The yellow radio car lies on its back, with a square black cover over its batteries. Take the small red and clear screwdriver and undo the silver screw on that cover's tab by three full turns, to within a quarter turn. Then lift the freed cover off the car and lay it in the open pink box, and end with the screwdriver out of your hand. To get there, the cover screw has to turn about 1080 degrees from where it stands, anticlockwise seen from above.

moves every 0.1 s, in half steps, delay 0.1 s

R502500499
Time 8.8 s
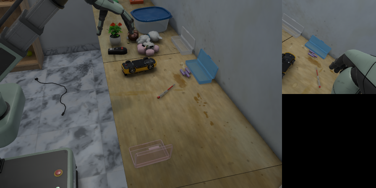C538 R473596468500600500598500521096t515488623i521606624m504606625r487607622e428562454

Rm500498500
Ri498500500m500481499r500489501
Ri496500500m500456485r500458494
Ri495500500m502444462r502436467
Rm502457456r503447447
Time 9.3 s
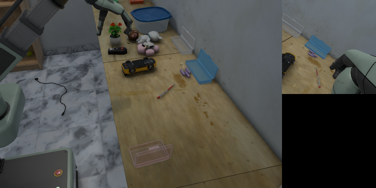C538 R473596468500600500598500522081t515488623i518606624m504563611r488565615e428562454

Ri498500500m502481467r502475456
Rr501496477
Rm500499493r500499493
Ri499500500m500500496r500500495
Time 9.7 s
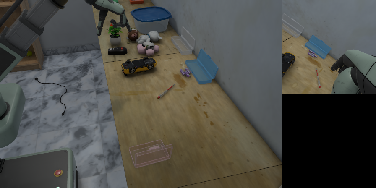C538 R473596468500600500598500522072t515488623i516605624m506544577r490539570e428562454

R513510501503508501500t500503501i499496501r500501496
R530528501507520503500t500507501i500493501
R554556502511536502500t500510501i500490501
R579582502515550504500t500511500i500490500
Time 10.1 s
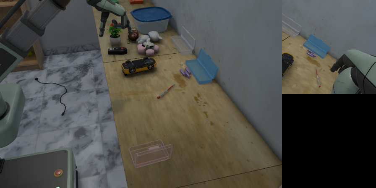C538 R476600469499600503599501513062t515494624i515598625m506544575r490540566e431565455

R590604502518560502500t500510499i500490496
R593618502519564499500t500509495i500490491
R589626500518564498500t500510488i500490486
R584630499517562493500t501511484i501490486
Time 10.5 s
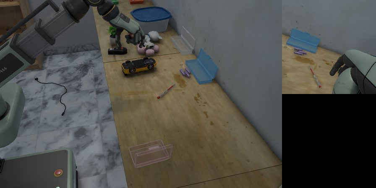C538 R490617469500599513598502481041t516507620i515583617m506544575r490540566e441579459

R580634497516560492500t500510487i501490491
R574636498517558489500t500509492i501490496
R565634497515552487500t500510497i501490499
R555628499514546488500t502510499i501495500
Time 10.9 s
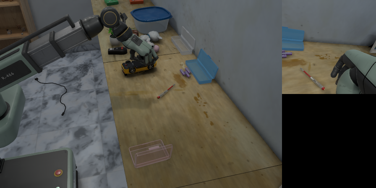C538 R503638470510597520587501451023t516520606i517571608m506544575r490540566e449597463

R544612497512538489500t502509500i501495500
R533590499510530490500t500499500i500497499m500500499
R521562498507520493500t500505497i502489495m500500497r500500497
R512534499t499495500i500499500m500499500r500499500
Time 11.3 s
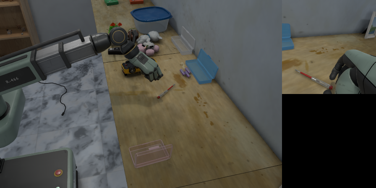C538 R509654470519595524577501436014t517525606i518565606m506544573r490540565e452611466

Rt500500501m500500501r500500501
Rt500500501i499503502
Rt501509497i501493497m500500499r500501499
Rt500501500i499500501m501500500r501500500
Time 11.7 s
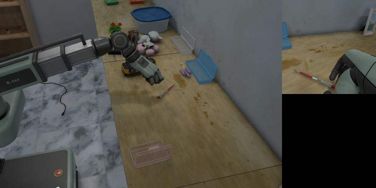C538 R510656470520595524576500435011t517528606i518564607m506544574r490540566e453613466

Rt500500501m500500501r500499500
R506506498t500498502i499505502m500500501r500500501
R517514496
R530530491
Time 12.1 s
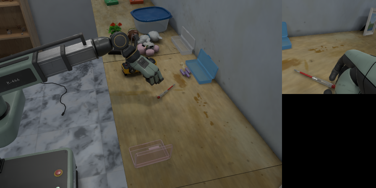C538 R510656469520595524576500435011t517528607i517566608m506543575r490540566e453614466

R543542488
R547550487
R549552486
R541548489
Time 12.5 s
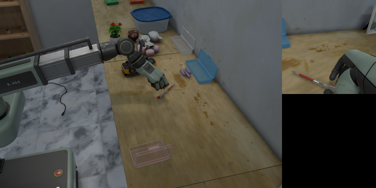C538 R517663468520595524576500435011t517528607i517566608m506543574r490541566e460619465

R530540491
R518528495
R509516496
hold
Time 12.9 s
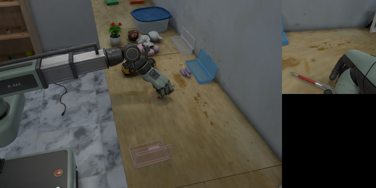C538 R521669467520595524576500435011t517528607i517566608m506543574r490541566e463624464

hold
R500500500
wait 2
R500502500
R500506500
R501510502
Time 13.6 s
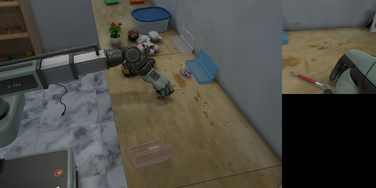C538 R521669467520595524576500435011t517528607i517566608m506543574r490541566e463625464

R501510502
R500510500
R502508499
R502508499
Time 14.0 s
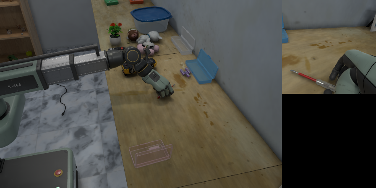C538 R521671467520595524576500435011t517528607i517566608m506543574r490541566e463626464

R502506499
R500506500
R500506500
R500508500
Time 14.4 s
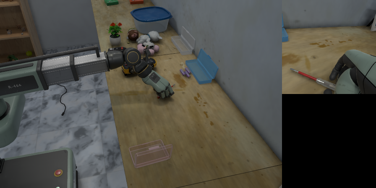C538 R521672467520595524576500435011t517528607i517566608m506543574r490541566e463627464

R500508500
R500510500
R502500499
hold
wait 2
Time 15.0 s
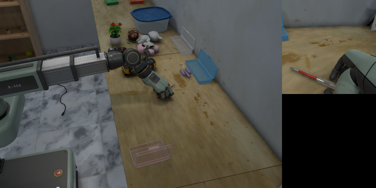C538 R521673467520595524576500435011t517528606i517566608m506543574r490541566e463627464

hold
Rt499499500
Rt499502500i500498500
R500500500t500505500i501495500
hold
Ri500495500
Ri500495500
Rt500501500
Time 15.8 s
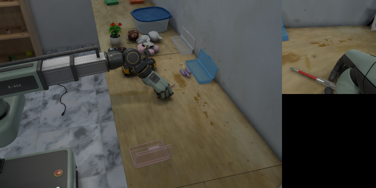C538 R521673467520595524576500435004t518533606i518561608m506543574r490541566e463627464

Rt500502500
Rt500503500i500499500
Rt500504498i501494497m500500499r500500499
Rt501512492i503486491m500500497r500500497
Rt503520487i505479485
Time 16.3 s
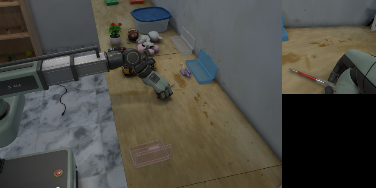C538 R521673467520595524576500435000t518535606i518557608m506543574r490541566e463627464

Rt502515491i503485490m500500497r500500497
Rt501510495i502490495m500500497r500500497
Rt500505497i501494497m500500497
Ri500495497m500500497r500500497
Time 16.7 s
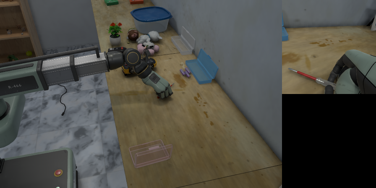C538 R521673467520595524576500435000t518535606i520556607m506543570r490541562e463627464

Rt501504498m500500497r500500497
Rt501504498i500496498m500500497
R500498500t501503498m500500497r500501497
R500492500m500500497
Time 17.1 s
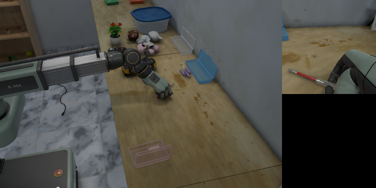C538 R521673467520595524576500435000t518535605i519557607m506543566r490541559e463627464

R502486499m500501498
R502476499r500501499
R502472499
R500476500t500503499m500501499r500501499
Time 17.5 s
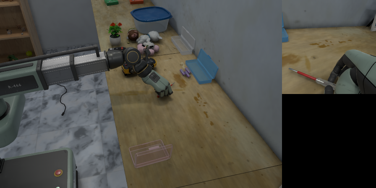C538 R521671467520595524576500435000t518535605i519557607m506544564r490542557e463625464

hold
hold
Rt500505498i501494498
hold
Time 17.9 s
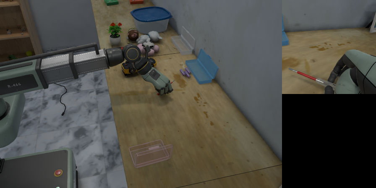C538 R521668467520595524576500435001t518535606i519557607m506545563r490543556e463623464

hold
R502470499497498499500
R499438503496496501500t501504498i501495497
R497400517484486498500i501496498
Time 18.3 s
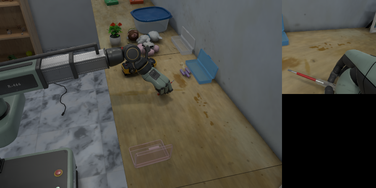C538 R521667467520595523576500435001t518535606i519556608m506545563r490543556e463621465

R494380533472472497500
R493390551457460498500t500503499m500500501r500500501
R490410560447452497500t500504499
R489430566440450497500t500505498i501495497
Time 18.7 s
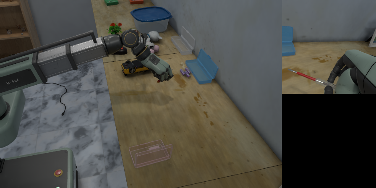C538 R520650472518598511585490448001t518534606i519556608m506545563r490543556e461608472

R486436568437448497500
R483438567437448497500t501507497i501494497m500500499r500500499
R481436568436450495500t501504498i500496498
R480432567436452495500i500497499m500499500
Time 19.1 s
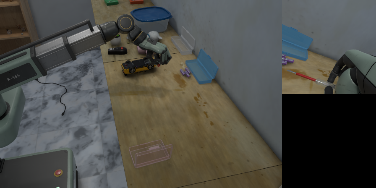C538 R518640481521596484595476479001t518535606i519556608m506545563r490543556e457603484

R478430568433454494500m500500501r500500501
R476424567432456496500
R473424567431458494500t500503499m500500501
R470426566431458494500m500500501r500500501
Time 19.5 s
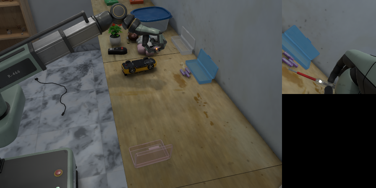C538 R514628491532585457595471514001t518534606i518557608m506545564r490543557e450598495

R468432567429460492500
R464440568428462491500m500500501r500499501
R462448569428466491500m500500501
R460452566430470489500
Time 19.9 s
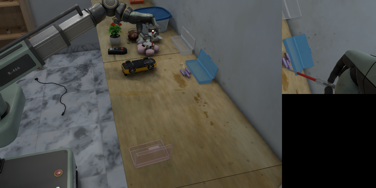C538 R510617501547562437587478543001t518534606i518556608m506545565r490542558e442596506

R461454560436474491500m500500501r500500501
R466458550446480491500
R473464538459484494500
R481476522473490496500
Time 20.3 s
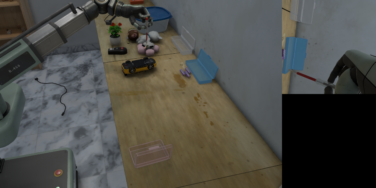C538 R504609510559536427579492560001t518534606i518556608m506544566r490542559e434597513

R491486511
hold
hold
hold
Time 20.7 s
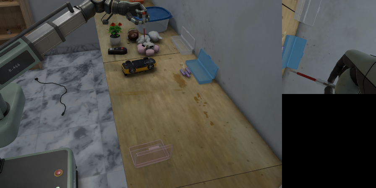C538 R502606512562529427577496563001t518534606i518556608m506544566r490542559e432597515

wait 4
R502498496
hold
hold
hold
R502500499
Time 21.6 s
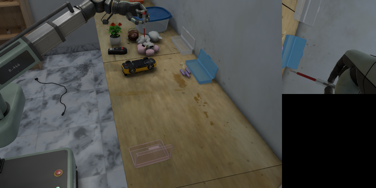C538 R503606512562529427577496563001t518534606i518556608m506544566r490542559e433597514

hold
R502504499
R502516499e499518503
R502532499e500534500
R502552499e500554500
R500566500e500566500
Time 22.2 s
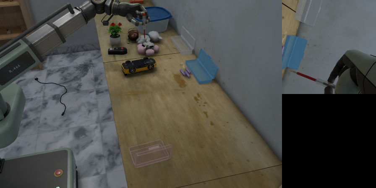C538 R503609512562529427577496563001t518534606i518556608m506544566r490542559e433601514

R501570497e498570501
R501560497e499560498
R501556497e500558500
R502550499e499552503
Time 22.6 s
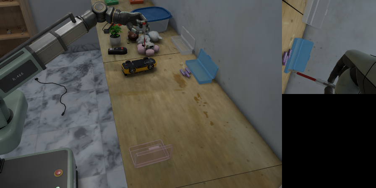C538 R503620511562529427577496563001t518534606i518556608m506544566r490542559e433611514

R500548500e498550501
R500536500e501540502
hold
hold
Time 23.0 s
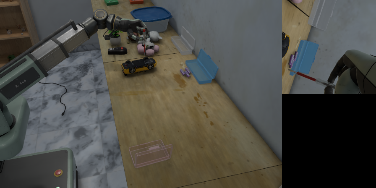C538 R503627512562529427577496563001t518534606i518556608m506544566r490542559e433618514

R502502499
hold
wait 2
R504506499502520499500
R507512500501542497500
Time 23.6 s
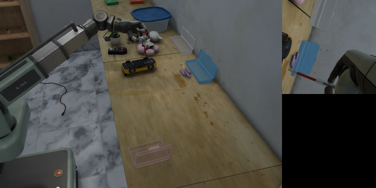C538 R503628512561529427577496563001t518534606i518556608m506544566r490542559e433618515

R509520503501570497500
R508526502499590498500
R507530500499604498500t501504498i501496497r500500499
R506530498499608498500t501505498i501495497m500500499
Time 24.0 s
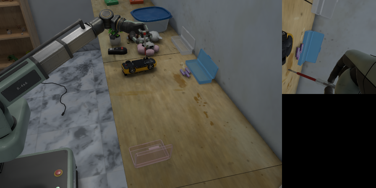C538 R503631511532528410595495532001t518534606i518556608m506544566r490542559e445621532

R503526501499596498500m500500498r500501498
R503518501500576500500t501507497i501493497
R501512502500548500500t501509496i502492496r500501498
R502504499500526500500m500501499
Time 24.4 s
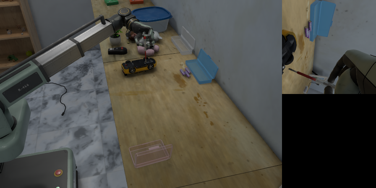C538 R501635511486528405599495484001t518534606i519556608m506544564r490543557e464623546

Rt501508497
Rt501504499i500496498
Rt500503499r500500501
Rm500499502r500499502
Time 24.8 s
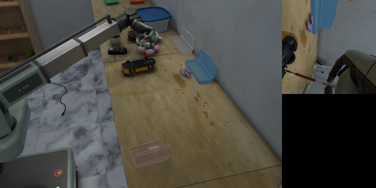C538 R501635511479528406597494477001t518534607i520556608m506545563r490543556e466624547

Ri500497498
R500500500501500497500i500497499m500499503r500499502
R498498501499500496500r500499502
Ri500497499m500500502
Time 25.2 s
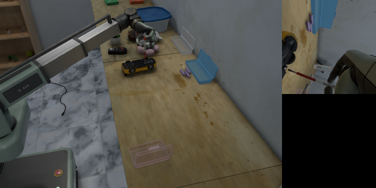C538 R501635511479528406597494477001t518534607i519556608m506544566r490542558e466624547

R498500501499500496500m500500502
Rr500500501
R500502500
R502502499
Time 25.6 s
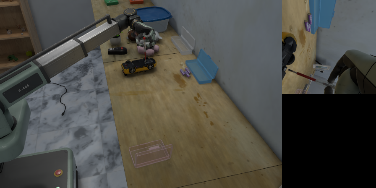C538 R501635511480528406597492477001t518534607i518556609m506544567r490541560e466624547

R502502499
R501502497
hold
hold
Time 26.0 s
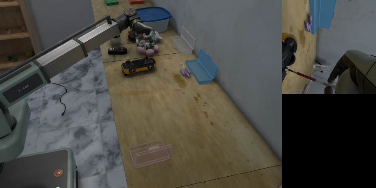C538 R501636511480528406597492477001t518534607i518556609m506544568r490542560e466625547

hold
R502498499
R500496500
R500494500
R498494501
R498496501
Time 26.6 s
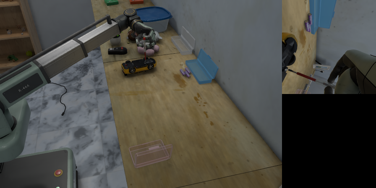C538 R501636511480528406597492477001t518534607i518556609m506544568r490542560e465624547

R498498504
R498498504
hold
hold
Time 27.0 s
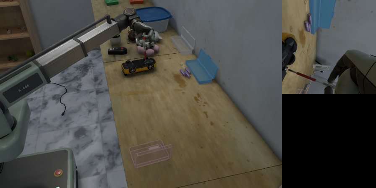C538 R500635512480528406597492477001t518534607i518556609m506544568r490542560e465624548

hold
R500500500
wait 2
R499502498
R499502498
hold
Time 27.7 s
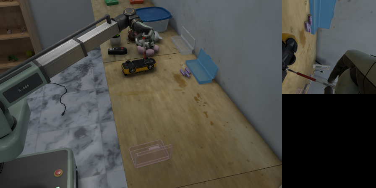C538 R500636512480528406597492477001t518534607i518556609m506544568r490542560e465625548

R500502500
hold
hold
hold
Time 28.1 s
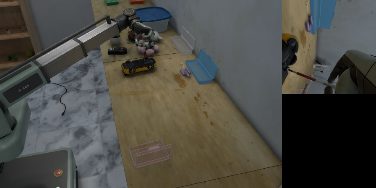C538 R500636513480528406597492477001t518534607i518556609m506544568r490542560e465625548

R501500497
R502500496
hold
hold
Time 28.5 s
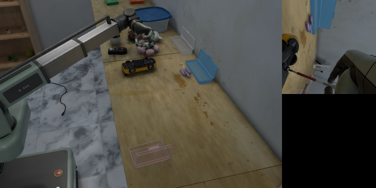C538 R500636512480528406597492477001t518534607i518556609m506544568r490542560e465625548

R501500497
hold
R501502497
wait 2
R502502499500494500500t502504498
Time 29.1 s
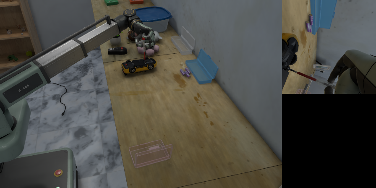C538 R500637512480528406597492477001t518534607i518556609m506544568r490542560e465625548

R499500498500488500500t501503498
R499500498500478500500
R496498498500470500500t500503499
R496498498500462500500
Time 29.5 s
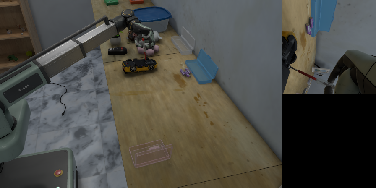C538 R500637512489528405599492486001t518534606i518556609m506544568r490542560e460626546

R496498498500456500500
R496500498500450500500
R497500495500448500500
R497500495500446500500t501504499i501496498
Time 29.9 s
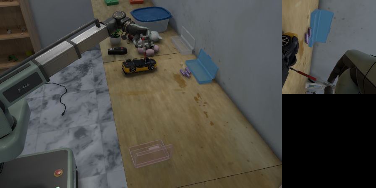C538 R501637512513528405599492511001t518534607i518556609m506544568r490542560e449626539

R497498495500448500500t501505498m500500499r500500499
R497498495500448500500i501495497m500500498r500501498
R497498495500448500500m500500497
R497500495500446500500t500506498i501494497r500501498
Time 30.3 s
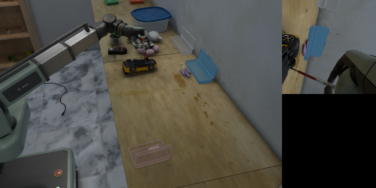C538 R501637512538528412592492538001t518534607i519556608m507544566r490542558e439626528

R497500495500446500500t500506497m500501498r500501498
R497500495500446500500i501494496m500501498
R498498494500446500500t501506497
R498498494502448499500r500500499
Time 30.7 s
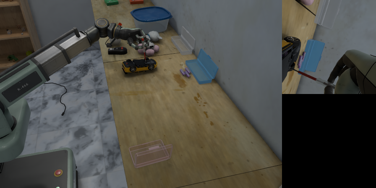C538 R502637512562528427578492563001t518535606i519556608m507545563r490543557e431627514

R500500493500448500500i501493497
R500500493500448500500t501507497
R500500493500446500500t501508496i502492496
R500500493502446499500t501507497
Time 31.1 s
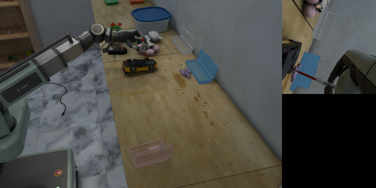C538 R502637512580528447557493582001t518535606i519556608m507545563r490543556e427628501

R501498494502448499500i501493496
R501498494502454499500t500506497
R501496494500460500500t500505498i500494497
R501496494500468500500t500504498i501495497
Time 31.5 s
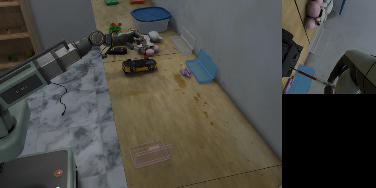C538 R503637512591528470534492594001t518535606i519556608m507545563r490543556e427628488

R502498496500476500500i501496498
Rt501503499m500500501r500499501
Rt500503499i500497499m500499503r500499503
hold
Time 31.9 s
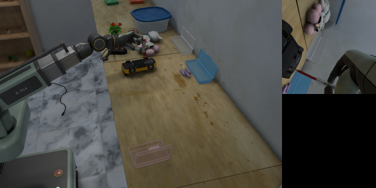C538 R503637512594528479524492597001t518534607i519556608m507545564r490542557e429628484

Rm500499503r500499503
Rm500500502
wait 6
R500496500
hold
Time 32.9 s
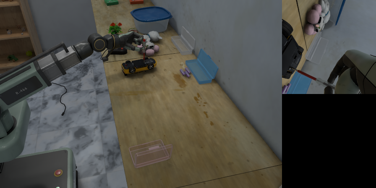C538 R503637512594528479524492597001t518534607i518556609m507544567r490541560e429628484

R502492499
R503492498
R505492497
R506494498
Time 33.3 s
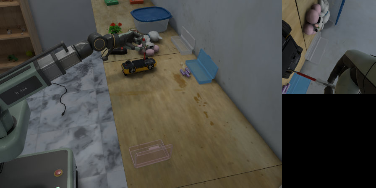C538 R503636512594528479524492597001t518534607i518556609m507544567r490541560e429627484

R508496497
hold
hold
hold
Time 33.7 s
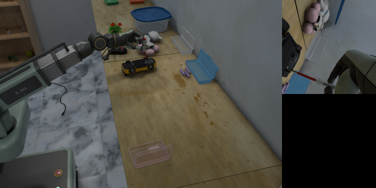C538 R504635512594528479524492597001t518534607i518556609m507544567r490541560e430627483

R502500499
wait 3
R501500502
R499500503
R498502504
R498502504
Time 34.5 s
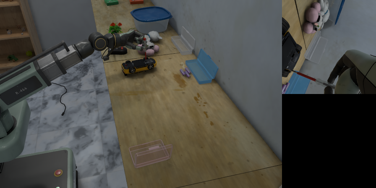C538 R504636512594528479524492597001t518534607i518556609m507544567r490541560e430627484

R497502502
R498500501
hold
hold
hold
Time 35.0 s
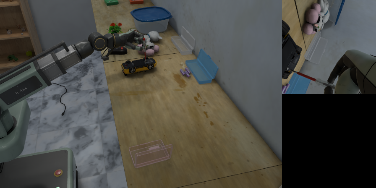C538 R503636513594528479524492597001t518534607i518556609m507544567r490541560e429627484

R500500500
hold
R500502500
hold
R502502499
R502502499
hold
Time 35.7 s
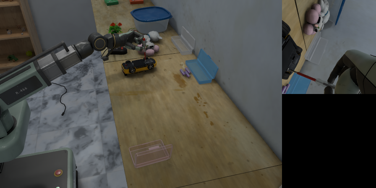C538 R503636513594528479524492597001t518534607i518556609m507544567r490541560e429627484

hold
hold
R502500499500496500500
R502500499500492500500
R501500497500488500500
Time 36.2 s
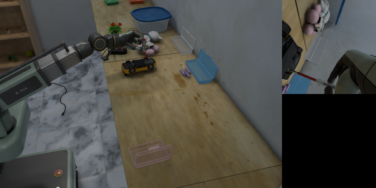C538 R503636513594528480523492597001t518534607i518556609m507544567r490541560e429628484

R501500497500486500500
R501500497500482500500
R502500496500482500500
R502502496500480500500
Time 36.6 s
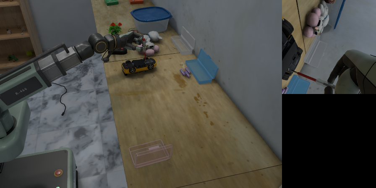C538 R503637513595528488515492599001t518534607i518556609m507544567r490541560e430628480

R503500498500480500500
R502500496500480500500
R503500498502482499500
R501500497500482500500
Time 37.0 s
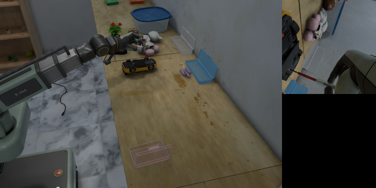C538 R503637513596528498504492600001t518534607i518556609m507544567r490541560e433628476

R503500498501482502500
R502500499501480502500
R503500498500480500500
R502500496500480500500
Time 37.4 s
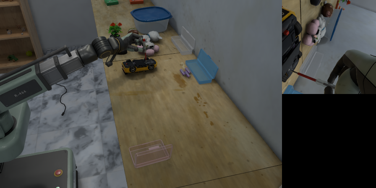C538 R503637513596528508494492600001t518534607i518556609m507544567r490541560e436628472

R502500496500480500500
R502498496500480500500
R503500498500480500500
R502500499500480500500
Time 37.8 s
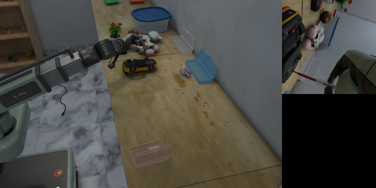C538 R503637513594528518484492598001t518534607i518556609m507544567r490541560e439628469

R503500498500482500500
R502498499500484500500
R502498499502488499500
R502498499500492500500
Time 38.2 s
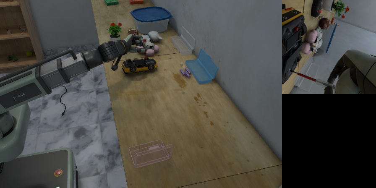C538 R503637514592528527474492596001t518534607i518556609m507544567r490541560e442628466

R502500499
R502500499500498500500
hold
hold
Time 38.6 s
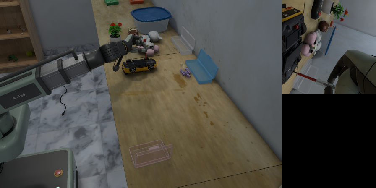C538 R504637514591528529472492596001t518534607i518556609m507544567r490541560e443628465

hold
R502500499500496500500
R502500499500494500500
R503500501500488500500
R503500501500484500500
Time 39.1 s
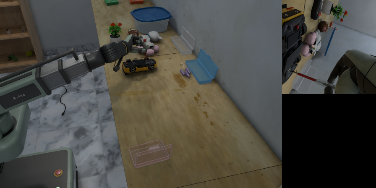C538 R504637514591528531470492595001t518534607i518556609m507544567r490541560e444628465

R504500499500480500500
R503500498500478500500
R503500498500478500500
R504498499501478502500
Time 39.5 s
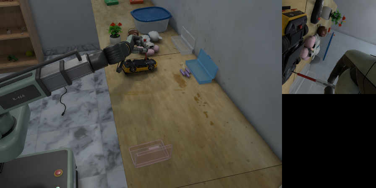C538 R504637514587528540460492591001t518534607i518556609m507544567r490541560e449628462

R504498499501478502500
R506500498500480500500
R504500499500480500500
R504500499500478500500
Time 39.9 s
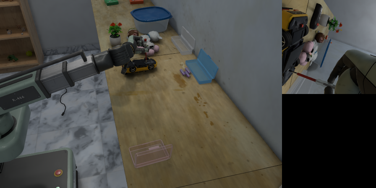C538 R504637514582528550450492586001t518534607i518556609m507544567r490541560e454627460

R502498499500478500500
R503498498500478500500
R503500498500478500500
R503500498500478500500
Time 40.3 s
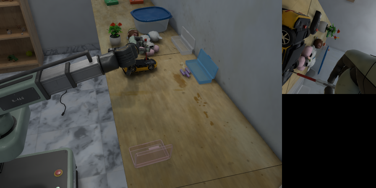C538 R504637515575528559440492580001t518534607i518556609m507544567r490541560e460627458

R502500499500478500500
R502498499500480500500
R502500499500482500500
R504500499500486500500
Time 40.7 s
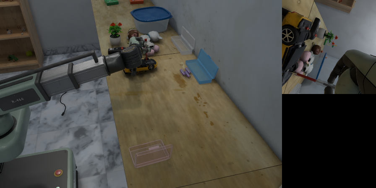C538 R504637515568528568431492572001t518534607i518556609m507544567r490541560e466627457

hold
hold
hold
hold
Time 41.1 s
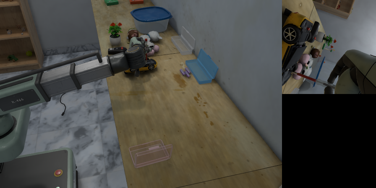C538 R504637515565528571428492569001t518534607i518556609m507544567r490541560e468627456

hold
hold
R498500501
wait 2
R500498500500496500500
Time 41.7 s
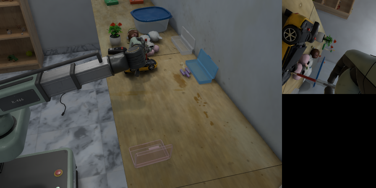C538 R504637515565528571428492569001t518534607i518556609m507544567r490541560e468627456

R502498499500492500500
R502498499500484500500
R504498499501480502500
R504500499501478502500
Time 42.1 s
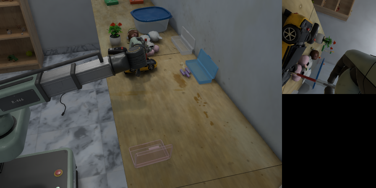C538 R504637515561528574425492565001t518534607i518556609m507544567r490541560e471627456

R504500499500476500500
R502500499500476500500
R502498499500476500500
R502498499500476500500
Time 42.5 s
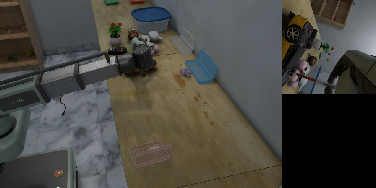C538 R504637515551528581417492555001t518534607i518556609m507544567r490541560e478627456

R503498498500476500500
R503498498500476500500
R504498499500476500500
R503500501500476500500
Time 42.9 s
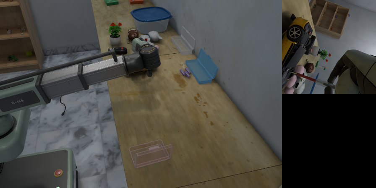C538 R504637515541528587411492544001t518534607i518556609m507544567r490541560e485626456

R503500501500474500500
R503500501500474500500
R504500499500476500500
R503500501500480500500
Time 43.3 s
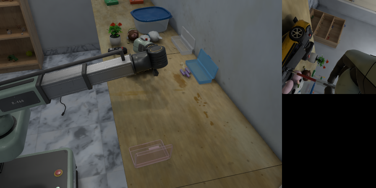C538 R503637516529528592406492532001t518534607i518556609m507544567r490541560e492626458

R503500501500484500500
hold
hold
hold
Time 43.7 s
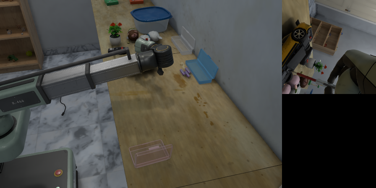C538 R504637516521528594403492524001t518534607i518556609m507544567r490541560e496626459

hold
R499498498
hold
R496496498
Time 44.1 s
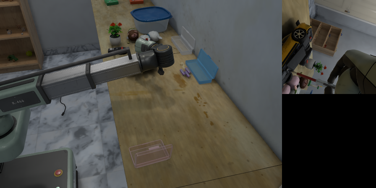C538 R503637516521528594403492524001t518534607i518556609m507544567r490541560e496626459

R496496498
R496496498
R499494498
R499492498500504500500
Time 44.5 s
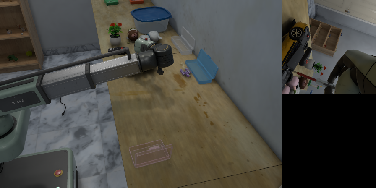C538 R503636515521528594403492524001t518534607i518556609m507544567r490541560e495625458

R499490498501510502500
R496490498501528502500
R496488498501546502500
R492490498501574502500
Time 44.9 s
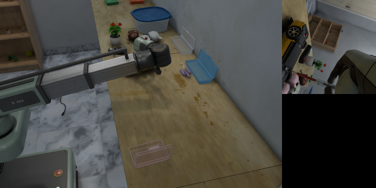C538 R503635515531528591407491534001t518534607i518556609m507544567r490541560e489625457

R492490498501596502500
R490492500501612502500
R492492498501620502500i501496498m500500501
R492492498501624502500i501496497
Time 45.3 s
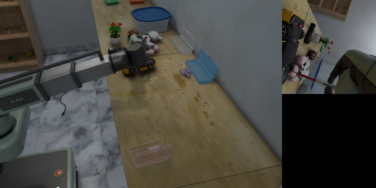C538 R503634515573529562437490577001t518534607i518556609m507544567r490541560e461625458

R492494498501622502500m500500499
R492490498502606499500t501504498r500501499
R491488501502590496500t501506497i501495497m500500498r500501498
R494488502502576496500t501508497i501494497m500501498
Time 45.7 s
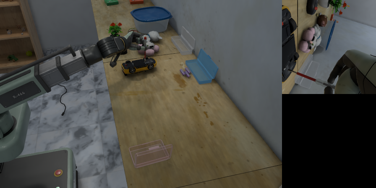C538 R504634513594531510492490599001t518534607i519556608m507544566r490542559e437625471

R495488506501568497500t501508496i501493496m500501497r500501498
R497490507502566499500r500501498
R498492508500566500500
R501494509500568500500t501507497i501493497m500500499
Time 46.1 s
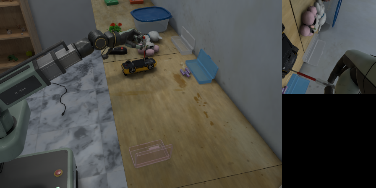C538 R503634512592532476528491596001t518535606i519556608m507545563r490543556e429624485

R504494507500580500500
R507494507499598503500
R509494506499612503500t501506498i501494497
R507494507498622501500t501505498i501495497
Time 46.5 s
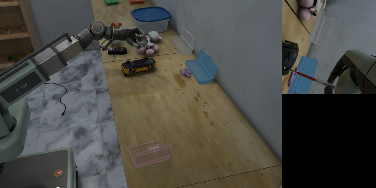C538 R503634512571533438568493573001t518534607i519556608m507545563r490543556e431622507

R507496507498624501500t501504498i501496497
R507498507497624502500i501496498
R507500507496614505500t500504498m500500501r500499501
R507504507496600505500t500505498
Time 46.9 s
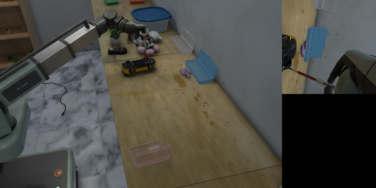C538 R502634511519533408598495518001t518534607i519556608m507545563r490543556e448621535

R506506505498580504500t500506497
R505506504498558504500r500500499
R504508502499540503500m500500499
R503508501499524503500t501505498
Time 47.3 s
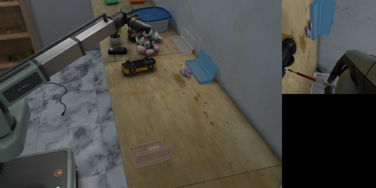C538 R502635512484532407598496482001t518534607i519556608m507545564r490542556e464621546

R502506499
hold
hold
R502500499
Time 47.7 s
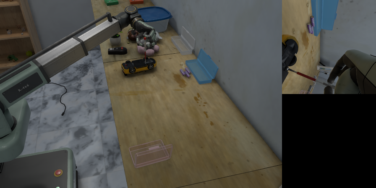C538 R502636512478532408597497476001t518534607i519556608m507545563r490542556e467622547

Rm500500501r500500501
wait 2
R501498497
hold
R501498494
R501500494
R501500494
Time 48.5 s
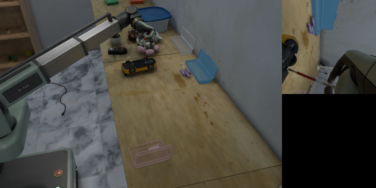C538 R502636512478532408597497476001t518534607i519556608m507545564r490543557e467622547

hold
R501502497
hold
R502502499
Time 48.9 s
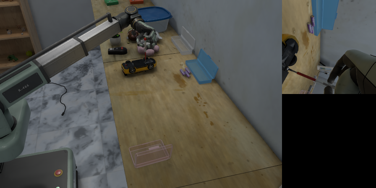C538 R502636511478532408597497476001t518534607i519556608m507545564r490543557e467622547

R502502499
R504502499
hold
hold
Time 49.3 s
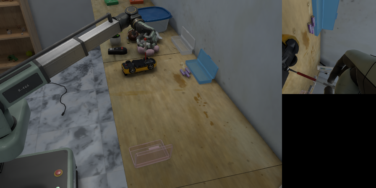C538 R502637511478532408597497476001t518534607i519556608m507545564r490543557e467622547

hold
R499500498
hold
hold
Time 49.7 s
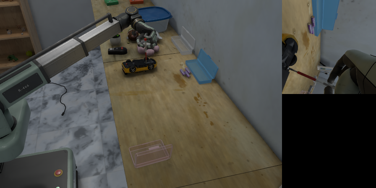C538 R502637511478532408597497476001t518534607i519556608m507545564r490543557e467622547

R502500499500496500500
R502500499500492500500
R500498500500482500500
R499498498500472500500
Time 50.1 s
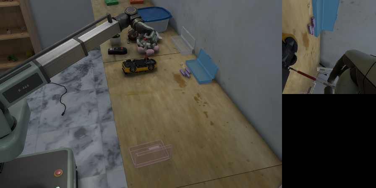C538 R502637511482532407598497480001t518534607i519556608m507545564r490543557e466623546

R499498498500464500500t501504498i500497499m500500501
R499498498500462500500t501503498i500498499m500499502r500499502
R499498498500460500500m500499503
R499500498500460500500r500499503
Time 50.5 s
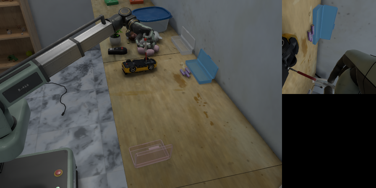C538 R503637511500532405600497499001t518534606i518557609m507544565r490542558e457623542

R499500498500460500500t500503499m500500502
R499500498500460500500
R499500498500460500500t500504499i501496498r500500499
R499500498500460500500r500500499
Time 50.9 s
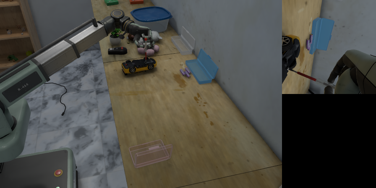C538 R503637512520532407598497521001t518534606i518557609m507544567r490541560e448623535

R499500498500460500500m500500499
R499500498500460500500t501505498i501495497m500500498r500501499
R499498498500460500500i501494497m500500497r500501498
R499498498500460500500t501506497
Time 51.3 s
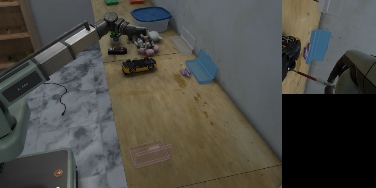C538 R504637512540532414591497541001t518535606i519557608m507544565r490542558e441624526

R498498497500460500500t501507497i501493496m500501498r500501498
R498500497500460500500
R498500497500462500500t501506498m500501499
R499500498502464499500t501504498i501495498
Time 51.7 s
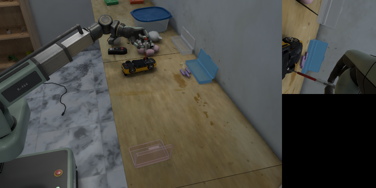C538 R504637512557532424580498559001t518535606i519556608m507545564r490543556e435624517

R501500497502466499500t501505498m500500499
R501500497500466500500t501506497i501494497
R501500497500468500500r500500499
R499498498500468500500t501505498i501495497
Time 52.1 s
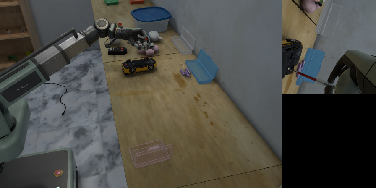C538 R504637513570532436568497573001t518535606i518556608m507545563r490543556e432624508

R501498497500470500500t501503499i501496498
R501498497500472500500i501497498m500500502r500500501
R501500497500472500500m500499503r500499503
R501500497500472500500t500503499m500499504
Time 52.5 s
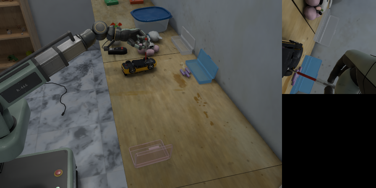C538 R505636513579532448556498583001t518535606i519557608m507545564r490543557e431624501

R501500497502472499500r500499503
R501500497502474499500t501503498i500496498
R501500497500474500500t501504498i500495498
R501500497500474500500t501505498m500500498r500500499
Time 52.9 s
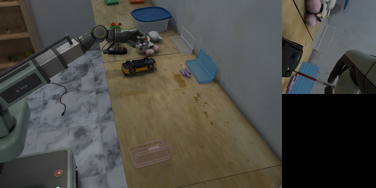C538 R505637513586532460543497590001t518534606i519556608m507544567r490542559e430625494

R501500497500472500500t501504498i501496498
R501500497500472500500
R501500497500476500500
R501498497500480500500t501504499
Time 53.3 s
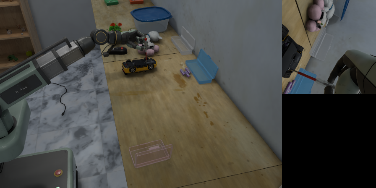C538 R505637513591532473529497596001t518534606i519556608m507544565r490542558e431625488

Rm500500501
hold
hold
R502500499
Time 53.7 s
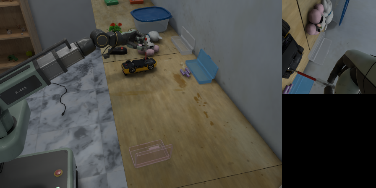C538 R505637514592532478524497597001t518534607i519556608m507544566r490542558e432625486

hold
hold
R502500499500496500500
R502500499500492500500
R502500499500486500500i500497499m500500501r500500501
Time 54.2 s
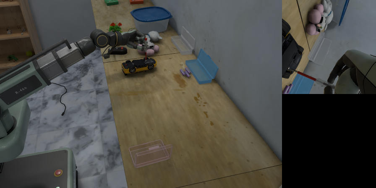C538 R505637514592532478523498597001t518534607i519556608m507544566r490542558e432625485

R502500499500480500500
R502500499501476502500
R501500497501474502500t500503498
R501500497500474500500m500500501
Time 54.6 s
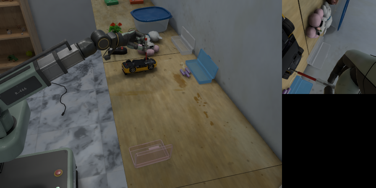C538 R505637514594532488513498599001t518534607i518556609m507544566r490542559e434625481

R501500497500474500500r500500501
R502500499500476500500
R502498499500476500500
R502498499500474500500
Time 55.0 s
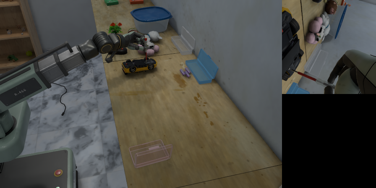C538 R505637514595532501500498600001t518534606i518556609m507544567r490542560e437625476

R502498499500474500500
R503500498500474500500
R502500499502474499500
R502500499500474500500
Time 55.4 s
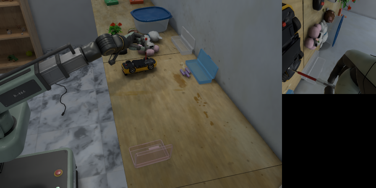C538 R505637515594532514486498599001t518534606i518556609m507544567r490542560e441625471

R501500497500474500500
R502500499500474500500
R502500496500474500500
R502500499500474500500
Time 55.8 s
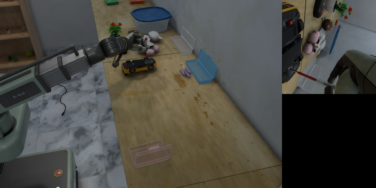C538 R505637515591532527472498596001t518534606i518556609m507544567r490542560e445625467

R502498499500474500500
R502498499500474500500
R502498499501472502500
R502500496501472502500
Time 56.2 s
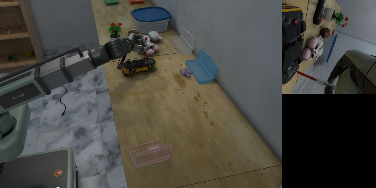C538 R504636516586532540459498591001t518534606i518556609m507544567r490542560e451624464

R502500496500470500500
R502500499502468499500
R503500498502466499500t501503499i501496498
R502500499500466500500
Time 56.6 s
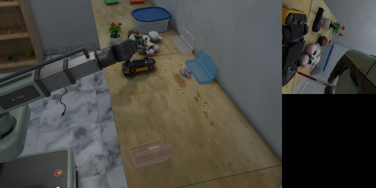C538 R504636516578532553445497583001t518534606i518556609m507544567r490542560e458624460

R503498498500464500500i501497498
R503500498500464500500i500496498
R503500498500462500500t500504499m500500499r500500499
R502500499500462500500
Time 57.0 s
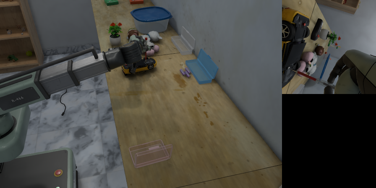C538 R504636516567531567430497571001t518534606i518556608m507544567r490542560e468624458

R502500499500462500500m500500498r500500498
R503498498500462500500t501505498i501495497
R503498498500462500500t501504498
R503498498501462502500
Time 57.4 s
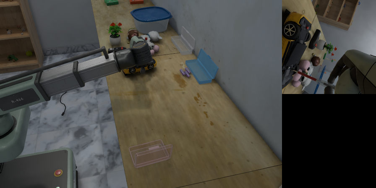C538 R503636516552531580417498555001t518534607i519556608m507544565r490542558e478623457

R503500498500462500500i501496498m500501499r500501499
R503500498498462501500t500503499i500497499m500501500
R503500501500464500500m500500501r500500501
R503500501500468500500
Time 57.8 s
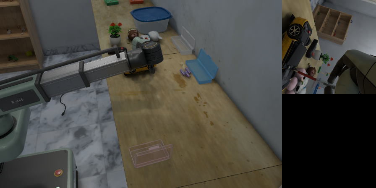C538 R503636516535531588407498537001t518534607i519556608m507545565r490543557e489623459

R503500501500474500500
Rm500500501
Rr500499501
Rm500500502
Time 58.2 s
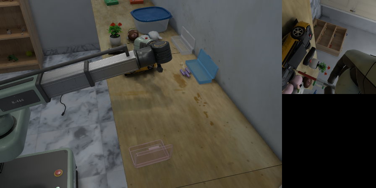C538 R503636516523531592403498525001t518534607i518556608m507544566r490542559e494623460

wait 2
R500498500
R498498501
hold
R496498501
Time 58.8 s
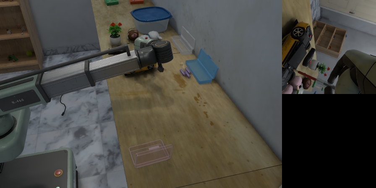C538 R503636517522532592403498524001t518534607i518556608m507544568r490541560e494623460

hold
R497496499
R500492500500504500500
R500490500500510500500
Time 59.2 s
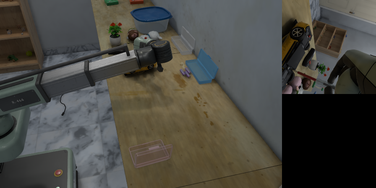C538 R502636517522532592403498524001t518534607i518556608m507544568r490541560e494622460

R499488498500528500500
R497490499500548500500
R496490501500574500500
R496490501500596500500
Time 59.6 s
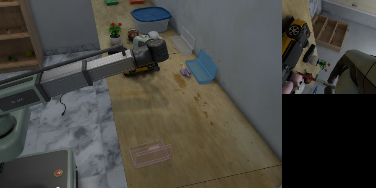C538 R503635517536532588408497539001t518534607i518556608m507544568r490541560e483621458

R496490501500612500500
R497492499502620499500t501504498
R496492498502622499500i501496498m500500499r500501499
R496492498501622497500t501505498m500500498
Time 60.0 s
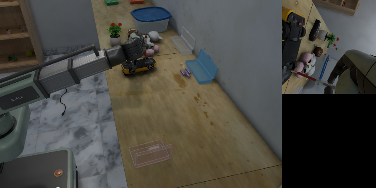C538 R504634516578533553444498583001t518534607i518556608m507544568r490541560e454621463

R496490498502610496500t501506497i501495497m500500497r500501498
R496486501501596494500r500501498
R497486502503586493500m500501498
R496488505501580494500m500501498
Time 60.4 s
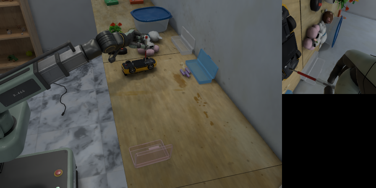C538 R505634514594534501499498600001t518534607i519556608m507544565r490543557e435622478

R499490506501578494500r500500499
R502492506499578496500
R503494505499590496500
R507494503501604497500
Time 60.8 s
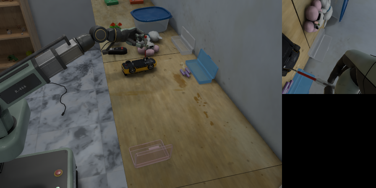C538 R504634513587533463540499592001t519535606i519556608m507545563r490543556e430621496

R507494503499616496500
R506492501499622496500
R504494502498624494500
R504498502499624496500
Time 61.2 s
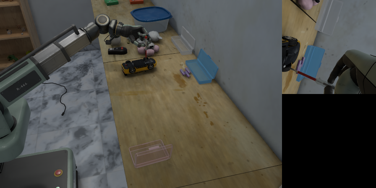C538 R504634511551532420584499554001t519535606i519556608m507545563r490543556e439621523

R502500503498614497500
R502504503499598498500
R502504503497576499500
R501506502500556500500
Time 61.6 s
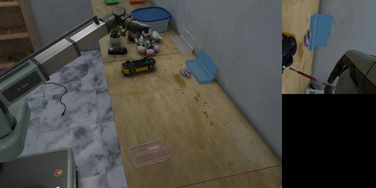C538 R502634511499531405600497498001t519535606i519556608m507545563r490543556e459621543

R503508501500538500500
R502508499500522500500t500504498i501496498
R502506499500512500500t500502499i501497499m500500501r500500501
Rm500499503r500499502
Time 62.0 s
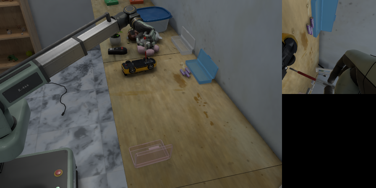C538 R502635511480531407598497478001t519535606i519556608m507545563r490543556e467622547

Rr500499503
Rm500499503
hold
hold
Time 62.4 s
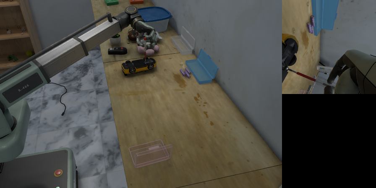C538 R502636511478531407597497477000t519534606i519556608m507544567r490542559e467622547

hold
hold
R501498497
hold
hold
R502498496
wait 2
R501500497
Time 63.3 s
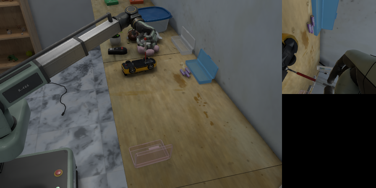C538 R502636511479531407597497477000t519534606i519556608m507544567r490542559e467622547

hold
R501502497
R502502499
R503504498
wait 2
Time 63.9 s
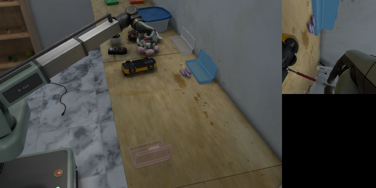C538 R502636511479531407597497477000t519534606i519556608m507544567r490542559e467622547

hold
hold
hold
R500500500500494500500
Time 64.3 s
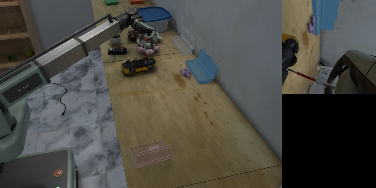C538 R502636511479531407597497477000t518534606i519556608m507544567r490542559e467623546

R500500500500488500500
R498500501500478500500
R500500500500470500500
R499500498498464501500
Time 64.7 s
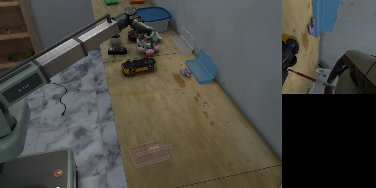C538 R502636511485531406599497483000t518534606i519556608m507544567r490542559e463623545

R499498498500462500500
R499498498500460500500
R497498499500460500500
R497500499500460500500
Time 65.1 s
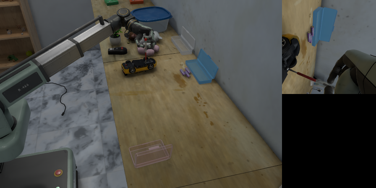C538 R503636511504531405600497504000t518534606i519556608m507544567r490542559e454623539

R497500499500460500500
R500500500500460500500
R499500498500460500500
R499500498500460500500t500503499i500496498r500500501
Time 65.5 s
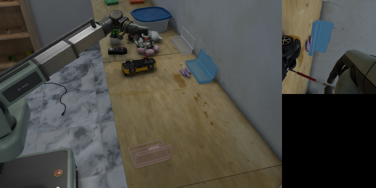C538 R503636512525531408597498525000t518534606i519556608m507544567r490542559e446623532

R499500498500460500500
R499500498500460500500
R499500498500460500500
R498498497500460500500
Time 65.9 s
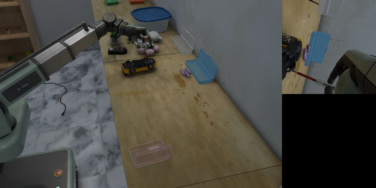C538 R504637512544531415589498545000t518534606i518556609m507544567r490542560e439624523

R499498498500462500500
R499498498502462499500i501497498
R499500498502464499500m499500501
R499500498500464500500t500502499
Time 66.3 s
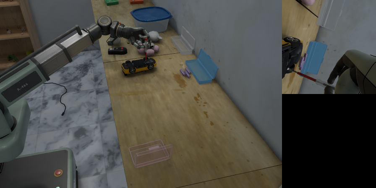C538 R504636512560531426578498563000t518534606i519556608m507544567r490542560e434624514

R499500496500466500500
R501498497500468500500
R501498497501470502500
R501498497501472502500
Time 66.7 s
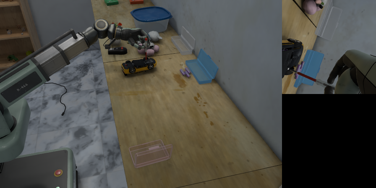C538 R505637513573531438565498576001t518534606i519556608m506544568r490542560e432624506

R501498497500472500500
R499500498500472500500
R501500497500472500500
R501500497500474500500
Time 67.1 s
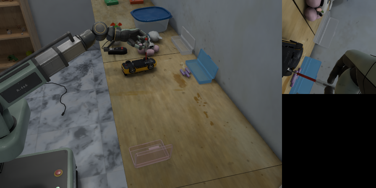C538 R505637513581531450553498585001t518534606i519556608m506544568r490542560e430625499

R501498497502474499500
R499498496502474499500
R499500498500472500500
R499500498500472500500
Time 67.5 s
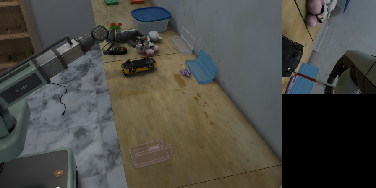C538 R505637513587531462540498591001t518534606i519556608m506544568r490542560e430625492

R501500497500474500500
R501498497501478502500
R501498497501482502500
hold
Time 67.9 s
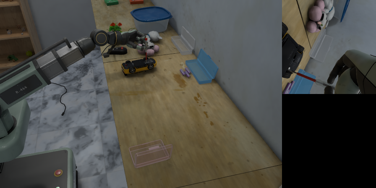C538 R505637514591531475527498596001t518534606i519556608m506544568r490542560e431625487

hold
hold
hold
hold
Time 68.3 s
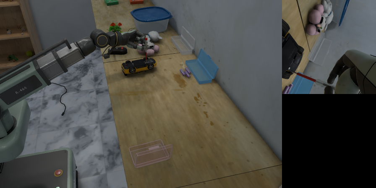C538 R505637514592532478524498597001t518534606i519556608m506544568r490542560e432625486

R502496499
R502492499
R502486499
R502478499
R502464499
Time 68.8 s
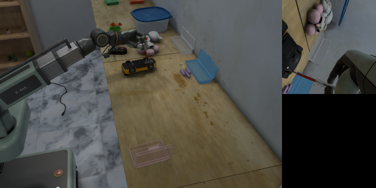C538 R505635514592532478524498597001t518534606i519556608m506544568r490542560e432623486

R501450497501500502500
R507440488511506509500
R513436479521514520500
R519454470531522527500
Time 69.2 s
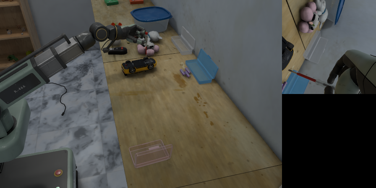C538 R505627513590536477526495596001t518534606i519556608m506544568r490542560e433616485

R522476465536526531500
R523500463537530533500
R522516461539532532500
R519528460539532532500
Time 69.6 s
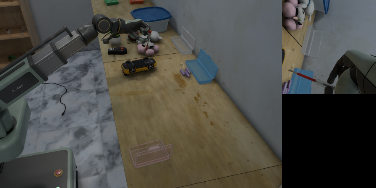C538 R508626507579556474542483589001t518534606i519556608m506544568r490542560e438609484

R517532462537534530500
R517534462537534530500
R517534462538536527500
R517532462538538527500
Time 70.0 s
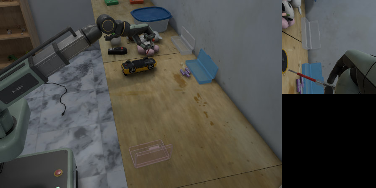C538 R510632501563573474561474575001t518534606i519556608m506544568r490542560e442609482

R516530460537538526500
R516528460536540524500
R516528460537540523500
R516526460536542521500
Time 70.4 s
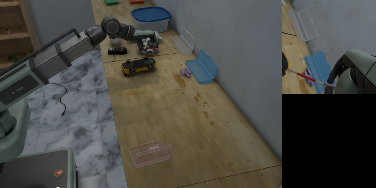C538 R512637495547586478579471554001t518534606i519556608m506544568r490542560e447610479

R515526458536542521500
R515524458535544520500
R515524458534544518500
R515524458536544517500
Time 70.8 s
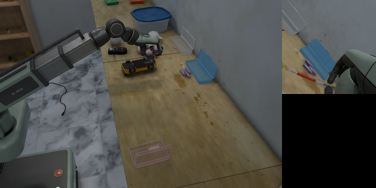C538 R514641489533594487592472529001t518534606i519556608m506544568r490542560e451610476

R515522458535546515500
R515520458533546514500
R516518456531548513500
R516518456532548512500
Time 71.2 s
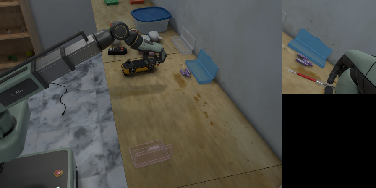C538 R516645483523597498597477500001t518534606i519556608m506544568r490542560e455611473

R515518454532548512500
R515518454531550510500
R515518454530550509500
R515520454527552508500
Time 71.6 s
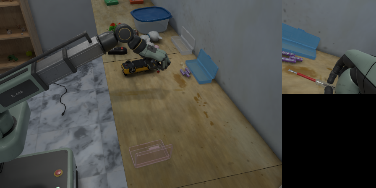C538 R518648476518598509595486471001t518534606i519556608m506544568r490542560e459612469

R513526452526552506500
R515542451526552506500
R512558451527550504500
R511574459521542503500
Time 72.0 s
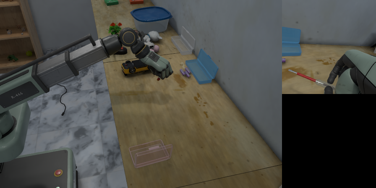C538 R520654469518597519583495444001t518534606i519556608m506544568r490542560e463615466

R507584471516530502500
R505578482
R503564491503508501500
R502540496
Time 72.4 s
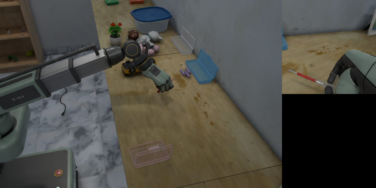C538 R521666466520595523575500434001t518534606i519556608m506544568r490542560e464625464

hold
R500506500
hold
hold
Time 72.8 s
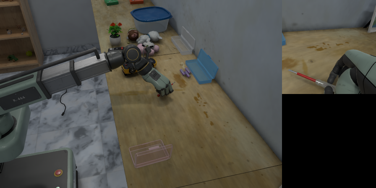C538 R521669466520595522575499433001t518534606i519556608m506544568r490542560e464627464

R500504500
R500510500
R502514499
R502516499
R502514499
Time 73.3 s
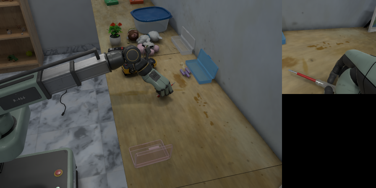C538 R521670466520595522575499434001t518534606i519556608m506544568r490542560e464629464

hold
R500504500
hold
hold
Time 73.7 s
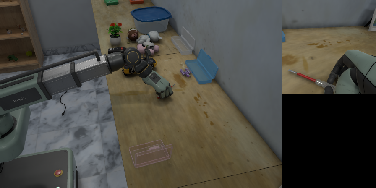C538 R522672466520595522575499433001t518534606i519556608m506544568r490542560e464630464

hold
Rt501503499
Rt500502499i500499499
Rt499500500i500499500
Rt500499500i500501500
hold
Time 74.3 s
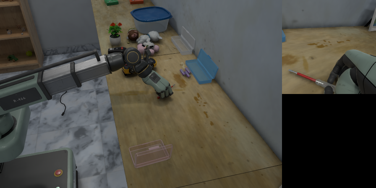C538 R521672466520595522575499434001t518534606i519556608m506544568r490542560e464630465

Rt500498500i500502500
Rt500498500
Rt500495500i500505500
Ri499507500m500500503r500499503
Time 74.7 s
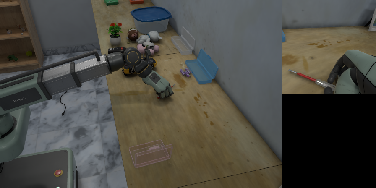C538 R521672466520595522575499434005t518531606i519559608m506544568r490542560e464630465

Rt500498500m500500504r500499504
Rt500501500m500500505r500499504
Ri499501499r500499503
Rm500500502
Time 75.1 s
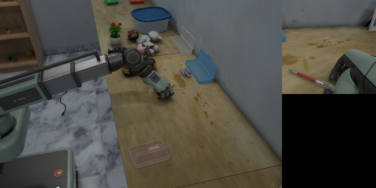C538 R521672466520595522575499434009t518530606i518565608m506544573r490540565e464630465

hold
Rm500500501
hold
Ri500499500
hold
R500500500
R500502500
R500504500
R500506500
R500506500
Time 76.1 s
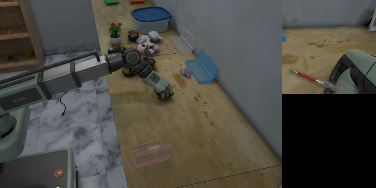C538 R521673466520595522575499433009t518530606i518564608m506543574r490540566e464630465

R500506500
R500506500
R502500499t499499501
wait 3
R500500500
hold
hold
Rt499503500i500496500
Rt500505500i501495500
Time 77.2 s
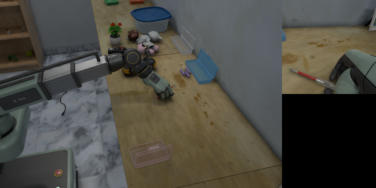C538 R521673466520595522575500433009t518530606i518564608m506543574r490540566e464631465

hold
Rt500503500i501495500
Ri500497500
Ri500499500
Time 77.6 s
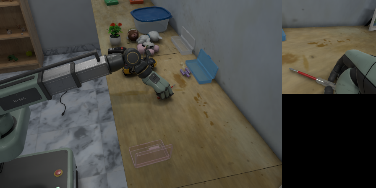C538 R521673466520595522575499433001t518535606i518559608m506543574r490540566e464631465

Rt500506496i501492495m500500499r500501499
Rt502515490i504484489m500500497r500500497
Rt502516490i504483489
R502500499t501511494i502489494m500500497r500500497
R502502499t501508496i502491496m500500497r500500497
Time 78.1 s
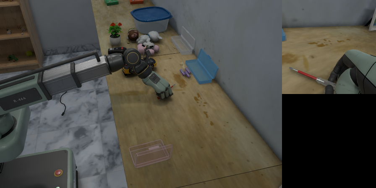C538 R521673466520595522575499433000t518536605i519557606m506543571r490540563e464631465

Rt500506498i501493498m500500497
R500502500t500505498m500500497r500500497
Ri500494498m500500497r500501497
Ri501493497m500500497
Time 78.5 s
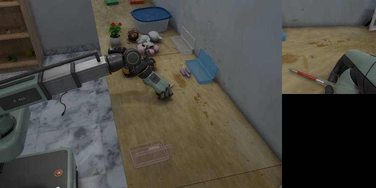C538 R521673466521595522575499434000t518535605i519557607m506543568r490540559e464631465

Rm500500497r500501498
R500502500t501506497m500500497r500501498
Rt501507497m500501498
Ri502493496r500501499
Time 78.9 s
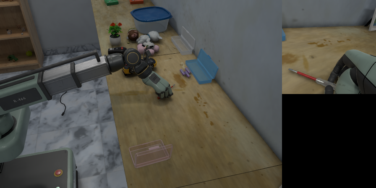C538 R521673466521595522575499434000t518535605i519557607m506544564r490542556e464631465

Rm500501499r500501499
Ri501493496
hold
R500500500
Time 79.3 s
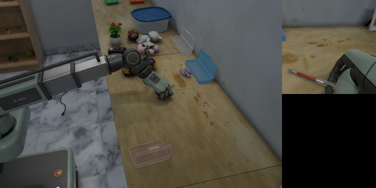C538 R521673466520595522575499434000t518535605i519557607m506545563r490543555e464631465

R500496500i502492496
R500492500
R502484499t500506497i501494497
R502474499t500503499i500496499
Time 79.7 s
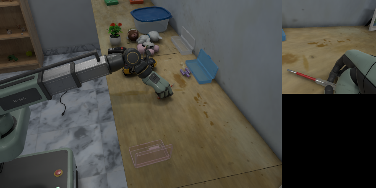C538 R521672466520595522575499434000t518535606i520556607m506545563r490543555e464630465

R502474499t500502499i499497499r500500501
R500480500m500500501
Ri500497498r500500502
Ri500498499m500500502
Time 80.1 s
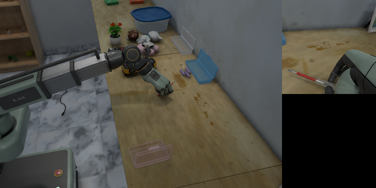C538 R521669466520595522575499434001t518535606i518557608m506545563r490543557e464627465

Rt500502499m500500502r500499502
hold
Ri501497498
R502484499t501503499i501496498
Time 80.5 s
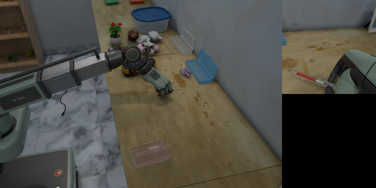C538 R521669466520595522575499434001t518534606i518557608m506545565r490542558e464627465

R502462499
R501428502497498502500t501504499
R502398506491496504500r500500499
R500384514480490509500
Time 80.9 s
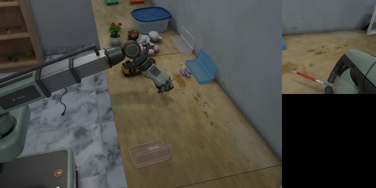C538 R521660466520596521575499434001t518535606i519557608m506545565r490542558e465620465

R500388524466486514500
R499410530456482518500t500504498i500496498
R498436536451480521500t500505498i500495498m500500499r500501499
R496458537450480522500i501494497m500500498
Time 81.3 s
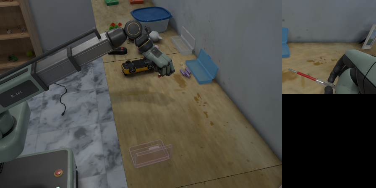C538 R521645470511599502581492442001t518535606i518557608m506545565r490542557e468606474

R495472539448480523500t501503498i501496498m500500499
R494476541448480523500r500500501
R493476543448482523500i501497499m500500502
R491472544448484523500r500499502
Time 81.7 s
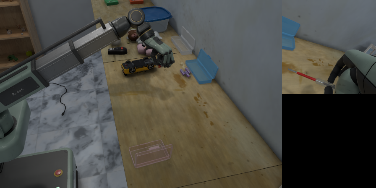C538 R519641475500597475588488454001t518534606i519556608m506545564r490543557e471603488

R489468548447484521500t500503499
R487462552445486523500m500500501
R484458554445486523500m500499501r500500501
R483452560446490524500i500498499m500499502
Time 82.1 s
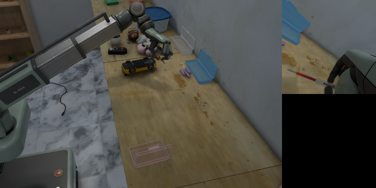C538 R517635482493585448593487465001t518534606i519557608m506544566r490542559e473602504

R479448565446492524500
R474442573446494524500r500499501
R469438579445494523500
R463434585445496523500i500497498
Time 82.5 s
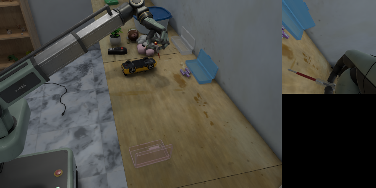C538 R513626491486565425596489473001t518534606i519557608m506544568r490541560e473601521

R456434592445498523500
R453462595447502521500t500504499i500496498m500500499r500501499
R450506594452504518500t501505498i501495498m500501498r500501498
R460554576463504513500t501506497i501494497m500500497
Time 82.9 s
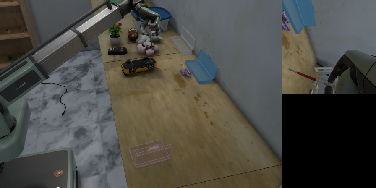C538 R505618505480539410597493476001t518534606i518557608m506544567r490542559e470604541

R473586550477504509500t501507497m500500497r500501498
R485592525489502505500t500506497i501495497m500501498r500501498
R494580509t500505498m500501498
R498558501
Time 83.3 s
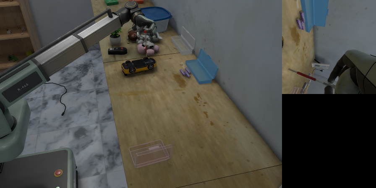C538 R502630512478529407597494475001t518535606i519556608m506545563r490543557e467619548

R502538499t501504498i501496498r500500499
Rt500502499i500498499m500500501r499500500
R502508499m500499503r500499502
Rm500499504r500499503
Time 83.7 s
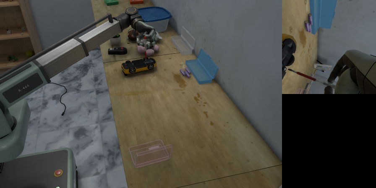C538 R502635512478529407597494475001t518534606i518557608m506545564r490543557e467624548

hold
Rm500500502r500499502
hold
Rt501503499
hold
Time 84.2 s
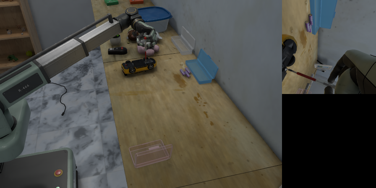C538 R502636512478529407597494475001t518534606i518557608m506544567r490541560e467624548

R499498498
hold
R496500498
hold
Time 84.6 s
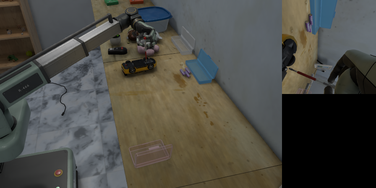C538 R501635512478529407597494475001t518534607i518557608m506544567r490541560e467624548

R499502498
R499502498r500501499
R502504499
hold
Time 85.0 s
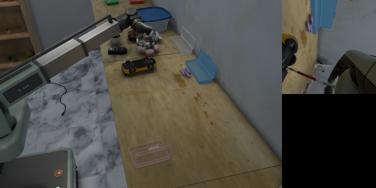C538 R501636512478529407597494475001t518534607i518557608m506544567r490542559e467624548

R502504499
R502502499
hold
hold
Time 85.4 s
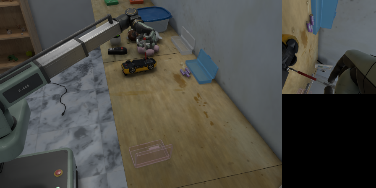C538 R501637512478529407597494475001t518534607i518557608m506544567r490542559e467625548

hold
hold
R499498498
R498496497
hold
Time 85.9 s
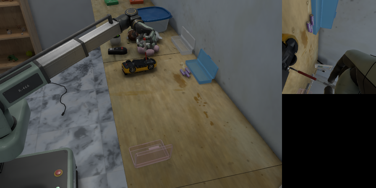C538 R501637512478529407597494475001t518534607i518557608m506544567r490542559e467624548

R498496497
R496496498
hold
R496496501
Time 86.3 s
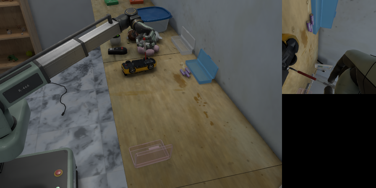C538 R501636512478529407597494475001t518534607i518557608m506544567r490542559e466624548

R497498499
hold
hold
hold
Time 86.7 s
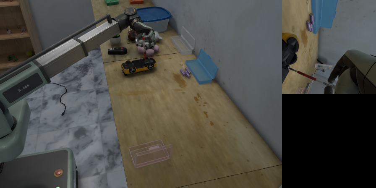C538 R500636512478529407597494475001t518534607i518557608m506544567r490542559e466624548

R502498499
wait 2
R502500499
hold
R502502499
R502502499
R502502499t500504498
R502502499
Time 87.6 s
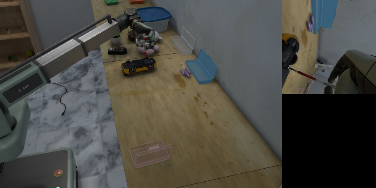C538 R500636512478529407597494475001t518534606i518557608m506544567r490542559e466624548

hold
hold
Ri501496499m500500499
Ri501496498
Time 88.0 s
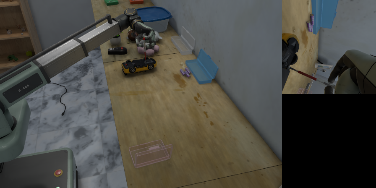C538 R500637512478529407597494475001t518535606i518557608m506544567r490542559e466625548

hold
hold
R502500499500496500500
R500500500500492500500
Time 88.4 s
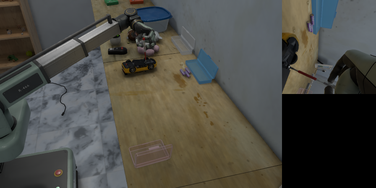C538 R501637512478529407597494475001t518535606i519557608m506544566r490542559e466625548

R499500498500482500500
R499498498500474500500
R498498497500466500500
R498498497500462500500
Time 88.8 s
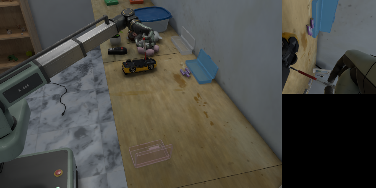C538 R501637512489529405599494487001t518535606i519557608m506544566r490542559e461625546

R498500497500460500500
R499500498500460500500t500504498r500500499
R499500498500460500500t500505498i500495498m500501498
R499500498500460500500r500501498
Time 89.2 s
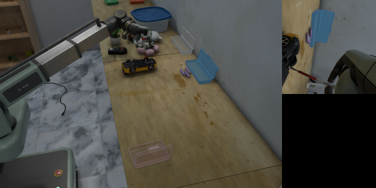C538 R501637512510529405599494508001t518535606i519557608m506544566r490542558e451625540

R498500497500460500500t501506497i501494497m500501498r500501498
R498500494500460500500t501507497m500500498
R498498494500460500500t501506497
R499500496500460500500t500505498m500500499r500500499
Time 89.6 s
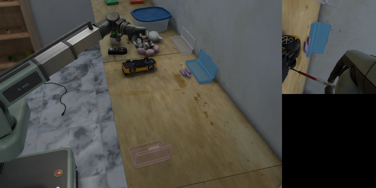C538 R502637512530529409595494529001t518535606i519556608m506545563r490543556e443625532

R499500496500460500500i501495498
R498500497500460500500
R499500496500460500500
R499500496500460500500t501504498
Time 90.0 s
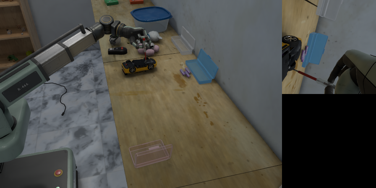C538 R502637512548529417587494549001t518535606i519557608m506545563r490543556e436626522

R499498496500462500500i501496498
R499498496500462500500t501503499m500500501r500500501
R499498496500464500500t500503499
R499500496500466500500m500500502r500499502
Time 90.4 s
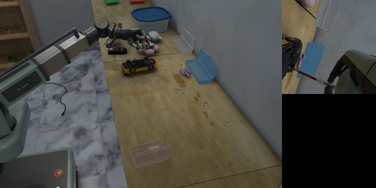C538 R503636512564529429575494566001t518535606i519557608m506545563r490543556e432626513

R501500494500468500500i500497498
R501500494500470500500
R501500497500470500500m500499501r500500501
R501500497500472500500
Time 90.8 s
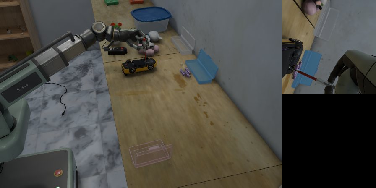C538 R503637512575528441563494577001t518534606i518557608m506545565r490542558e429626505

R501500497500472500500
R501500497500472500500t500503499m500500501r500500501
R501498494500472500500m500500502
R501498494501472502500r500499501
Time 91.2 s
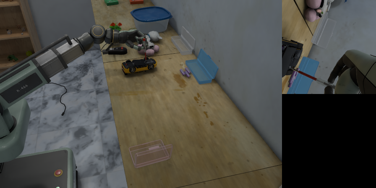C538 R503637512583528453551494586001t518534607i518557608m506544566r490542559e428627497

R502500496501474502500
R502500496500474500500
R503500498500474500500
R502500496500472500500
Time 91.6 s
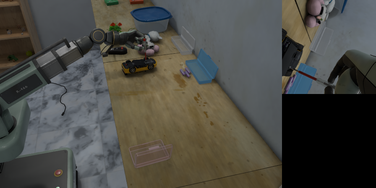C538 R504637512589529465538495592001t518534607i518557608m506544567r490541559e429627491

R502500496500476500500
R502500496502480499500
R502498499502486499500t501503498
hold
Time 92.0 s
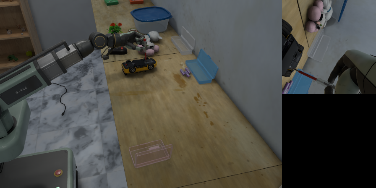C538 R504637512593529476527494596001t518534607i518557608m506544567r490541559e430627485

hold
R502500499
hold
hold
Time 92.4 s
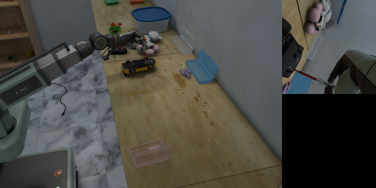C538 R504637512593529478525494597001t518534606i518557608m506544567r490541559e430627485

hold
hold
hold
R502502499t500504499m500500499r500501499
hold
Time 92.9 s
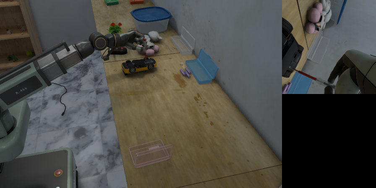C538 R504637512593529478525494597001t518534606i518557608m506544567r490541559e430627485

hold
hold
hold
R502498499500496500500
R502498499500492500500
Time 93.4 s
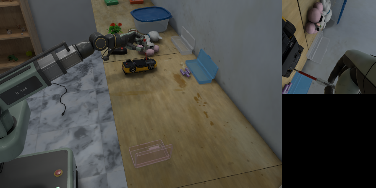C538 R504637512593529478525494597001t518535606i518557608m506544566r490542559e430627485

R502500499498486501500
R502500499498480501500
R503502498500478500500
R503500498500476500500
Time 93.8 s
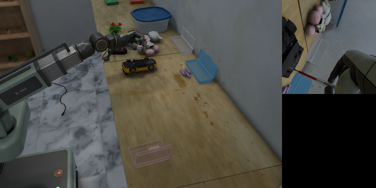C538 R504637513594529485518495598001t518535607i518557608m506544566r490542559e431627481

R503500498500474500500
R503498498500474500500
R503498498500474500500
R503498498500474500500
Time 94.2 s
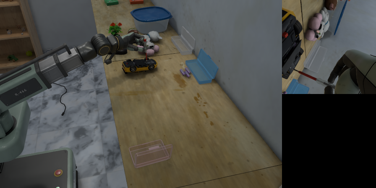C538 R504637513596529498504495600001t518535607i518557608m506544566r490542559e434627476

R503500498500474500500
R504500499500474500500
R504500499501474502500
R504498499501474502500
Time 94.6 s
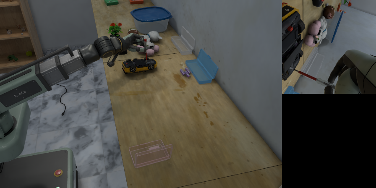C538 R505637514595529511490495599001t518535607i518557608m506544566r490542559e438627471

R503498498500476500500
R503498498500476500500
R503498498500474500500
R503498498500474500500
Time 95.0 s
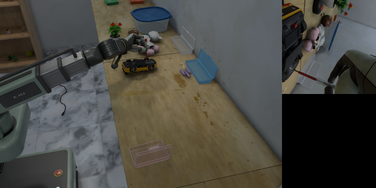C538 R505637514593529523477494597001t518535607i518557608m506544566r490542559e443627467

R503498498502474499500
R502500496502474499500
R503500498500472500500
R503500498500472500500
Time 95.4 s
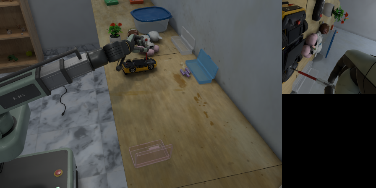C538 R505637514589529537463494593001t518535607i518557608m506544566r490542559e449627463

R503498498500470500500
R502500499500470500500
R503500498500468500500
R504500499501468502500
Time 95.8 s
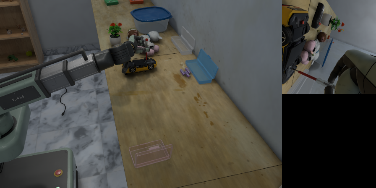C538 R505637514582529550449494586001t518535607i518557608m506544566r490542559e456626460

R504500499501466502500
R504498499501464502500r500500501
R503498498500462500500
R504498499500462500500t501504498
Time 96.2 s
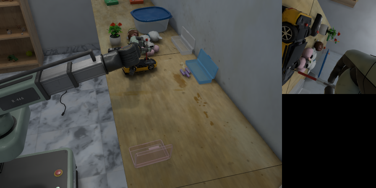C538 R505637515571529564434494575001t518535607i518557608m506544566r490542559e465626457

R506500498500462500500i500497499
R504500499500462500500r500500499
R504500499500462500500i501496498m500501499
R504500499500462500500t500505498i501495498m500501498r500500498
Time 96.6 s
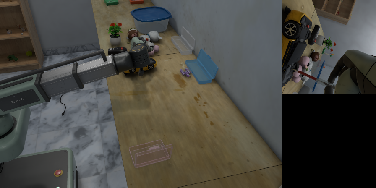C538 R505637515556529577420494560001t518535606i518557608m506544566r490542559e476626456

R504500499498462501500t500503499i501497499
R504500499498462501500t500503498m500499500
R504498499500462500500r500500501
R503498501500464500500t500502499m500499502
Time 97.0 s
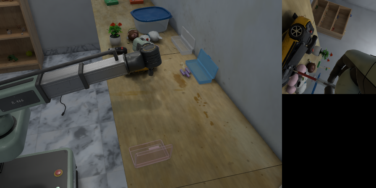C538 R505637516539529587410494543001t518535606i519557609m506544565r490542557e487625457

R503500501500468500500m500500502r500499502
R503500501500474500500
hold
hold
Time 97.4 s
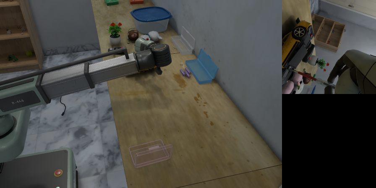C538 R504637516524529593404494527001t518534606i519557609m506544567r490541559e495625459

hold
hold
R498498501
hold
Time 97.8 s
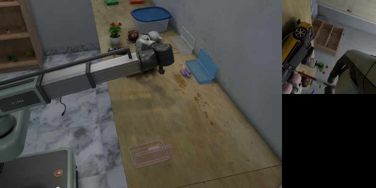C538 R504637516522529593403494525001t518534606i519557609m506544567r490541559e496625459

R496496501
R496496501
R496496501
R498494501
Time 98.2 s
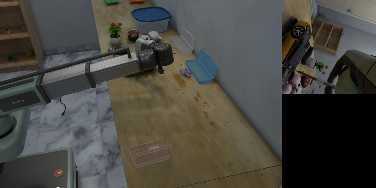C538 R504636516522529593403494525001t518534606i519557609m506544567r490541559e495625459

R498492501500504500500
R500490500500510500500
R499490498501524502500
R498490497501542502500
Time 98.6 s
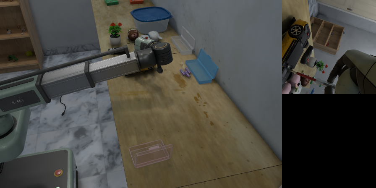C538 R504635516526529592405494529001t518534606i519557609m506544567r490541559e493624459

R496490498501566502500
R493490497498588501500
R493492497498602501500
R493492497498608501500
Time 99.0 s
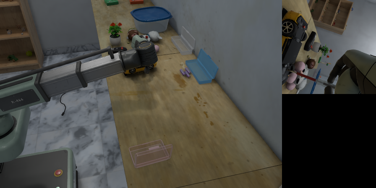C538 R504634516560530574424493564001t518534606i519557609m506544567r490541559e472623457

R493492497500610500500t501503499i500497498m500500501
R493492497500610500500
R493492497500604500500t501504498i500496497m500500499
R493492497500596500500t501505498i501495498r500501499
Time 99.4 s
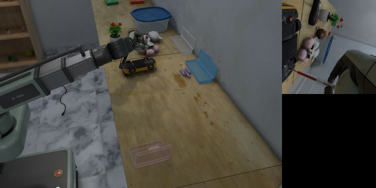C538 R505634514590533529472494596001t518534606i518556608m507544568r490541560e445623466

R494490499501588497500t501506498i501495498m500500497r500501498
R497488502501580497500t501507497i501494497
R496488505501576497500t501506497i501495497m500501498r500501498
R498490508499576498500t500505498m500501498r500501498
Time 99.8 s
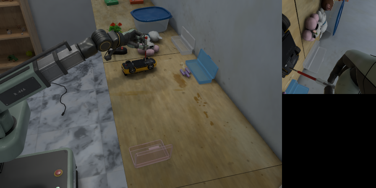C538 R505634512593534486517495598000t518535606i519556608m507544565r490542557e433622481

R500492507497582499500t500504498i501496498
R502494506497588499500
R503494505497596499500m500500501r500499501
R505494504496604498500t500504498i500497498
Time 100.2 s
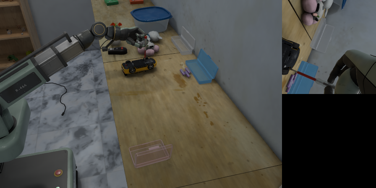C538 R504634512578534447557497582001t518535607i519556608m507545563r490543556e431621501

R505494504496610498500m500500502r500499502
R503496505496612498500t500503499
R504498507494612499500t501504498
R504500507496610501500t501505498i501495498
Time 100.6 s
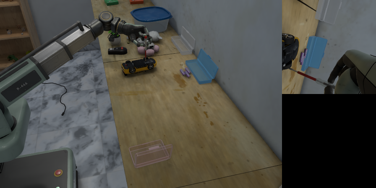C538 R503634511536532413593498538001t518534607i519556608m507545565r490542558e442620527

R504502507494600502500t501506497m500500499r500501499
R503506505497586502500m500500498r500501498
R503506505497566502500
R504508502497548502500t500504498
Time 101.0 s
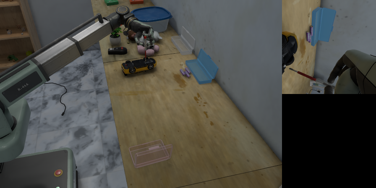C538 R502634511491531405600499491000t518535606i519556608m507545564r490543556e461620544

R503508501498530501500i501496498
R502508499498518501500t500502499i500497498m500500501r500499501
Rm500499503r500499503
hold
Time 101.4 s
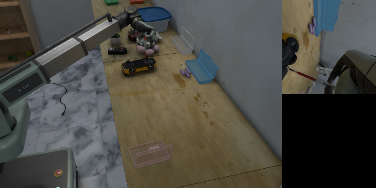C538 R502635512478529407597500477001t518535606i518556608m507544564r490542557e467622547

R502500499m500499503r500499503
hold
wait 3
R503500501
hold
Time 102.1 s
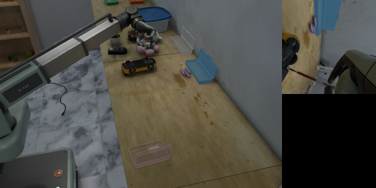C538 R502636512478529407597500477000t518535606i519556608m507543567r490541560e468622547

hold
R501500502
R500502500
hold
R502504499
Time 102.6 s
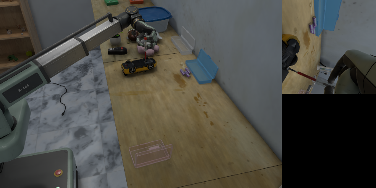C538 R502636512478529407597500477000t518535606i519556608m507543567r490541560e468622548

hold
hold
hold
hold
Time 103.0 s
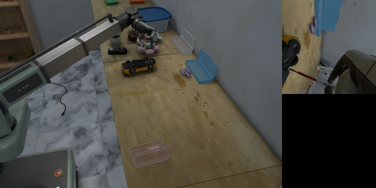C538 R502636512478529407597500477000t518535606i519556608m507543567r490541560e468623548

R502500499
hold
R502500499500496500500
R502500499500490500500
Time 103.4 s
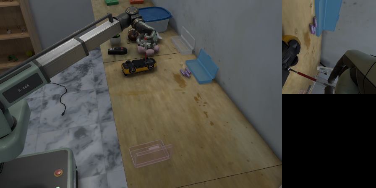C538 R502637512478529407597500477000t518535606i519556608m507543567r490541560e468623548

R500500500500480500500
R499500498500472500500
R497500499500464500500
R499500498500462500500
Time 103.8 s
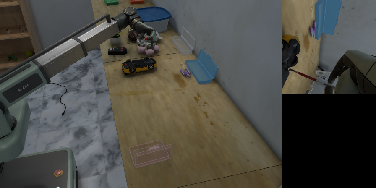C538 R503637512488529405599500487000t518535606i519556608m507543567r490541560e462623545

R497500499500460500500t500503499
R497500499500460500500
R497500499500460500500t501504498i501496498m500501500r500501499
R497500499500460500500m500501499r500501498
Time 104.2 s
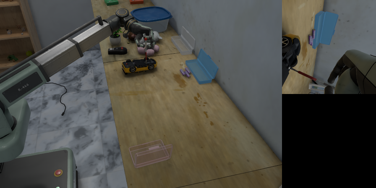C538 R503637512508529405600500508000t518535606i519556608m507543567r490541560e452624539

R496498498500460500500m500501498
R496500498500460500500t500504499
R498500497500460500500r500500499
R498500497500460500500m500500499
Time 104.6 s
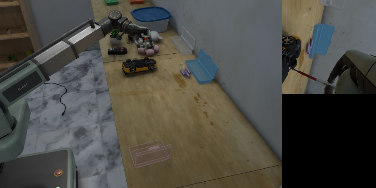C538 R503637513528529409596500529000t518535606i519556608m507545565r490542558e444624532

R498500497502460499500
R498498497502460499500
R498500497502460499500t500503499
R498500497500460500500m500500501
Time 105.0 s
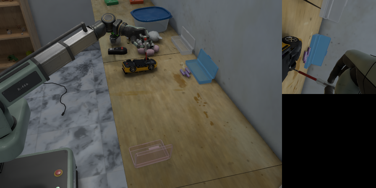C538 R504637513547529417587500549000t518535606i519556608m507544565r490542558e438624522

R498500497500462500500r500500501
R498500497500464500500t500502499
R498500497500466500500m500500501
R498500497500466500500i500497498
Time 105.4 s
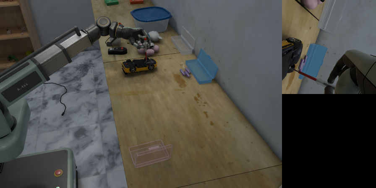C538 R504637513563529428575500566001t518535606i519556608m507544565r490542558e433625513

R499500496500468500500r500500501
R501498497500468500500
R501498497500470500500m500500501
R501498497500472500500r500499501
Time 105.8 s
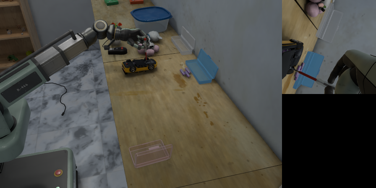C538 R504637513575529440563500578001t518535606i519556608m507544566r490542559e431625505

R499500496500472500500m500499502
R499500498500474500500
R499500496500474500500
R501500497500474500500
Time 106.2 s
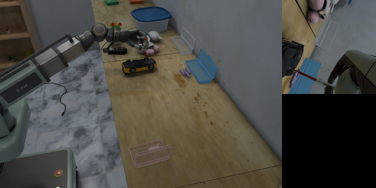C538 R504637513583529452550500586000t518535606i519556608m507543568r490541560e430625498

R501500497500472500500
R501500497500472500500
R501500497500472500500
R499500496500474500500
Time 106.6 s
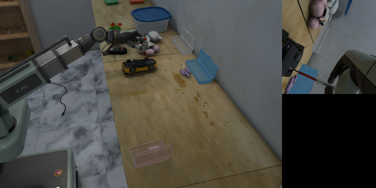C538 R504637514589529465537500593000t518535606i519556608m507543568r490541560e430626492

R499500496502476499500
R501498497502480499500
hold
hold
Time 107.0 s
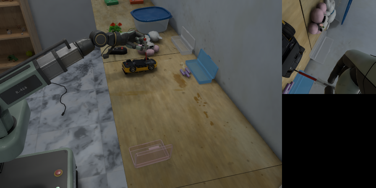C538 R504637514593529476525500597000t518535606i519556608m507543568r490541560e430626486

hold
hold
hold
R501500497500496500500
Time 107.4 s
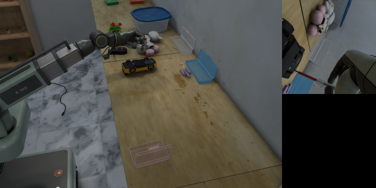C538 R504637514593529478523499597000t518535606i519556608m507543568r490541560e431626486

R501500497500492500500
R501500497500486500500
R501500497501480502500
R501500497498478501500
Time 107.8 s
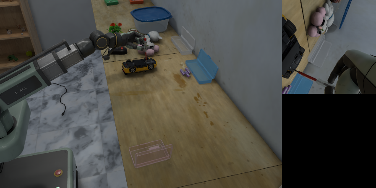C538 R504637514594529483517500598000t518535606i519556608m507543568r490541560e431626484

R501500497500476500500
R501500497500476500500
R501500497500474500500
R502500496500474500500
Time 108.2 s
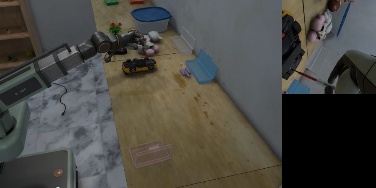C538 R504637514595529496505500600000t518535606i518556608m507543568r490541560e434626478

R502498499500474500500
R503498498500474500500
R502498499501474502500
R502500496501474502500
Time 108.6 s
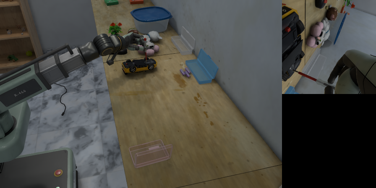C538 R504637515595529509490500600000t518535606i519556608m507543568r490541560e437626473

R501500497500474500500
R502500496500474500500
R502500496500474500500
R503500498500474500500
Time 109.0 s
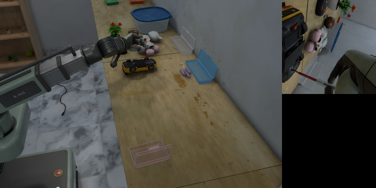C538 R504637515593530523476500597000t518535606i519556608m507543568r490541560e442625469

R503500498500476500500
R502498499500474500500
R501498497500474500500
R501498497500472500500
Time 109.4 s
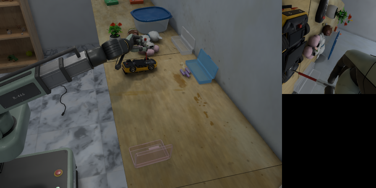C538 R504637515589529535463500593000t518535606i519556608m507543568r490541560e447625465

R501500497500472500500
R502500496500472500500
R502500496501470502500
R503498498501468502500
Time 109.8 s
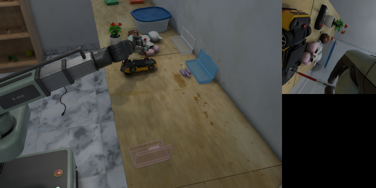C538 R503637515582529548450500586000t518535606i519556608m507543568r490541560e453625462

R505498497500466500500
R503498498502466499500
R503500498500464500500
R502500496500464500500
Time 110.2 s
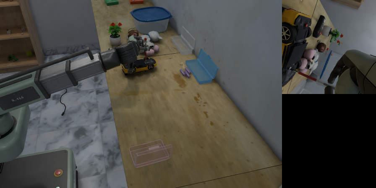C538 R503637515572529563435499576000t518535606i519556608m507543568r490541560e462625459

R503500498500462500500
R503500498500462500500
R505500497501462502500t501503499
R505500497501462502500m500501499
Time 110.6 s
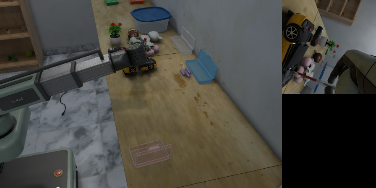C538 R503637516558529576421499561000t518535606i519556608m507543568r490541560e472624457

R503500498500462500500i500497499m500501500
R503498498500462500500
R503500498500462500500
R503500498500462500500
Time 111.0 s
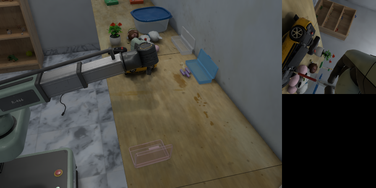C538 R503637515542529586410499544000t518535606i518556608m507544568r490541560e483624457

R504500499500464500500
R504500499500468500500
R503498501500474500500
hold
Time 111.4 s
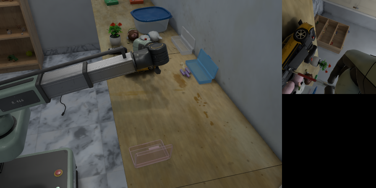C538 R503637516526529592404499527000t518535606i518556608m507544568r490541560e492624459

hold
hold
hold
hold
R498498501t501502499
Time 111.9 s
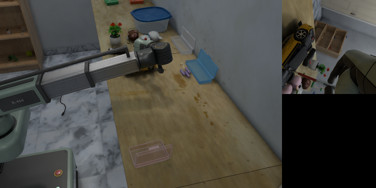C538 R503637516522529593403499523000t518535606i518556608m507544568r490541560e494624459

hold
R497496502r500500501
R498496501
R498494501
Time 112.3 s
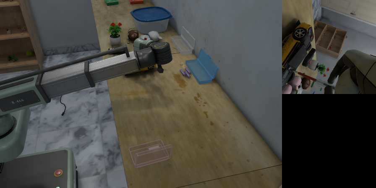C538 R502636516522529593403499523000t518535606i518556608m507544568r490541561e494623459

R500488500m500500501
R500478500t500502500
R502460499
R506448501499502503500
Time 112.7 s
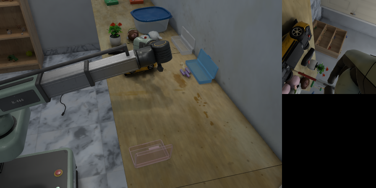C538 R502634516522529593403499523001t518535607i518556608m507544568r490541561e494621459

R525442505497516507500t500501499r500500501
R548442511495532511500i501498499m500499501
R568454512493546512500i500498499m500499502
R580464511493554514500r500500501
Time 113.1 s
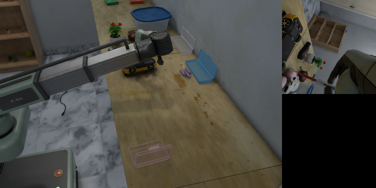C538 R508625517532533589407496536000t518534607i519556608m507543569r490541562e494613460

R584474506496558515500
R583480502496560515500
R582484493498560516500
R580486487498558516500
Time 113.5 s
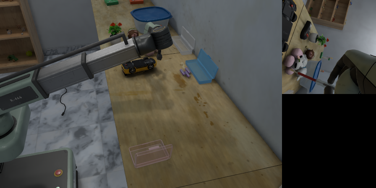C538 R522622518555539574422490562000t518534607i519556608m507543570r490541562e493609460

R577490482500558517500
R572492478501558519500
R564498473501556523500
R552504470502554528500
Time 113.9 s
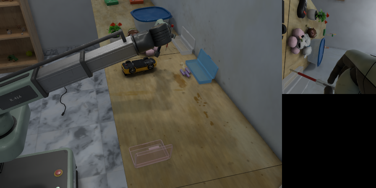C538 R534621514570546555446484583000t518534607i519556608m507543570r490541563e492607460

R536514468502550535500
R519524470503546539500
R508530473502542542500
R499534474503540544500
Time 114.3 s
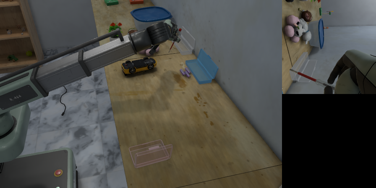C538 R539625509571560537473475593000t518534607i519556608m507543570r490541563e489606460

R496536473504538545500
R494536473504540545500
R491536472506540544500
R489534473506542542500
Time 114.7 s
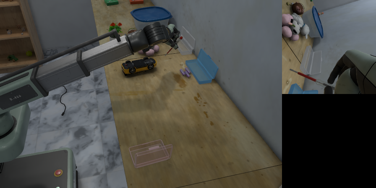C538 R538631504561576524500470595000t518534607i519556608m507543570r490541563e486607461

R489532473508542540500
R486530473508544540500
R486528473508544540500
R485526474510546539500
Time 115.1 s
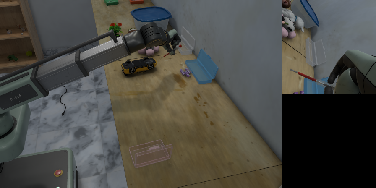C538 R535637500547587515529469591000t518534607i519556608m507543570r490541563e483608461

R485526474510546537500
R484524472512548535500
R485524471511548534500
R485522471512548533500
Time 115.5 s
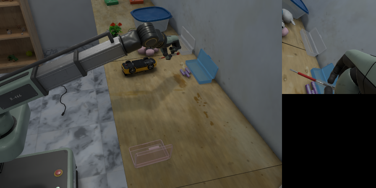C538 R532641495532594510556473578000t518534607i519556608m507543570r490541563e480608462

R485522471511550531500
R485520471513550530500
R484520470512552528500
R484518470514552527500
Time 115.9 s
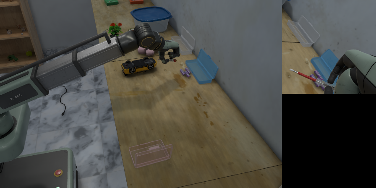C538 R529645491518598510579480558000t518534607i519556608m507543570r490541563e477609462

R484518470514554524500
R486516468513554523500
R486514466513556520500
R486512466512556518500
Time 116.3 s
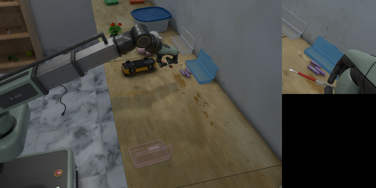C538 R526648486509599513594488531000t518534607i519556608m507543570r490541563e474610463

R488512465513556515500
R488512465512556514500
R489510462512556511500
R489508462512558511500
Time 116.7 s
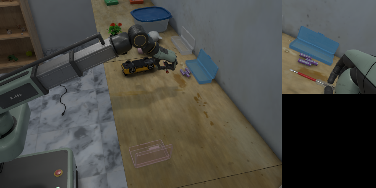C538 R524650481505598518600494501000t518534607i519556608m507543570r490541563e471611463

R489508459513558508500
R490510461512558507500
R491514458511558502500
R491520458512560499500
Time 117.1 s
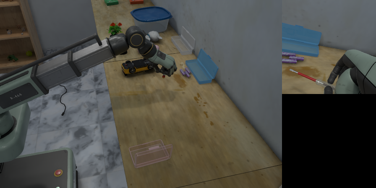C538 R523652475508597522595500469000t518534607i519556608m507543570r490541563e468612463

R490532456512560497500
R491544458511558495500
R493562464508546494500
R495576472505534497500
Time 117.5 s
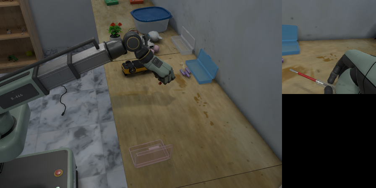C538 R522658468517595525581501442000t518534607i519556608m507543570r490541563e465618463

R498574482503520498500
R499564491
R499542498
hold
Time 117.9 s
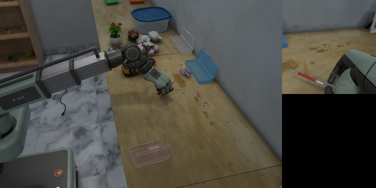C538 R522668466520595525576501435000t518534607i519556608m507543570r490541563e464627463

hold
hold
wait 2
R502502499
R502506499
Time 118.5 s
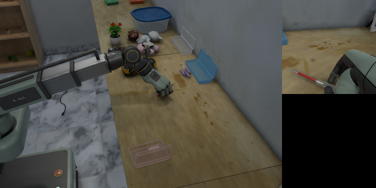C538 R521670466520595524576501435000t518534607i519556608m507543570r490541563e464628464

R502510499
R499512498
R499510498
R500506500
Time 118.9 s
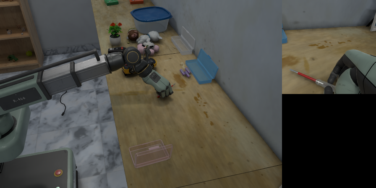C538 R521671466520595524576501435000t518534607i519556608m507543570r490541563e464629464

hold
hold
R502500499
hold
hold
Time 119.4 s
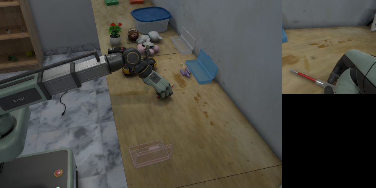C538 R522672466520595524576501435000t518534607i519556608m507543570r490541563e464630464

Rt499501500i500499500
Rt500500501i500500501
Rt500499500i500501500
R500500500
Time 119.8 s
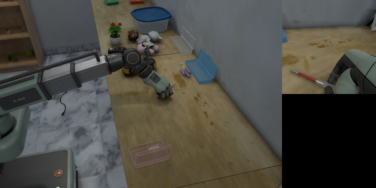C538 R522672466520595524576501435001t518534607i518556609m507543570r490541563e464630464

Rt500498499i500502499
Rt500498500
Rt500494501i499505500
Rt500496500i499506500m500500502r500499502
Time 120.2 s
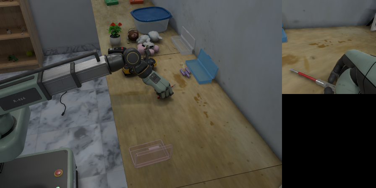C538 R521672466520595524576501435005t518531607i518559608m507543570r490541563e464630464

Rt499498500r500499503
Rm500500502
Rt500501500m499500502
Rt500501500r500500501
hold
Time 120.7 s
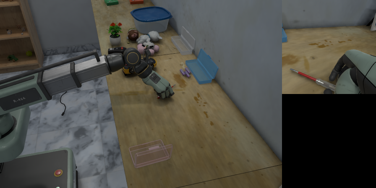C538 R521672466520595524576501435009t518530607i518564608m506543574r490540566e464630464

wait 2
R500502500
R500504500
R500506500
hold
R502506499
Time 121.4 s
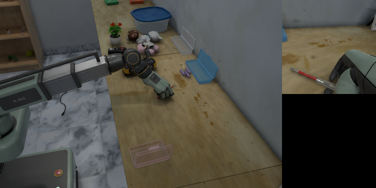C538 R521673466520595524576501435009t518530606i518564608m506543574r490540566e464630464

R502506499
R500500500
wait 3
R502500499
hold
hold
Rt500504500i501496500
Rt500505500i501495500
hold
Ri500496500
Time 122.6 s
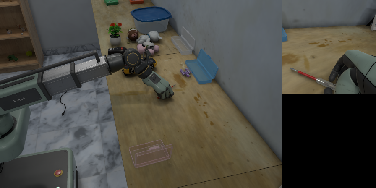C538 R521673466520595524576501435004t518533606i519560608m506543574r490540566e464631464

hold
R500502500t500499500i500499500
Rt501507496i502491495m500501499r500500499
R500502500t502516490i504483489m500500497r500500497
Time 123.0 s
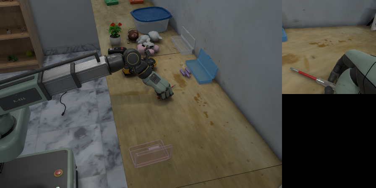C538 R521673466520595524576501435001t518534606i519558608m506543573r490540566e464631464

Rt502520487i504480486
Rt502516490i503485490m501500497r500500497
Rt501514493i503487493m500500497r500500497
Rt501509496i502490496m500500497
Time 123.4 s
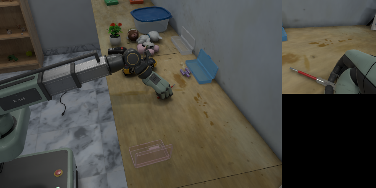C538 R521673466520595524576501435000t518536605i519556607m506543570r490540562e464631464

Rt500505498i501494498m500500497r500500497
R503502501t500504498i501495498m500500497r500501497
Rm500500497
R502502499m500500497r500501497
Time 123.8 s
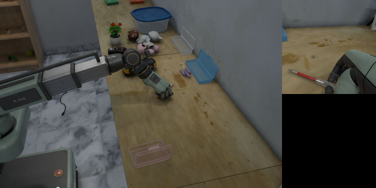C538 R522673466520595524576501435000t518535606i519556607m506543565r490541558e464631464

hold
hold
Rt501506497i501494497m500501499r500501499
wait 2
R500494500
R500488500
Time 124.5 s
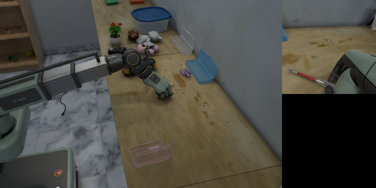C538 R522673466520595524576501435000t518535605i519556607m506544563r490542556e464631464

R500478500
R500472500t500503499i500497499m500501499r500501500
R500476500t500502499i500498499m500500501r500500501
R502484499
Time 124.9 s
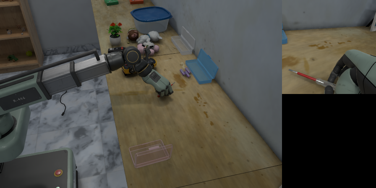C538 R521669466520595524576501435001t518535606i518557608m506545563r490543556e464628464

Rt500502499m500499503r500499502
hold
hold
R500500500
R500496500
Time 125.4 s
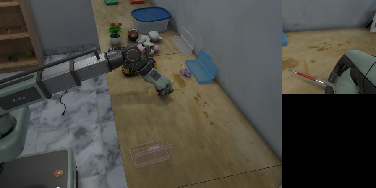C538 R522668466520595524576501435001t518535606i518557608m506544566r490542558e464627464

R500476500
R500450500498500501500
R501414504494498502500
R501390509486494505500
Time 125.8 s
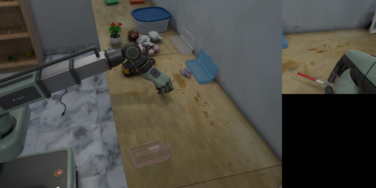C538 R521663466520595524576500435001t518535606i518557608m506544566r490542558e465622464

R501384519473488511500
R499394527462484516500
R499420534455480519500t501503499i501496498m500501499
R496444537451480521500t501504498i501495497r500501499
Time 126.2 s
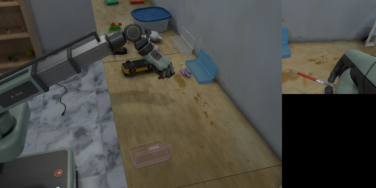C538 R521646469512599508581495441001t518535606i518557608m506544565r490542558e468607472

R494464538450480522500t501502499i501496498
R495474539448480523500t500502499
R495478542447482521500t500503499
R493476543447482521500
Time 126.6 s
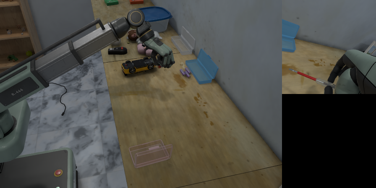C538 R520641474501598481588490453001t518534606i519557608m506545565r490543557e471602485

R490472546447484521500
R488466549448484523500
R485460553446486524500
R483456557446488524500
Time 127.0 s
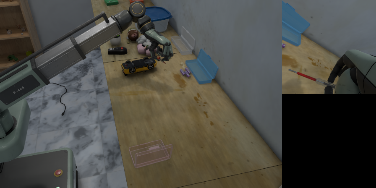C538 R517636481493588454593488464001t518534606i519557608m506545565r490543557e473601500

R479450562445490523500
R476446567445492523500
R470440573445494523500
R466436581446496524500
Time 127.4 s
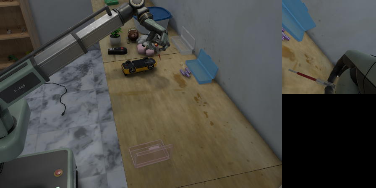C538 R513627490487570430596490472001t518534606i519557608m506545565r490543557e473600518

R459434589445498523500
R455442594445500523500
R452480593450502519500t501504498i501495497m500500499
R453526587456502518500t501505498i501494497r500500499
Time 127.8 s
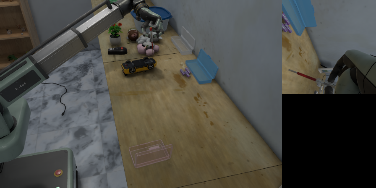C538 R506618504481545413597494475001t518534606i519557608m506545565r490543557e470601538

R464570565470502513500t501506498
R478592539481502508500m500500499
R491590516
R498574504t500507497i501494497
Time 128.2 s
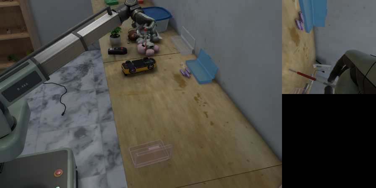C538 R502629512478531407597495475001t518535606i519556608m506545563r490543556e467617548

R499550498i501493497
R501530497t501506497i501494497
Rt500503499i500496498
Rt500502500i500497499m500500501r500500501
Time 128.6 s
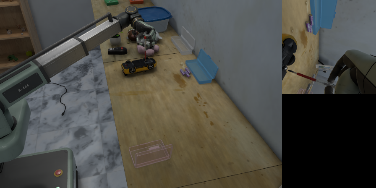C538 R501635512478530407597495475001t518535606i519556608m506545563r490543556e467622548

Rm500499502r500499502
Rt501503499m500499503r500499503
Rm500499503
Rt501503498m500500503r500499502
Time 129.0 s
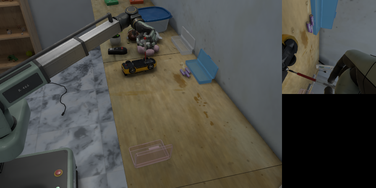C538 R501636512478531408597495475001t518534607i518556608m506544566r490542559e467623548

hold
hold
hold
R501498497
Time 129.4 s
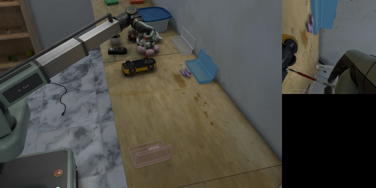C538 R501636512478531408597495475001t518534607i518556608m506544568r490541560e467623548

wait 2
R501498497503500501500
R501498497504500502500
R501498497505500504500
R502498496506500505500
R502500496
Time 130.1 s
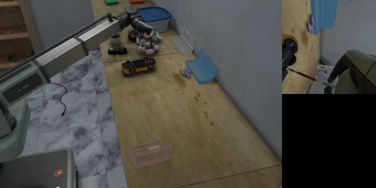C538 R501636512477532408597497475001t518534607i518556608m506544568r490541560e468621547

hold
R502502499
R500502500
R502504499
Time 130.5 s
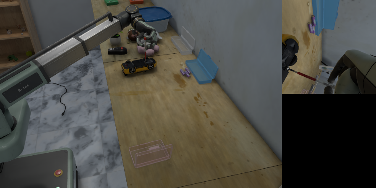C538 R502636511477533409597499475001t518534607i518556608m506544568r490541560e468621547

R502504499
hold
hold
hold
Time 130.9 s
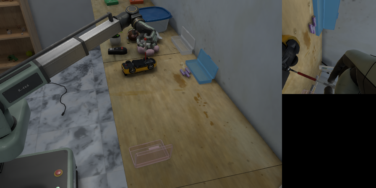C538 R502637511477533409597499475001t518534606i518556608m506544568r490541560e468621547

R502500499500494500500
R500500500500488500500
R500500500500478500500
R500500500500470500500
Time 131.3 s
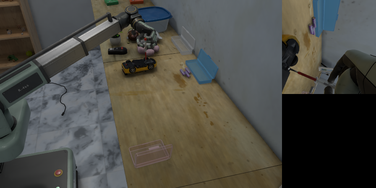C538 R502637512481533408598499480001t518534606i518556608m506544568r490541560e466622546

R500500500500464500500
R499500498500462500500
R499500498500460500500
R499500498500460500500i501496498
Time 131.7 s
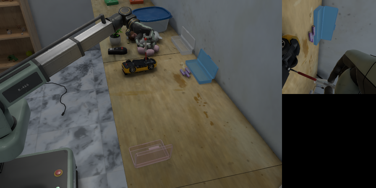C538 R503637512500533406600499499001t518534606i518556608m506544568r490541560e457622541

R499500498500460500500t500504499m500500499r500501499
R499500498500460500500i501496497m500500498
R499500498502460499500r500501498
R499498498502460499500t500504498m500501498
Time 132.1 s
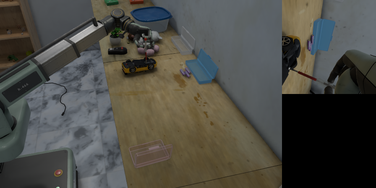C538 R503637512520533408598499521001t518534607i519556608m506544566r490542559e448622535

R497500499502460499500t501505498i501495498m500501498r500501498
R499498498500460500500t501507497i501494497
R498500497500460500500m500500498
R498498497500460500500r500500499
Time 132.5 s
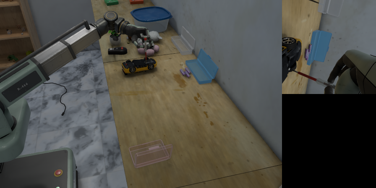C538 R504637512539534414591499541001t518535606i519556608m506545564r490543557e441623526

R498500497500460500500
R499500498500462500500
R499500498500462500500
R499500498500464500500t501505498
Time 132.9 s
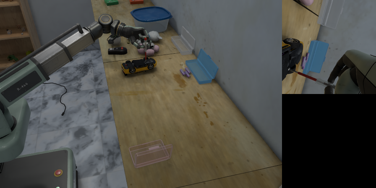C538 R504637512556533424581499559001t518535606i519556608m506545563r490543556e436623517

R499500496500464500500
R499500496500466500500i501495498
R499498496500468500500
R499498498502470499500
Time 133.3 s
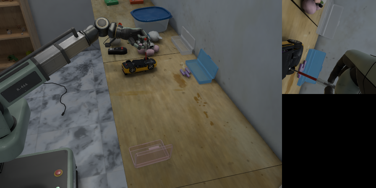C538 R504637513569534436568499573001t518534607i519556608m506545563r490543556e432623508

R501500497502472499500t501504498i501496498
R501500497502472499500t500503498m500500501
R501500497500472500500t500502499i500498499m500500502r500499502
R501500497500472500500m500500503r500499503
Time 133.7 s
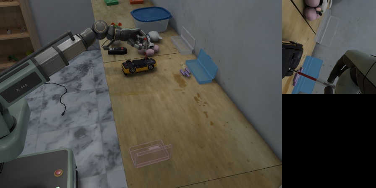C538 R504637513578533448556498583001t518534606i519556608m506545564r490543556e431624501

R501500497500474500500m500499503
R501500497500474500500m500499503r500499502
R501500497500474500500
R501500497500472500500
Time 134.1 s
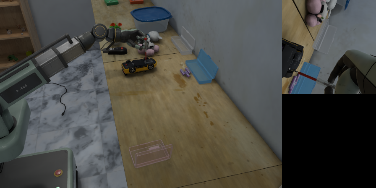C538 R505637513585534459544499590001t518534607i518557608m506543567r490541560e431624495

R501500497500472500500
R501500497500474500500t501503499
R501500497500478500500
R501498497500482500500
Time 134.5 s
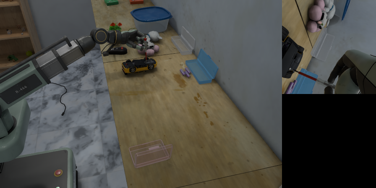C538 R505637514590534472530499595001t518534607i518557608m506543567r490541560e431624489

hold
R502498499
hold
hold
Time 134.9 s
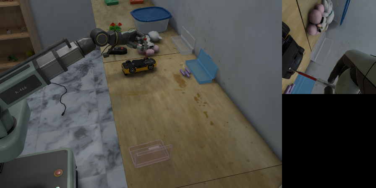C538 R505637514591533476526499597001t518534607i518557608m506543567r490541560e432624487

hold
hold
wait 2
R502502499
hold
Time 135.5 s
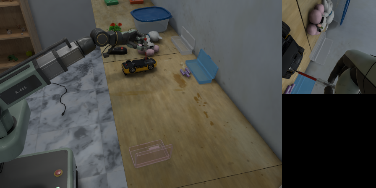C538 R505637514591534476526499597001t518534607i518557608m506543567r490541560e432624487

hold
hold
hold
R502498499500496500500
R502498499500492500500
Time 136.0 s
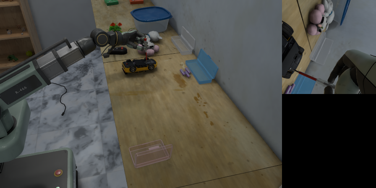C538 R505637514591533476526499597001t518534607i518557608m506543567r490541560e432624486

R502500499500486500500
R502500499500480500500
R502500499500476500500
R501500497500474500500
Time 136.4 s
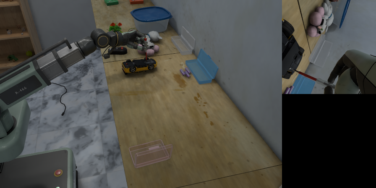C538 R505637514593533483518499598001t518534607i518557608m506543567r490541560e433624483

R501500497500474500500
R501500497500474500500
R502500496500476500500
R502498499500476500500
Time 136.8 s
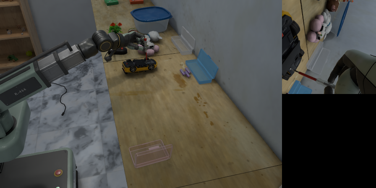C538 R505637514594533496504499600001t518534607i518557608m506543567r490541560e436624478

R503498498500476500500
R502498499500474500500
R503500498500474500500
R501500497502474499500
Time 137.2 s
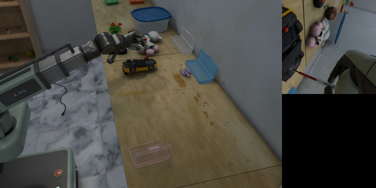C538 R505637514594533509491499600001t518534607i518557608m506543567r490541560e439624473

R501500497501474502500
R501500497501474502500
R502500499500474500500
R503500498500474500500
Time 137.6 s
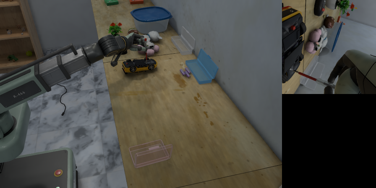C538 R505637515592534522477499597001t518534607i518557608m506543567r490541560e444624469

R503498498500474500500
R502498496500474500500
R501498497500474500500
R502500499500472500500
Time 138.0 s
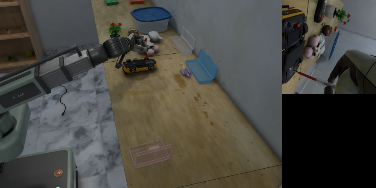C538 R505637515588533535464499593001t518534607i518557608m506543567r490541560e449624465

R502500499500470500500
R503500498500470500500t500503499i501496498
R503500498500468500500
R502498496500468500500
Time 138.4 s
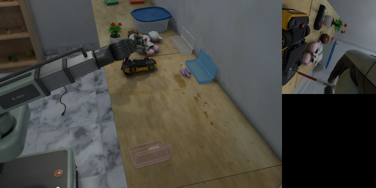C538 R504637515581533548449499586001t518534607i519557608m506543567r490541560e456624462

R502498496500466500500
R502498499500464500500
R503500498500462500500
R503500498501462502500i500497499
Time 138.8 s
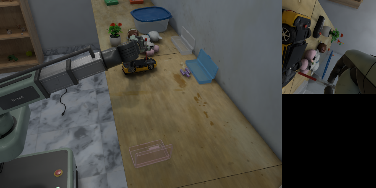C538 R504637516571533562435499576001t518534607i519557608m506543567r490541560e465623459

R503500498501462502500i500497498
R503500498500462500500
R503500498500462500500
R503500498500462500500
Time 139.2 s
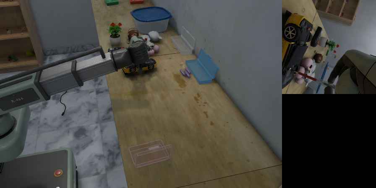C538 R504637516557533575420499561001t518534607i518557608m506543567r490541560e475623458

R503498498500462500500m500501499r500501500
R503498498500462500500t500504498
R502498499500462500500r500501499
R502500499500464500500
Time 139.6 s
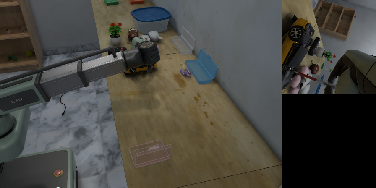C538 R503637516540533585410499543001t518534606i518557608m506544567r490542560e486622458

R502500499500468500500i501496498
R503500501500474500500m500500499r500500499
hold
hold
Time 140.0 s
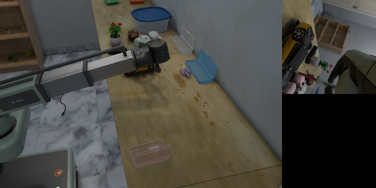C538 R503637516526533591404499527001t518534606i519557608m506544566r490542558e493622460

hold
hold
R499498498
R497498499
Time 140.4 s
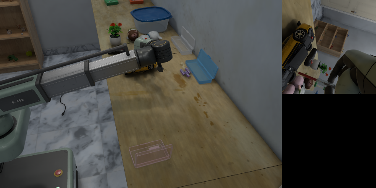C538 R503637516524533591403499525001t518534606i519557608m506544566r490542558e494622460

R496498501
R496498501
R497496502
R498494501
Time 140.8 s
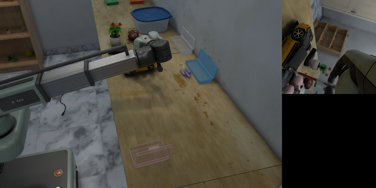C538 R502637516524533591403499525001t518534606i519557608m506544566r490542558e493622460

R498492501500504500500
R499490498500510500500
R499490498500524500500
R497490499500542500500
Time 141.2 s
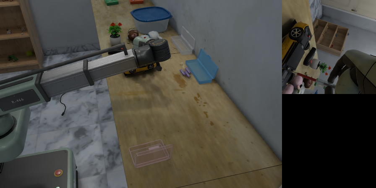C538 R502635516528533590405499530001t518534606i519557608m506544566r490542558e491621459

R496490501500566500500
R494490502500588500500
R494490502502602499500t501505498
R496492501502608499500i500495498m500500499r500500499
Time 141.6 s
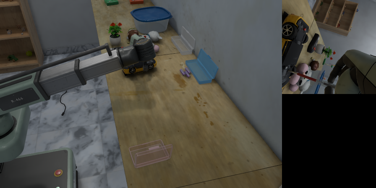C538 R503634517561534572424499565001t518534606i519557608m506544566r490542558e470621459

R497492499502610499500t501506497i501494497m500500498r500501498
R497492499502610499500t501507497
R497490502501606497500i501494497m500501498
R497488502502600496500t501506497
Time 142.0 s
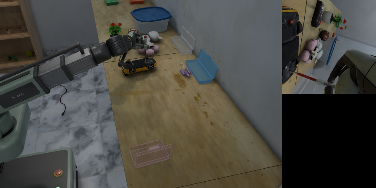C538 R504634515590535526472499596001t518535606i519556608m507545564r490543556e445621468

R497488502502594496500
R498488504502588496500t501505498i501495498
R499488506502584496500
R501490509501586494500t501504498
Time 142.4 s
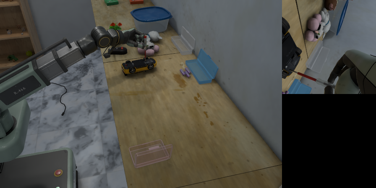C538 R504634514592535481521500598001t518535606i519556608m507545563r490543556e432621485

R504492507499592496500i501496498
R506492505499600496500t500503498m500499501
R507492503501606494500t500503499i500497499r500499501
R507492503501610494500m500499502r500499502
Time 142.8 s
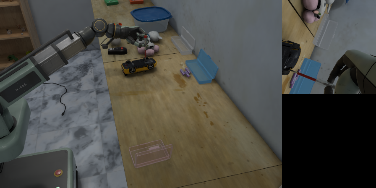C538 R504634513571534439565500576001t518534606i519556608m507545564r490543556e432620507

R505494504501612494500m500500502
R505496504501614497500m500500502
R507500503499614498500t500502499i500498499m500500502r500500502
R506502501500604500500m500500502r500499502
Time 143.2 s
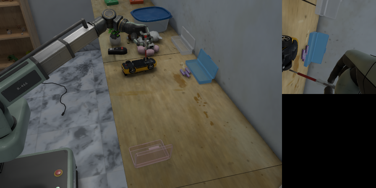C538 R503633512526534410596498527001t518534607i518556608m507544566r490542558e446619532

R506504501500590500500m500500503r500499502
R503506501500570500500r500499502
R503506501500554500500
R503508501498536501500t501503498i501497498
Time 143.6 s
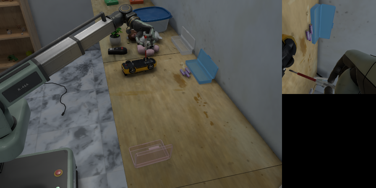C538 R502634512487534407599498485002t518534607i518557609m507544568r490541561e463619545

R502508499498522501500
R502506499
Rt500503499r500500499
hold
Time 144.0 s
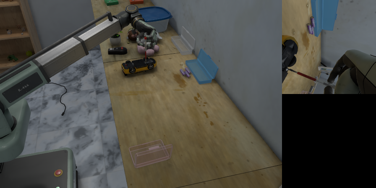C538 R502636512478533408597498476001t518534606i519556608m507544569r490541561e468621547

hold
hold
R499500498
R498500497
hold
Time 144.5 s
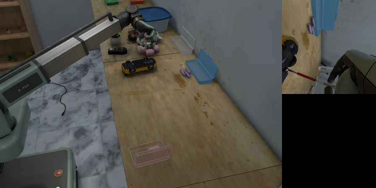C538 R502636512478533408597498476001t518534606i519556608m507544569r490541560e468621547

R499502496
hold
R501504497
hold
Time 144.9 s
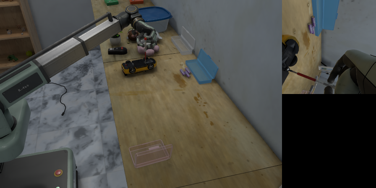C538 R502636511478533408597498476001t518534606i519556608m507544569r490541560e468621547

R502504499
hold
hold
hold
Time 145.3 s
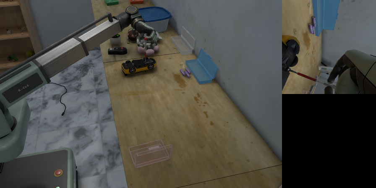C538 R502637511478533408597498476001t518534606i519556608m507544569r490541560e468622547

Rt501504499m500500499
hold
Rt501503499r500501500
R502500499500494500500
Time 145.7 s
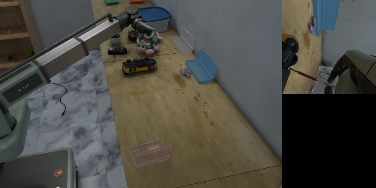C538 R502637511478533408597498476001t518534607i519557608m507544568r490541560e468622547

R502500499500488500500
R500500500500478500500
R499498498500470500500
R499498498500464500500
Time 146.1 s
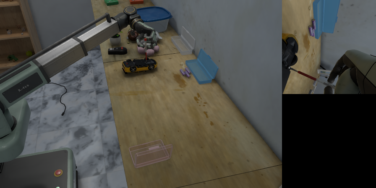C538 R502637512486533407599498485001t518534607i519556608m507544568r490542560e464622545

R499498498500460500500
R499500498502460499500
R499500498502460499500
R499500498500460500500
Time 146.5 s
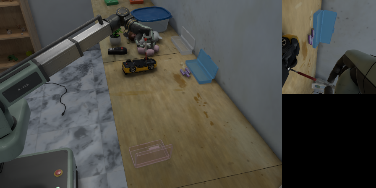C538 R503637511506534406600498506001t518534607i519556608m507544568r490542560e454622539

R499500498500460500500
R497500499500460500500
R497500499500460500500
R499500498500460500500t500504498r500500499
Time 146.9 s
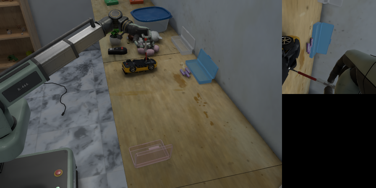C538 R503637512526534409596498527001t518534607i519556608m507544568r490542560e446623532

R499498498500460500500i500496498m500500499
R499498498500460500500t500505498m500500498r500500498
R498498497500460500500i501495498m500500497r500501498
R498500497500460500500t501505498m500500497r500501498
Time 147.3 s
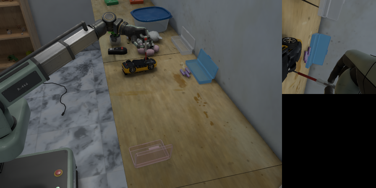C538 R504637512545533417588498547001t517535606i519556608m507544566r490542558e439623523

R499500496500460500500r500501498
R499500498502462499500m500501498
R499500498502464499500t501504498i500496498
R499500498500466500500
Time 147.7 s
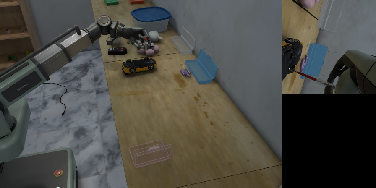C538 R504637513561534428577498564001t518534606i519556608m507545563r490543557e434623514

R499500496500468500500t501503498i500497498m500499501
R501498497500468500500t501503499m500499502r500499501
R501498497500470500500t501502499i501498499m500499503r500499502
R501498497500470500500t500503499i500498499m500500503r500499503
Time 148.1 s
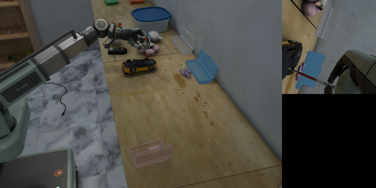C538 R504637513573533440564498577001t518534606i519556608m507544565r490542557e432624506

R501500497500472500500m500500503
R501500497502472499500
R501500497502472499500
R501500497500472500500t501503499i500497499
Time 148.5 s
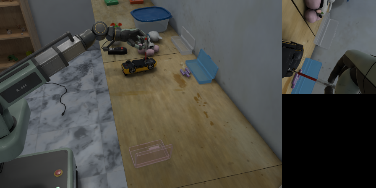C538 R505637513581533452552498585001t518534606i518557608m507544567r490542560e431624499

R499500498500474500500
R501500497500474500500
R501500497500474500500
R501500497500474500500
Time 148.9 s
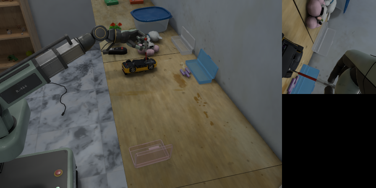C538 R505637513587533464539498592001t518534606i518557609m507544568r490542560e431624493

R501500497500474500500
R501498497500476500500
R501498497500482500500
hold
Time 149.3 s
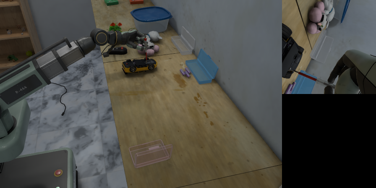C538 R505637514591533475527498596001t518534606i518557609m507544568r490542560e432624487

hold
hold
hold
R502500499500498500500
R502500499500496500500
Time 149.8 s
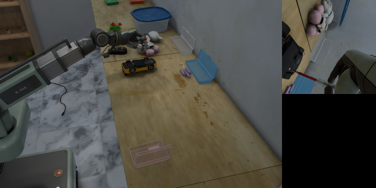C538 R505637514591533477525498597001t518534606i518557609m507544568r490542560e432624486

R502500499500492500500
R503500498500486500500
R502502496500480500500
R502500496500476500500
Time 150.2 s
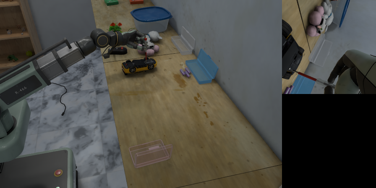C538 R505637514592533482520498598001t518534606i518557609m507544568r490542560e433624484

R502500496500474500500
R502500499500474500500
R502500499502474499500
R502500499502474499500
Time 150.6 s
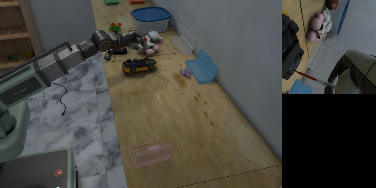C538 R505637514594533494507498600001t518534606i518557609m507544568r490542560e435624478

R502498499500472500500
R502498496500472500500
R501498497500472500500
R502500496500474500500
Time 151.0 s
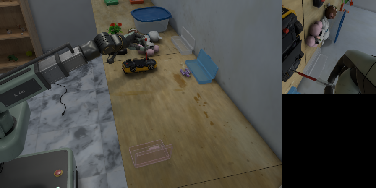C538 R505637514594533508492498600001t518534606i518557609m507544568r490542560e439624473

R502500499500474500500
R503500498500474500500
R502500499500472500500
R501500497501472502500
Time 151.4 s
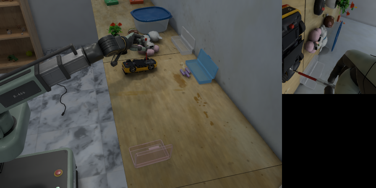C538 R505637515592533522478498597001t518534606i518557609m507544568r490542560e443624469

R501500497501474502500
R501500497500474500500
R502498496500474500500t500502500i501496498r500499501
R502498499500472500500
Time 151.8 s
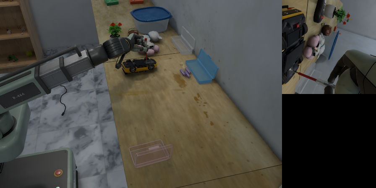C538 R505637515588533535464498593001t518534606i518557609m507544568r490542560e449624465

R503498498500470500500
R503500498500468500500
R502500499500468500500
R502500496500466500500
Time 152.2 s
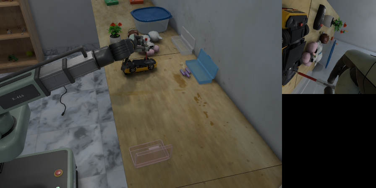C538 R504637515581533548449498586001t518534607i519556608m507544568r490541560e456624462

R501500497500466500500
R502500496500464500500
R503500498500462500500
R503500498500462500500
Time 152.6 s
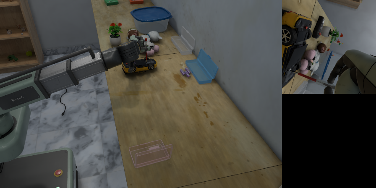C538 R504637515571533562434498575002t518534607i519556608m507544568r490541560e465623459

R502500499501460502500
R503500498500462500500
R503498498500460500500
R503498498500460500500
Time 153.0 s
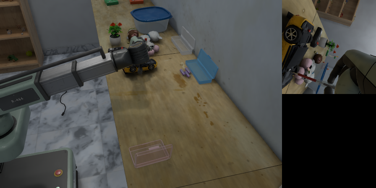C538 R504637516556533576420498560001t518534607i519556608m507544568r490541560e475623457

R503498498500460500500
R503500498500460500500
R502500499500462500500
R502500499500466500500
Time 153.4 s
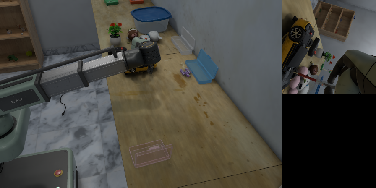C538 R503637516539533586409498542002t518534607i519556608m507544568r490541560e486623458

R502500499500474500500
Rt501503498i500498499
R502498499500492500500
hold
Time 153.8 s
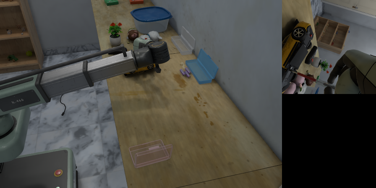C538 R503637516527533591404499529001t518534607i519556608m507544568r490541560e492623459

hold
hold
R500500500
hold
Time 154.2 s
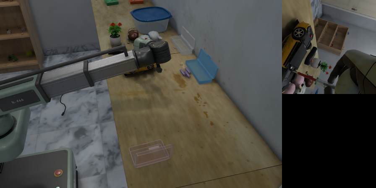C538 R503637516526533591404499528001t518534607i519556608m507544568r490541560e492623459

R498500501
hold
hold
hold
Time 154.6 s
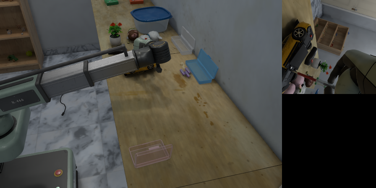C538 R503637516526533591404499528001t518534607i519556608m507544568r490541560e492623459

hold
hold
R501498502
hold
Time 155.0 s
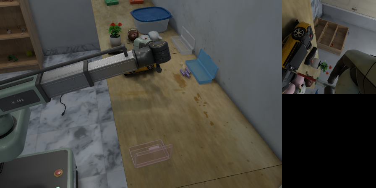C538 R503637516526533591404499528001t518534606i519556608m507544568r490541560e492623459

R501496502
R500496500
R500492500500502500500
R500492500500510500500
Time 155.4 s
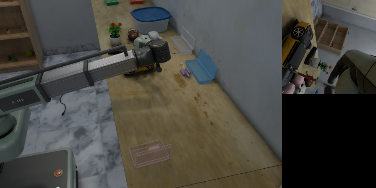C538 R503637516526533591404499528001t518534606i519556608m507544568r490541560e492622460

R499490498500524500500
R497490499500542500500
R496488501500566500500
R494488502500586500500
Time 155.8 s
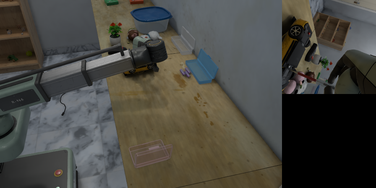C538 R503635516538533586409498541001t518534606i519556608m507544568r490541560e483621458

R494490502500600500500
R496492501500608500500
R496492501500610500500t500503499
R496490501501610497500t500504498i501497498
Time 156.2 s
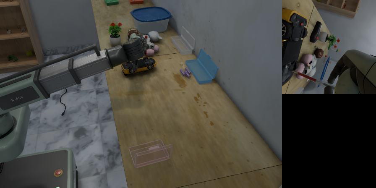C538 R504635516576534556441499581001t518534606i519556608m507544568r490541560e456621462

R496490501501604497500m500500499r500501499
R496488501501596494500
R497488502501590494500
R497488507501584494500i500496498m500500499r500500499
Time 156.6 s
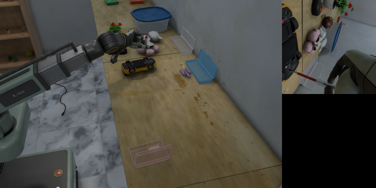C538 R505634514593535507493500600000t518535606i519556608m507544567r490542560e437621476

R498488508501582494500t500504498m500500498r500500498
R500490507501584494500
R503492505499592496500r500501498
R505492504499598496500
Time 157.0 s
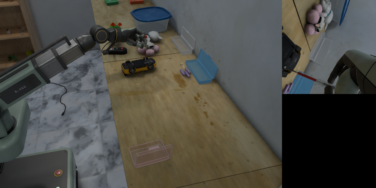C538 R504634514588534466536500593000t518535606i519556608m507544565r490542558e431621494

R505492504499606496500
R505492504500610493500
R504494502500612493500t500503499r500500501
R504496502499612496500
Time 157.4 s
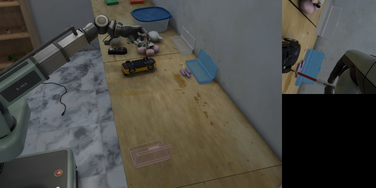C538 R504634512557533425580500561000t518535606i519556608m507544565r490543557e437620520

R504500502498612497500
R504500502499604498500
R502504503499590498500
R502504503499572498500m500500501
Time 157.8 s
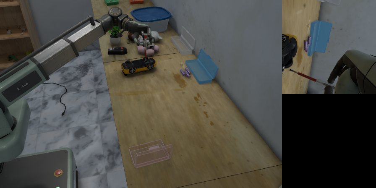C538 R503634511508532406600499508000t518535606i519556608m507544565r490543558e455620541

R501506502499554498500r500499501
R503508501500536500500
R502508499500522500500t500502499i501497498m500500501
Ri501497499m500500502r500500501
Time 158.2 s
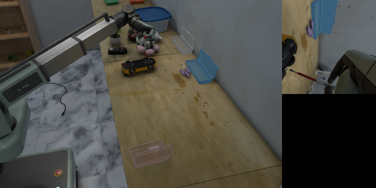C538 R502635512481532407598498480000t518535606i519556608m507544566r490542559e466621547

R501502497498506501500
R502500499r500500501
hold
hold
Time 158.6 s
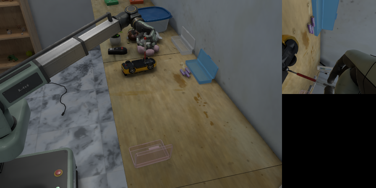C538 R502636512478531408597498476001t518534606i519556608m507544567r490542560e467622548

Rm500500501r500499501
Rt500501500i500498499
Rm500500502r500499502
Rm500500502r500500502
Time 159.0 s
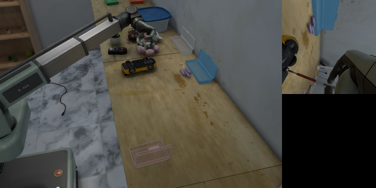C538 R502636512478531408597498476001t518534607i519556608m507544568r490541561e467622548

R501498497m500500502
Ri500499499m500500502r500500502
hold
R501498497
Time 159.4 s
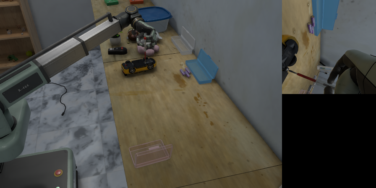C538 R502636512478531408597498476001t518534607i519556608m507544571r490541563e467622547

Ri500498499
Rt499503499r500500499
Rm500500499r500500498
Rm500500498
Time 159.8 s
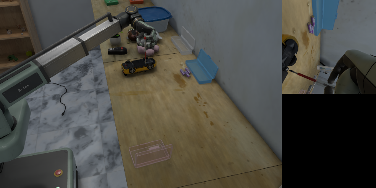C538 R502636512478531408597498476001t518534607i518556608m507544571r490541563e467622547

R501498497503500501500
R501498497504500499500t501503499i501497499m500500498r500501499
R501500497506500498500
hold
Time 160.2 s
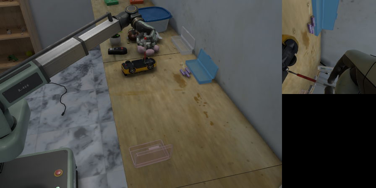C538 R502636512478533408597498476000t518535607i519556609m507544569r490541561e467621547

R499502498504500499500t500502499
R499502498t500501499i500498499m500500501
R499502498r500499501
R501504497m499500502r500499502
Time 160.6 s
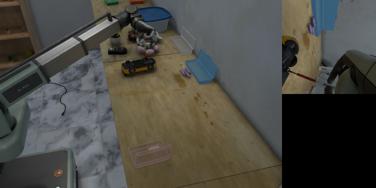C538 R501636512478534409597498476001t518534607i519556608m507544569r490541561e467621547

R502504499
Ri500499499m500500502r500500502
Rt500501500
R502500499m500500502
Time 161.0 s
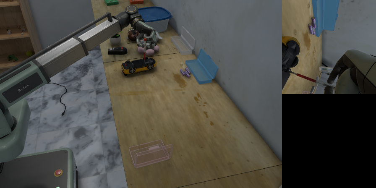C538 R502637512478535409597498476001t518534607i519556608m506544571r490541563e467621547

hold
Rt500503499i500498499m499500500
Rm500500499r500500499
Rm500500498
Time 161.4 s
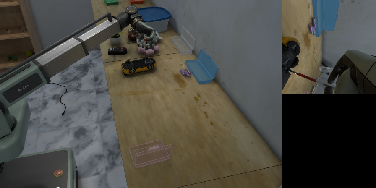C538 R502637512478535409597498476000t518535607i518556608m506544571r490541564e467621547

Rr500500498
R502496499
R502492499t500502499m500500499
R501486497
R501478497
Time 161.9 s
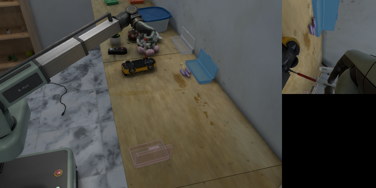C538 R502636512478535409597498476000t518535607i518556608m506544570r490541562e467621547

R499464498
R501448497
R505424489504500499500
R513406477509500496500
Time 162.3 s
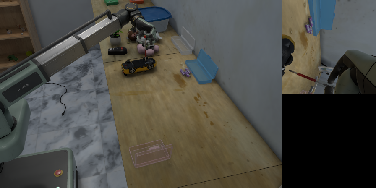C538 R502631512478535409597498476000t518535607i518556608m506544569r490541562e467614546

R528414452522500490500
R539440430533500485500
R545484414541500482500
R543520410546500479500
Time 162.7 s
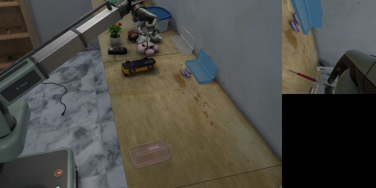C538 R506619505480546414597496476000t518535607i518556608m506544569r490541562e471600536

R539544415548502477500
R535554420549504476500
R530554427549506479500
R528552430549508479500
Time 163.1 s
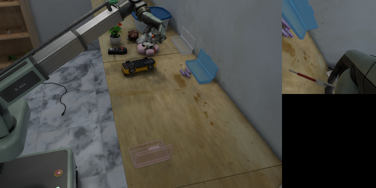C538 R513627492486569429596492473000t518535607i518556608m506544569r490541562e473600518

R522548437549510479500
R520546440548512477500
R516540446548512477500
R516536448548514477500
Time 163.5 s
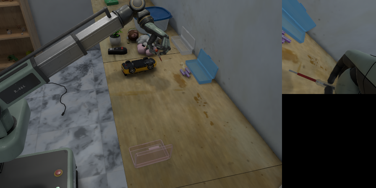C538 R516635483491586450593489465000t518535607i518556608m506544569r490541562e473602502

R512530451548514477500
R512528453548516477500
R510524457548516477500
R510520457547518480500
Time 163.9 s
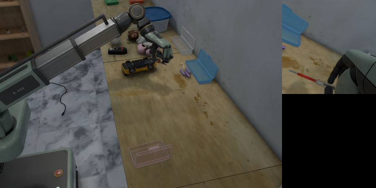C538 R519641477499596474589489455000t518535607i518556608m506544569r490541562e471603488

R508516458547518480500
R506514459547518480500
R505520461546520479500
R503532462544520480500
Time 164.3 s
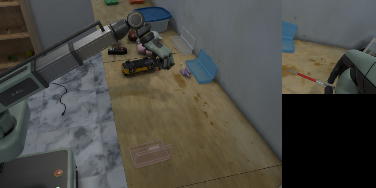C538 R520644471508600499583493444000t518535607i518556608m506544569r490541562e469605475

R502560467541520482500
R501586470538518484500
R501602480527512489500
R500604486517508493500
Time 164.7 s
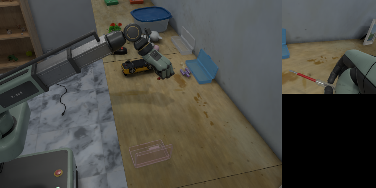C538 R521653467518596519576498435000t518535607i518556608m506544569r490541562e465616466

R500590493
R499570496
R502544499
R500524500
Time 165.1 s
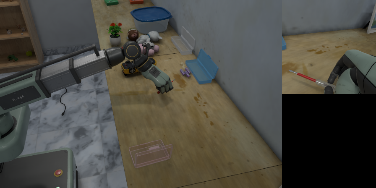C538 R521667466521595524574500433000t518535607i518556608m506544569r490541562e464627464

hold
hold
hold
hold
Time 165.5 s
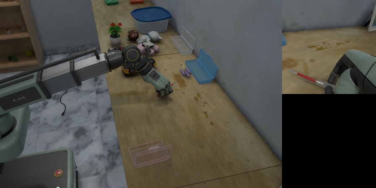C538 R521669466521595524574500433000t518535607i518556608m506544569r490541562e464628464

R502504499
R502508499
R502512499
R500512500
R500510500
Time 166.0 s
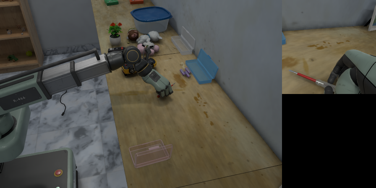C538 R522671466521595524574500433000t518535607i518556608m506544569r490541562e464629464

R500508500
hold
hold
hold
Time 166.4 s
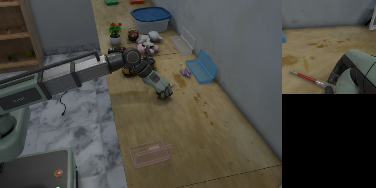C538 R521672466521595524574500433000t518535607i518556608m506544569r490541562e464630464

Rt500501499m500500501
Rt500501500i500499500m500500501
Rt500499500i500501500m500500499
Rm500500499
Rt500499500i500501500
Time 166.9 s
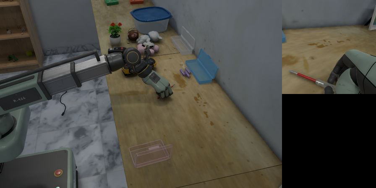C538 R521672466521595524574500433002t518534607i518557608m506544569r490541562e464630464

Rt500498500i500502500
Rt500496500i499503500
Rt500494500i499507499m500500502r500500501
Rt500497500r500500503
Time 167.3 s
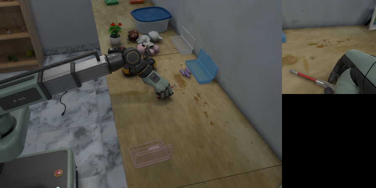C538 R521672466521595524574500433007t518530607i518560608m506544569r490541562e464630464

Rm500500502
Rt500501500i500501500m500500502r500500503
Rm500500502
Rm500500502
Rm500500502
hold
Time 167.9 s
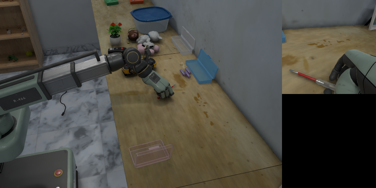C538 R521672466521595524574500433010t518529607i518564608m506543574r490541566e464630464

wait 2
R501502497
R501504497
R502506499
R502506499
hold
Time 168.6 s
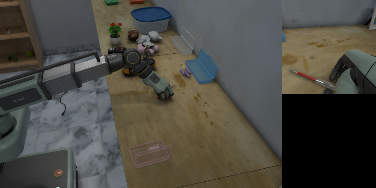C538 R522673466521595524574500433010t518529606i518564608m506543574r490541566e464631464

R502506499
R502508499
R502500499
Rt499501500
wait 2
R500500500
Rt499500501
Rt500501500i500498500
Rt500504500i500495500
Rt500504500
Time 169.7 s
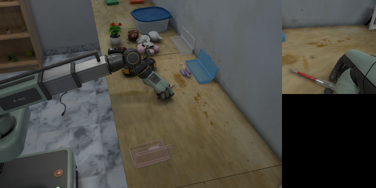C538 R521673466521595524574500433007t518531606i518563608m506543574r490541566e464631464

Ri501495500
Rt500502500
Rt500502500
Rt500498500
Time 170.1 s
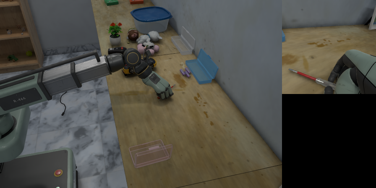C538 R521673466521595524574500433002t518534606i519559608m506543574r490541566e464631464

Rt501507496i502491495m500500499r500500499
R503502501t502516490i503484489m500500497r500500497
Rt503521487i504481486
Rt502516491i502485491m500500497r500500497
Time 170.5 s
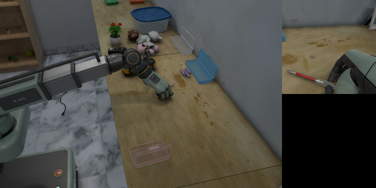C538 R522673466521595524574500433000t518536605i519556606m506544572r490541563e464631464

Rt501512494i502487494m500500497r500500497
Rt501508497i502491497m500500497
Rt500505498i501494498m500500497r500500497
Ri501494497m500500497r500501497
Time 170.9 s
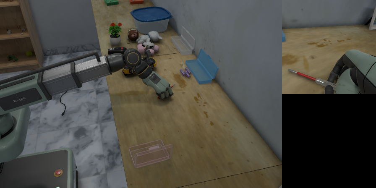C538 R522673466521595524574500433000t518535606i520556608m506544568r490541560e464631464

Rm500500497
Rm500500497r500501497
Rt501505497m500500497r500501498
Rm500501498
Rt501505498i501495497r500501499
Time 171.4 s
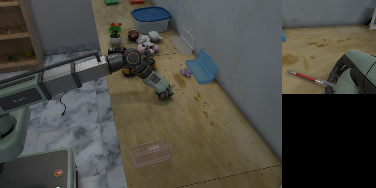C538 R522673466521595524574500433000t518535606i519556607m506544564r490542556e464631464

Rm500501499
R500498500i500495498
R500494500
R500488500
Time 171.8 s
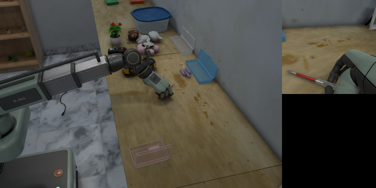C538 R522673466521595524574500433001t518535606i519556608m506545563r490543556e464631464

R500478500t500502499i500498499
R500472500t500501500m500500502r500499502
R500476500m500499503
Rm500499503r500499503
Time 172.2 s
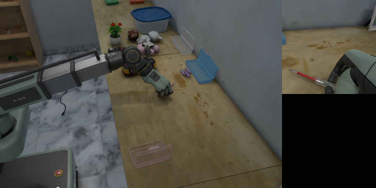C538 R522669466521595524574500433002t518534606i518557608m506545564r490542557e464628464

R502494499t500502499m500500503
Rm500500502
hold
Rt500504498i500497498r500500501
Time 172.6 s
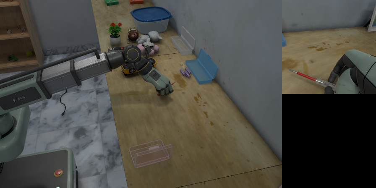C538 R522669466521595524574500433001t518534606i518557608m506544567r490542559e464627464

R500494500
R500476500i501496498m500500499
R500448500498498501500r500500499
R501414504494496502500
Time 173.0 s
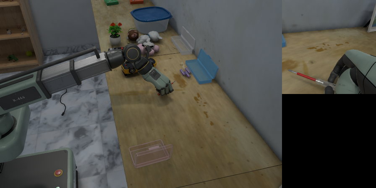C538 R522666466521595523574500433001t518534606i519557608m507544566r490542559e464625464

R500388510486494505500m500500499
R498386518475488510500r500500499
R498398526464484515500
R498422533459482518500t501505498i501495498m500501499
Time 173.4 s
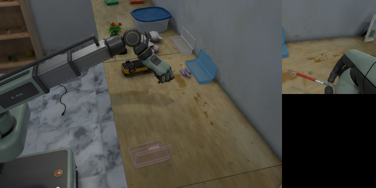C538 R521649468516598514578496437001t518534606i519557608m507544565r490542558e466610469

R498444533455482519500t501504499i501496499r500501499
R496464534455482519500i500496499
R495476535453482520500
R494480538454482521500t500503499i500497498m500499501r500499501
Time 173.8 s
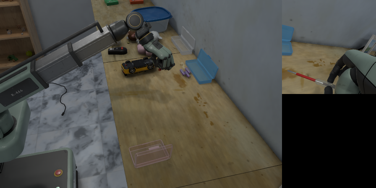C538 R520642473506599491584490447001t518534607i518556609m507545565r490543557e470603481

R493480539454482521500t500502499m500499502r500499502
R491478540454484521500
R490474543453484520500m500500502r500500502
R487470545451486521500t500503498i500498499
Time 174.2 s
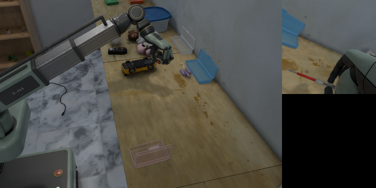C538 R518639478497594466590488458001t518534607i519556608m507544567r490542559e472602494

R487464548451486521500
R484460552452488523500
R481456554452490523500
R479452558452492523500
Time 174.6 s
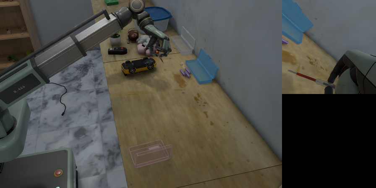C538 R516632485490581443594488468001t518534606i518557608m507544567r490542560e473601508

R475448563451492521500
R471444568451494521500
R467442573451496521500
R462442579451498521500
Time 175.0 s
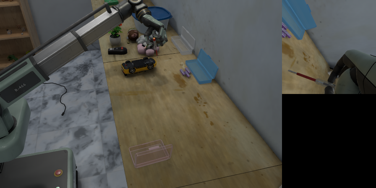C538 R511623494485562423596491474001t518534606i518557608m507544567r490542560e472600524

R456450585451498521500t501504499i501496498r500500499
R453484587453500520500i501495498m500500499
R454526582459502518500t501505498i501495497m500500498r500500498
R467568561470504513500i501495497m500500497r500501498
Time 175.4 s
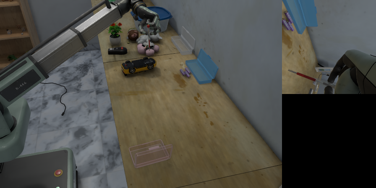C538 R504618507480539410597495477001t518534606i519556608m507544566r490542559e468604542

R480592538i501496498r500501498
R491590516m500501498r500501498
R496574505i501495498
R499550498500500500500m500501499
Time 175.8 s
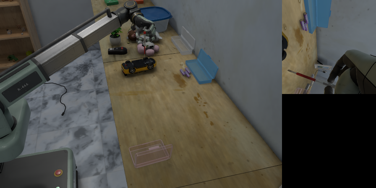C538 R501632512478531408597496476001t518534606i519556608m507545564r490543556e467618548

R501530497i500496498
Rt500502499i500497498r500499501
Rm500499502r500499502
Ri500498499m500499503r500499503
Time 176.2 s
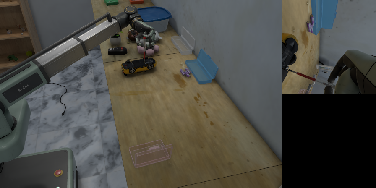C538 R501635512478531407597496476002t518534606i519556608m507545564r490542557e466622547

Rm500499504
hold
hold
hold
R503500498
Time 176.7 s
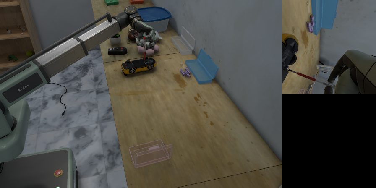C538 R501635512478531408597496476001t518534606i518557608m507544567r490542559e466622547

R505500497503500501500
hold
R502500496
R502502496
hold
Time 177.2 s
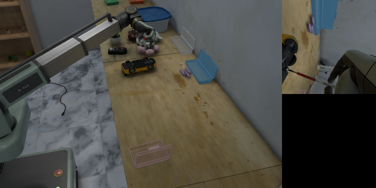C538 R501636511478532408597497476001t518534606i518557608m507544567r490542559e467622547

R502504499
hold
R502504499
hold
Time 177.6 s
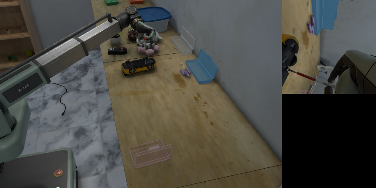C538 R501636511478532408597497476001t518534606i518557608m507544567r490542559e467622547

hold
hold
R502500499i501497498r500499501
hold
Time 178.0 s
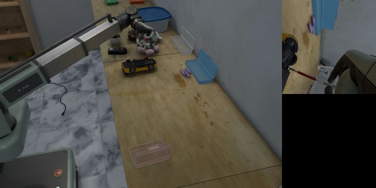C538 R502637511478532408597497476001t518534606i518557608m507544567r490542559e467622547

hold
R502498499500494500500t500503499
R500498500500488500500i500496499r500501499
R500498500500478500500m500500499
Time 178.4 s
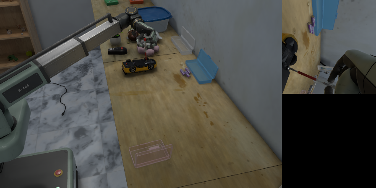C538 R502637511479532408597497477001t518534606i519557608m507544567r490541560e466622546

R499500498500470500500
R499500498500464500500t501504499i501496498r500500499
R499500498500462500500m500500499
R499498498500460500500r500500499
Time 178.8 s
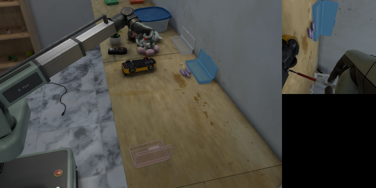C538 R502637511494532406600497492001t518534606i519556608m507544567r490542559e458623543

R499498498502460499500m500501499
R497500499500460500500
R497500499500460500500
R497500499500460500500
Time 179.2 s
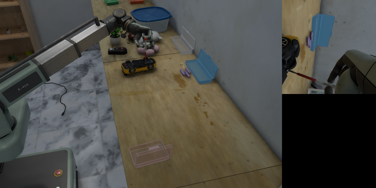C538 R503636512514532406599497514001t518534607i519556608m507545565r490542558e449623536

R499500498500460500500
R498500497500460500500
R498500497500460500500t501503499
R498500497500460500500
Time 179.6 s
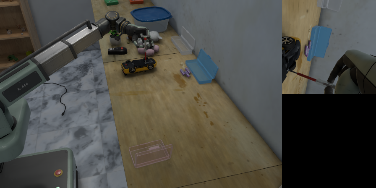C538 R503637512534532411594497534001t518534607i519556608m507545565r490542558e442623528

R498498497500460500500m500499501
R499498496502460499500i500497498r500500501
R499500496502460499500
R499500496500462500500
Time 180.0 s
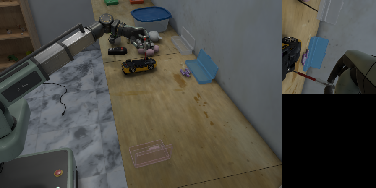C538 R503636512552532421584497554001t518534607i518556608m507544566r490542559e436624518

R499500498500464500500t501504498
R499500498500466500500t501505498i501496498m500500499r500500499
R501500497500466500500t501504498
R501500497500468500500i500497498
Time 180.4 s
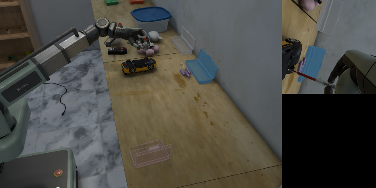C538 R504637512566532432572497569001t518534606i519556608m507544566r490542559e432624510

R501498497500470500500t500502499i500497499m500500501r500500501
R499498496502472499500m500500502
R499498496502472499500
R498500497500472500500
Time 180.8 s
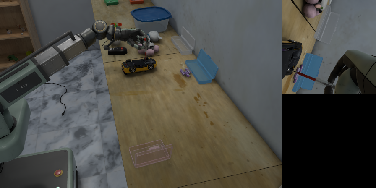C538 R504637512576532444560497580001t518534606i518557608m507544567r490542559e430624502

R501500497500472500500
R501500497500472500500r500499501
R501500497500472500500
R501500497500474500500
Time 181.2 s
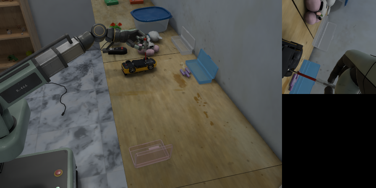C538 R504637513584532456547497588001t518534606i518557608m507544567r490541560e430625495

R501500497500474500500m500500501
R501500497500474500500
R501500497500472500500
R501500497500472500500
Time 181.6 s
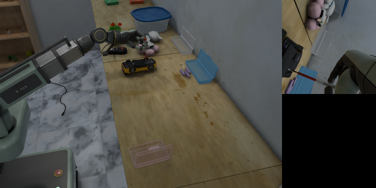C538 R504637513589532469534497594001t518534606i518557608m507544568r490541560e430625489

R502500496502472499500
R501500497500474500500
R502498496500474500500
R501498497500474500500
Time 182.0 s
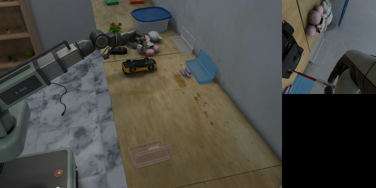C538 R504637513593532482520497598001t518534606i518557608m507544568r490541560e432625483

R501498497500472500500
R501500497500472500500
R501500497500472500500
R502500499501474502500
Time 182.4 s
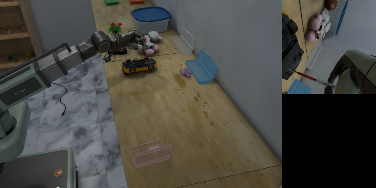C538 R504637514595532496505497600001t518534606i518557608m507544568r490541560e435625477

R502498499503474501500
R502498499502472499500
R502498496500472500500
R502500496500472500500
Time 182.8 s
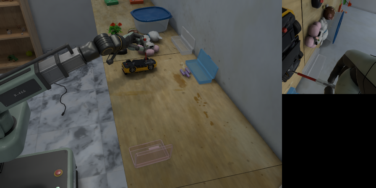C538 R504637514594532510491496600001t518534606i518557608m507544568r490541560e438625472

R502500496500474500500
R502500499500474500500
R502500499500474500500
R502500499500472500500
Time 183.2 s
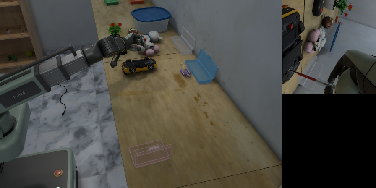C538 R504637514592532523477497597001t518534606i518557608m507544568r490541560e443625468

R501500497500472500500
R502500496500476500500
R502500499500480500500
R502500499
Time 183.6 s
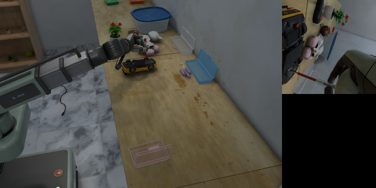C538 R504637514588532536463497593001t518534606i518557608m507544568r490541560e448625464

hold
hold
hold
hold
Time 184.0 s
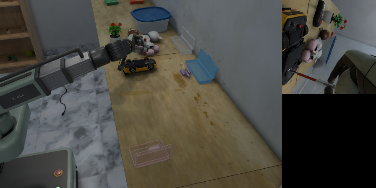C538 R504637515586532540459497591001t518534606i518557608m507544568r490541560e449625463

hold
hold
R503500501
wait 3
R500500500
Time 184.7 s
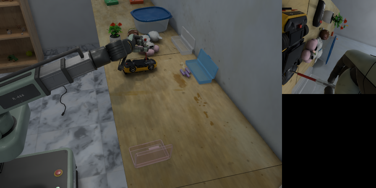C538 R504637515586532539459497591001t518534606i518557608m507544568r490541560e449625464

R498498501
hold
R498496501
R500494500
R500488500
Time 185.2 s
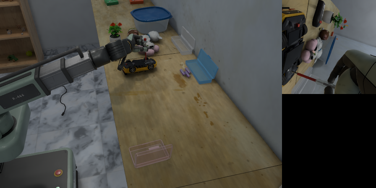C538 R504636515586532539459497591001t518534606i518557608m507544568r490541560e449624464

R502484499
R502486499
hold
hold
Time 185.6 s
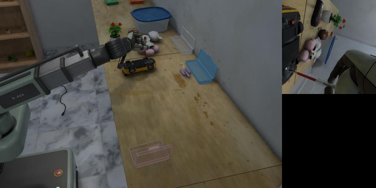C538 R504635515586532539459497591001t518534606i518557608m507544568r490541560e449623464

hold
hold
R500494500
R500482500e500484500
R500464500e500464500
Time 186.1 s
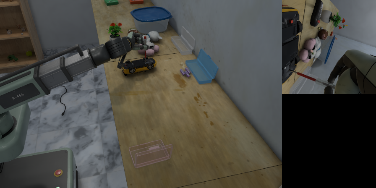C538 R504634515586532539459497591001t518534606i518557608m507544568r490541560e449622464

R502444499e502446499
R502432499e502434499
R502428499e503432501
R500432500e500434500
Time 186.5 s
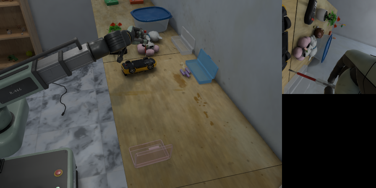C538 R504624515586532539459497591001t518534606i518557608m507544568r490541560e449613464

R500444500e500444500
R500462500e500462500
hold
hold
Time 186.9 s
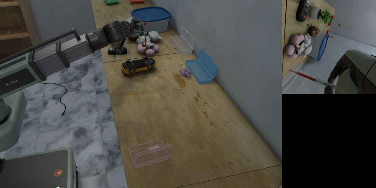C538 R504617515586532540459497591001t518534606i518557608m507544568r490541560e449606464

hold
hold
R504504495501504512500
R505514489501510523500
R508524483504518538500
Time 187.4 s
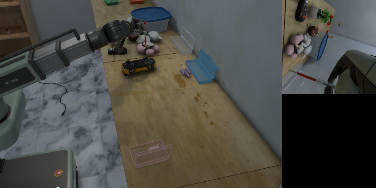C538 R504618515586534539460495592001t518534606i518557608m507544568r490541560e450605464

R510530479504524548500
R509532474505530554500
R510530472505534557500
R509528470508538558500
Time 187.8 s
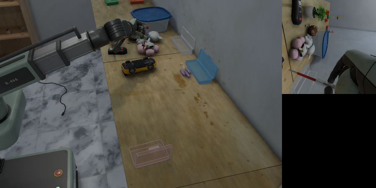C538 R505623511579554529475485596001t518534606i518557608m507544568r490541560e451604464

R509526470508540555500
R509526470508542555500
R508526468509542552500
R508526468510546551500
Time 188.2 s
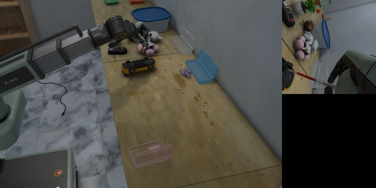C538 R506628506564575516501478598001t518534606i518557608m507544568r490541560e453601464

R509526467511548548500
R509528467510550547500
R509530467510550544500
R508532466512552543500
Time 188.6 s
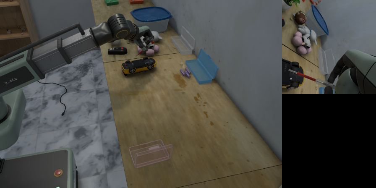C538 R506633501545589507532477592001t518534606i518557608m507544568r490541560e455601464

R508534466513554540500
R510534464513556537500
R512534465514558534500
R512532465514560532500
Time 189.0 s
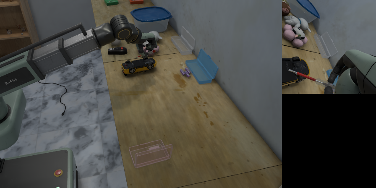C538 R507639495526597503561482577001t518534606i518557608m507544568r490541560e457602464

R514530464513560530500
R514528464514562527500
R517526464514562524500
R517526464515564522500
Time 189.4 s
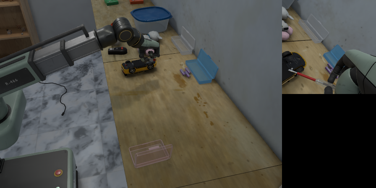C538 R508644490511599504585489552001t518534606i518557608m507544568r490541560e458604464

R519524463515564519500
R519522460516564516500
R521518459515564512500
R522516458516566509500
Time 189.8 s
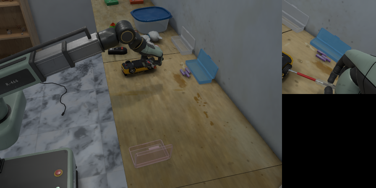C538 R511648484502599510598496519001t518534606i518557608m507544568r490541560e460606464

R522514458516566506500
R524514457517566503500
R526512456516566502500
R526510456516566499500
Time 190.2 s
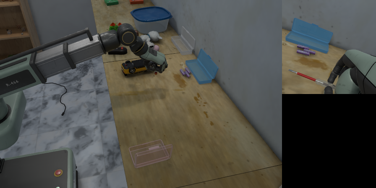C538 R514651478504598518599499483001t518534606i518557608m507544568r490541560e461608464

R526510456517566496500
R526524453516566492500
R525544454515562490500
R520570462512550489500
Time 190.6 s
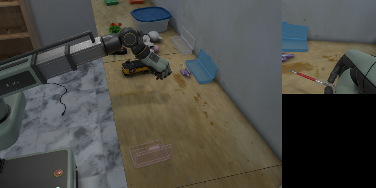C538 R519653471513596524586500450001t518534606i518557608m507544568r490541560e463612464

R514588474509534492500
R507586486504520495500
R503572493
R502546499
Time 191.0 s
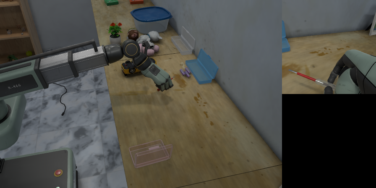C538 R521666467522594525575500434001t518534606i518557608m507544568r490541560e463624464

R502524499500500500500
hold
hold
hold
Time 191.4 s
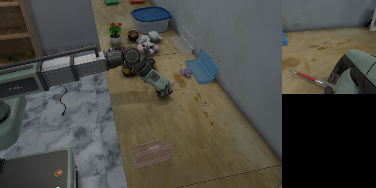C538 R522670467522594525575500434001t518534606i518557608m507544568r490541560e463626464

hold
R500502500
R500506500
R500508500
R500508500
R500506500
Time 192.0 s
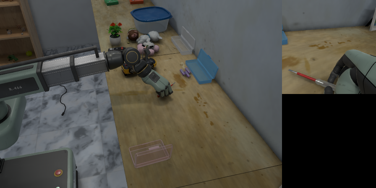C538 R521671467522594525575500434001t518534606i518557608m507544568r490541560e463627464

R502506499
hold
hold
hold
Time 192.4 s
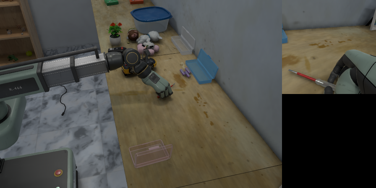C538 R522672467522594525575500434001t518534606i518557608m507544568r490541560e463628464

R500498500
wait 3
Rt500502499
Rt500501500i500499500
Rt500499500i500501500
hold
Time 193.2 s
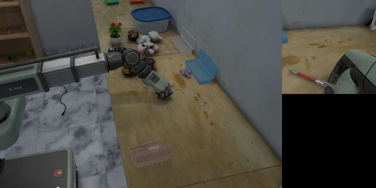C538 R522672467522594525575500434002t518533607i518557609m507544568r490541560e463628464

Rt500499500i500501500
Rt500499500i500501500
Rt500496500i499503500
Rt500494501i499507499m500500502r500500502
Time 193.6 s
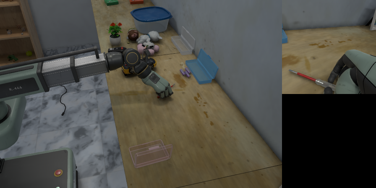C538 R522672467522594525575500434005t518532607i518559609m507544568r490541560e463628464

Rt499496500r500499504
Rt500500499m500500505r500499504
Rt500502499i500501500r500500503
Rr500500502
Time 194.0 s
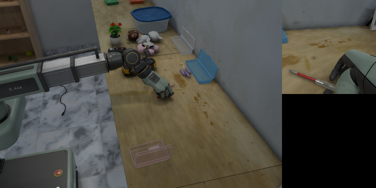C538 R521672467522594525575500434011t518529606i517565608m507544573r490540564e463628464

Rm499500502
Rr500500501
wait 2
R500474500
R499446503
R498410516501504504500
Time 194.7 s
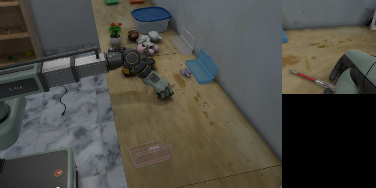C538 R522671467522594525575500434010t518530606i518565608m506543574r490540566e463625464

R494392533500510510500t500501500i500498500
R486402568497520521500t500502499i500497499
R475424599495530528500t501509496i502491495m500500498r500500498
R463448624491538533500t500502500i500498500m501500500r500500501
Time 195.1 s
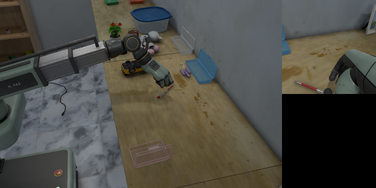C538 R520656473518596523571504429007t518531606i518563608m506543574r490540566e466611474

R453458633488544532500t500505498i501495498m500500499r500500499
R444460635483548528500t499496502i499503502m500500501r500500501
R437458632482550524500t499498501
R429464628479548519500i499503502
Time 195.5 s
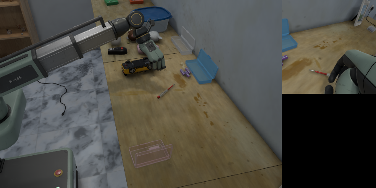C538 R512649493507599514551509415002t518534605i518560606m506543573r490540565e470602500

R428478619478546515500t500499501
R440518594481536511500
R457556565486526507500
R476576536
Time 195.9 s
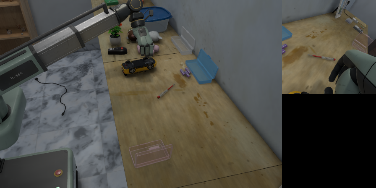C538 R501647510502600502530502405005t517532606i518562608m506543574r490540566e469603521

R490572517
R496548505
R500526500
hold
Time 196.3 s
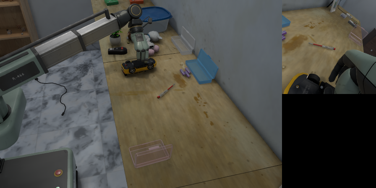C538 R499657513500600500526500403005t518532606i518562608m506543574r490540566e468611524

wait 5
R501498497
hold
hold
R502498499
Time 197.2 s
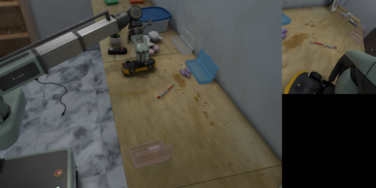C538 R499658513500600500526500403005t518532606i518562608m506543574r490540566e468612524

R506500498
R512504499500502500500
R512506499
R509510499
R504510499
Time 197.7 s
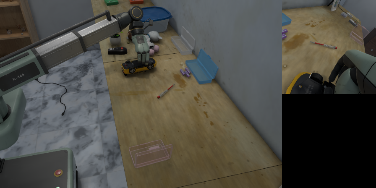C538 R501659513500600500525500403005t518532606i518562608m506543574r490540566e470612524

R502508499
R500506500
R500506500
R500506500
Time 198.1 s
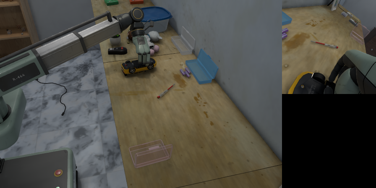C538 R501660513500600500525500403005t518532606i518562608m506543574r490540566e470614524

R502506499
R501506497
hold
R500498500
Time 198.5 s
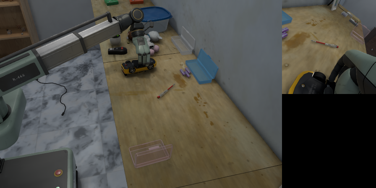C538 R501661513500600500525500403005t518532606i518561607m506543574r490540566e470614524

R500498500
hold
hold
hold
hold
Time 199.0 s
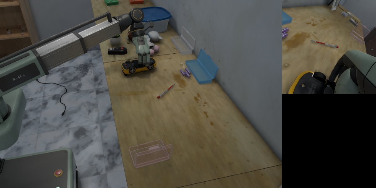C538 R501661513500600500525500403005t518532606i518562608m506543574r490540566e470614524

hold
R503500498
hold
R504500499
R504502499
hold
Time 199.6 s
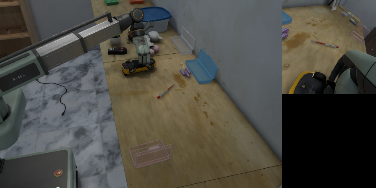C538 R501661513500600500525500403005t518532606i518562608m506543574r490540566e470614524

R502502499
hold
R500504500
hold
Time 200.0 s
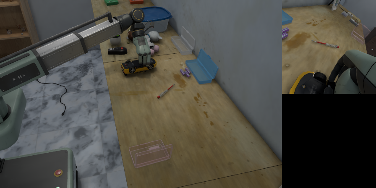C538 R501661513500600500525500403005t518532606i518562608m506543574r490540566e471614524

R502498499
hold
R501498497
Rt500500501
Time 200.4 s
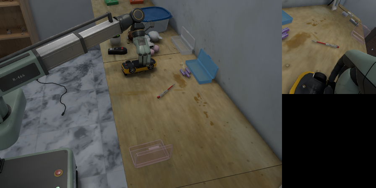C538 R502661513500600500525500403005t518532606i518562608m506543574r490540566e471614524

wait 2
Ri500499500
Rt500504500i501495500
Rt500505500
Ri501495500
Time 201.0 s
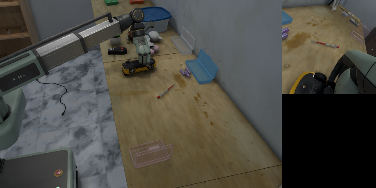C538 R501661513500600500525500403002t518534607i518559608m506543574r490540566e471614524

Rt500498500i500495500
Ri500495500
Rt500499498i500498498
R500500500t500503498i500498497m500500497r500500497
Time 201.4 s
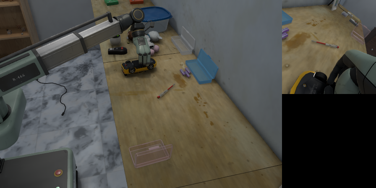C538 R502661513500600500525500403000t518533607i519554609m506543574r490540566e471614524

hold
Rt500505499i500497499m500500497r500500497
Rt500504499m500500497r500500497
Rm500500497
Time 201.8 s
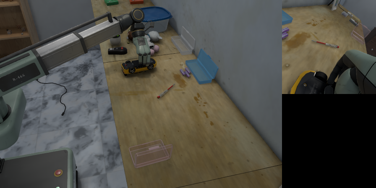C538 R501661513500600500525500403000t518535606i519556608m506543571r490540563e471614525

Ri501495498m500500497r500500497
Rm500500497r500501497
hold
Rm500500497r500501498
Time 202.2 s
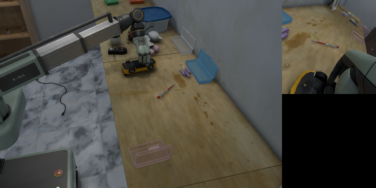C538 R501661513500600500525500403000t517535607i519555608m506543567r490541559e471614525

R502496499
R502492499
R502486499
R501480497
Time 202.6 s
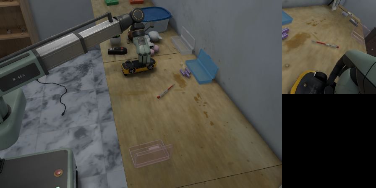C538 R502660513500600500525500403000t517534607i519555608m506543565r490542558e471613525

R499476498
R499474498
R500470500
R502470499
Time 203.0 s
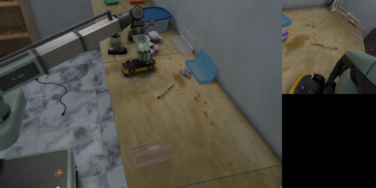C538 R501657513500600500525500403000t517534607i519555608m506543565r490542558e471610525

R502476499
hold
hold
hold
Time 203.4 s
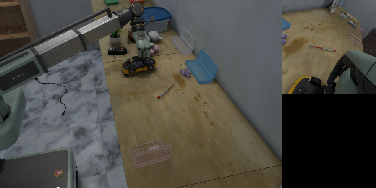C538 R501654513500600500525500403000t517534607i519555608m506543565r490542558e471608525

hold
R501474497
R503450491502496503500
R512432461509486513500
R523430427514474524500
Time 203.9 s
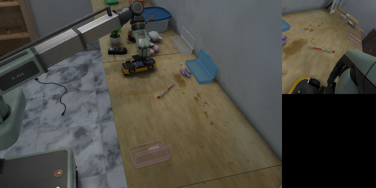C538 R502650512499600500526500403000t517534607i519555608m506543565r490542558e471603523

R530448395520462533500
R532468377524454535500
R530488366527448533500
R524502361529446529500t501505498i500497498m500501500r500501500
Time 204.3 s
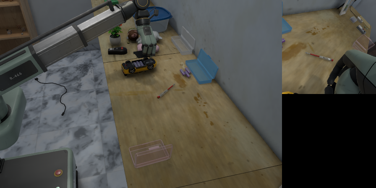C538 R505642497482598509543516411000t517534607i519555608m506543565r490542558e479594501

R522508357530444523500
R516508356528442517500
R512506354529440511500
R508502352528440505500
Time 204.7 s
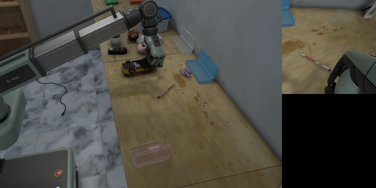C538 R508643476465592516564536432000t518535607i519555608m506544565r490543558e483593473

R504500352526442499500
R499498353524442496500
R496496355520444491500
R493492355519444485500
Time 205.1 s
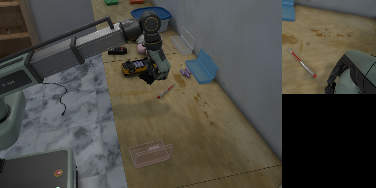C538 R509643453459590517581544461000t518535607i519555608m506544565r490543558e481593446

R492490356515446480500
R487488356512448475500
R484486356509450470500
R480484356505452468500
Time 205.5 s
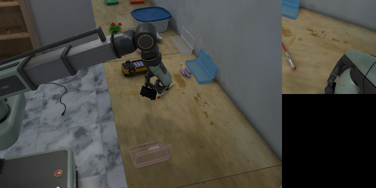C538 R508642430464592514592537490000t518535607i519555608m506544565r490543558e475593421

R478480358501454466500
R477482359497456463500
R472490359493460461500
R470506363490462461500
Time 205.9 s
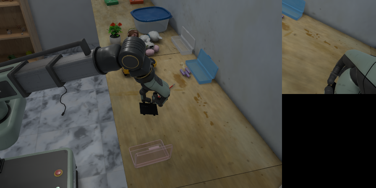C538 R505639408480598508597519515000t518535607i519555608m506544565r490543558e465593399

R472532384488470465500
R477554409490478471500
R486564444492486481500
R493562471
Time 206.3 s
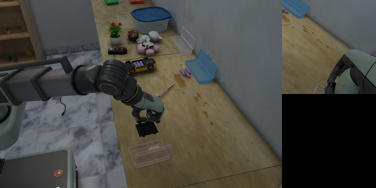C538 R502644390497600501595502530000t518535607i519555608m506544565r490543558e455602386

R498542489
hold
R500508500
hold
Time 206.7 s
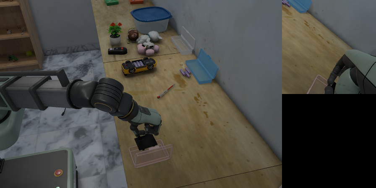C538 R501651387500600500595500532000t518535607i519555608m506544565r490543558e454606385

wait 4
R501500502
hold
R499500503
hold
hold
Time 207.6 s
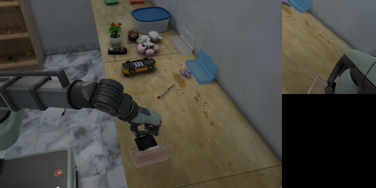C538 R501651387500600500595500532000t518535607i519555608m506544565r490543558e454607385

hold
R501512502500502500500
R502526503501504502500
R501544504
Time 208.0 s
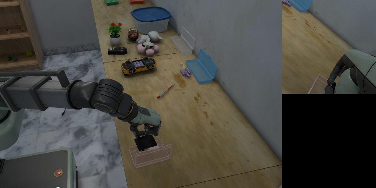C538 R501653388500600500595500531000t518535607i519555608m506544565r490543558e454608385

R501556504500506500500
R501560504
R499560503
R501550502
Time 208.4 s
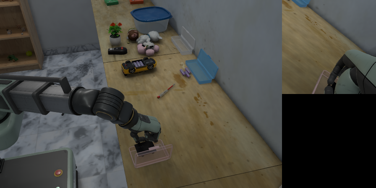C538 R501661388500600500596500529000t518535607i519555608m506544565r490543558e453615386

R501542502
R501530502
R500524500
R500514500
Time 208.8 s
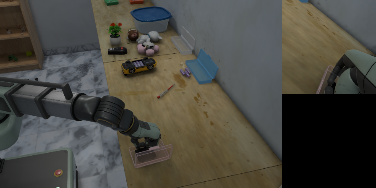C538 R501667388500600500596500529000t518535607i519555608m506544565r490543558e453620387

hold
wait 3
R500502500
R500506500
R500508500
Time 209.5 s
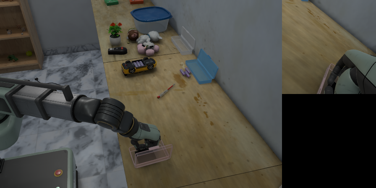C538 R501669388500600500596500529000t518535607i519555608m506544565r490543558e453621387

R500508500
R501508502
R501508502
R501510502
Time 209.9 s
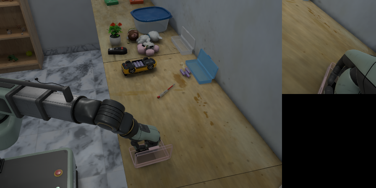C538 R501670388500600500596500529000t518535607i519555608m506544565r490543558e453623387

R500510500
R500510500
R502508499
R502508499
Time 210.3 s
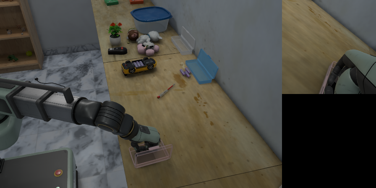C538 R501672388500600500596500529000t518535607i519555609m506544565r490543558e453624387

R502508499
R500500500
hold
hold
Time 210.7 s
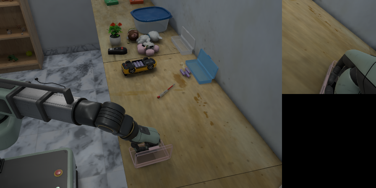C538 R501672388500600500596500529000t518535607i519556608m506544565r490543558e453624387

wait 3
Rt501503498
Rt500501499i500499499
Rt500499500i500501500
hold
Rt500499500i500502500
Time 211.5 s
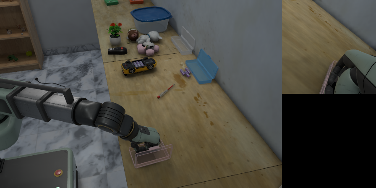C538 R501672388500600500596500529000t518535606i519556608m506544565r490543558e453624387

Rt500498500
Rt500496501i499503500
Rt500493501i499506500m500500502r500499502
Rt500493501m500499505r500499505
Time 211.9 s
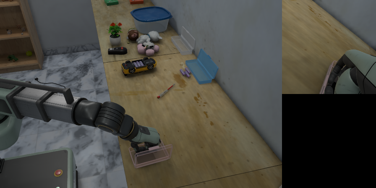C538 R501672388500600500596500529004t518533606i518559608m506544565r490543558e453624387

Rt500494501m500500506r500498506
Rt500496500m500500506r500499505
Rm500500505r500499504
Rm500500502
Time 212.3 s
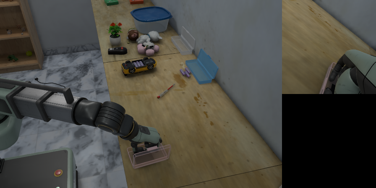C538 R501672388500600500596500529012t518527606i518563608m506544571r490541564e453624387

Rt499500500m500500502
hold
Rt499501500
Rt500501500
R503500501
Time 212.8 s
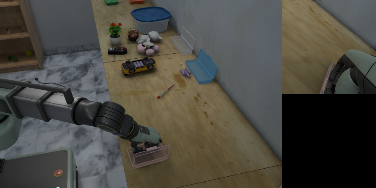C538 R501672388500600500596500529011t517527606i518563608m506544574r490540566e453624387

R503492501t500501501
R503484501t500501501
R500468500t500501501
R498452501t500502500
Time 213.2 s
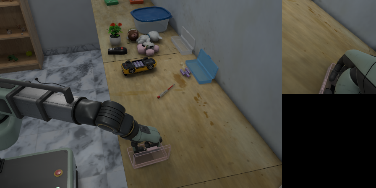C538 R501670388500600500596500529010t517528607i518563608m506544574r490540566e453622387

R497430509
R495408521t500500499i500502499
R494392531t500496499i500505499
R492382534t499492501i499508500
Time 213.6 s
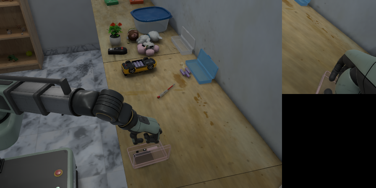C538 R501657391500600500596500529011t517529606i518565608m506544574r490540566e452612389

R491388537t499491500i499509500
R490402536
R492434527
hold
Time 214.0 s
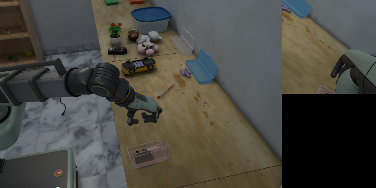C538 R499641396500600500596500529024t516520606i517574608m506544574r490540566e451599393

R499486506
hold
R501498502
hold
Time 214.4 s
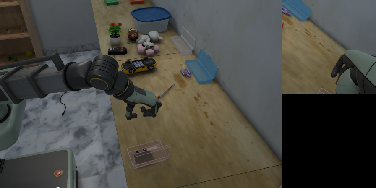C538 R499640397500600500596500529024t516520606i517574608m506544574r490540566e451597394

hold
hold
hold
hold
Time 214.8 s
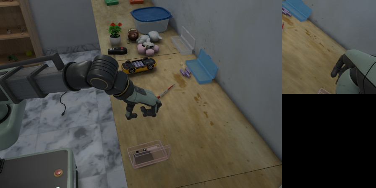C538 R499640397500600500596500529024t516520606i517574608m506544574r490540566e451597394

hold
hold
hold
hold
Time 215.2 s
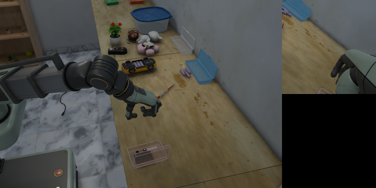C538 R499640397500600500596500529024t516520606i517574608m506544574r490540566e451597394

done
